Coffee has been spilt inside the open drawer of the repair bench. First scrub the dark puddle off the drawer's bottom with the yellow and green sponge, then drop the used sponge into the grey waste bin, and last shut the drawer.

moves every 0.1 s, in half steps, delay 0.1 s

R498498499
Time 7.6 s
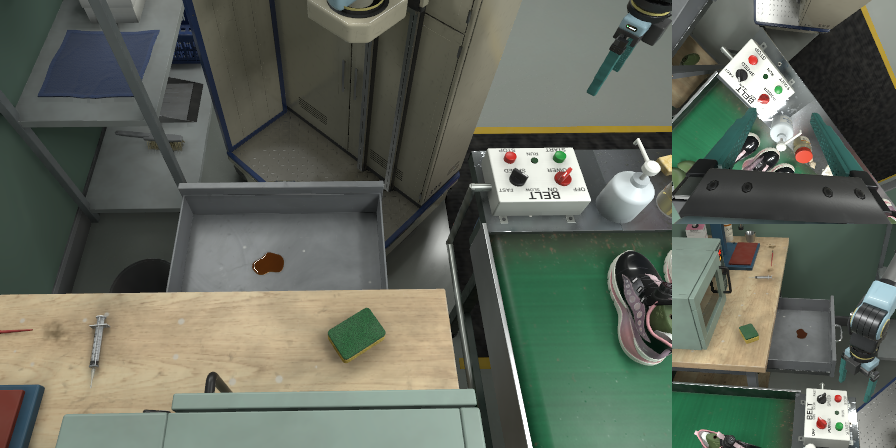C559 R627665425499600499570501571080e556566469

R489502490500506500500
R471506474500516500500
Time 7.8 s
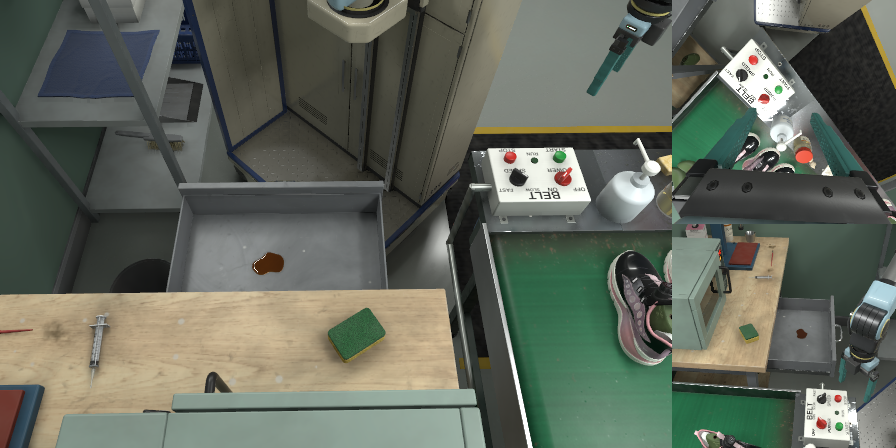C559 R626665424499600499571501570080e556566469

R449510456500524500500
R434514443500532500500
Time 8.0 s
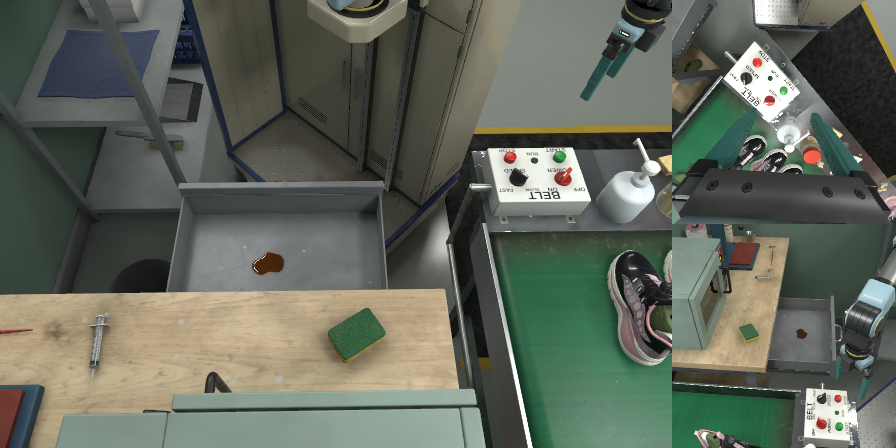C559 R621666419499600499577501563080e554565467

R428518435500536500500
R425520432500538500500
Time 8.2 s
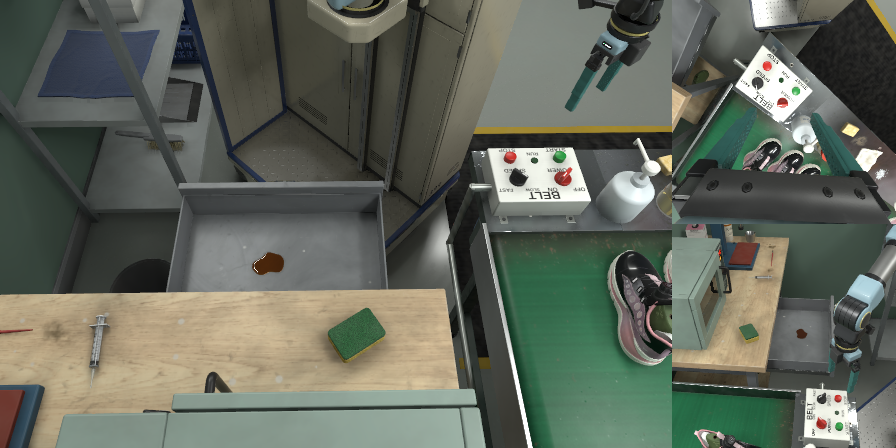C559 R615668414499600500583501555080e553565467

R425520434500538500500
R423518433500538500500
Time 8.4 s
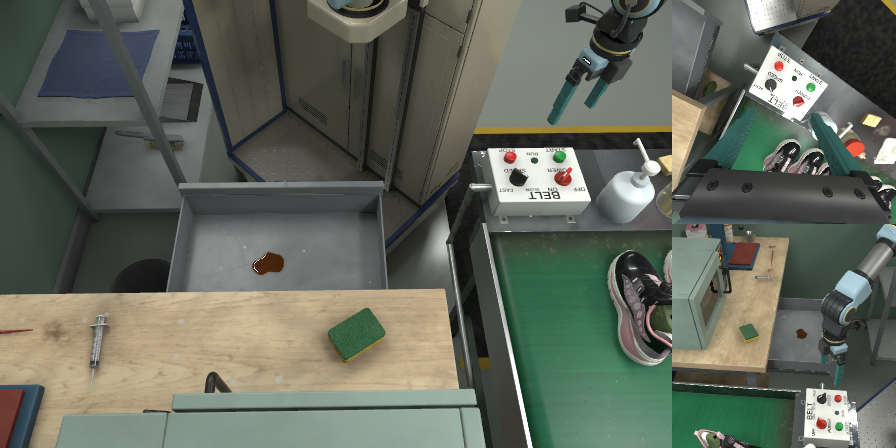C559 R607670406499600500591501542080e551565464

R425518432500538500500
R425518432500538500500
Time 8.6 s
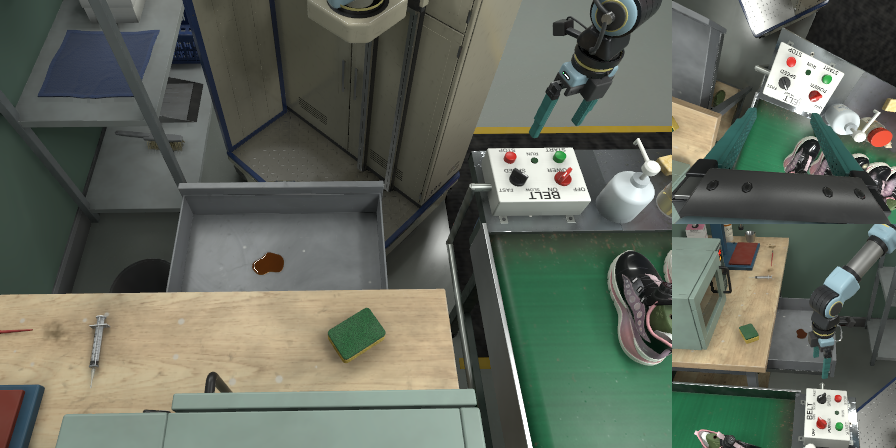C559 R598672399500600500596500529080e549566462

R425518434498538499500
R425518434498538499500
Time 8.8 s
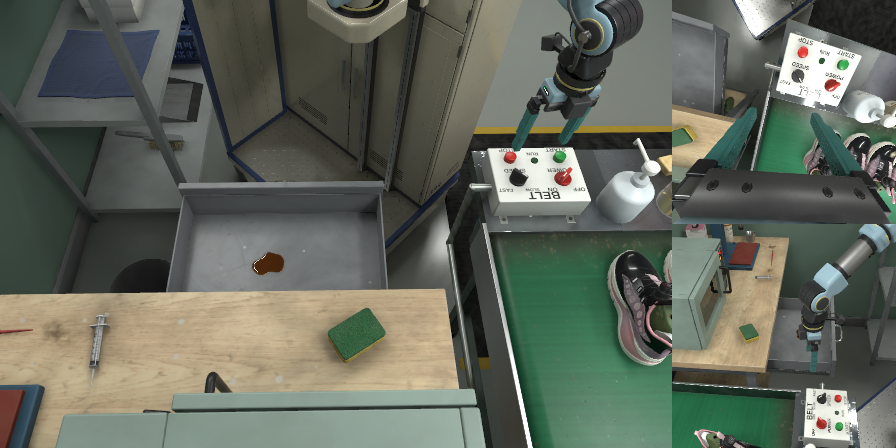C559 R588675390500600500599500511080e546567457

R425518432500538500500
R425518432500538500500
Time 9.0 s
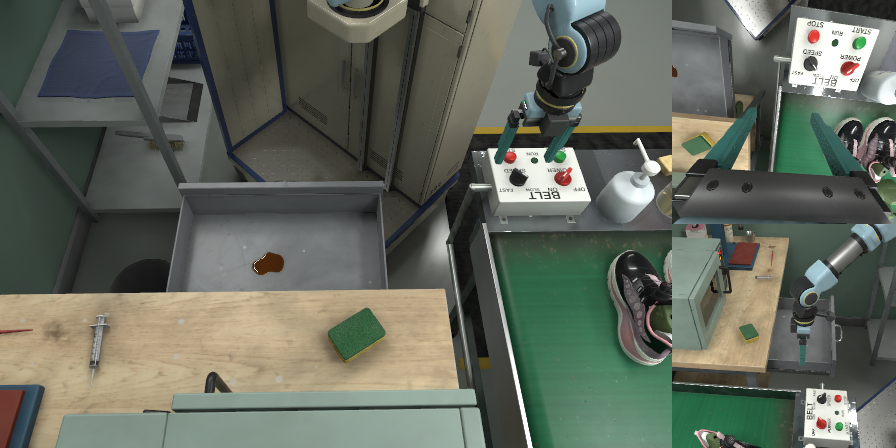C559 R580677383500600500600500496080e544569453

R425518434500538500500
R427516434500538500500
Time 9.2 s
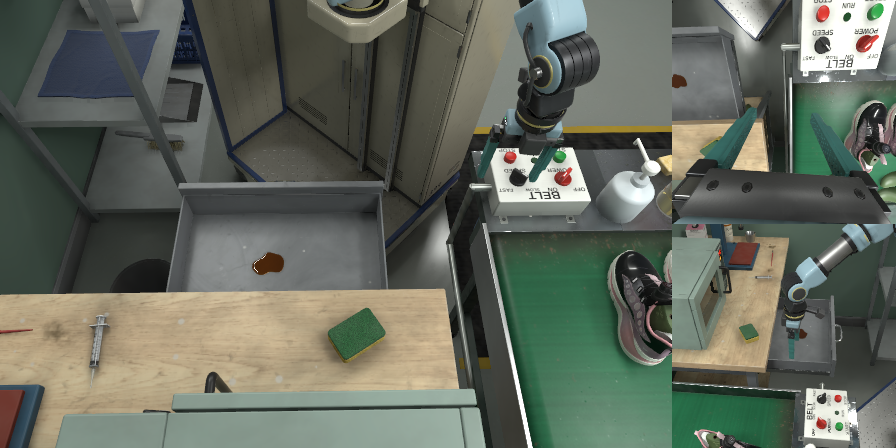C559 R571679375500600500598500481080e543571449

R425518432500538500500
R425518432498538499500
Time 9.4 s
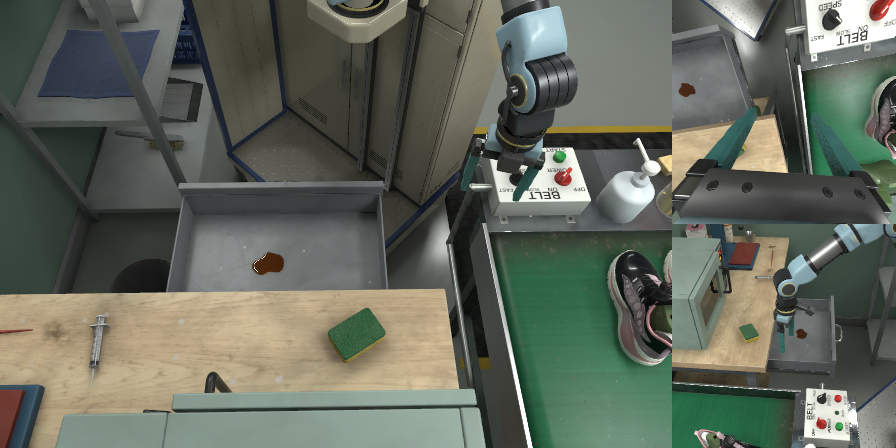C559 R565681370500600500596500471080e542573446

R425518434498538499500
R427518434500538500500
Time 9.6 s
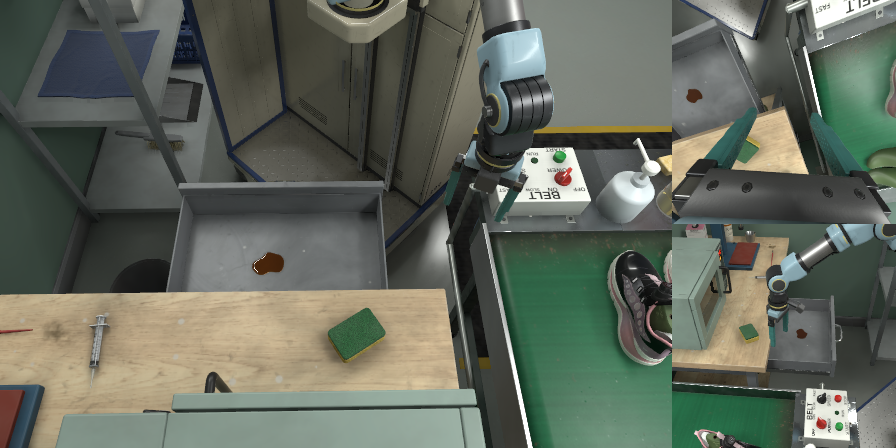C559 R555684360500600500589500454080e539578439

R425518432500538500500
R425518432500538500500
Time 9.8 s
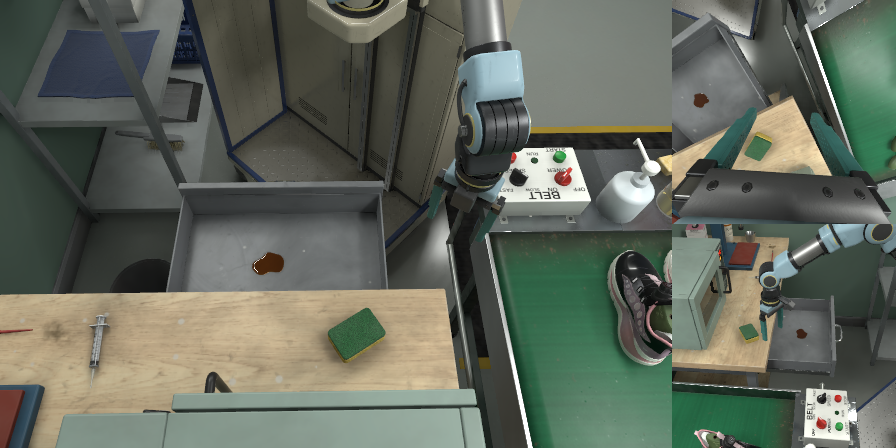C559 R549685355500600500583500444080e538580436

R425518434500538500500
R427518434500536500500
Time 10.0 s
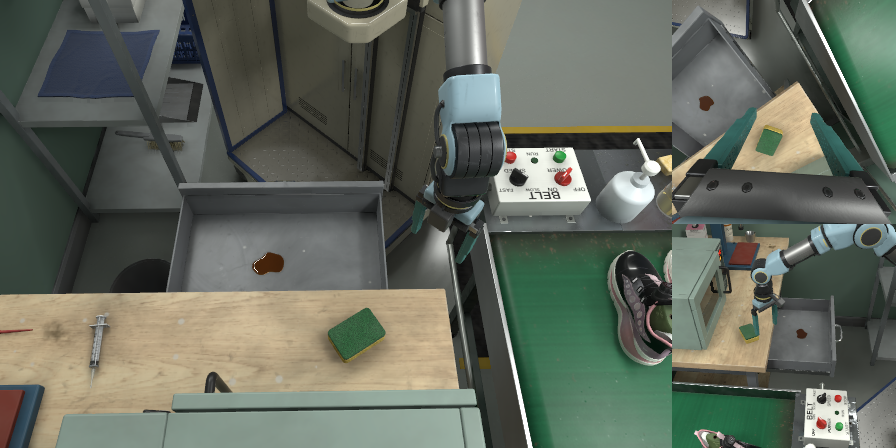C559 R538688346500600501571500430080e534588428

R427520433498536499500
R425522432498536499500
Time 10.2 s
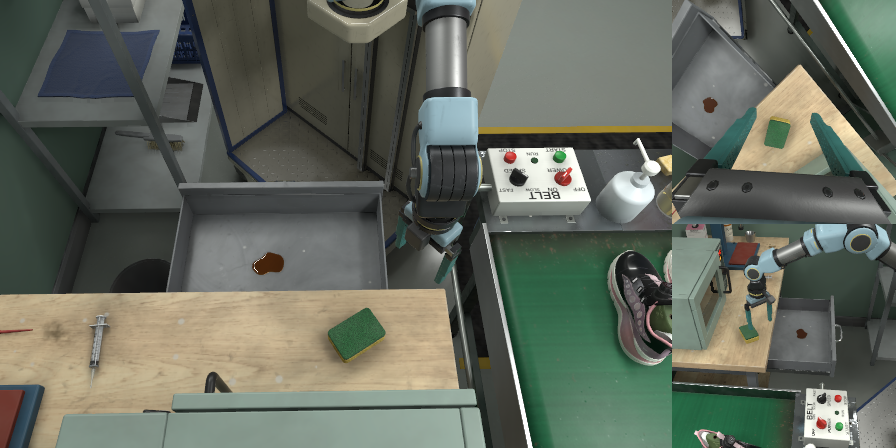C559 R532690340500600501564500423080e532591425

R425528434498526499500
R427536434
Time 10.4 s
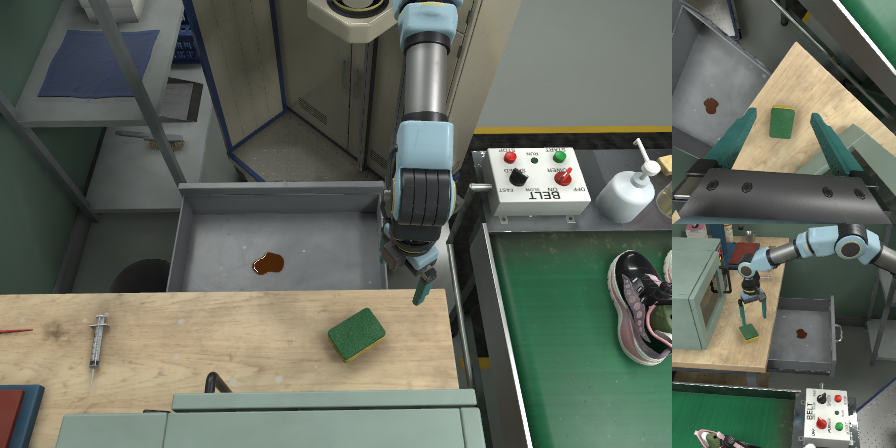C559 R524692333501600500553500415080e529598420

R432550438
R443564448
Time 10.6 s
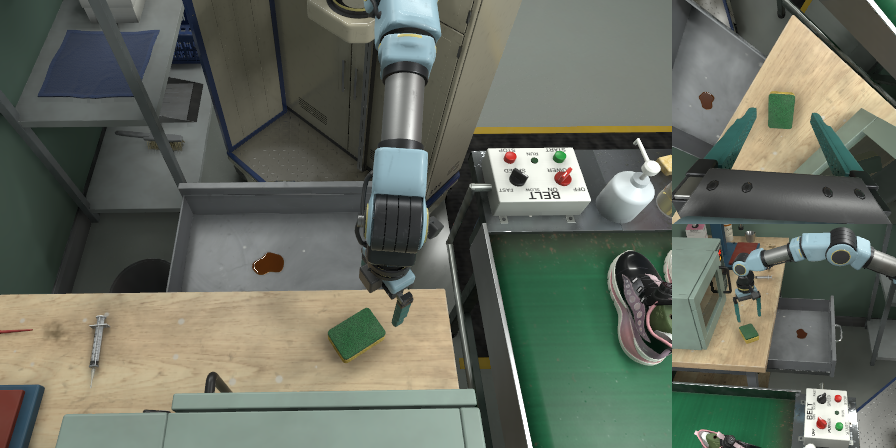C559 R516697325501600500551500414080e523608414

R462564467
R482552484
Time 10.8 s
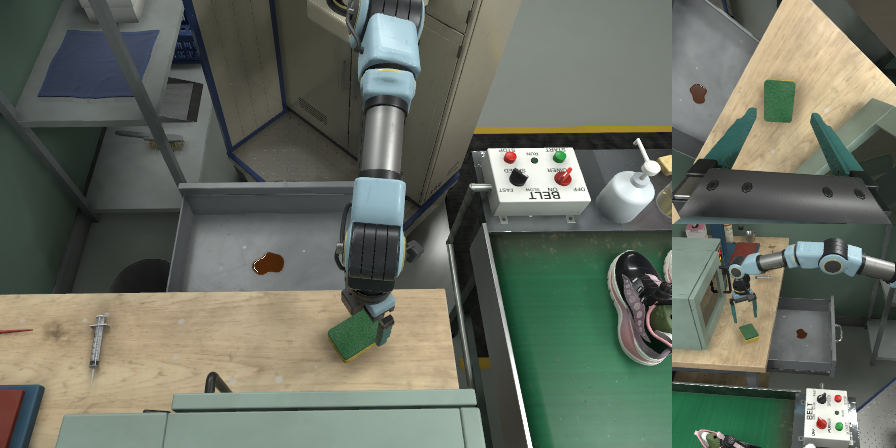C559 R510705320501600500552500414080e518620409

R496530494
R500512500499500502500
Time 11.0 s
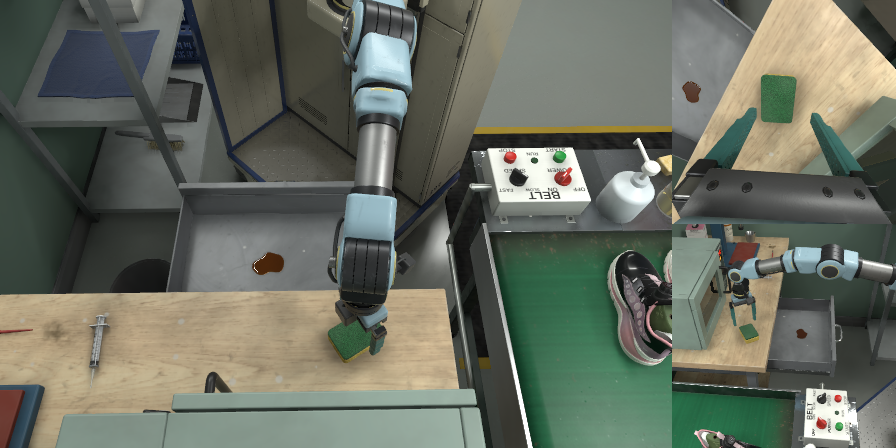C559 R509711319501600500552500414080e516627407

hold
hold
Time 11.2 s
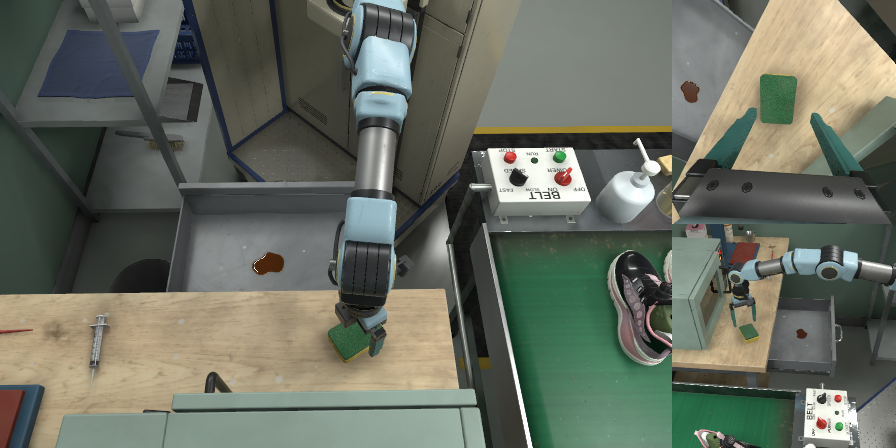C559 R509711319500600500552500414080e516627407

R500496500
hold
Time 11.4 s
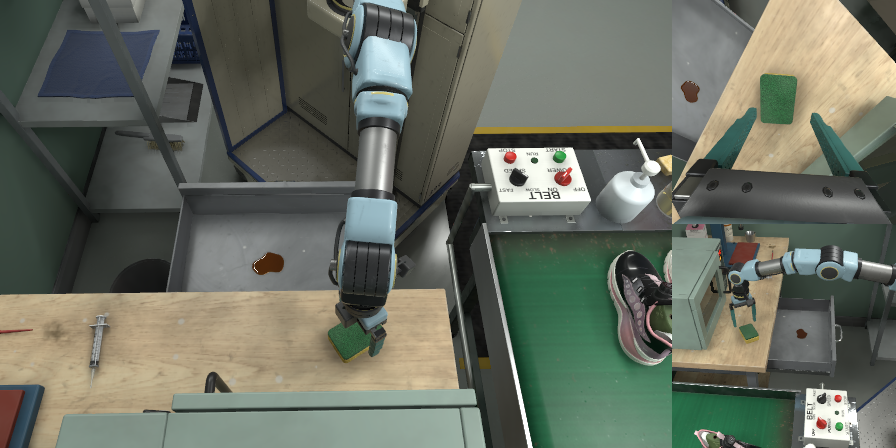C559 R508711319500600500552500414080e516627407

R499500502
R498512508
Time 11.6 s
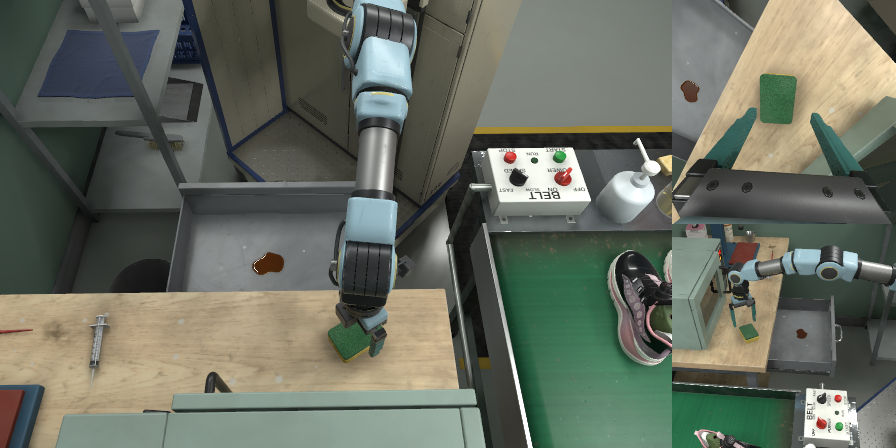C559 R508711319500600500552500414080e516627407

R498526512500498500500
R498538514
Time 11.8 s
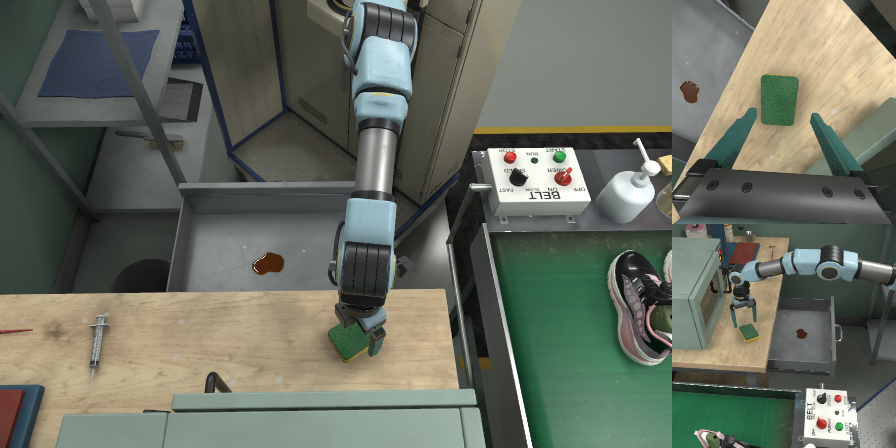C559 R508714320500600500552500415080e517627407

R498546512500498500500
R499548508
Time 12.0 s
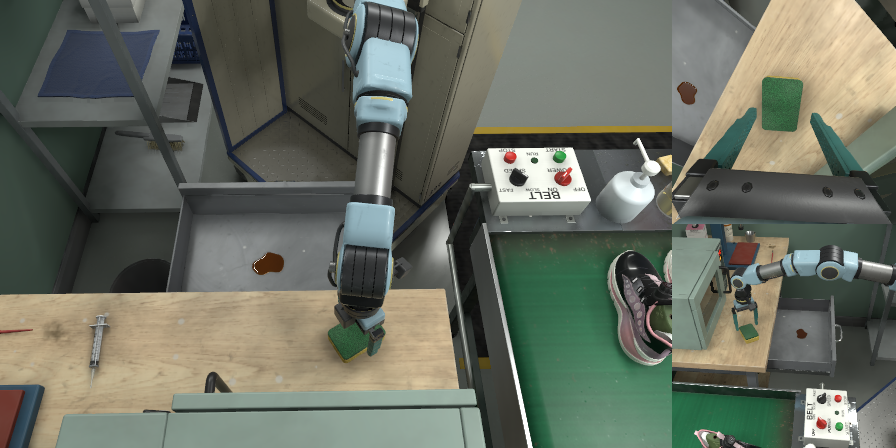C559 R508719321500600500553500415080e517628407

R499544504
R499534502
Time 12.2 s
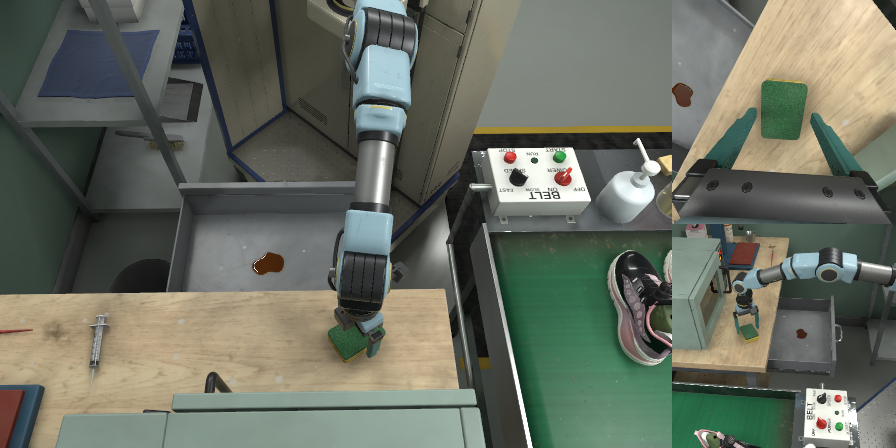C559 R508724322500600500553500415080e517630406

R499524502
R499510502
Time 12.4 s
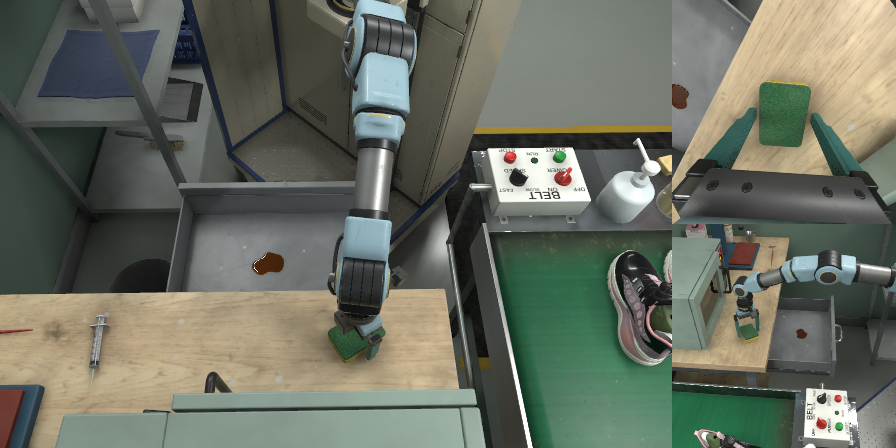C559 R508727322500600500553500415080e517632406

hold
hold
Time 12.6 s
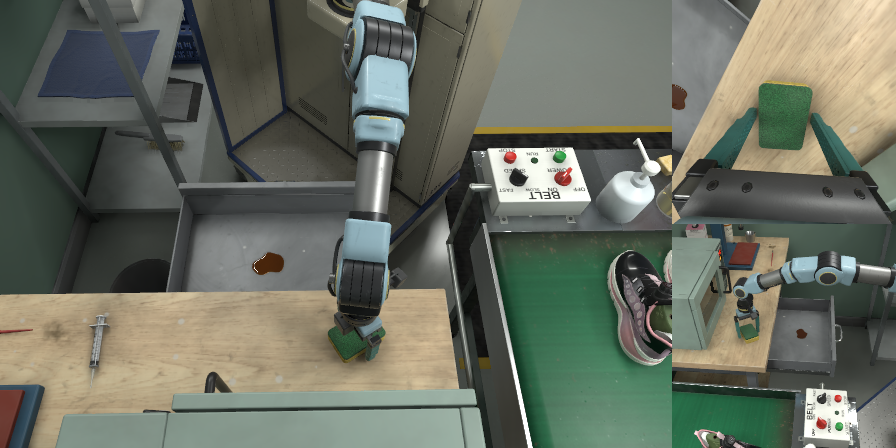C559 R508728322500600500553500415080e517632406

R500498500498500499460
R500498500498500499460
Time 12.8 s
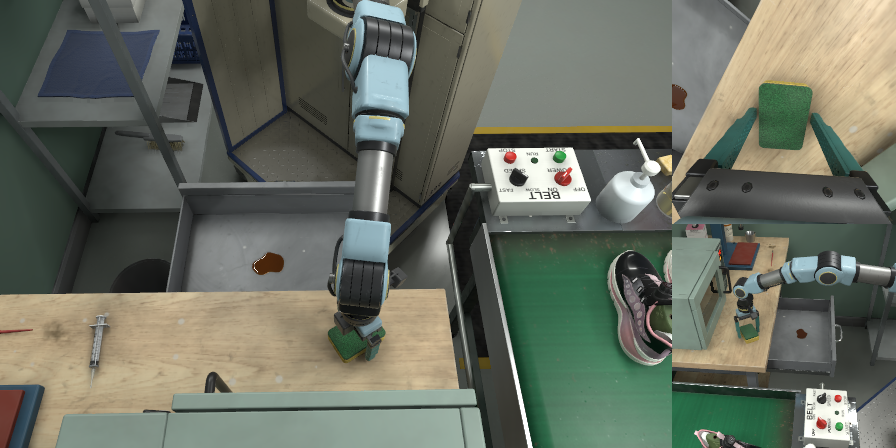C559 R508728322500600500553500415079e517632406

R499498502500500500464
hold
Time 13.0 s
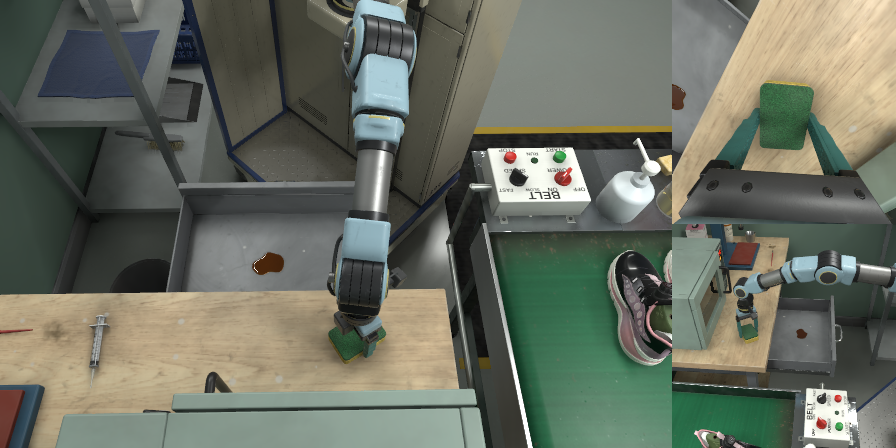C559 R508728322500600500553500415057e517632406

hold
hold
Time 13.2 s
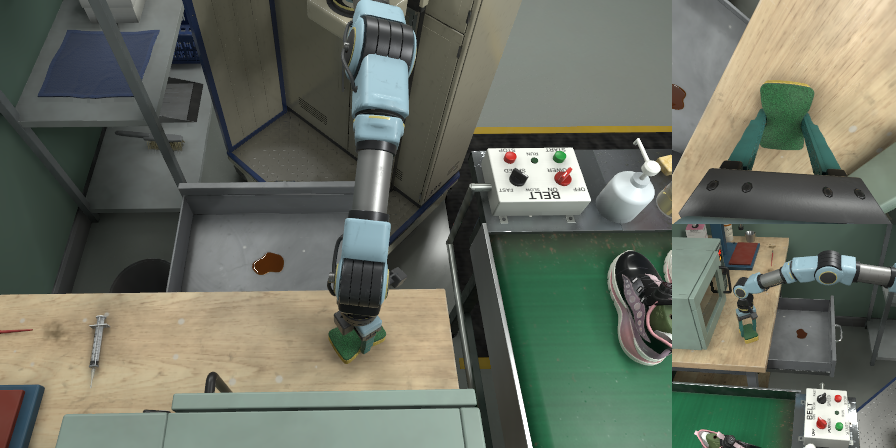C559 R508728322500600500553500415044e517632406

R499498502500500500492
hold
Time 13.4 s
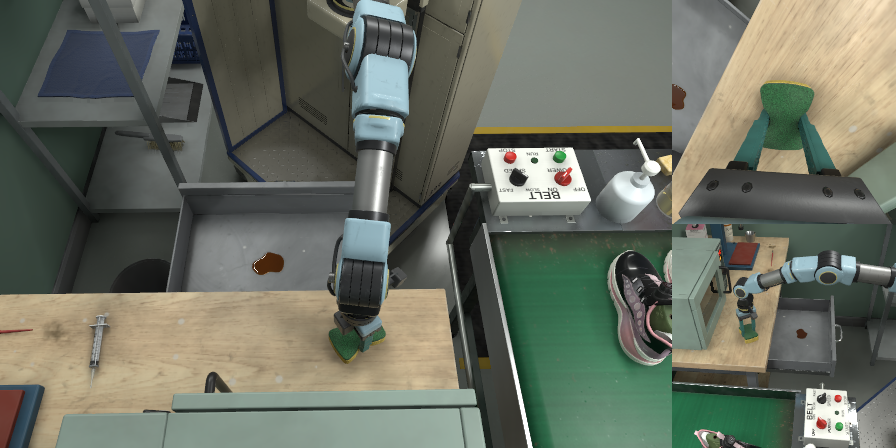C559 R508728322500600500553500415038e517632406

hold
hold
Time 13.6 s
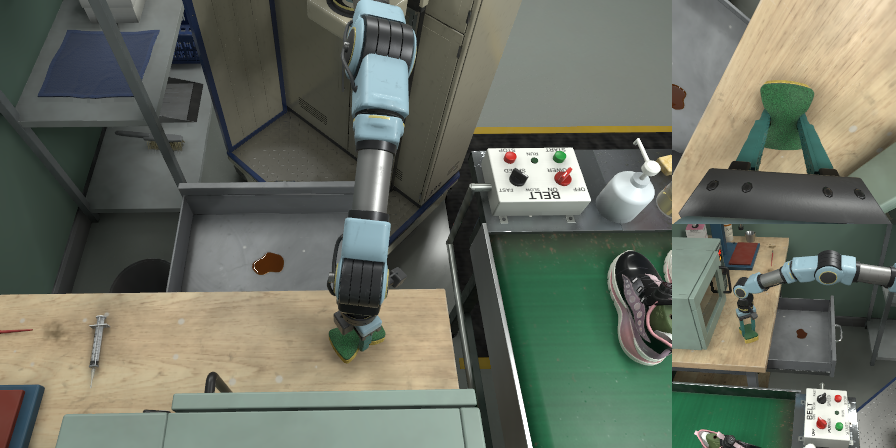C559 R508728322500600500553500415038e517632406

hold
hold
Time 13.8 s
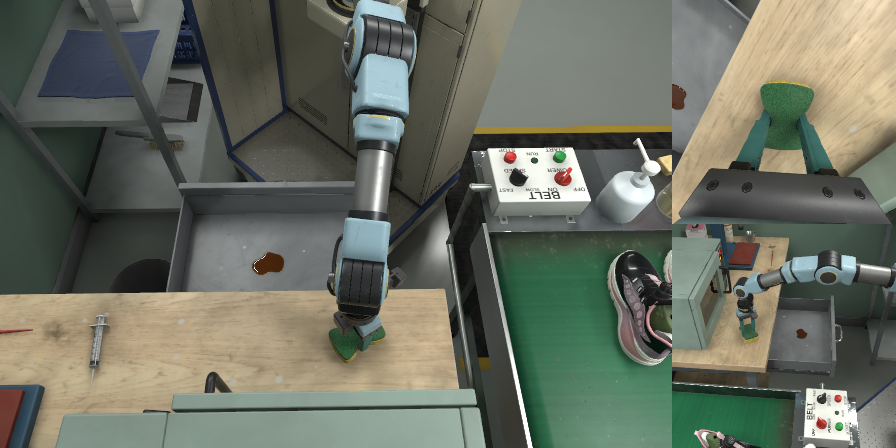C559 R508728322500600500553500415038e517632406

R496478511
R491456522500498500500
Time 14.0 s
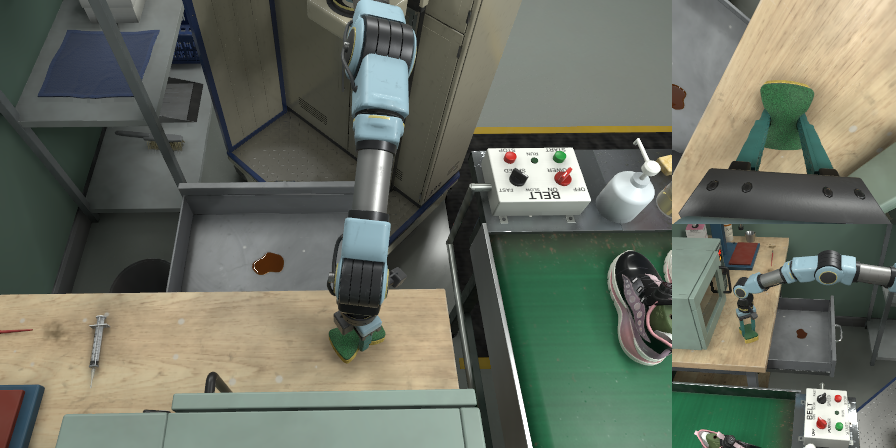C559 R508727323500600500553500415038e517629406

R482440536500492500500
R475444551500484500500
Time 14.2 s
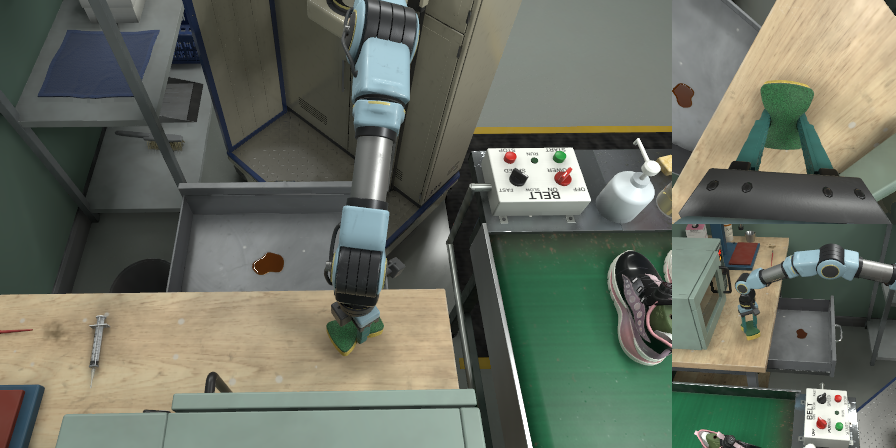C559 R506721326500600500555500417038e517621408

R470456562500476500500
R467474569500468500500
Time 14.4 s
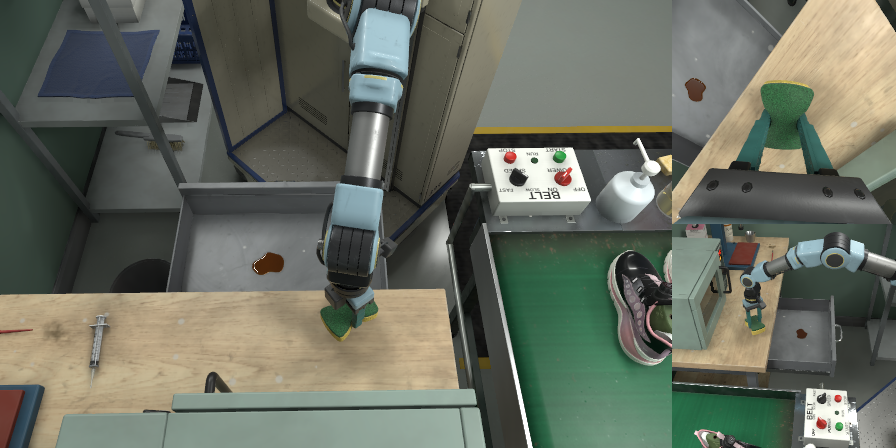C559 R503716333500600499562499422038e516610412

R464488573500464500500
R462496572500464500500
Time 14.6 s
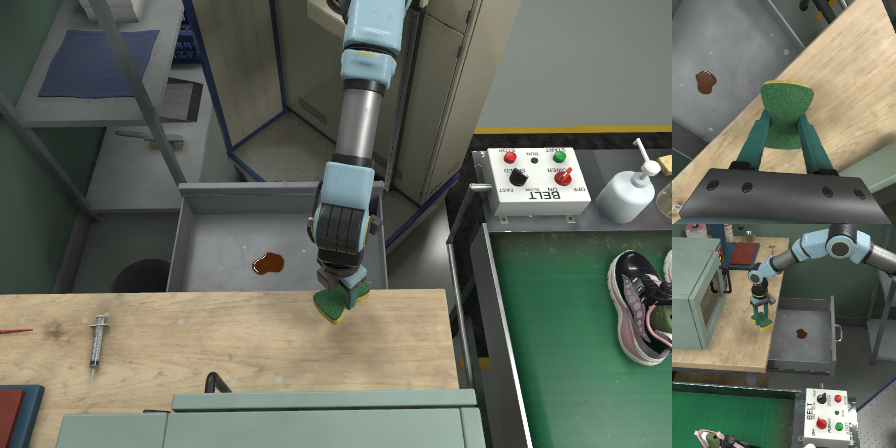C559 R500714339500600499570499429038e515606414

R464498573501464503500
R464498574501464503500
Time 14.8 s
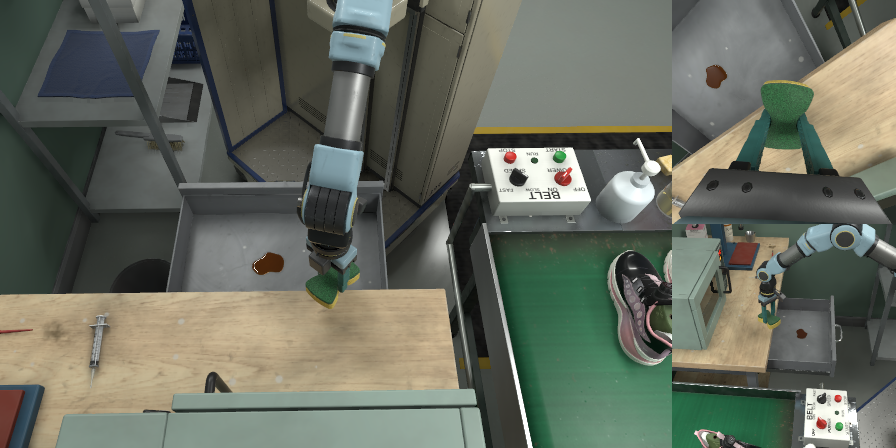C559 R495714349500600499581500442038e510596419

R464500574500464500500
R462504574500464500500
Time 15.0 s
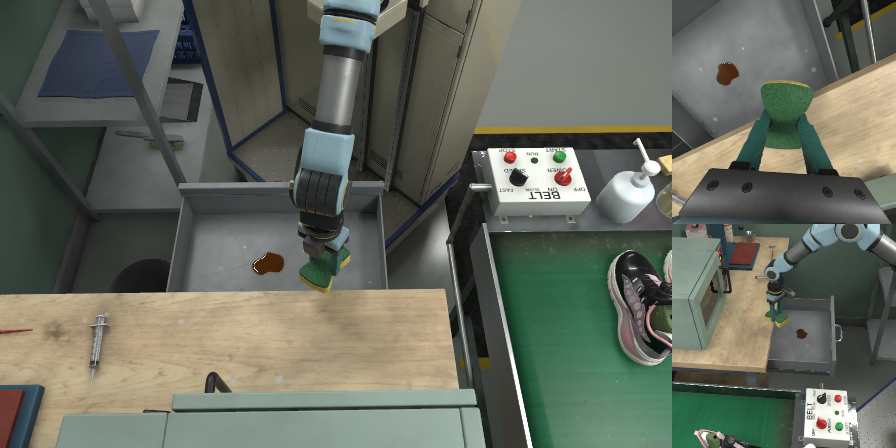C559 R491715357500600499589500454038e507591423

R465514571500464500500
R468524567502464501500
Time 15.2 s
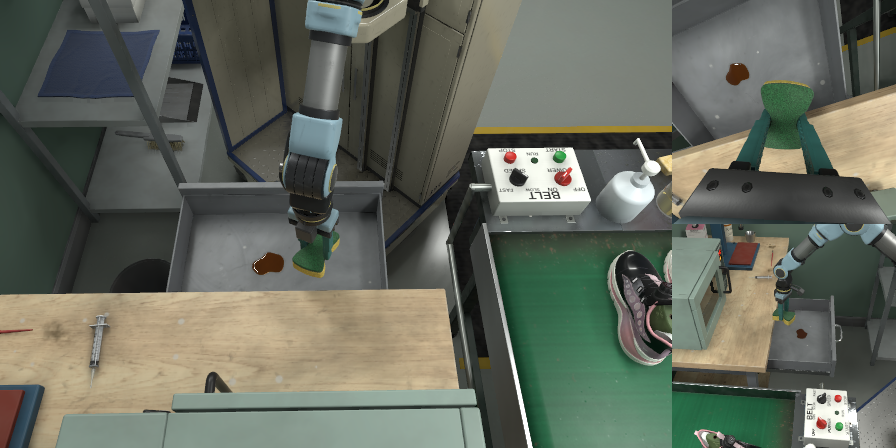C559 R487716365500600499594500467038e503588426

R470538562502464501500
R473550552500464500500
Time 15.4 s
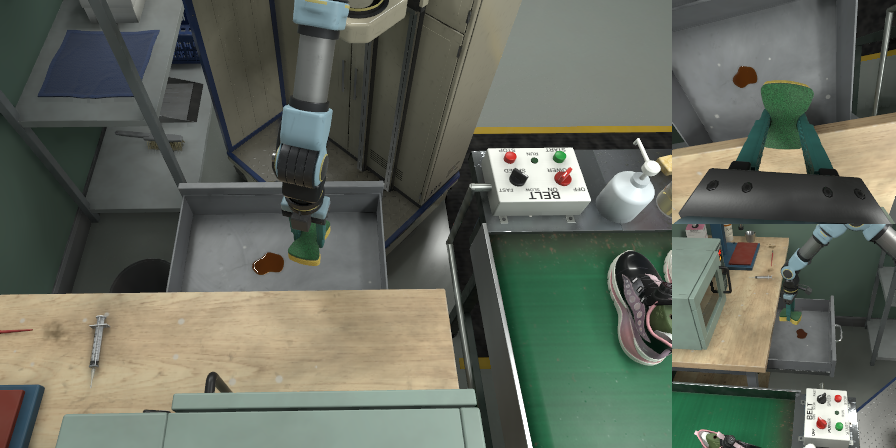C559 R484719370500600500597500477038e501587427

R478562543500468500500
R484570531500474500500
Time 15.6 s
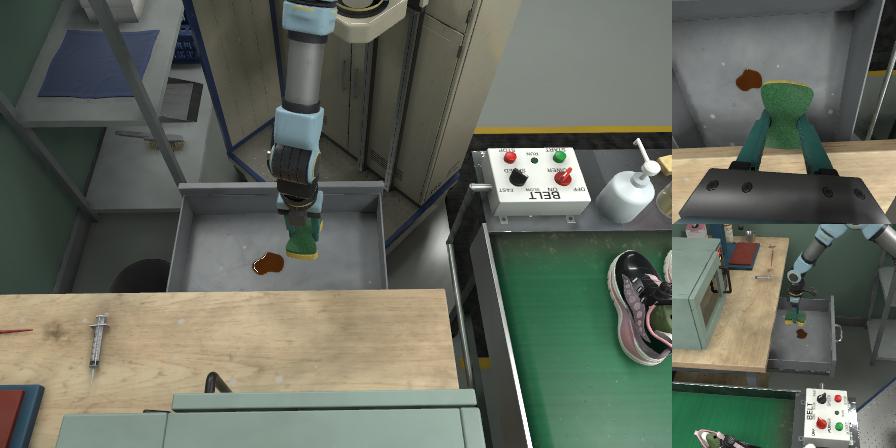C559 R481727376500600500600500493038e494589426

R491586520500484500500
R494596511
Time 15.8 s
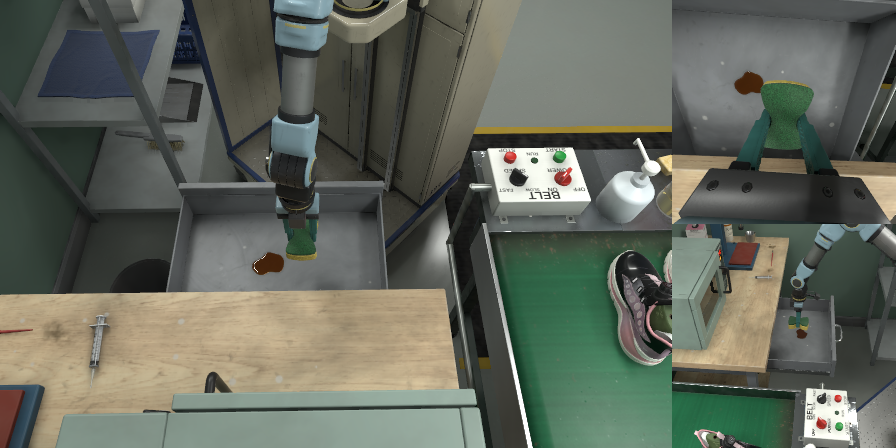C559 R480734378500600500600500499038e493592425

R499600504
R499594502
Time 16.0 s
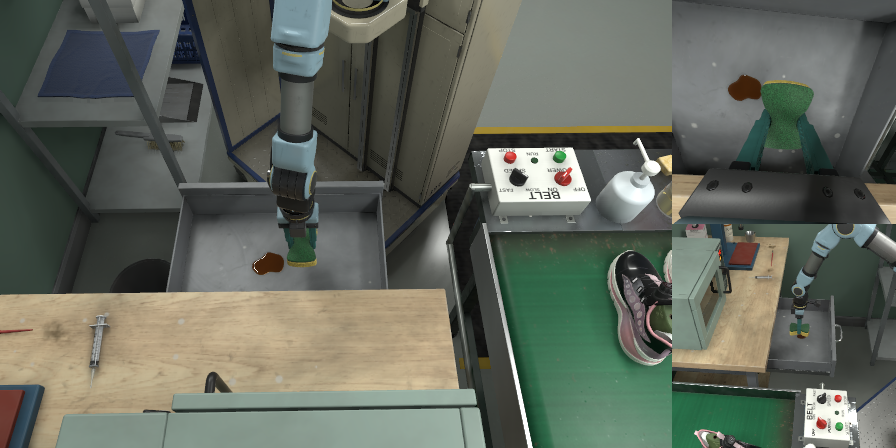C559 R480745379500600500600500500038e491599421

R499580502
R500562500
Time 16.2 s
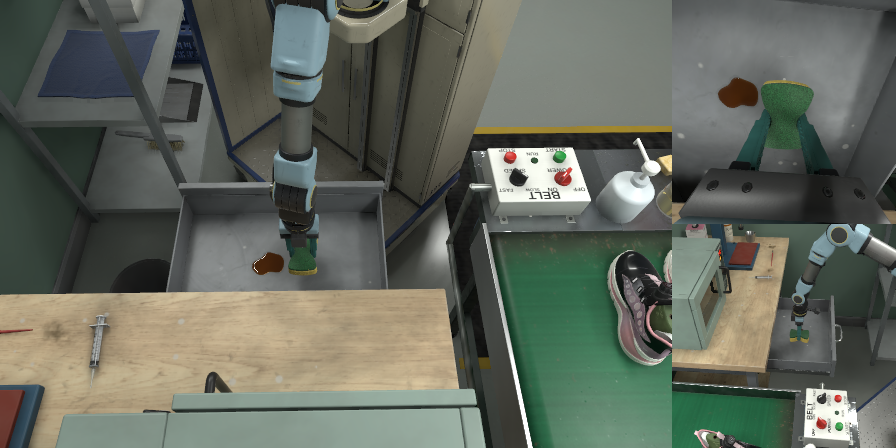C559 R480758379500600500600500500038e489611415

R500544500
R500530500
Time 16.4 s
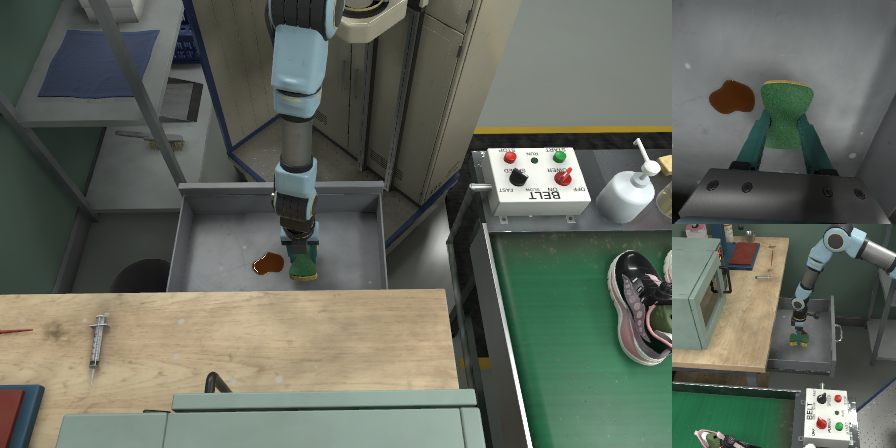C559 R480763379500600500600500500038e489616413

R500514500
R499504502
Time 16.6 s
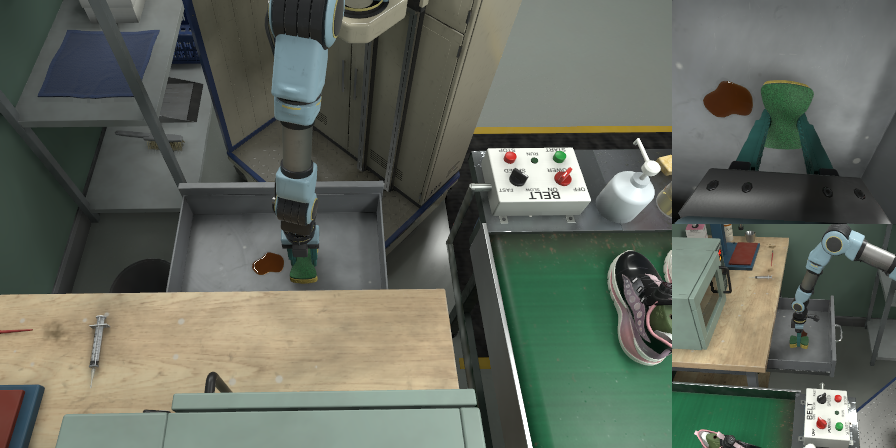C559 R480765379500600500600500500038e488617413

hold
hold
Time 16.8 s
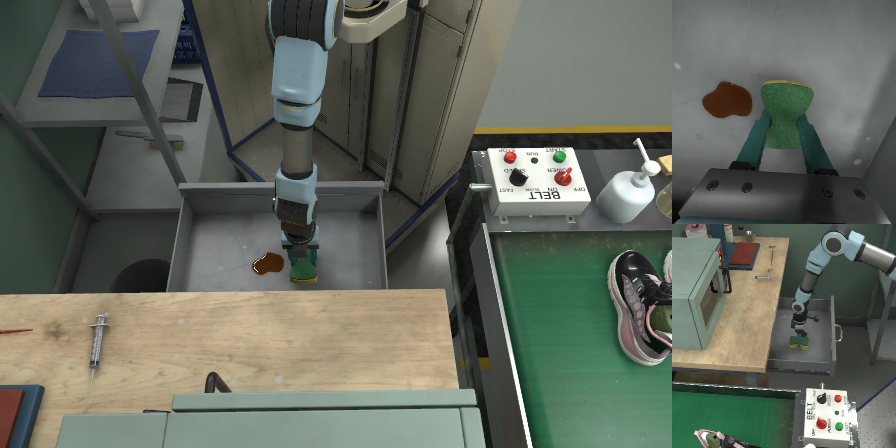C559 R479765379500600500600500500038e488618412

hold
hold
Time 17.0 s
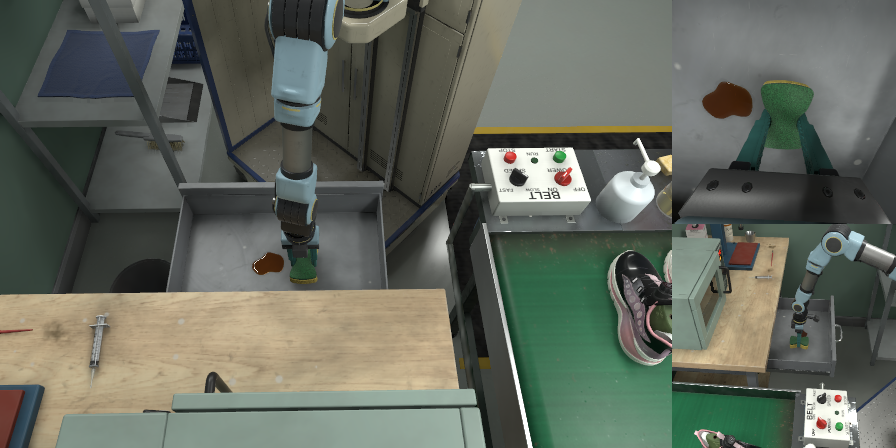C559 R479765379500600500600500500038e488618412

R500496500
hold
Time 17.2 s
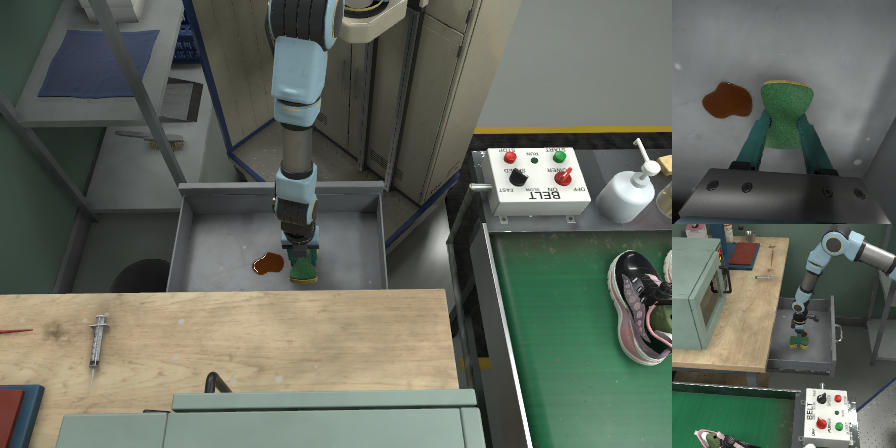C559 R479765379500600500600500500038e488618413

R501496503
hold
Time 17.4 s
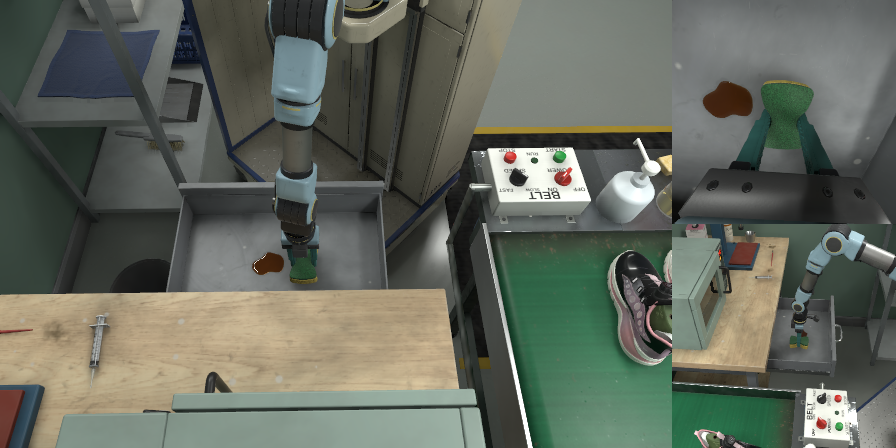C559 R479765379500600500600500500038e488618413

R500498500
hold
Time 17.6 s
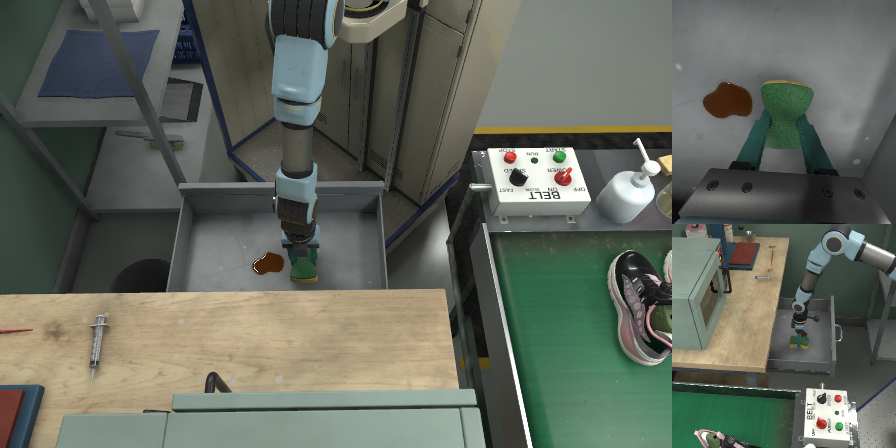C559 R480765379500600500600500500038e488617413

R489504501
R470512501
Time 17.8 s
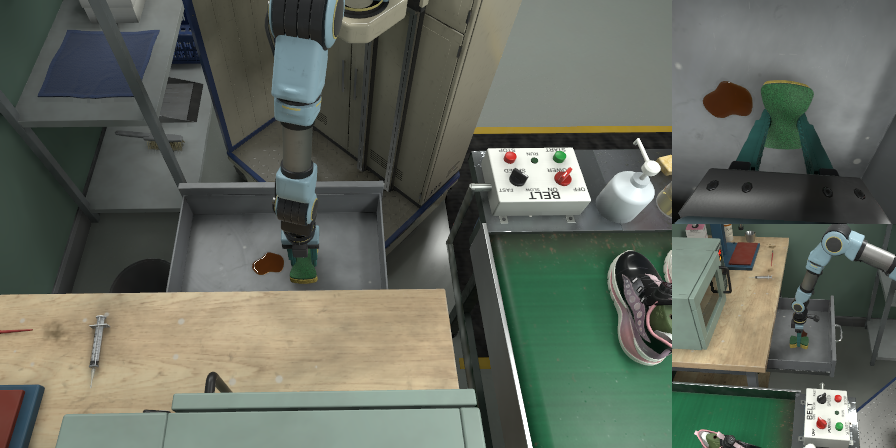C559 R479765379500600500600500500038e488618413

R449514501
R435508500
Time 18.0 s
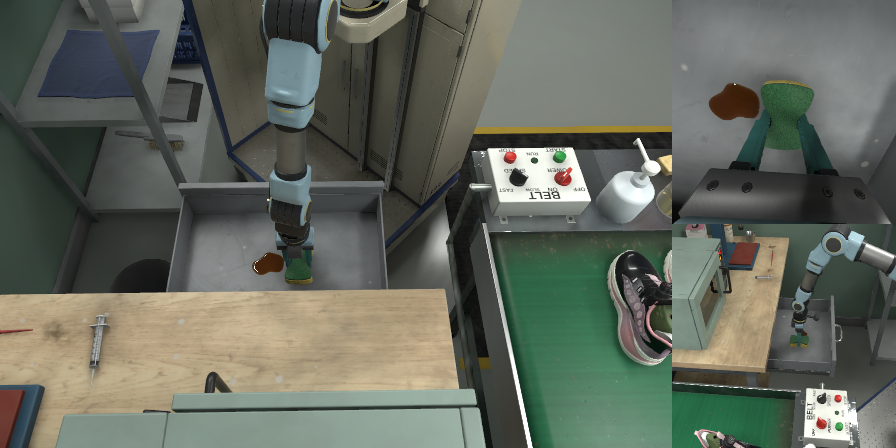C559 R475767379500600500600500500038e486619413

R422504500
R418502501
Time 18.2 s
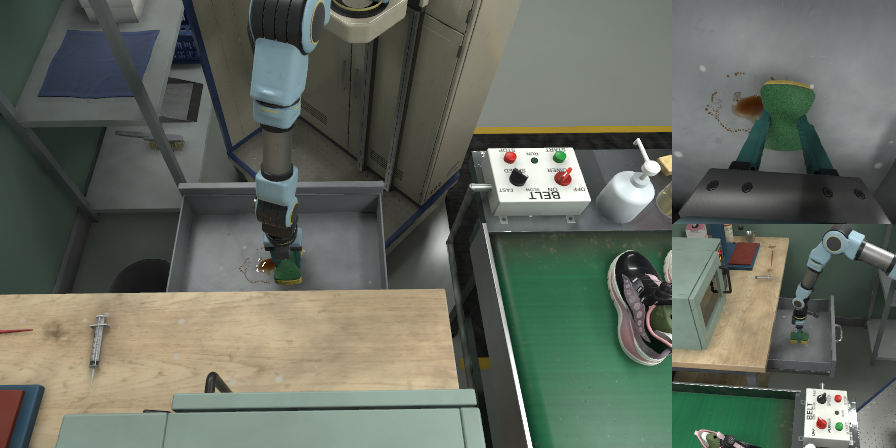C559 R468767379500600500600500500038e481621414

R418502501
R418502501
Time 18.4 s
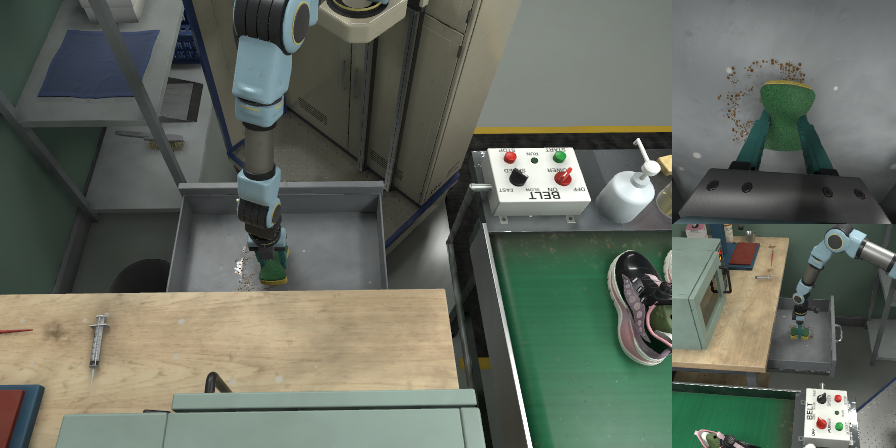C559 R457767379501600500600499500038e472623417

R418502501
R420502502
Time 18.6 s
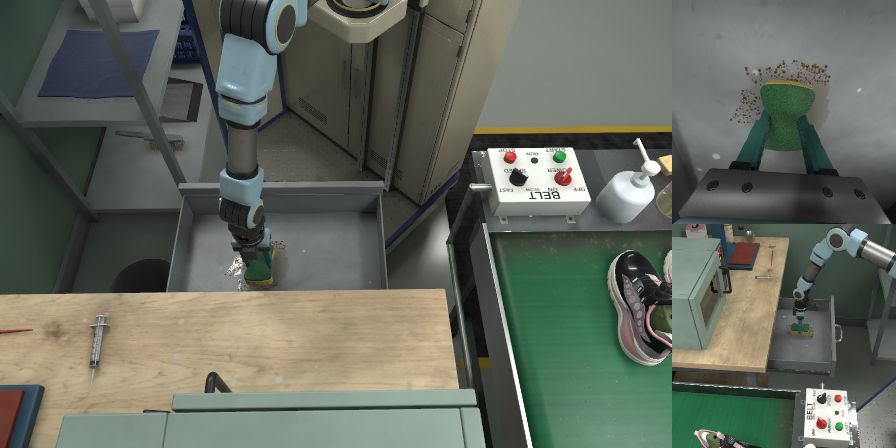C559 R448767379501600500600499500038e466624419

R420500502
R420502500
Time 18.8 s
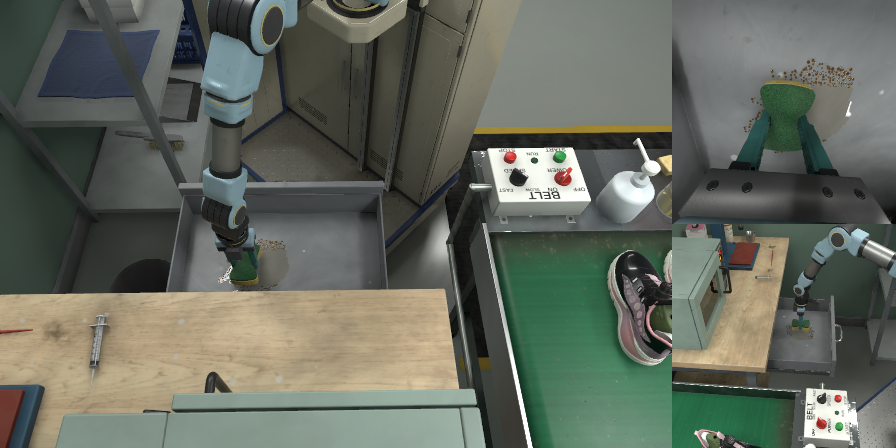C559 R442767379501600500600499500038e464625420

R432502501
R449500502
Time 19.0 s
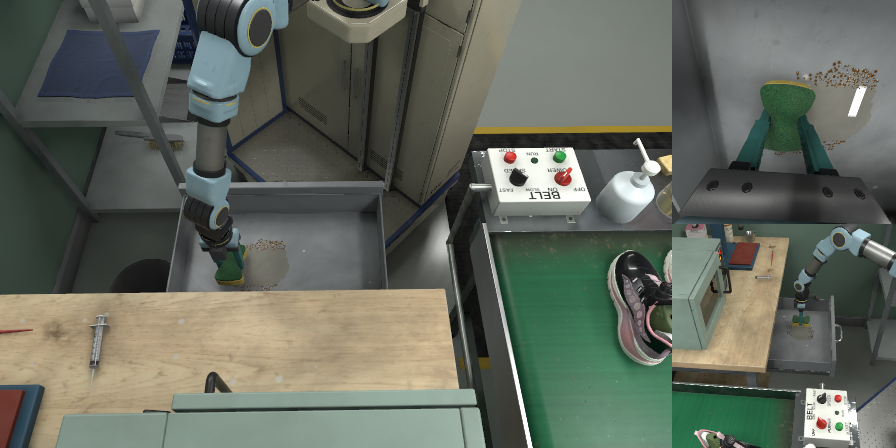C559 R434767379501600500600499500038e459628423

R466502502
hold
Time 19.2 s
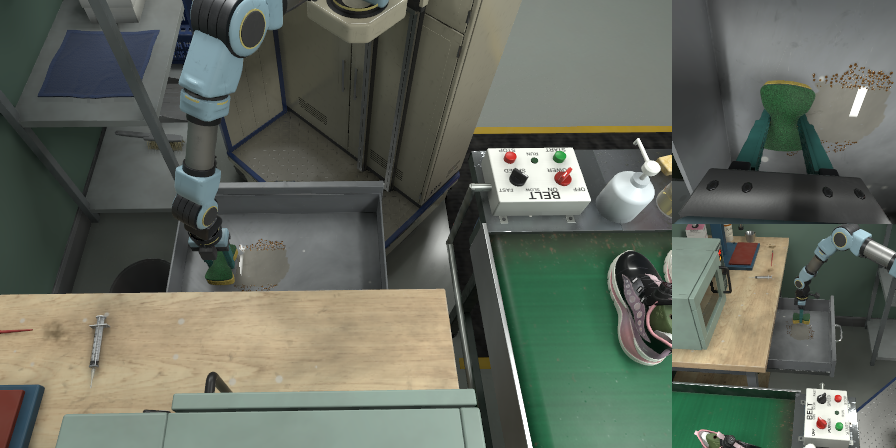C559 R429767379501600500600499500038e456629424

hold
R498502499501498503500
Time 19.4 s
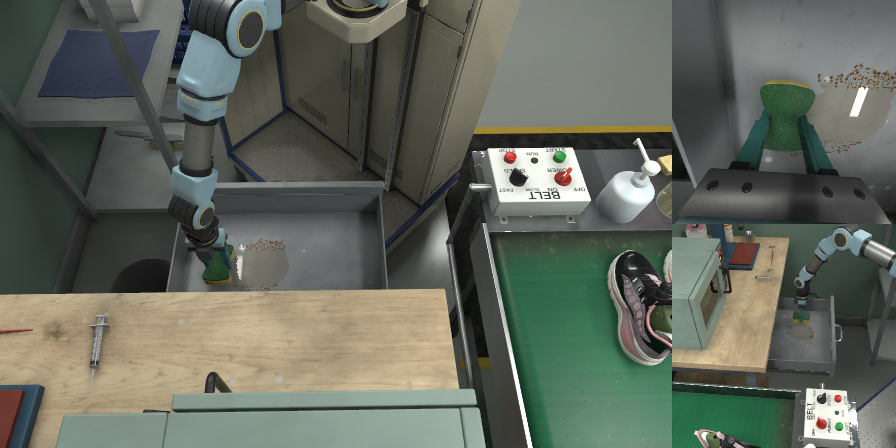C559 R428767379501600500600499500038e455630425

hold
hold
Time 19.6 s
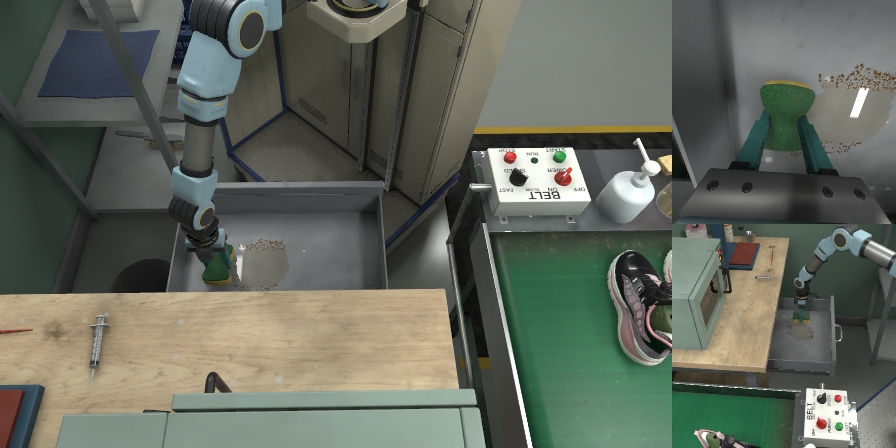C559 R428767379500600501600500500038e456630424

hold
R500502487
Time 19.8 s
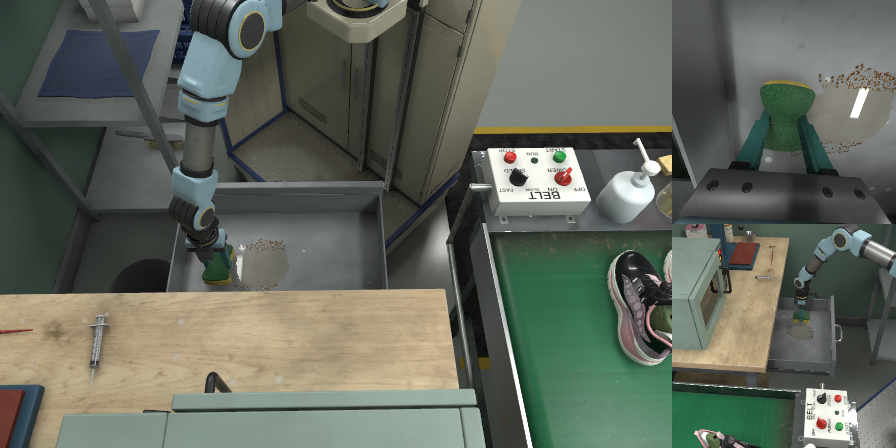C559 R428767379500600501600500500038e456630424

R501502465
R509500444
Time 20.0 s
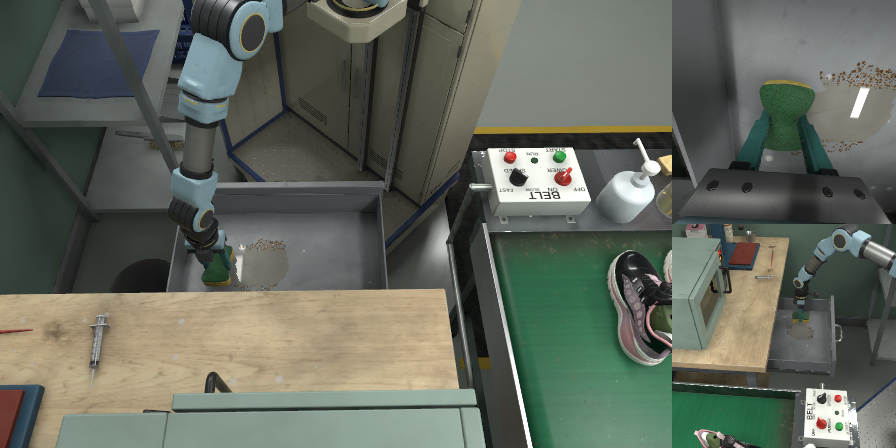C559 R428767376500600501600500500038e457632423

R525502435498500499500
R546502443
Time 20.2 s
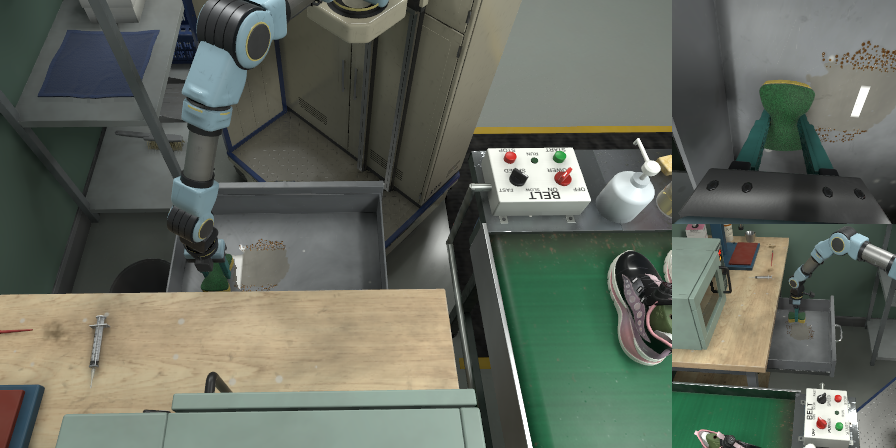C559 R430767369500600501600500500038e459636421

R563502468
R578502485
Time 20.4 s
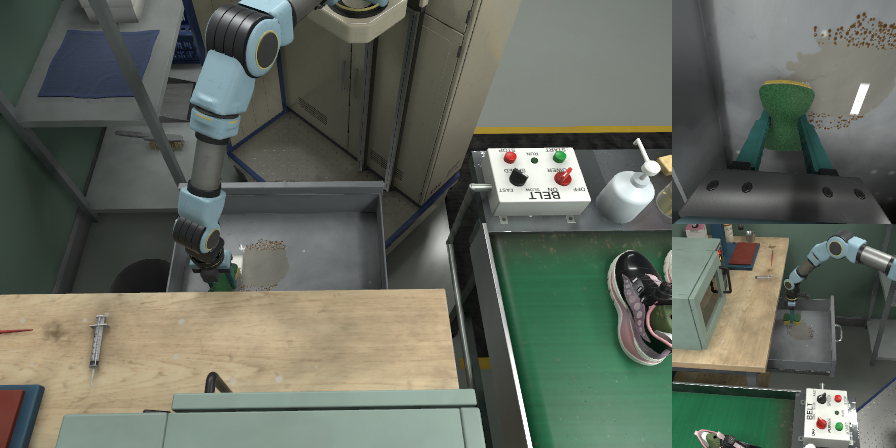C559 R436767365500600500600500500038e463636418

R587502496
R596502501500500500500
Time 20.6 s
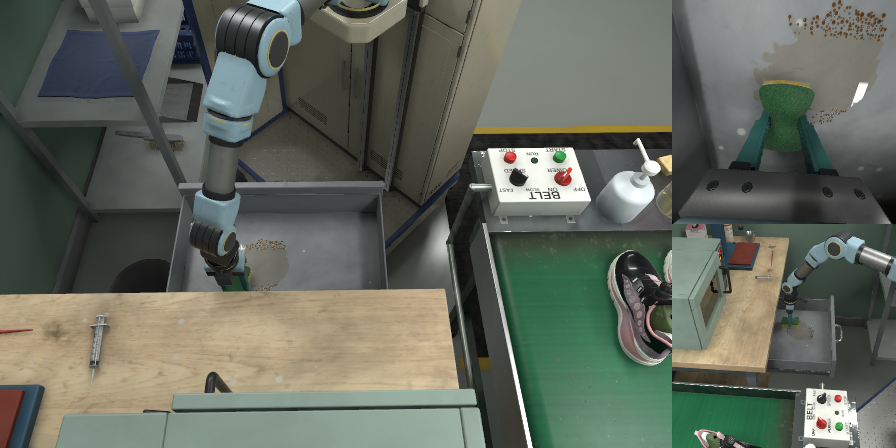C559 R445767364500600500600500500038e468633416

R598502502
R592502508
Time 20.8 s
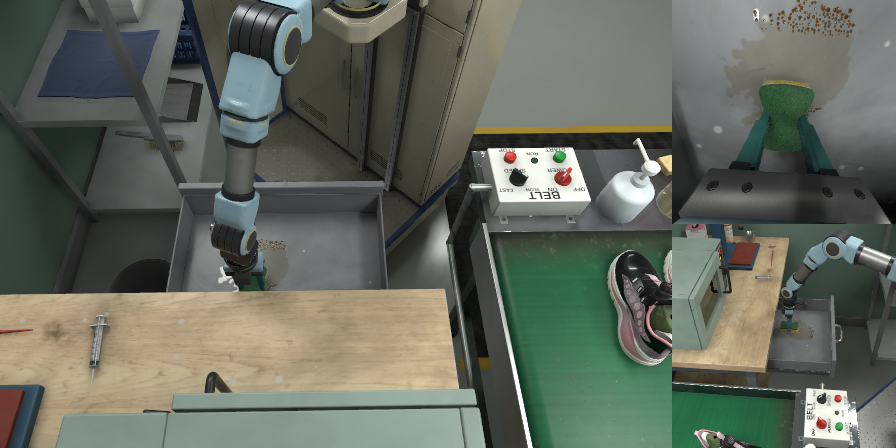C559 R455767364499600500600501500038e474630414

R581502517
R564502535
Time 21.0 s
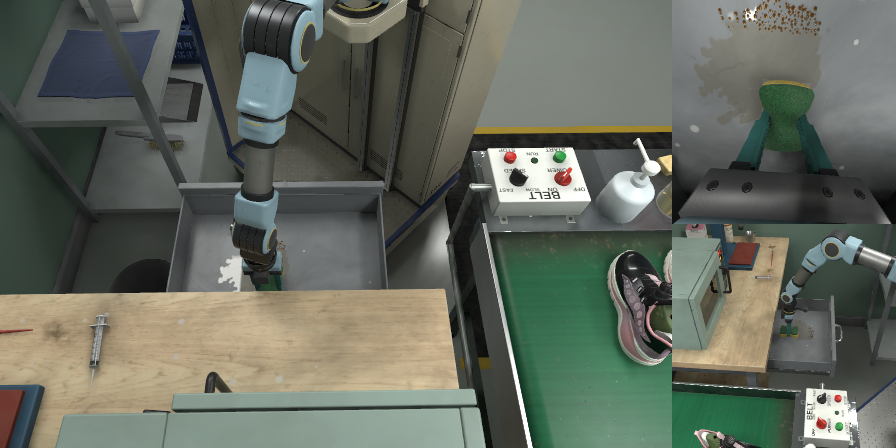C559 R461767365499600500600501500038e477629413

R545502556
R529502574
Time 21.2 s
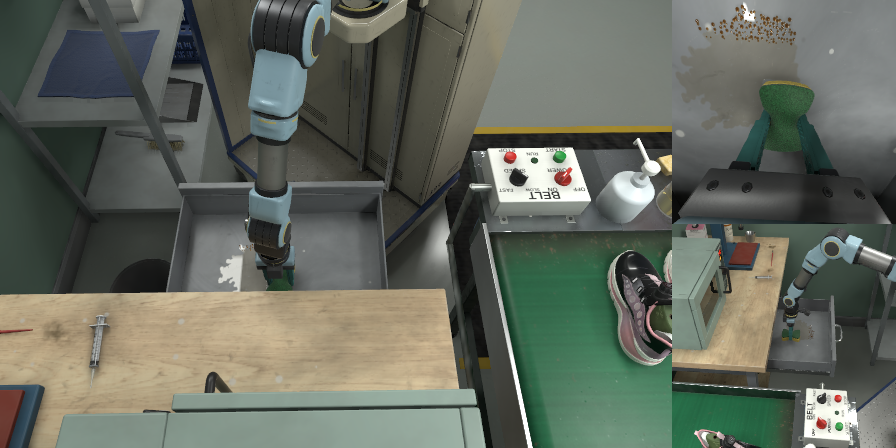C559 R468767371499600499600501500038e482624413

R514502586
R497502587
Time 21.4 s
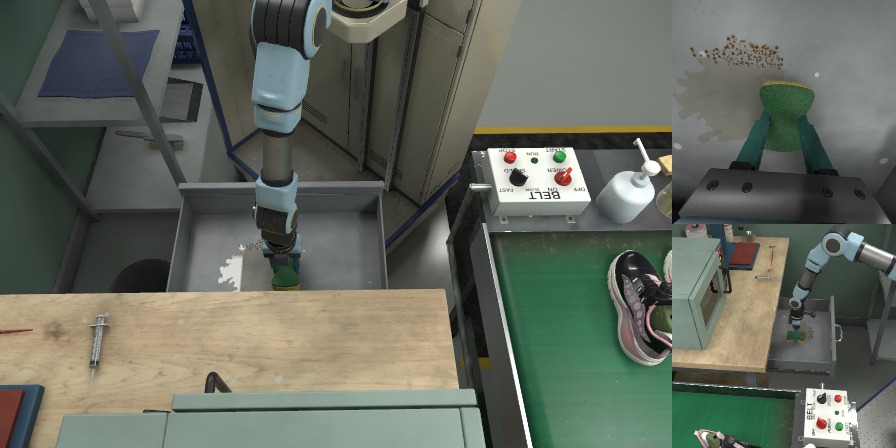C559 R470767379500600499600500500038e481620414

R482502576
R463502557
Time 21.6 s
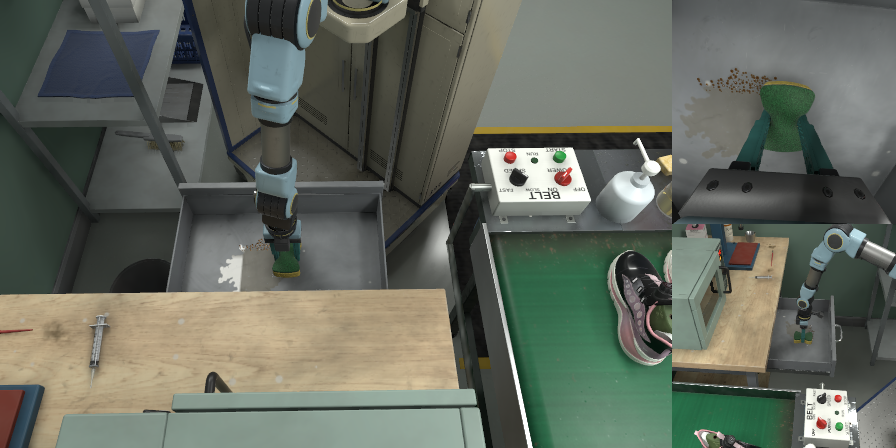C559 R468767387500600499600500500038e478618416

R440502535
R422502519
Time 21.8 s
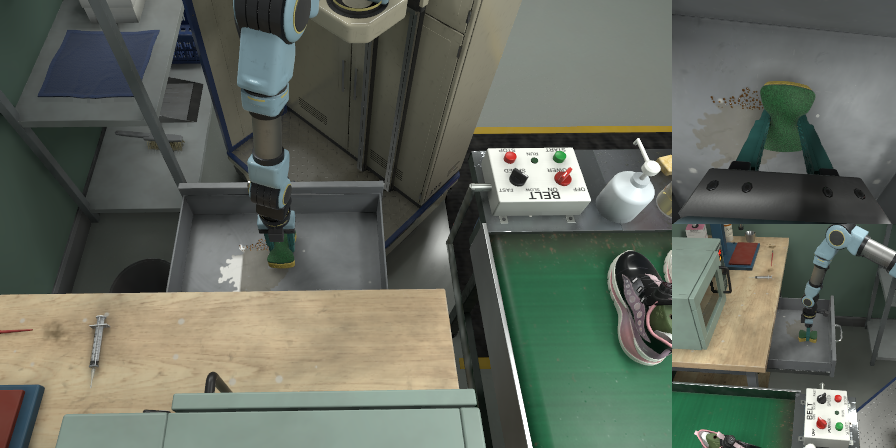C559 R462767391500600500600500500038e472618418

R413502508
R409502502
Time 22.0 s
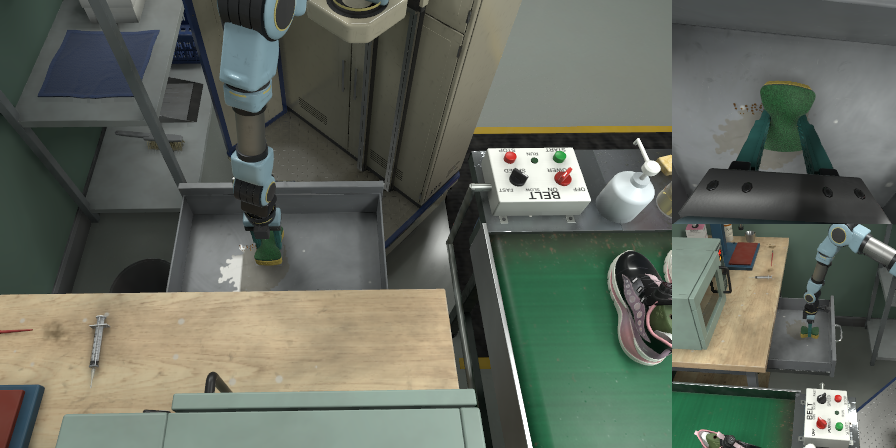C559 R455767392500600500600500500038e469618420

R408502500
R418502501
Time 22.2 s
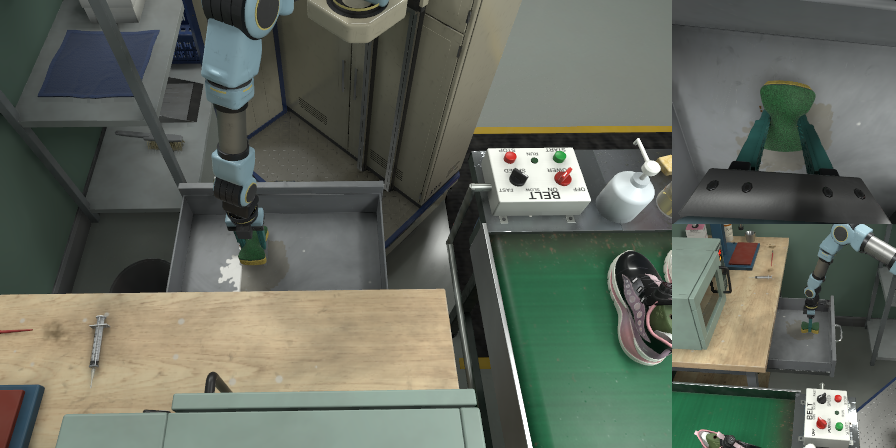C559 R443767392500600500600500500038e460621424

R437502501
R458502501
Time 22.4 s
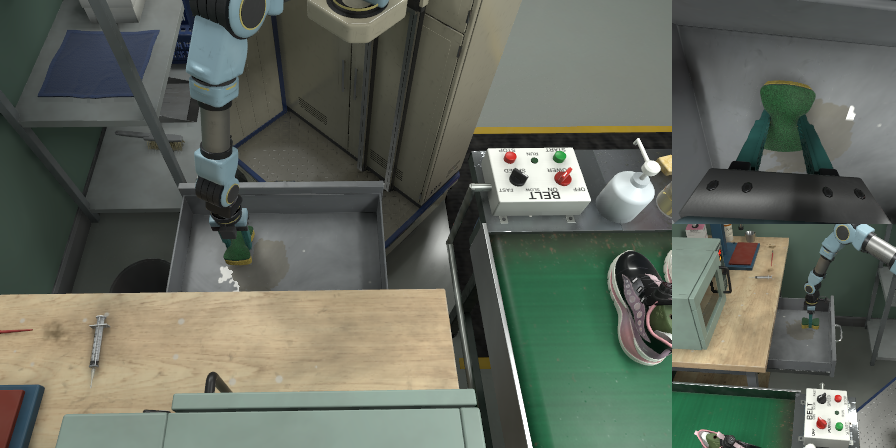C559 R436767392500600500600500500038e455622427

hold
hold
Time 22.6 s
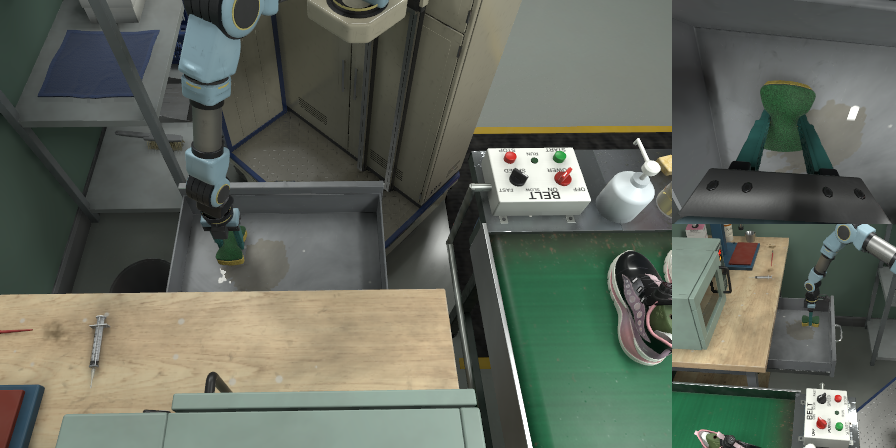C559 R434767392500600500600500500038e454623427

hold
R497476501
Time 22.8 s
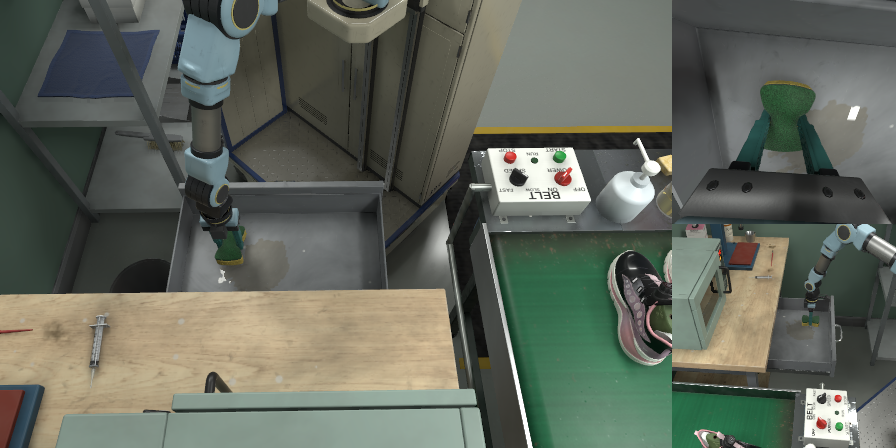C559 R434767392500600500600500500038e454623428

R497450501
R496424501
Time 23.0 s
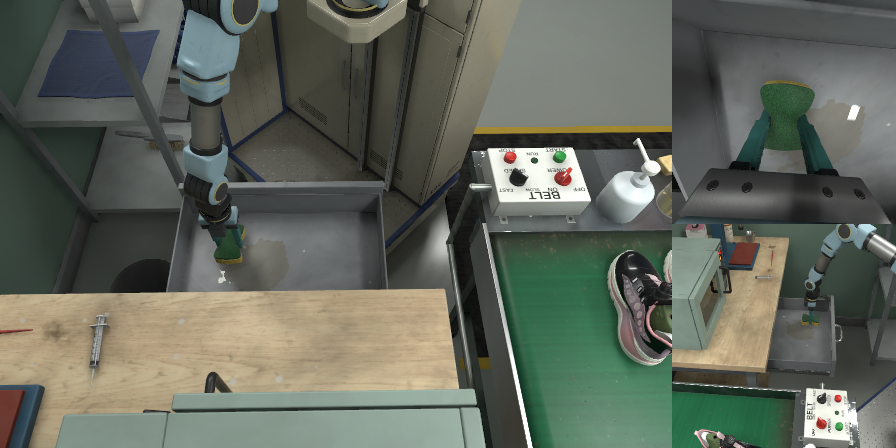C559 R433762393500600500600500500038e455618429

R497406503
R493396502
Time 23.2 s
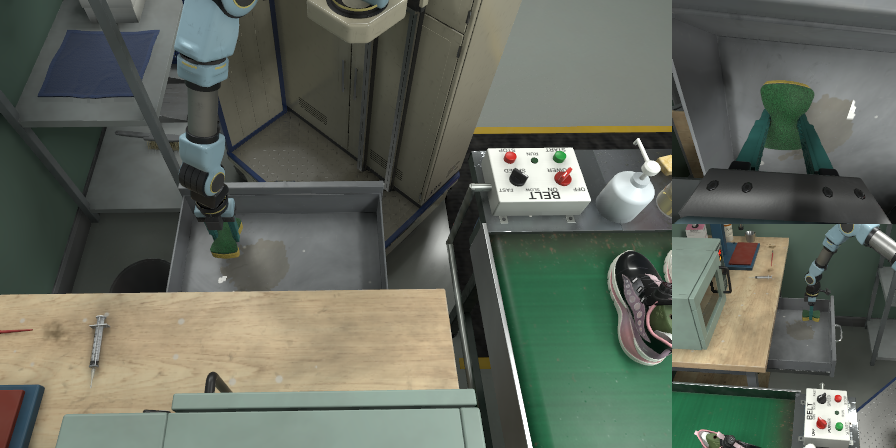C559 R433755393500600500600500500038e455615430

R489396503500502500500
R467402506496506501500
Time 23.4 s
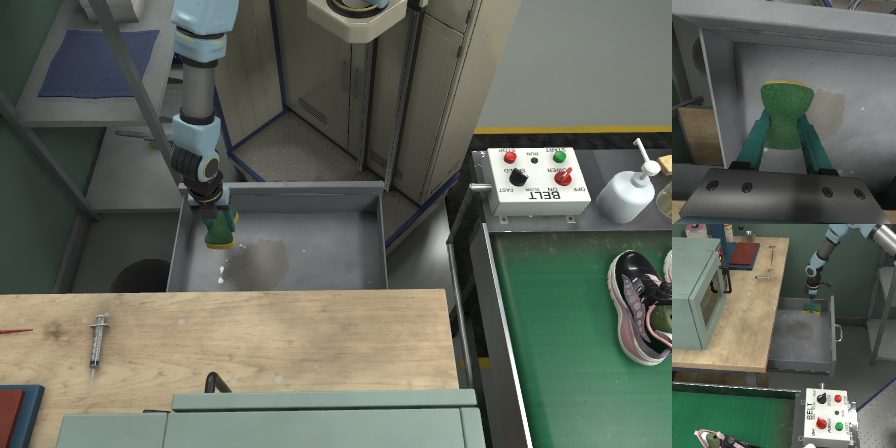C559 R432743393500600500600500500038e457606433

R445414508489510503500
R423440511486514504500
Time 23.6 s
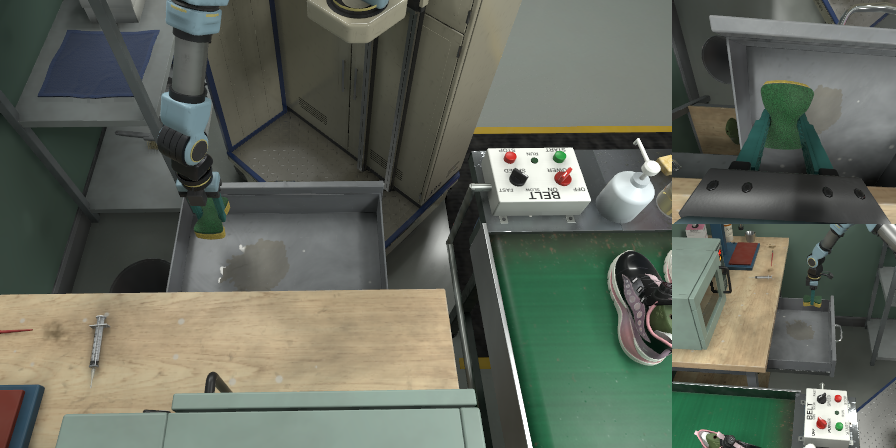C559 R427733394499600497600501497038e458598438

R406462512484516505500
R395482513482518505500
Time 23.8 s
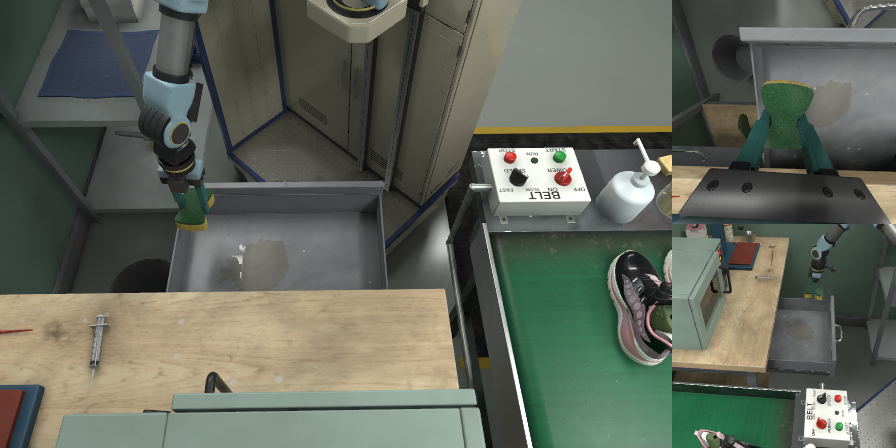C559 R415727395496599490599503490038e452593447

R395492514482518505500
R395498514482516505500
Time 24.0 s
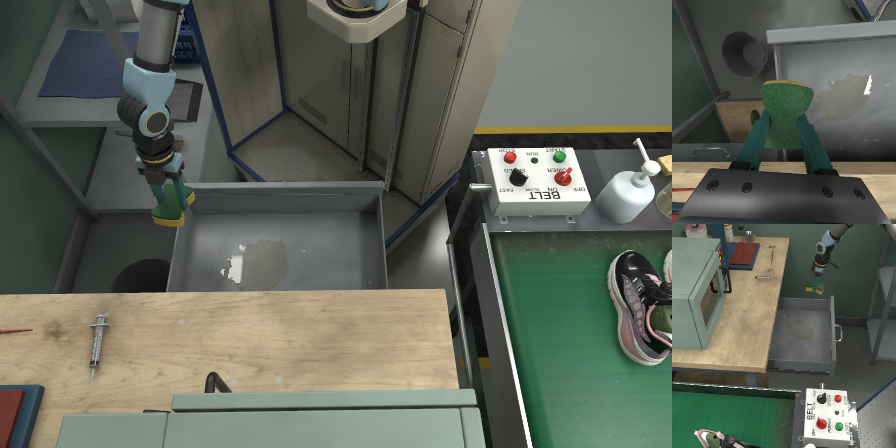C559 R407726396494599485599503484038e449594450

R393498512482516505500
R393504514484518505500
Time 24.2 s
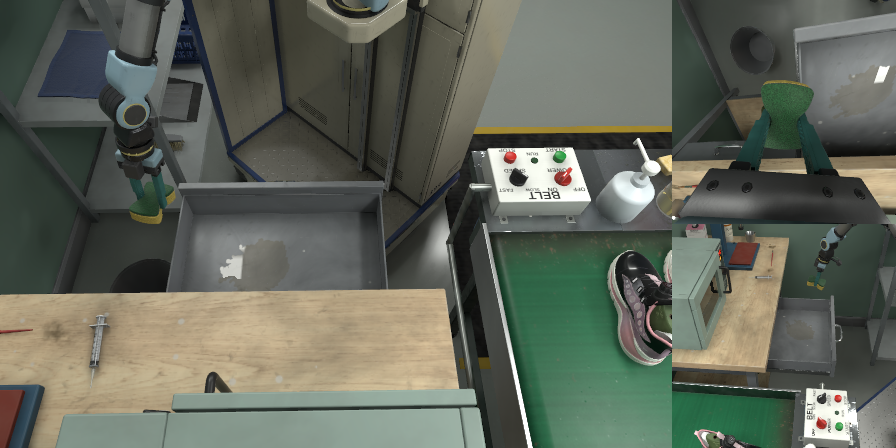C559 R395726398491597479597504478038e443596455

R395514514483518507500
R399528514481518507500
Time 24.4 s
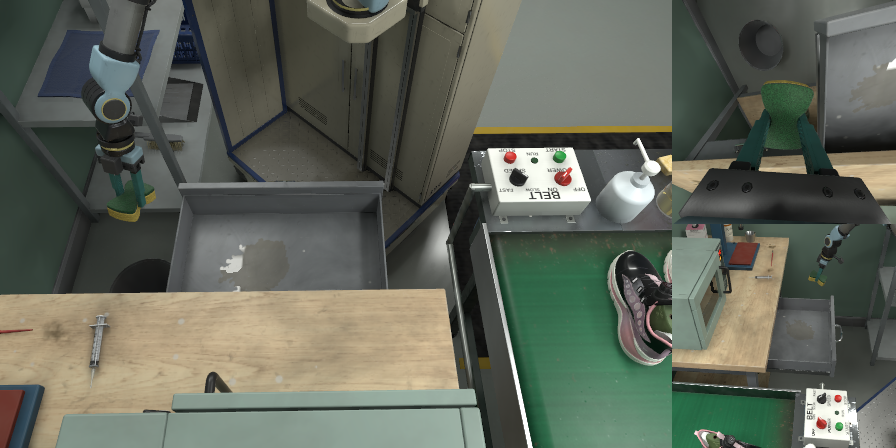C559 R383727399488596474596504471038e437600460

R405540514481518507500
R415556510482516505500
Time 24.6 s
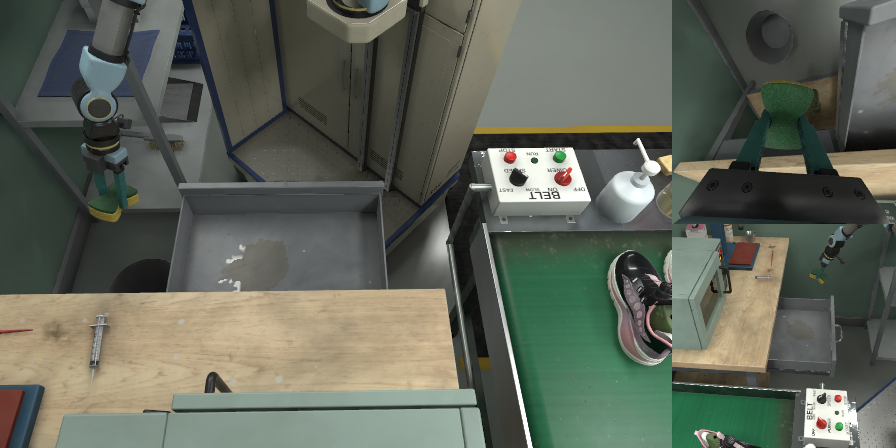C559 R369732401483593467593504463038e429610466

R426570508482516505500
R439584508481518507500
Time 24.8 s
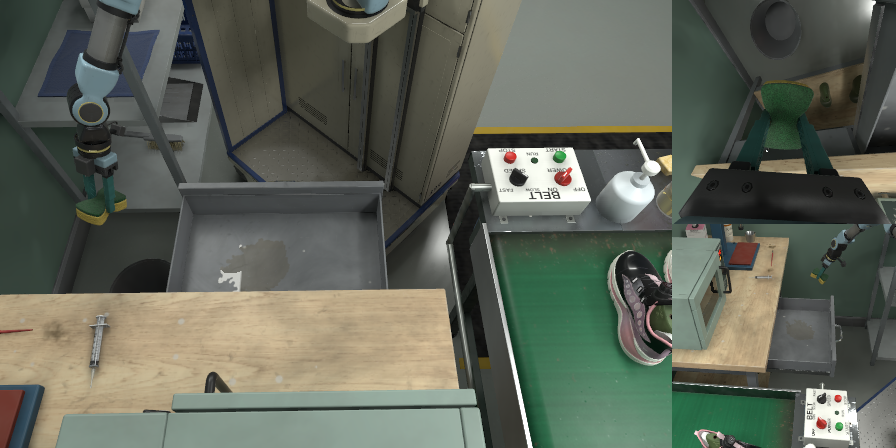C559 R363738402481591463591503459038e426615468

R453590504483518507500
R465596504486514506500
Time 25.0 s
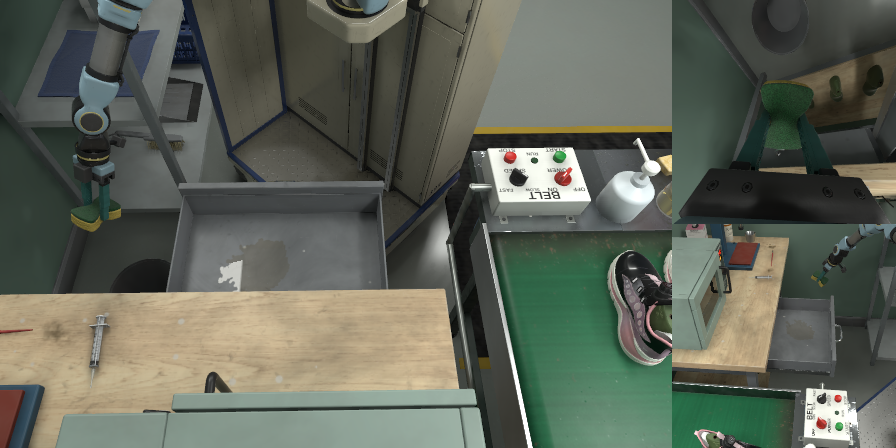C559 R355750403475587458587502451038e419631472

R475600500489510503500
R480602502
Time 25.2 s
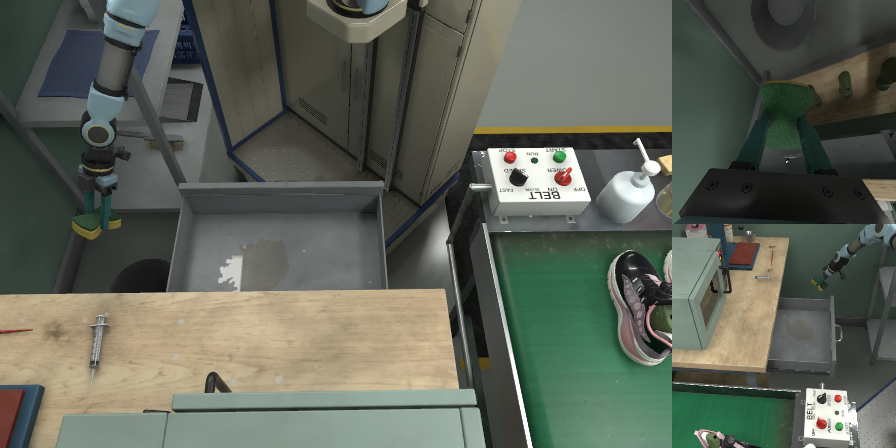C559 R352761403472585455585500447038e417643474

R485602501
R485598501499500502500
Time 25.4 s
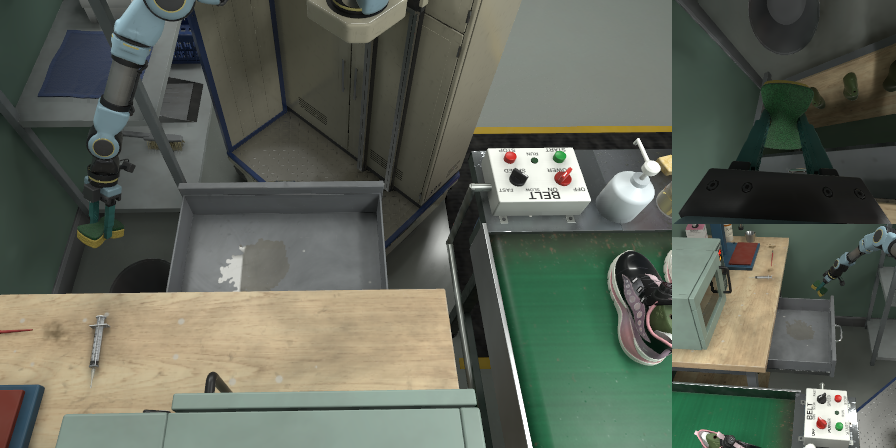C559 R350773404472585455585500447038e417655474

R487592502
R491570503
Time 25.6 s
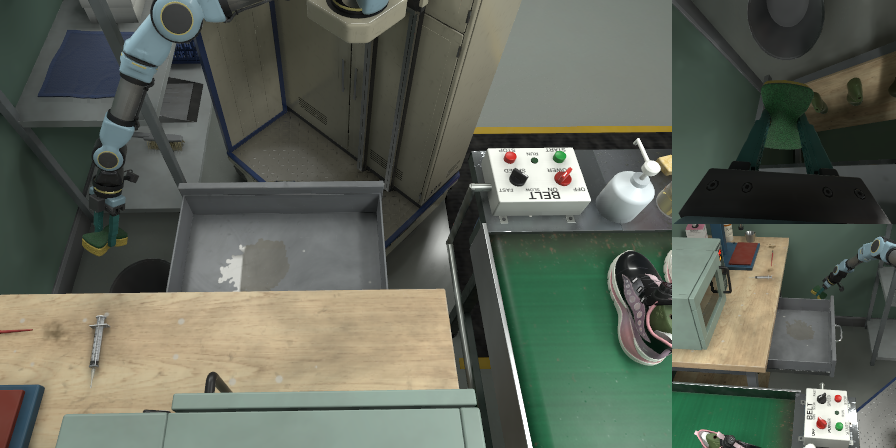C559 R349781404472585455585500447038e418662473

R493546502
R496522501
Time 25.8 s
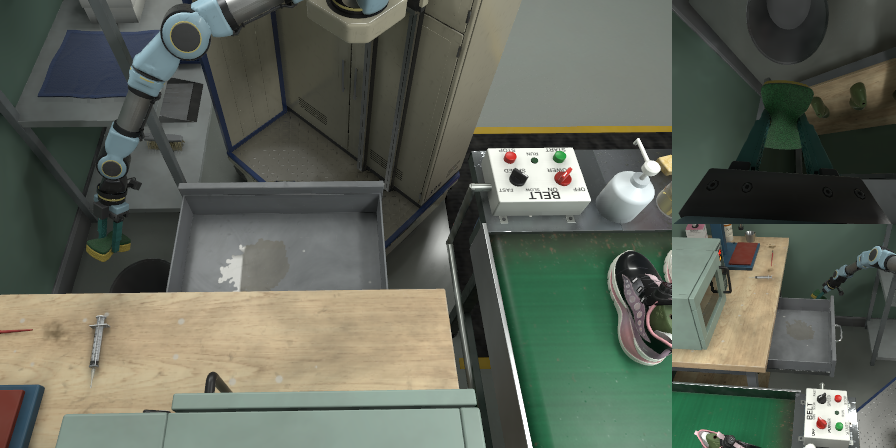C559 R348789404472585455585500447038e421675472

hold
hold
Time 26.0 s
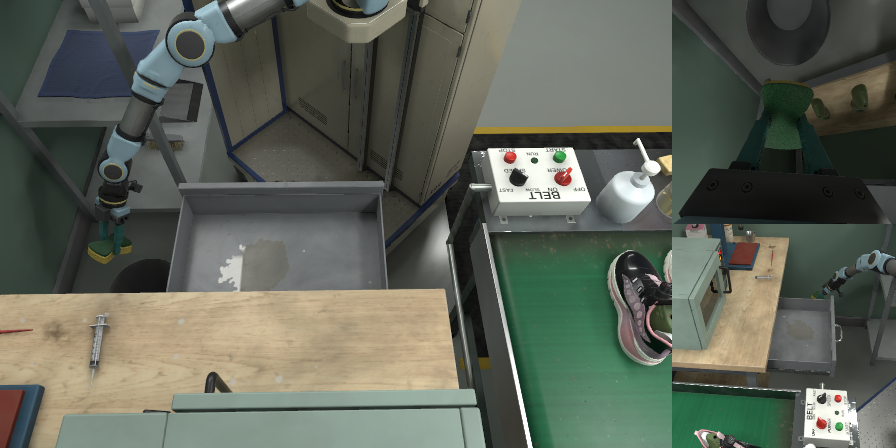C559 R348790404472585455585500447038e421677472

hold
hold
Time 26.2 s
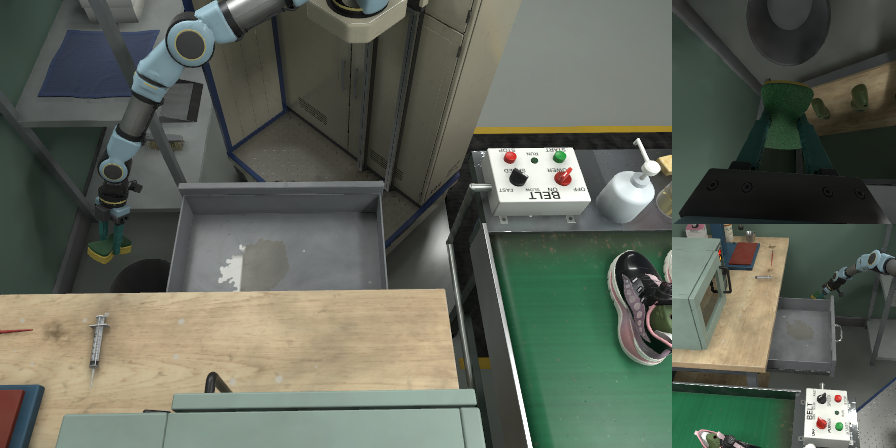C559 R348790404471585455585500447038e421677472

R500504500e500504500
R500516500e500516500
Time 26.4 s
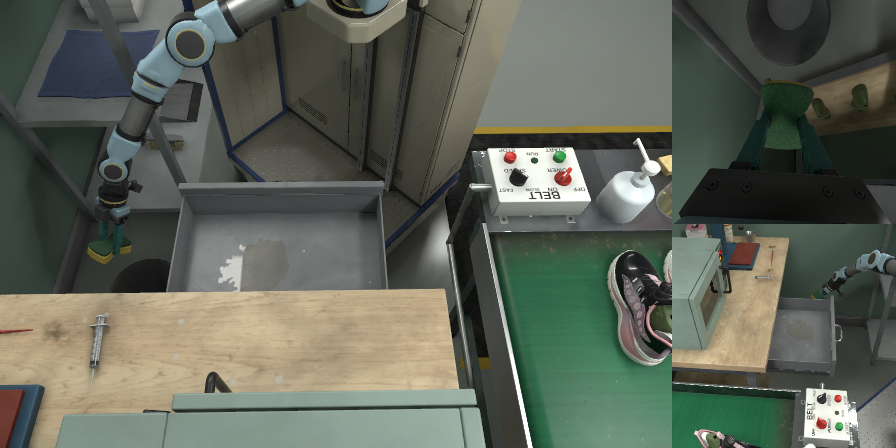C559 R348790404471585455585500447038e421677472

R502528501e499528502
R502536501e499538502
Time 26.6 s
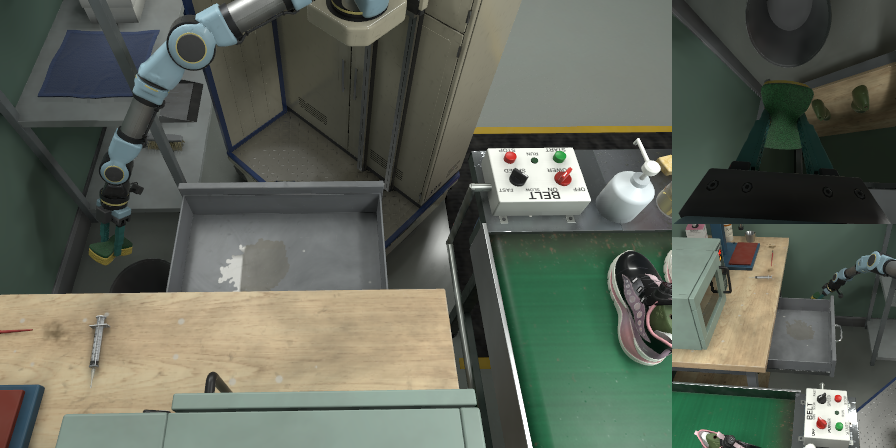C559 R348794404471585455585500447038e421680472

R500546500e503550499
R500554500e507560498
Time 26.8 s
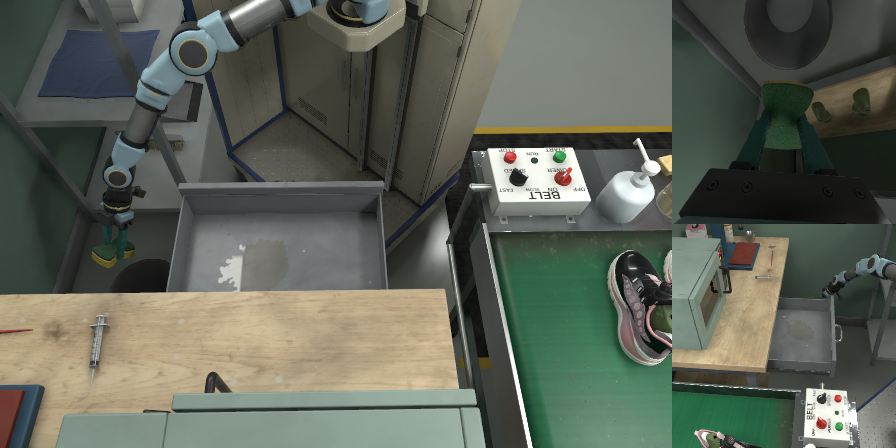C559 R348797404471585455585500447038e421683472

R500548500e504552499
R502542501e500542500
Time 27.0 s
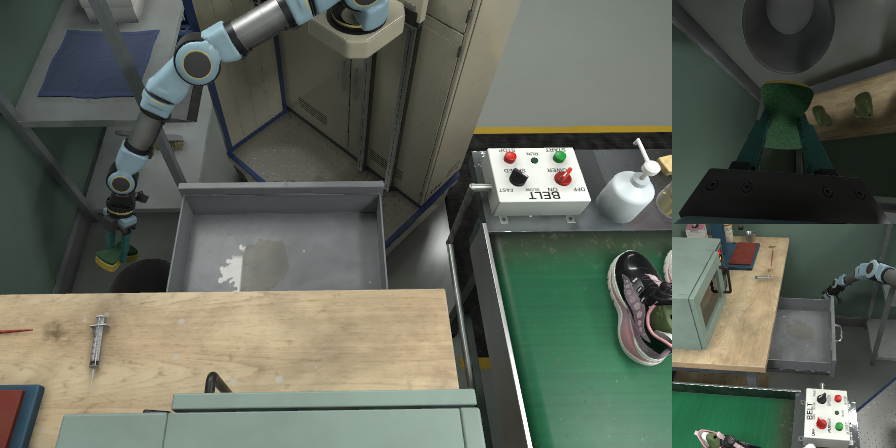C559 R348805404472585455585500447038e422692472

R500538500e497538501
R500542500e500544500
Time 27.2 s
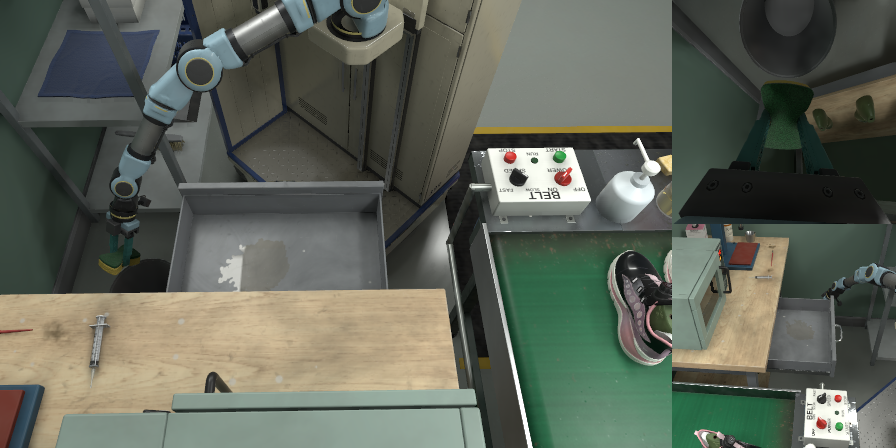C559 R348809404471585455585500447038e422697472

R500542500e500542500
R502542501e500544500
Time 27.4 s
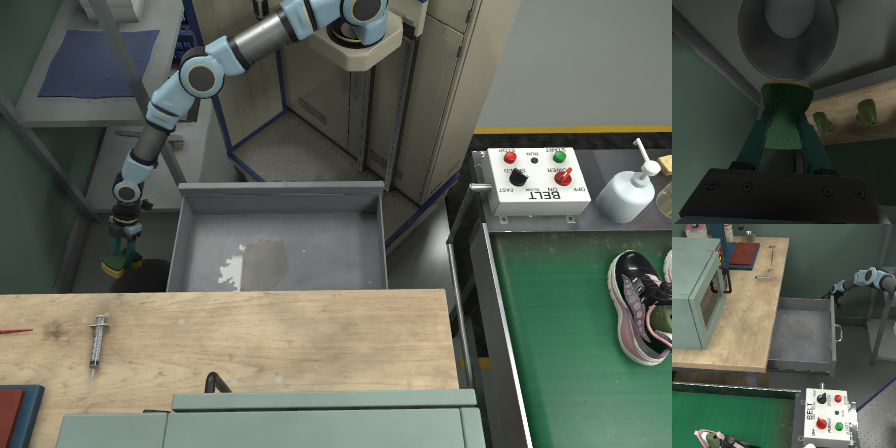C559 R348815404471585455585500447038e422702472

R499540502e500542500
R499540502e500542500
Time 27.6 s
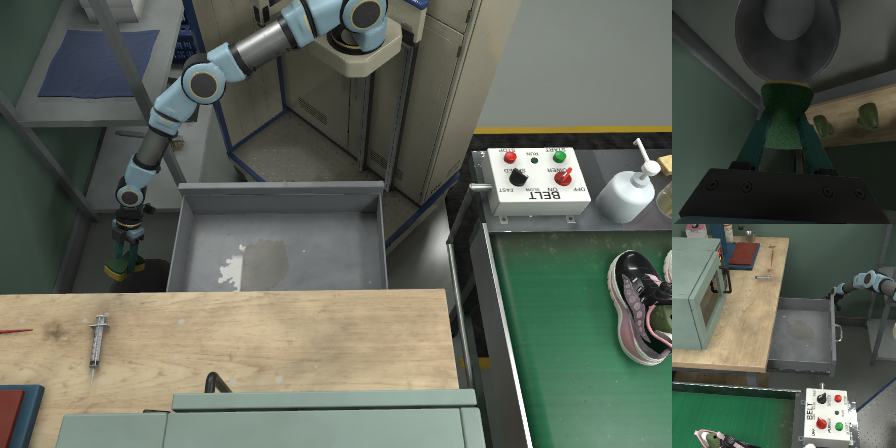C559 R348819404471585455585500447038e422707472

R500538500e499540502
R500538500e499538502
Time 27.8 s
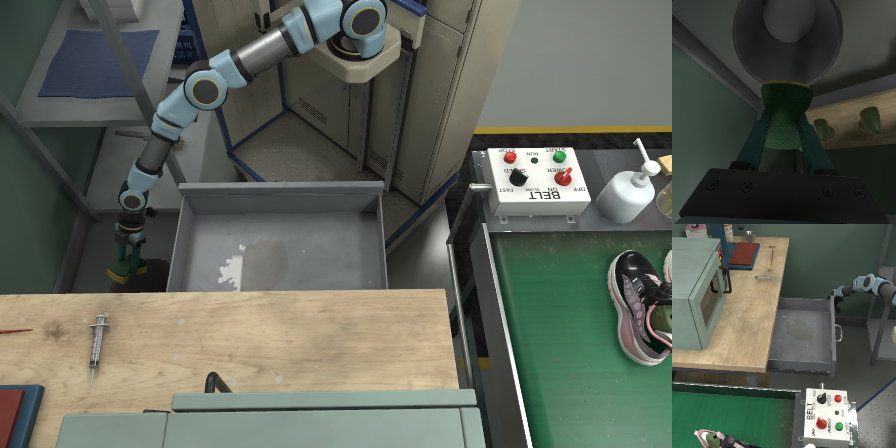C559 R348824404471585455585500447038e422711472

R500538500e500540500
R502536501e497534501
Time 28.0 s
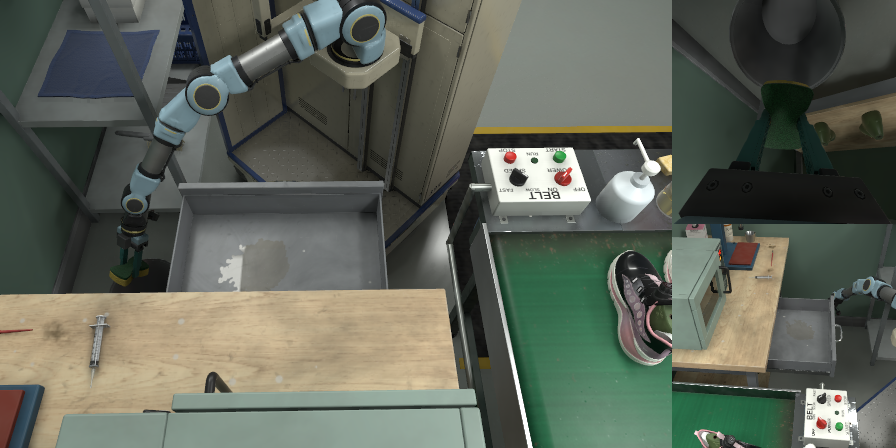C559 R348828404471585455585500447038e422716472

R502526501e493522502
R500514500e497512503
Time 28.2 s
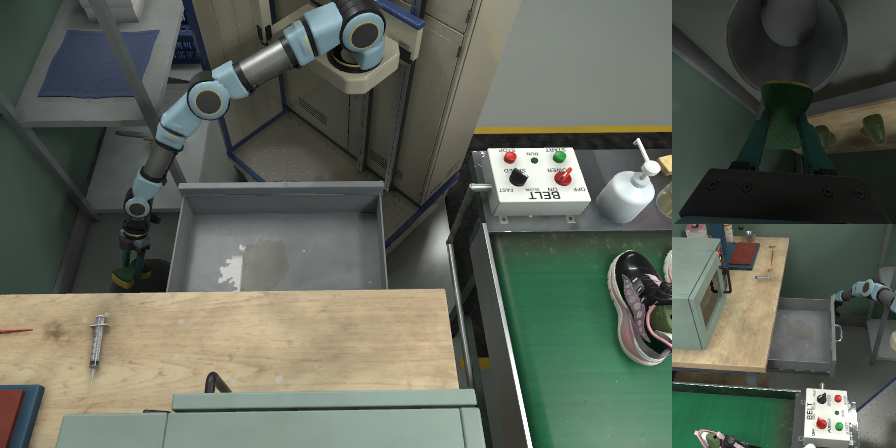C559 R348831404471585455585500447038e422717472

hold
hold
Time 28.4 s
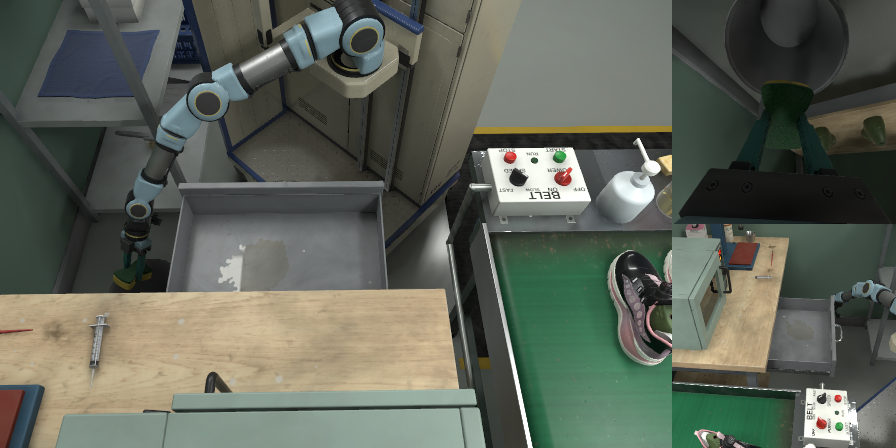C559 R348832404471585455585500447038e421719472

hold
hold
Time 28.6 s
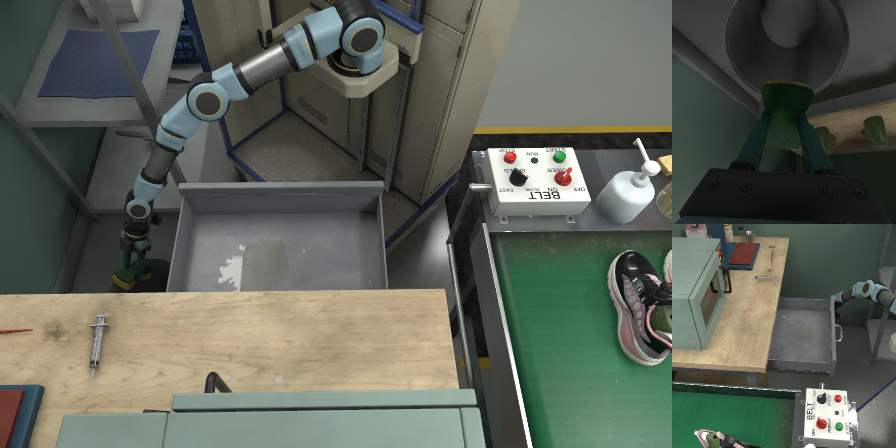C559 R348832404471585455585500447038e421719472

hold
R500498500500500500540
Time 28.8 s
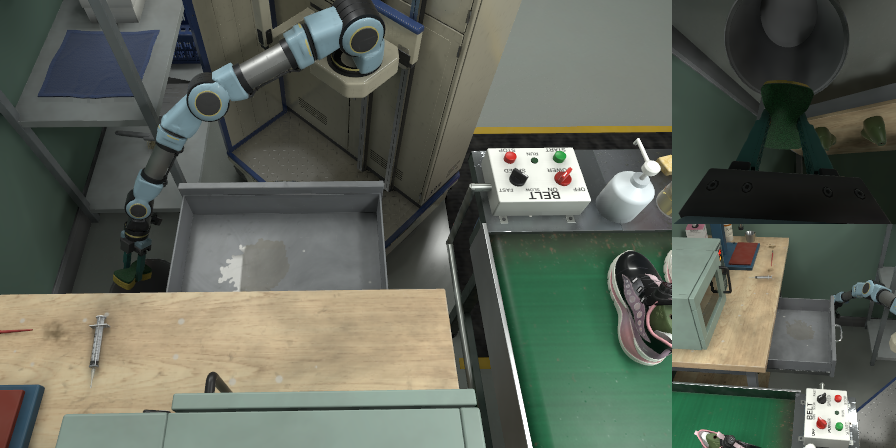C559 R348832404471585455585500447038e421719472

R500498500500500500540
R500498500500500500533
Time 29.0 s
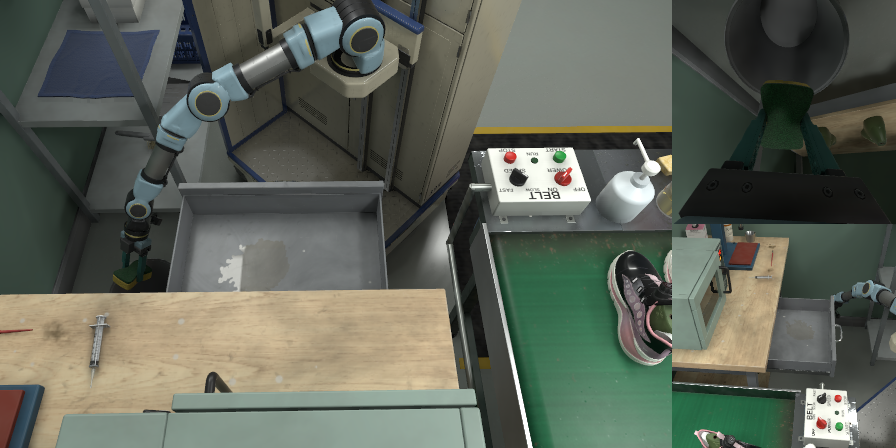C559 R348832404471585455585500447053e421719472

hold
hold
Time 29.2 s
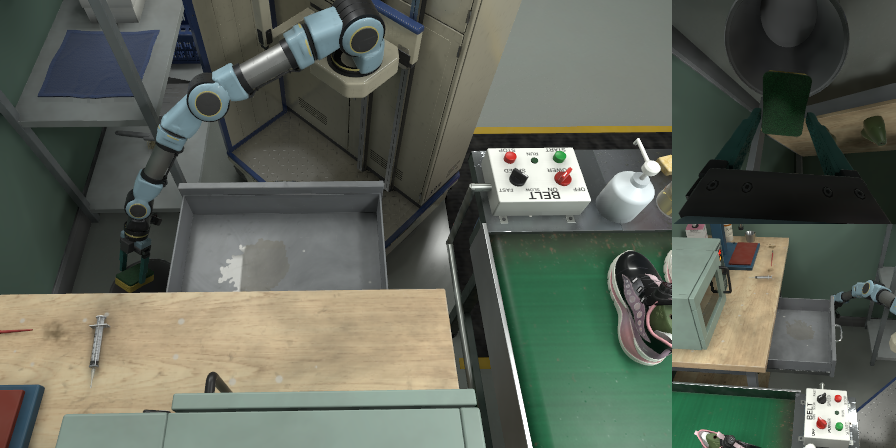C559 R348832404471585455585500447075e421719472

hold
hold
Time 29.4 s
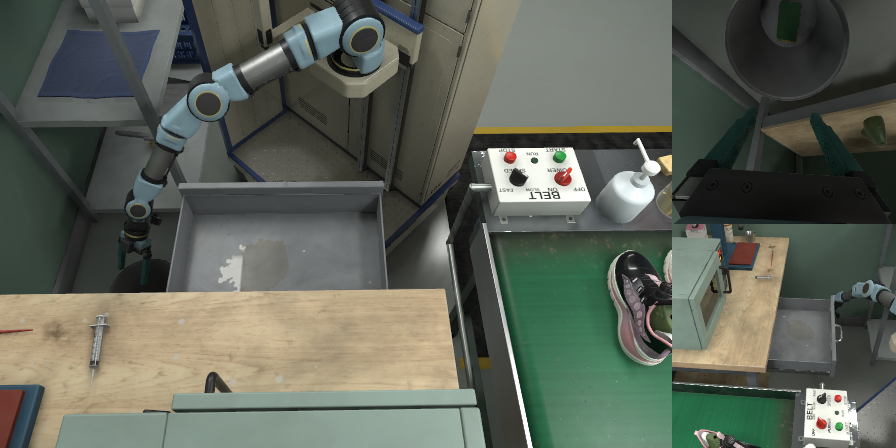C559 R348832404471585455585500447080e421719472

hold
hold
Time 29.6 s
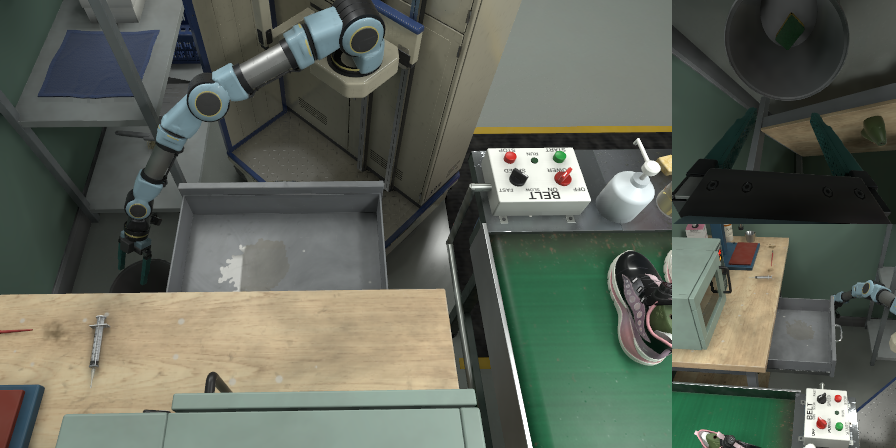C559 R348832404471585455585500447080e421719472

hold
hold
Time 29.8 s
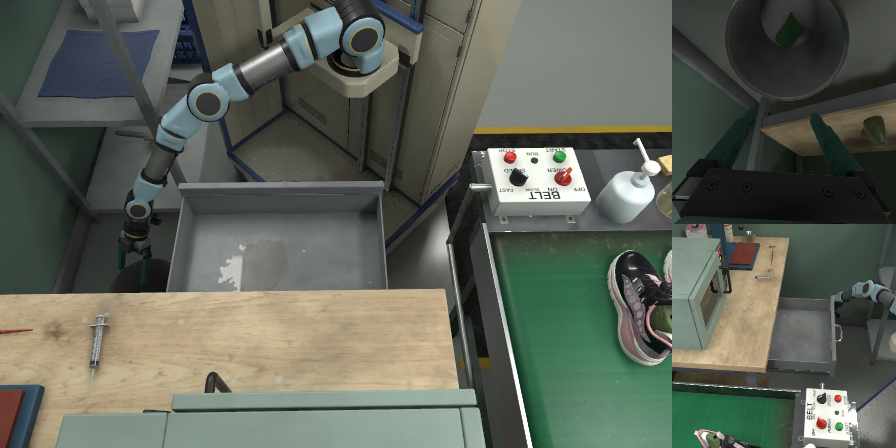C559 R348832404471585455585500447080e421719472

R511480510500498500460
R524458518503498499460
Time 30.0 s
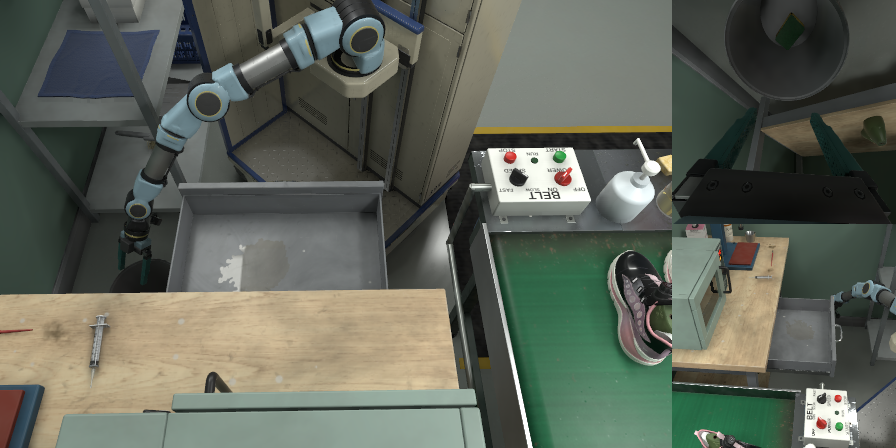C559 R348832404472585455585500447080e421719472

R533436527505496497460
R543426535508494496460
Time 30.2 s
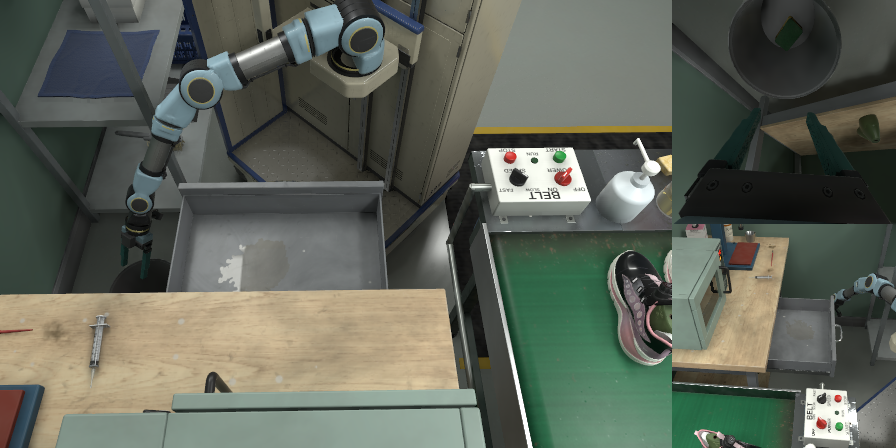C559 R352824407473586456586501449058e417705476

R546416540508494496460
R550414539508494496460
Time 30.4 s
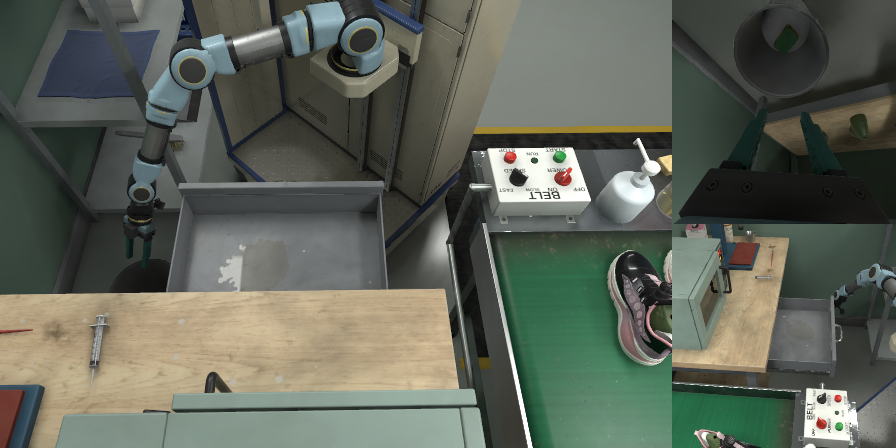C559 R357815411475587458587501450040e416691478

R550410541508494496460
R549412539508494494500
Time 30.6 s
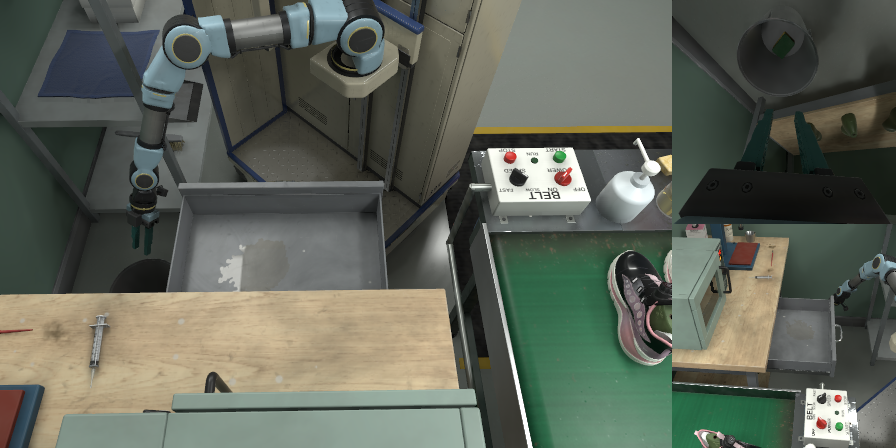C559 R361808415476588459588502452027e416684479

R549412539508494494500
R550412539508492494500
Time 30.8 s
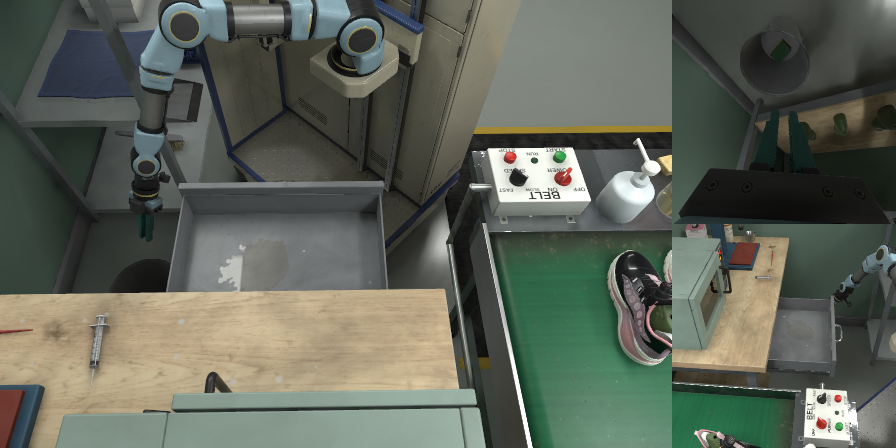C559 R366799419478590461589501454009e417671481

R550412541508492496500e535396509
R550412539508494496500
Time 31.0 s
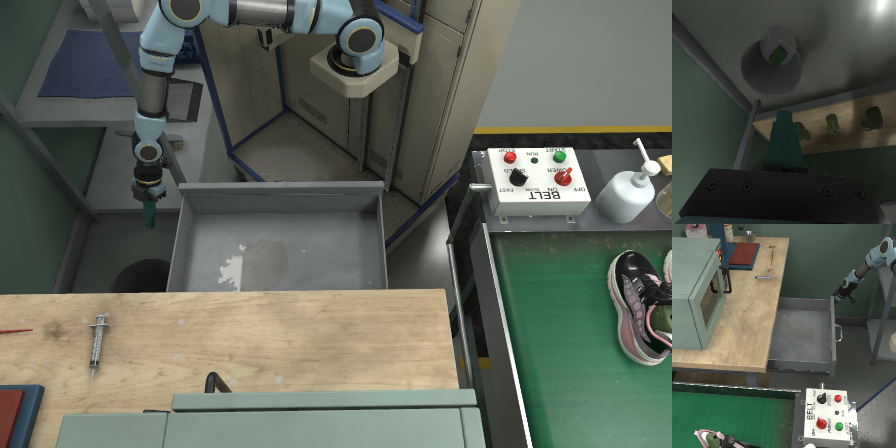C559 R373787425481591464590502457000e422654484

R554412536508494494500
R555416537508492494500
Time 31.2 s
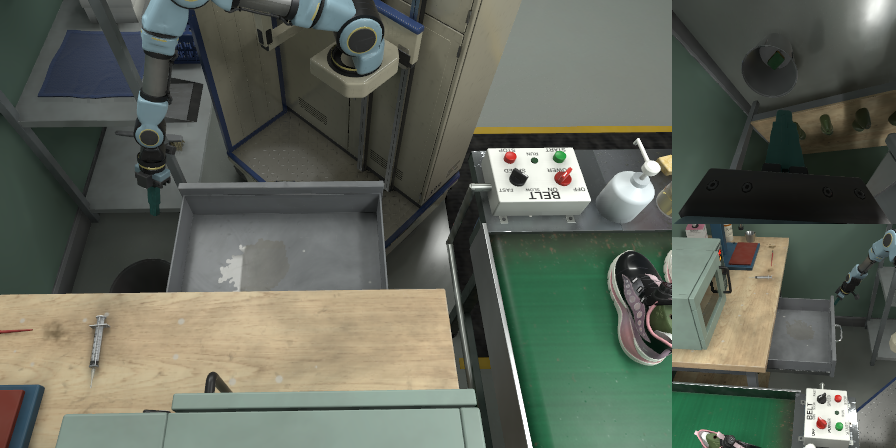C559 R378779428482592465591501458000e424649484

R565424533508492496500e558412497
R575432528508494496500e566416485
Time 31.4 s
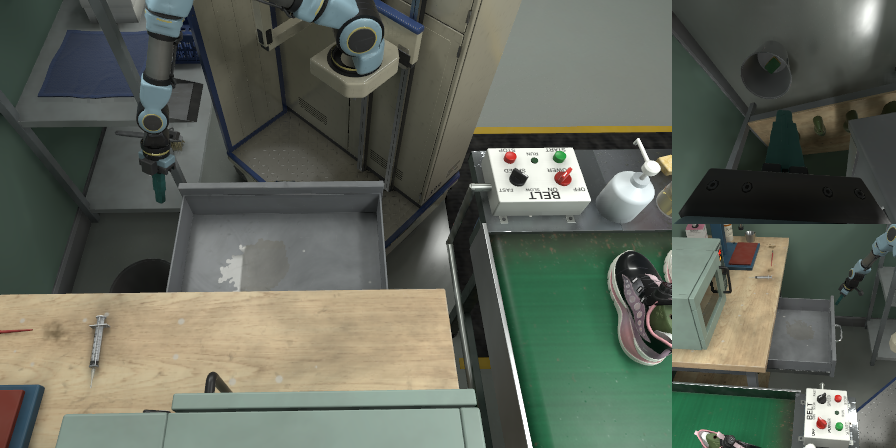C559 R384771432485593467592501460000e429638486

R586444521508494496500e567426480
R596458514508494494500
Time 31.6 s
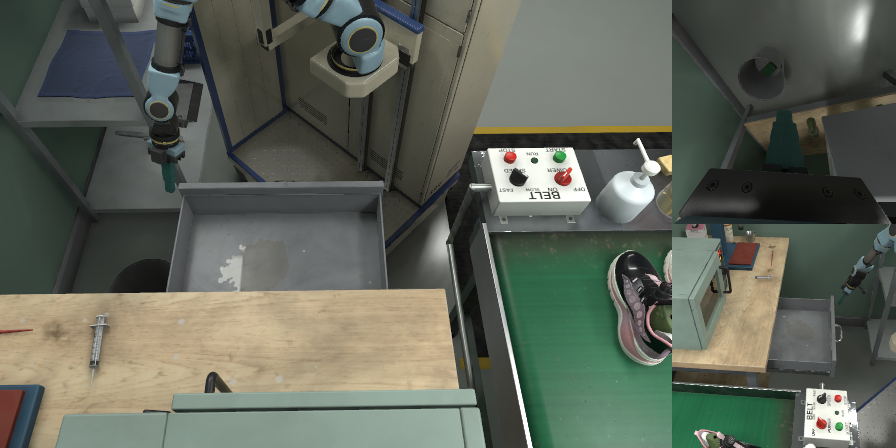C559 R395762435487595470593501463000e440625484

R602476501508494496500
R597490487506494496500
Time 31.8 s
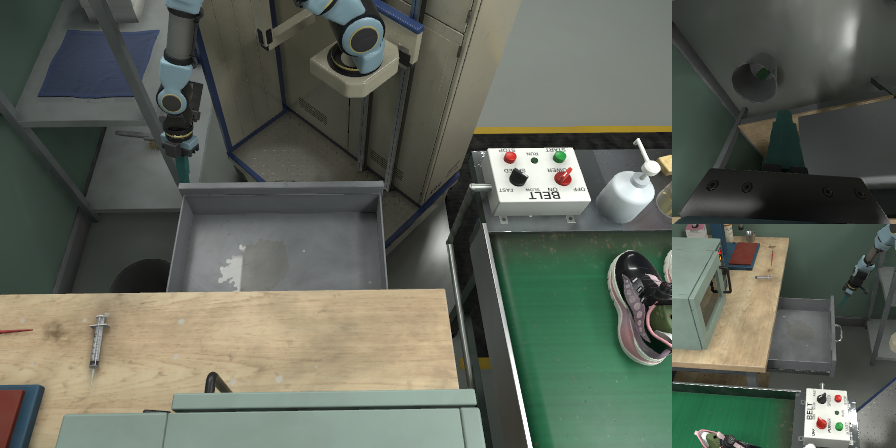C559 R406759435489595472594501465000e447620482

R570496466
R543498451503500499500
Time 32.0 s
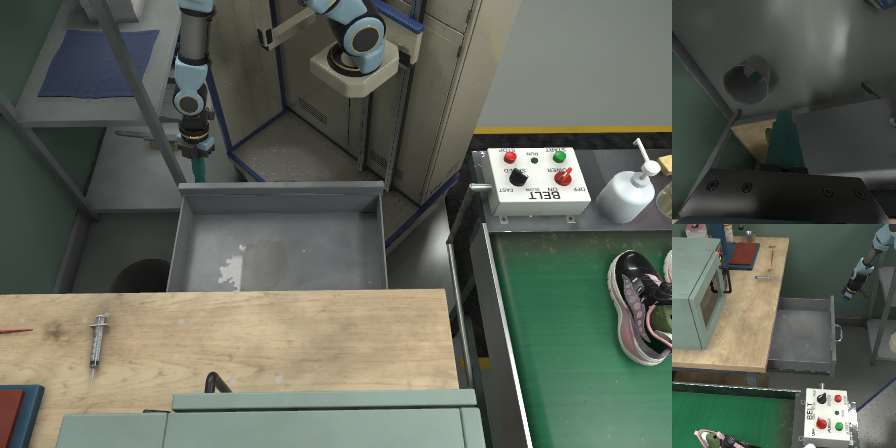C559 R415759432490596473594500466000e450618478

R520500452
R508500456
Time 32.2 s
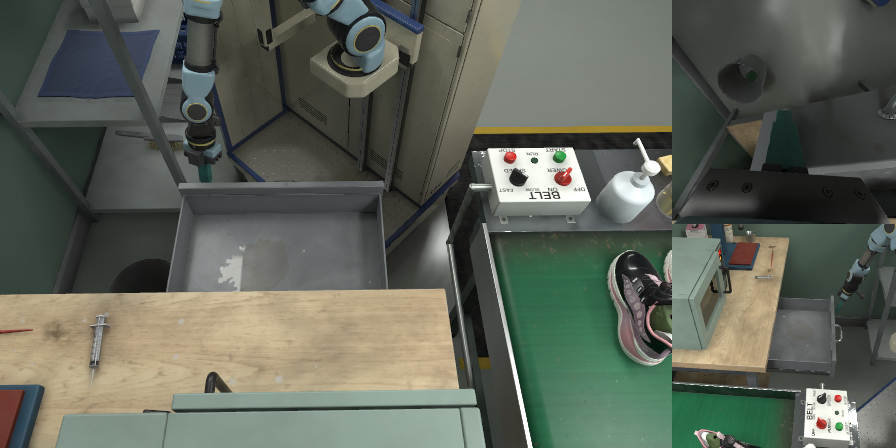C559 R417759427490596474594500466000e452618475

R501500458498498499500
R503498446493496502500
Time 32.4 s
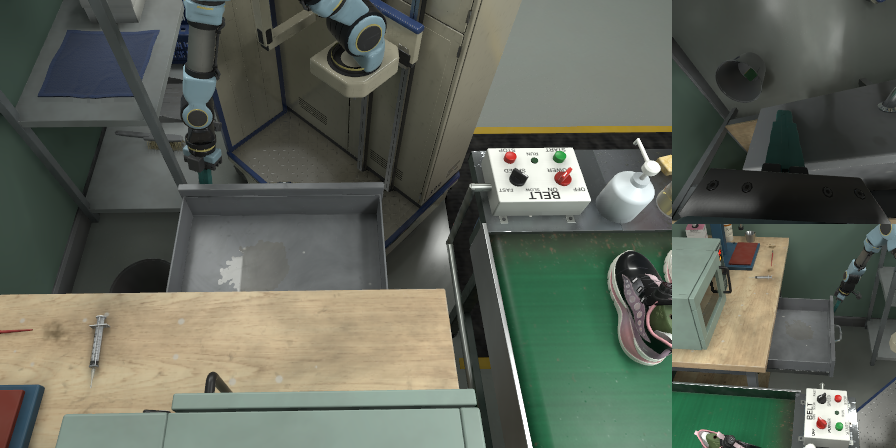C559 R417759424490596474594500466000e453618471

R502498429484494503500
R503498411476490503500
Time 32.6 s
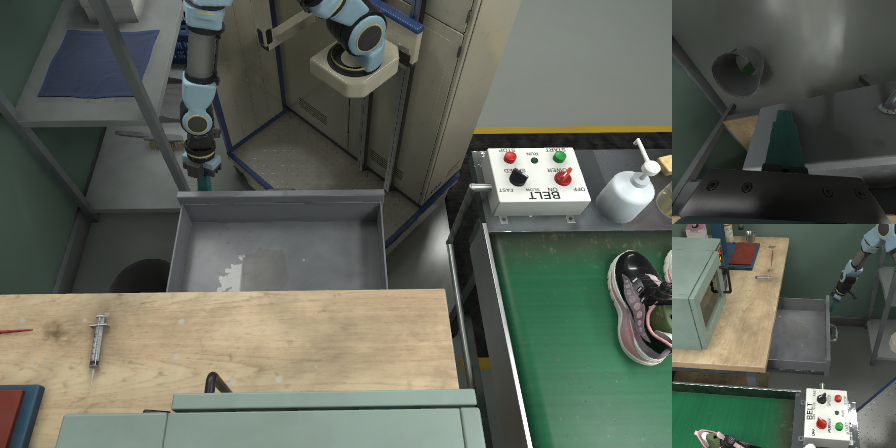C559 R417759415490595469595500468000e452620469

R503498398470486503500
R503498392467486504500
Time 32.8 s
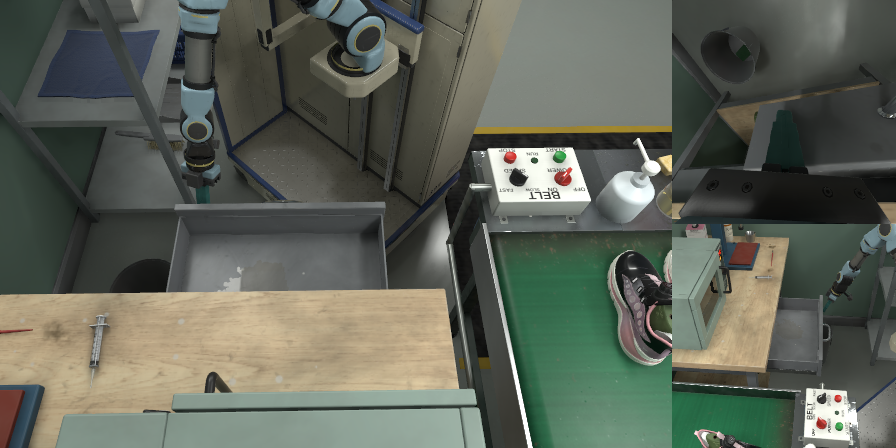C559 R417759408490592462596499471000e449622471

R503496387465486505500
R503496387465486505500
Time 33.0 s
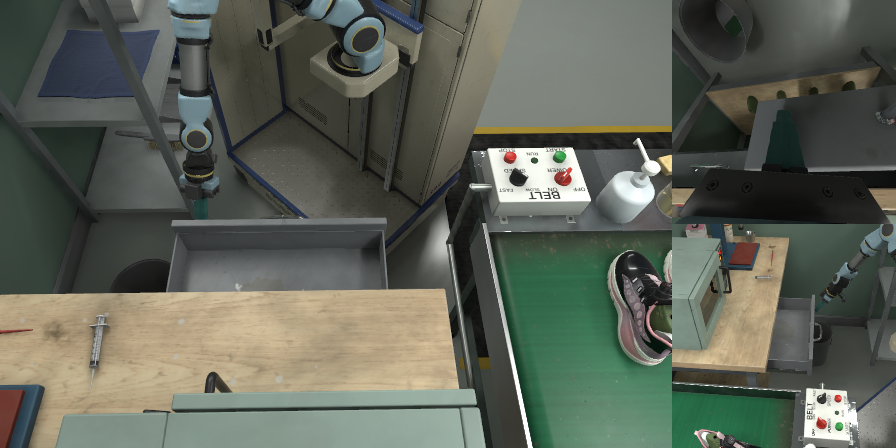C559 R417760393491585448597497478000e437632477

R502494389465486505500
R502492389465486505500e442594511
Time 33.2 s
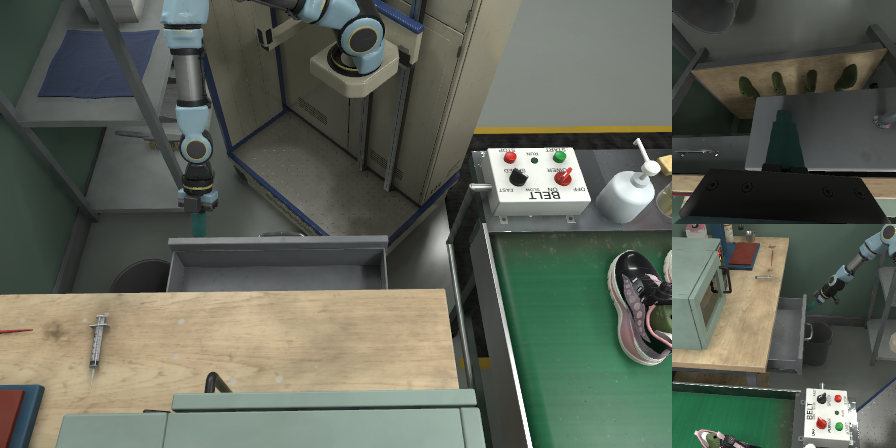C559 R417760384492579439598496482000e432637479

R502492389467486506500e456592494
R502494389467486506500e460602487
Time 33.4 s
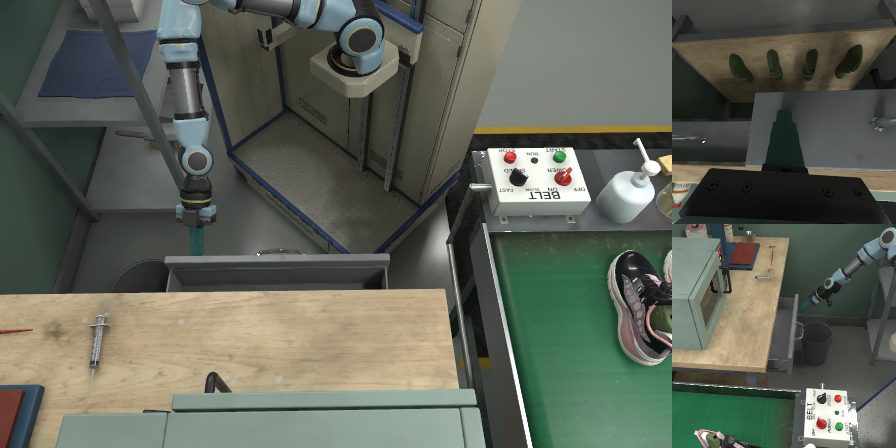C559 R417759369494568427599497489000e424653479

R501494391467488506500e464610488
R502496396468488507500e471618485
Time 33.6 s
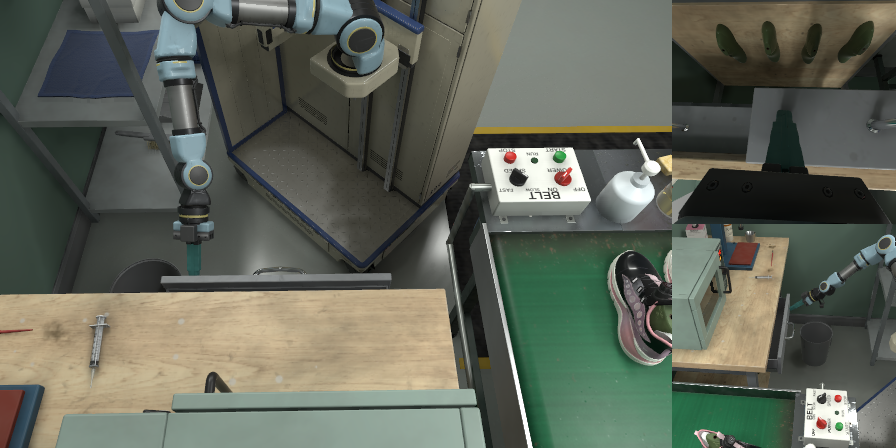C559 R417759357497558419600498494000e419665478

R502496402475490505500e485604474
R501498412482492503500e499580464
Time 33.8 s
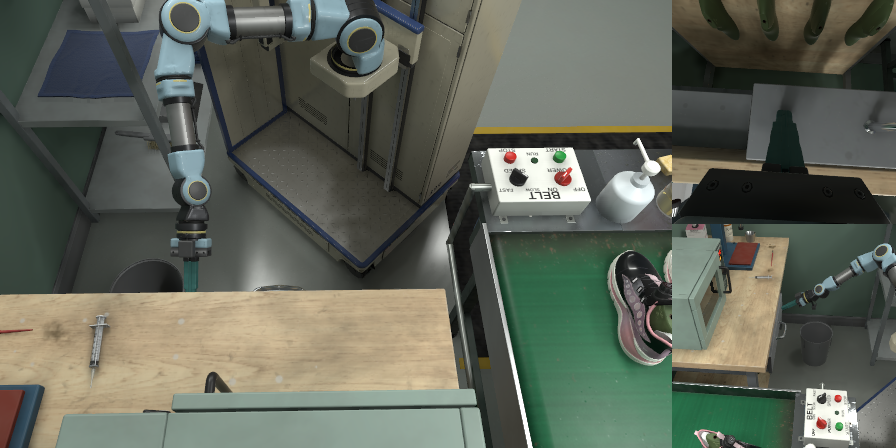C559 R417759348499551414600499498000e418671477

R502498435e507544464
R501498456
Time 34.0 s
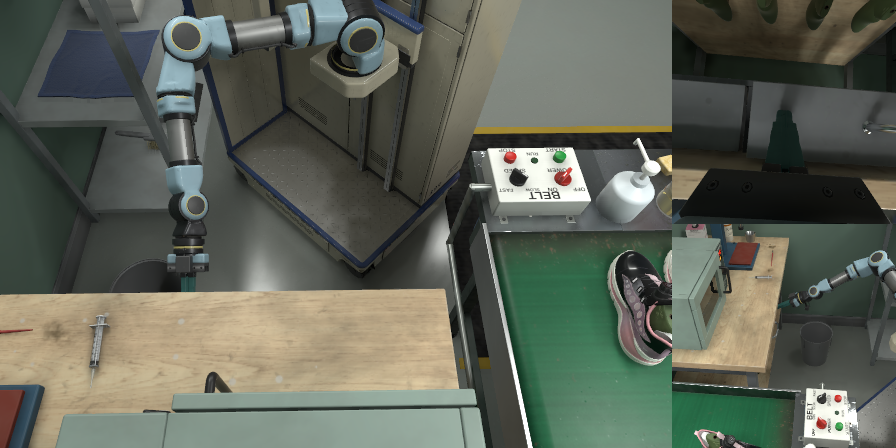C559 R417759339500547412600500501000e418681473

R500498479
hold
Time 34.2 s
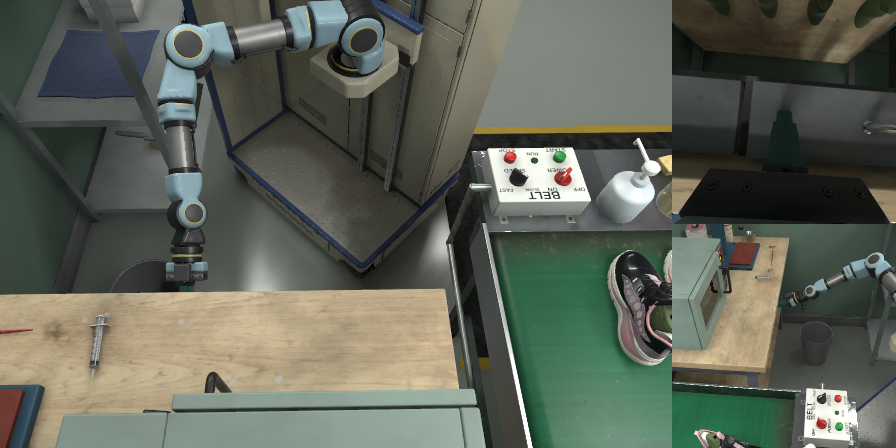C559 R417759335500547412600500501000e419683469

R501500503
hold
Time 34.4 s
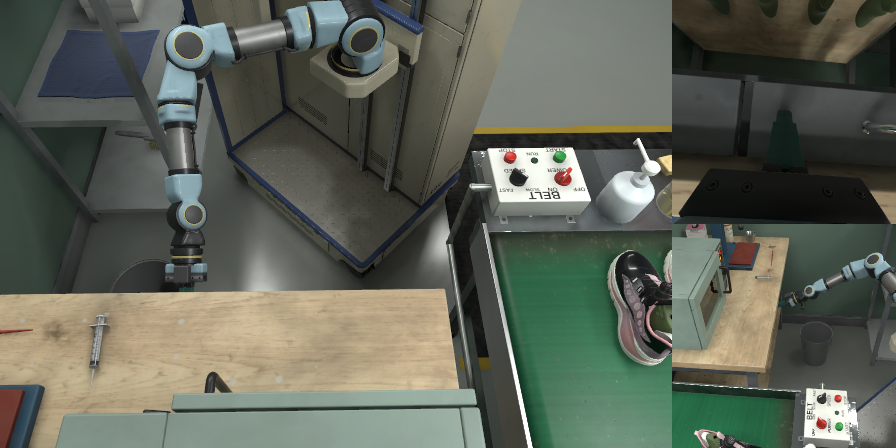C559 R417759335500547412600500500000e419683469

hold
hold
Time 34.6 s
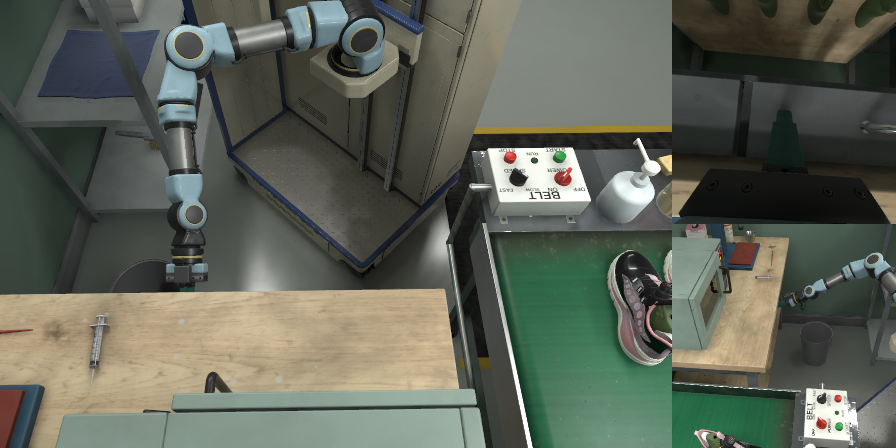C559 R417759335500547412600500500000e419683469

R499500502
hold
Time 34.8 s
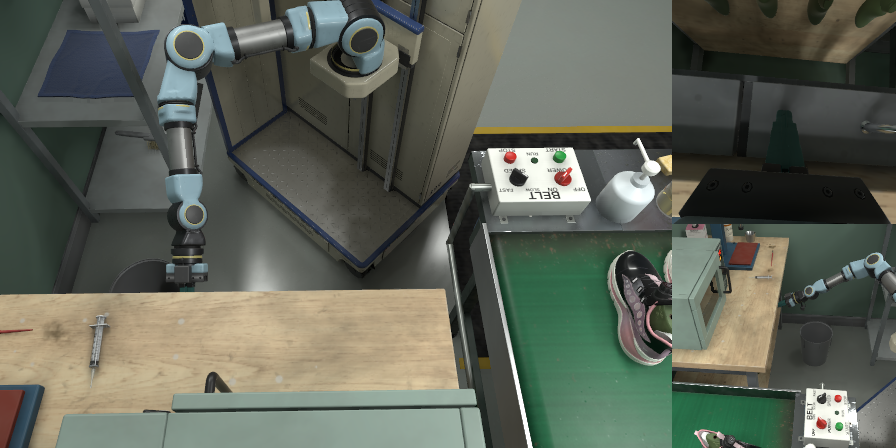C559 R417759335500547412600500500000e419683469

hold
hold
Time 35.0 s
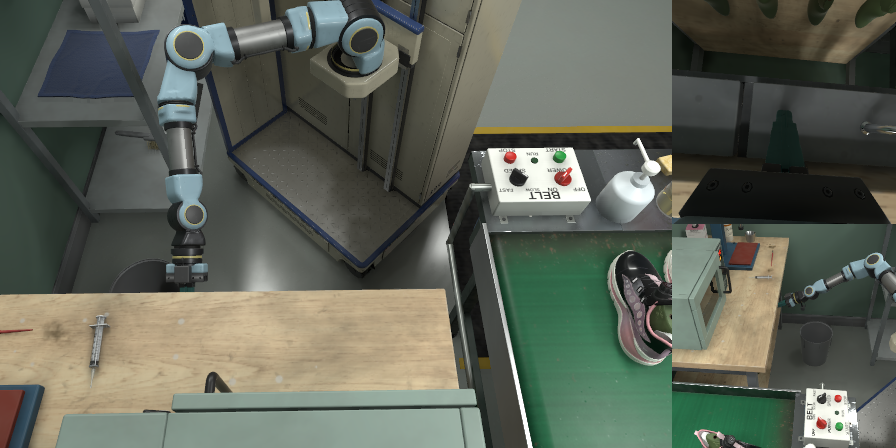C559 R417759335500547412600500500000e419683469

R506492521
R511488544500500500540
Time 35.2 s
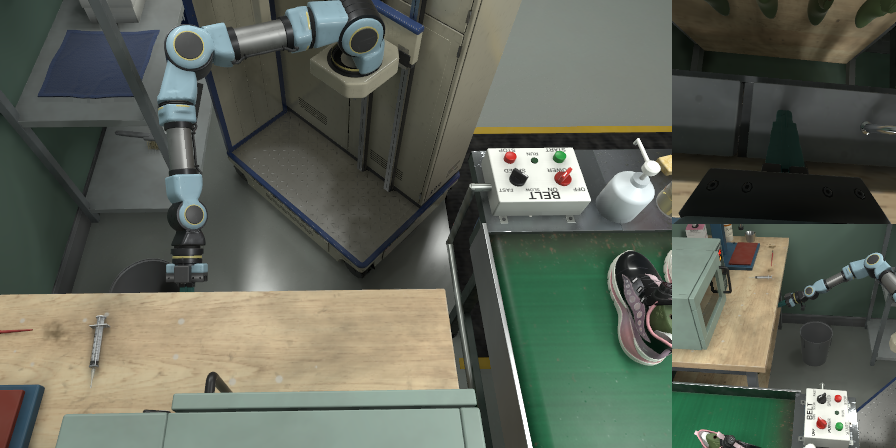C559 R417759335500547412600500500000e419683469

R514484555500500500540
R516482555500500500540e495456536
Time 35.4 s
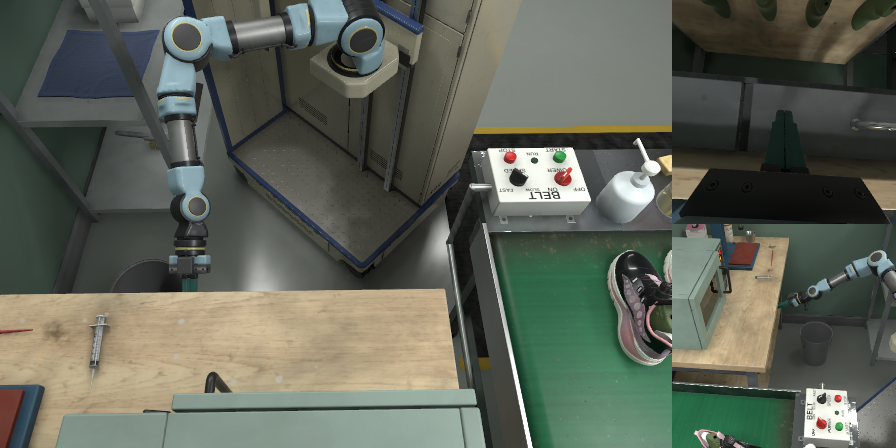C559 R419758341500547412600500500004e418681472

R516482560500500500540e505432523
R518480569500500500540e517412514
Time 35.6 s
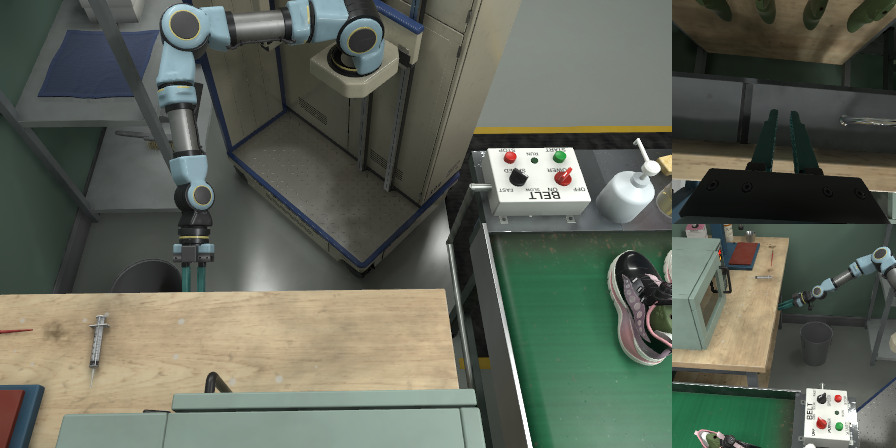C559 R421756347500547412600500500022e417676477

R520480574500500500540e524406512
R518484561500500500540e520428509
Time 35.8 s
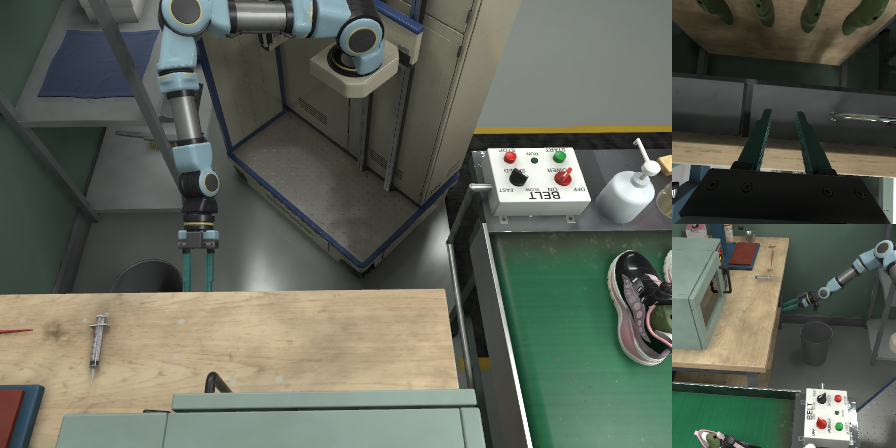C559 R423754355500547412600501500040e419666478

R512488542500500500536e515454505
R506494521e508478502
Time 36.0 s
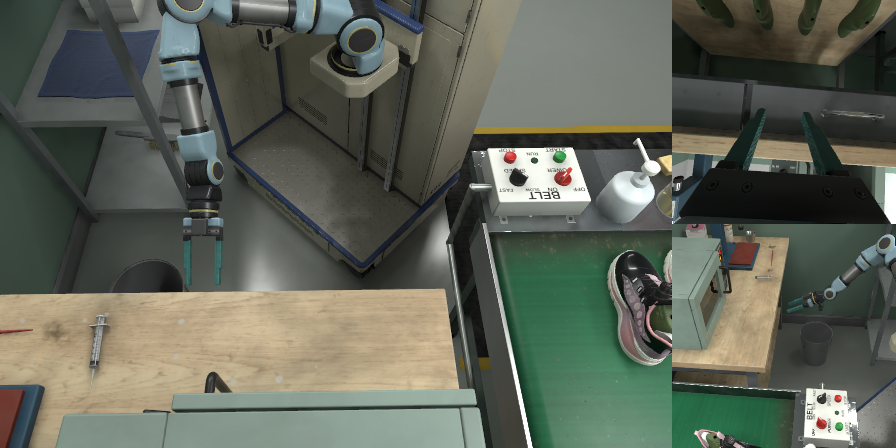C559 R424752361500547412600501500058e422658479

Re502494501
R500498500
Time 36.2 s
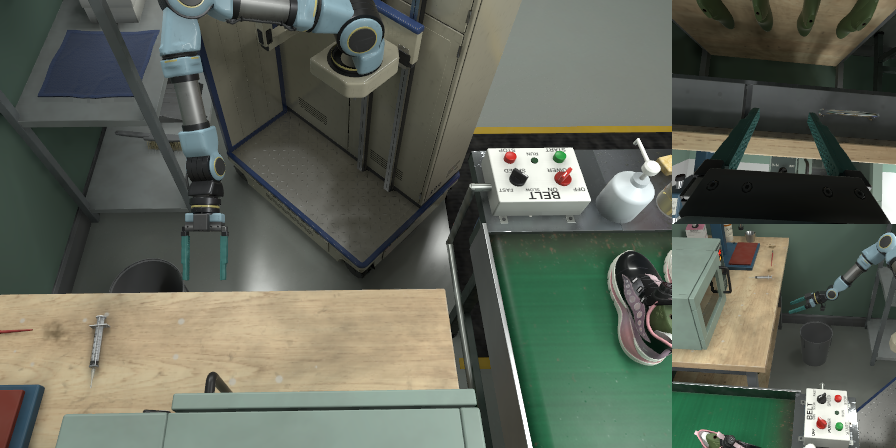C559 R425752363500547412600500500076e423655479

hold
hold
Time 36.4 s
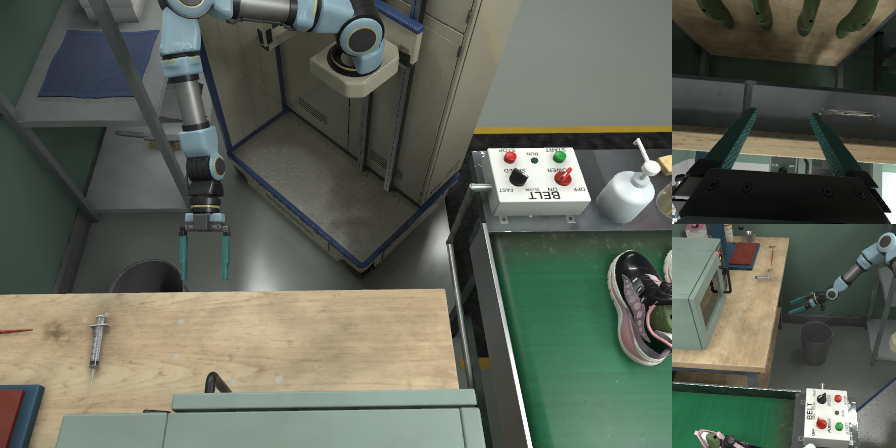C559 R425752363500547412600500500080e423655479

hold
R500498500
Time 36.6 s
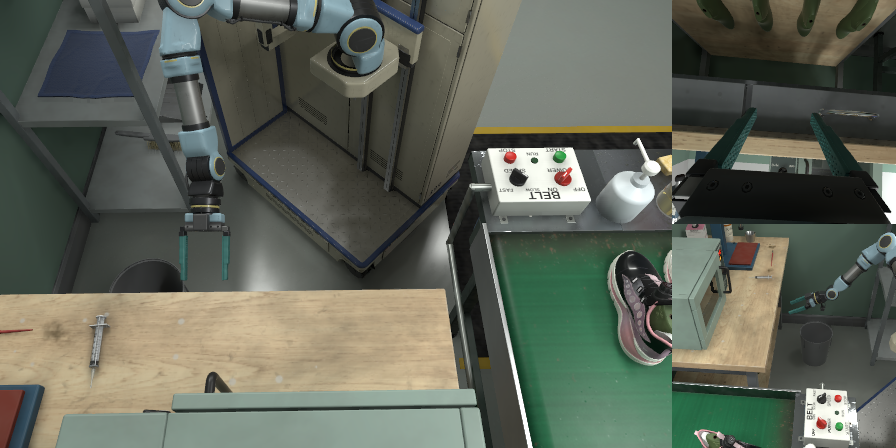C559 R425752363500547412600500500080e423655479

hold
hold
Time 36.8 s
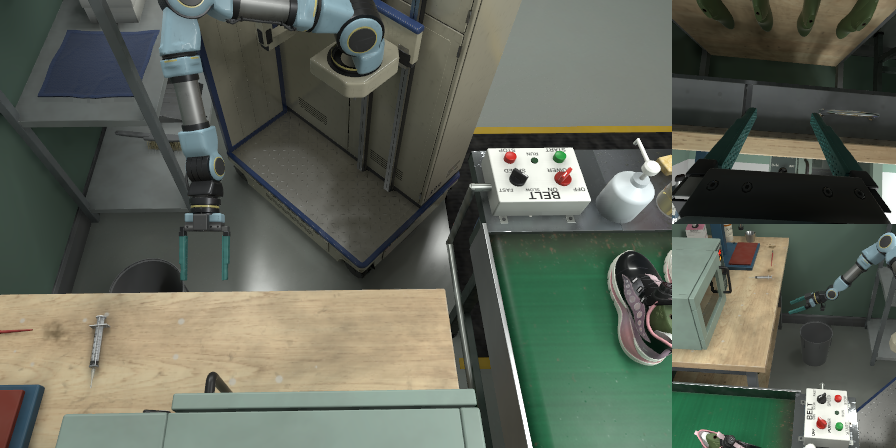C559 R425752363500547412600500500080e423655479

hold
hold
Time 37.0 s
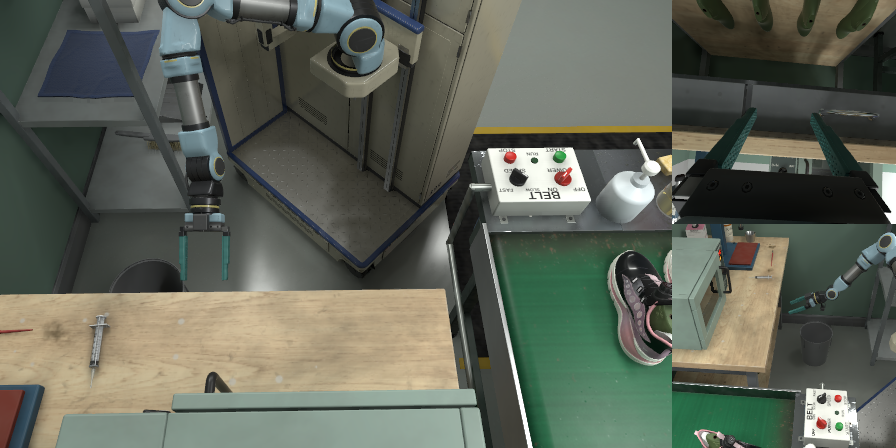C559 R425752363500547412600500500080e423655479

R500498500
hold
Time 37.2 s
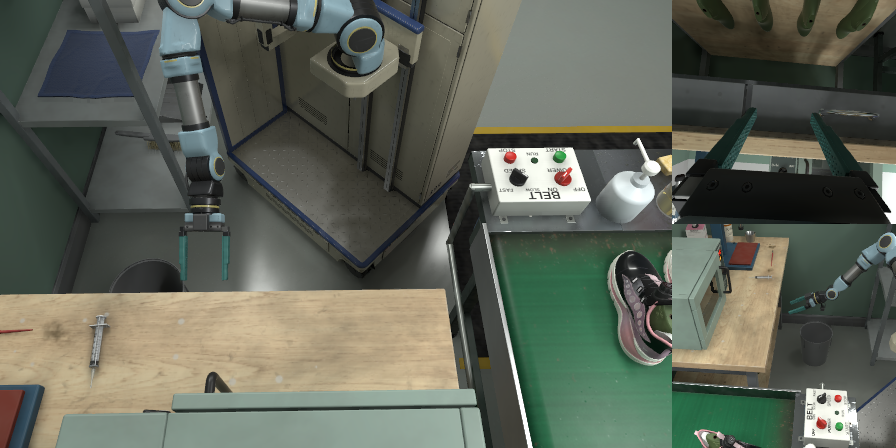C559 R425752363500547412600500500080e423655479

hold
hold
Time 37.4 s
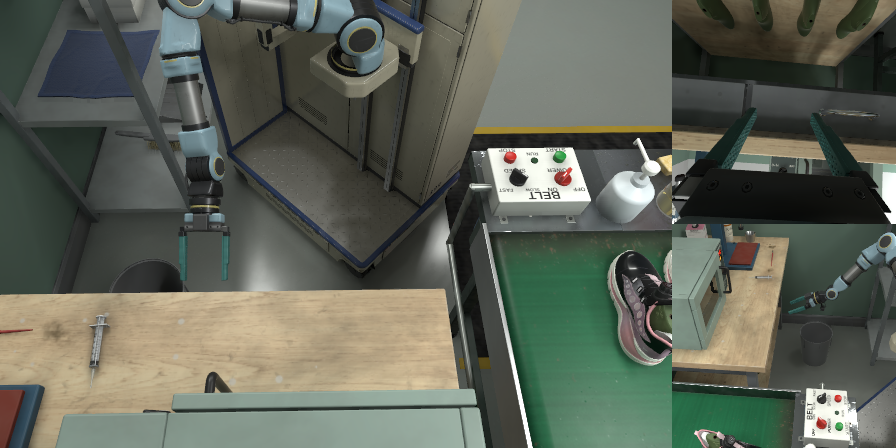C559 R425752363500547412600500500080e423655479

hold
hold
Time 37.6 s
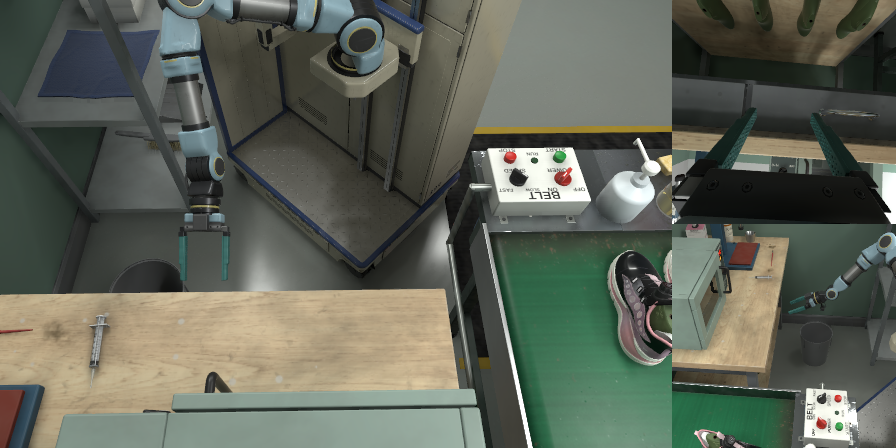C559 R425752363500547412600500500080e423655479

hold
hold
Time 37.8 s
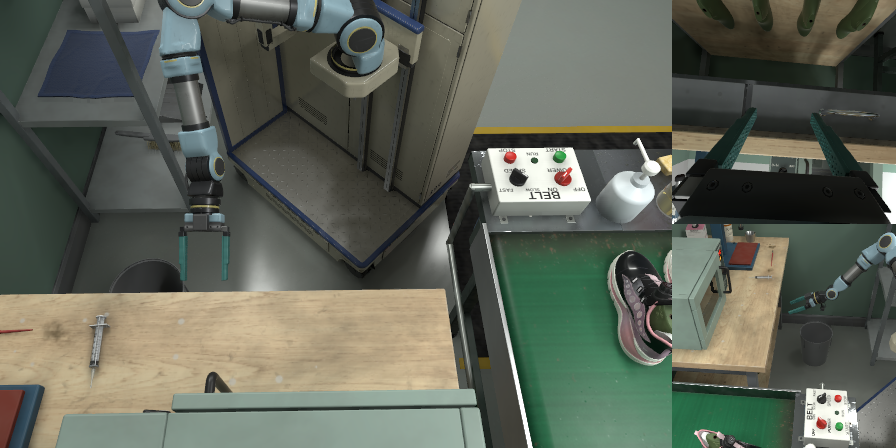C559 R425752363500547412600500500080e423655479

hold
hold
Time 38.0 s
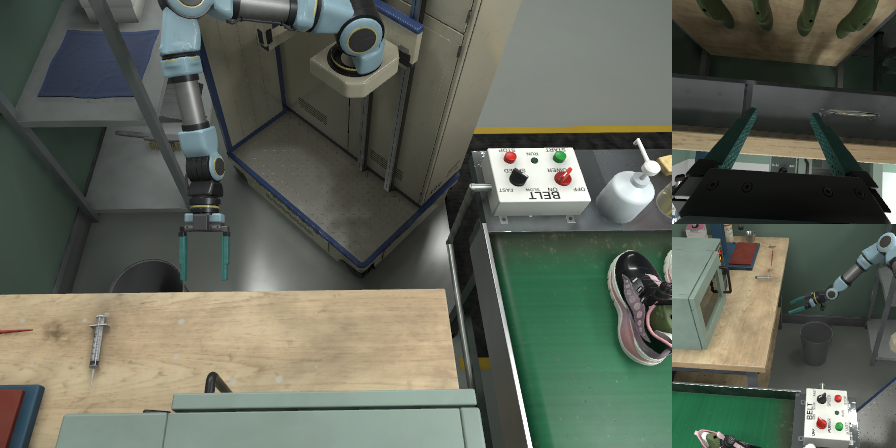C559 R425752363500547412600500500080e423655479

done
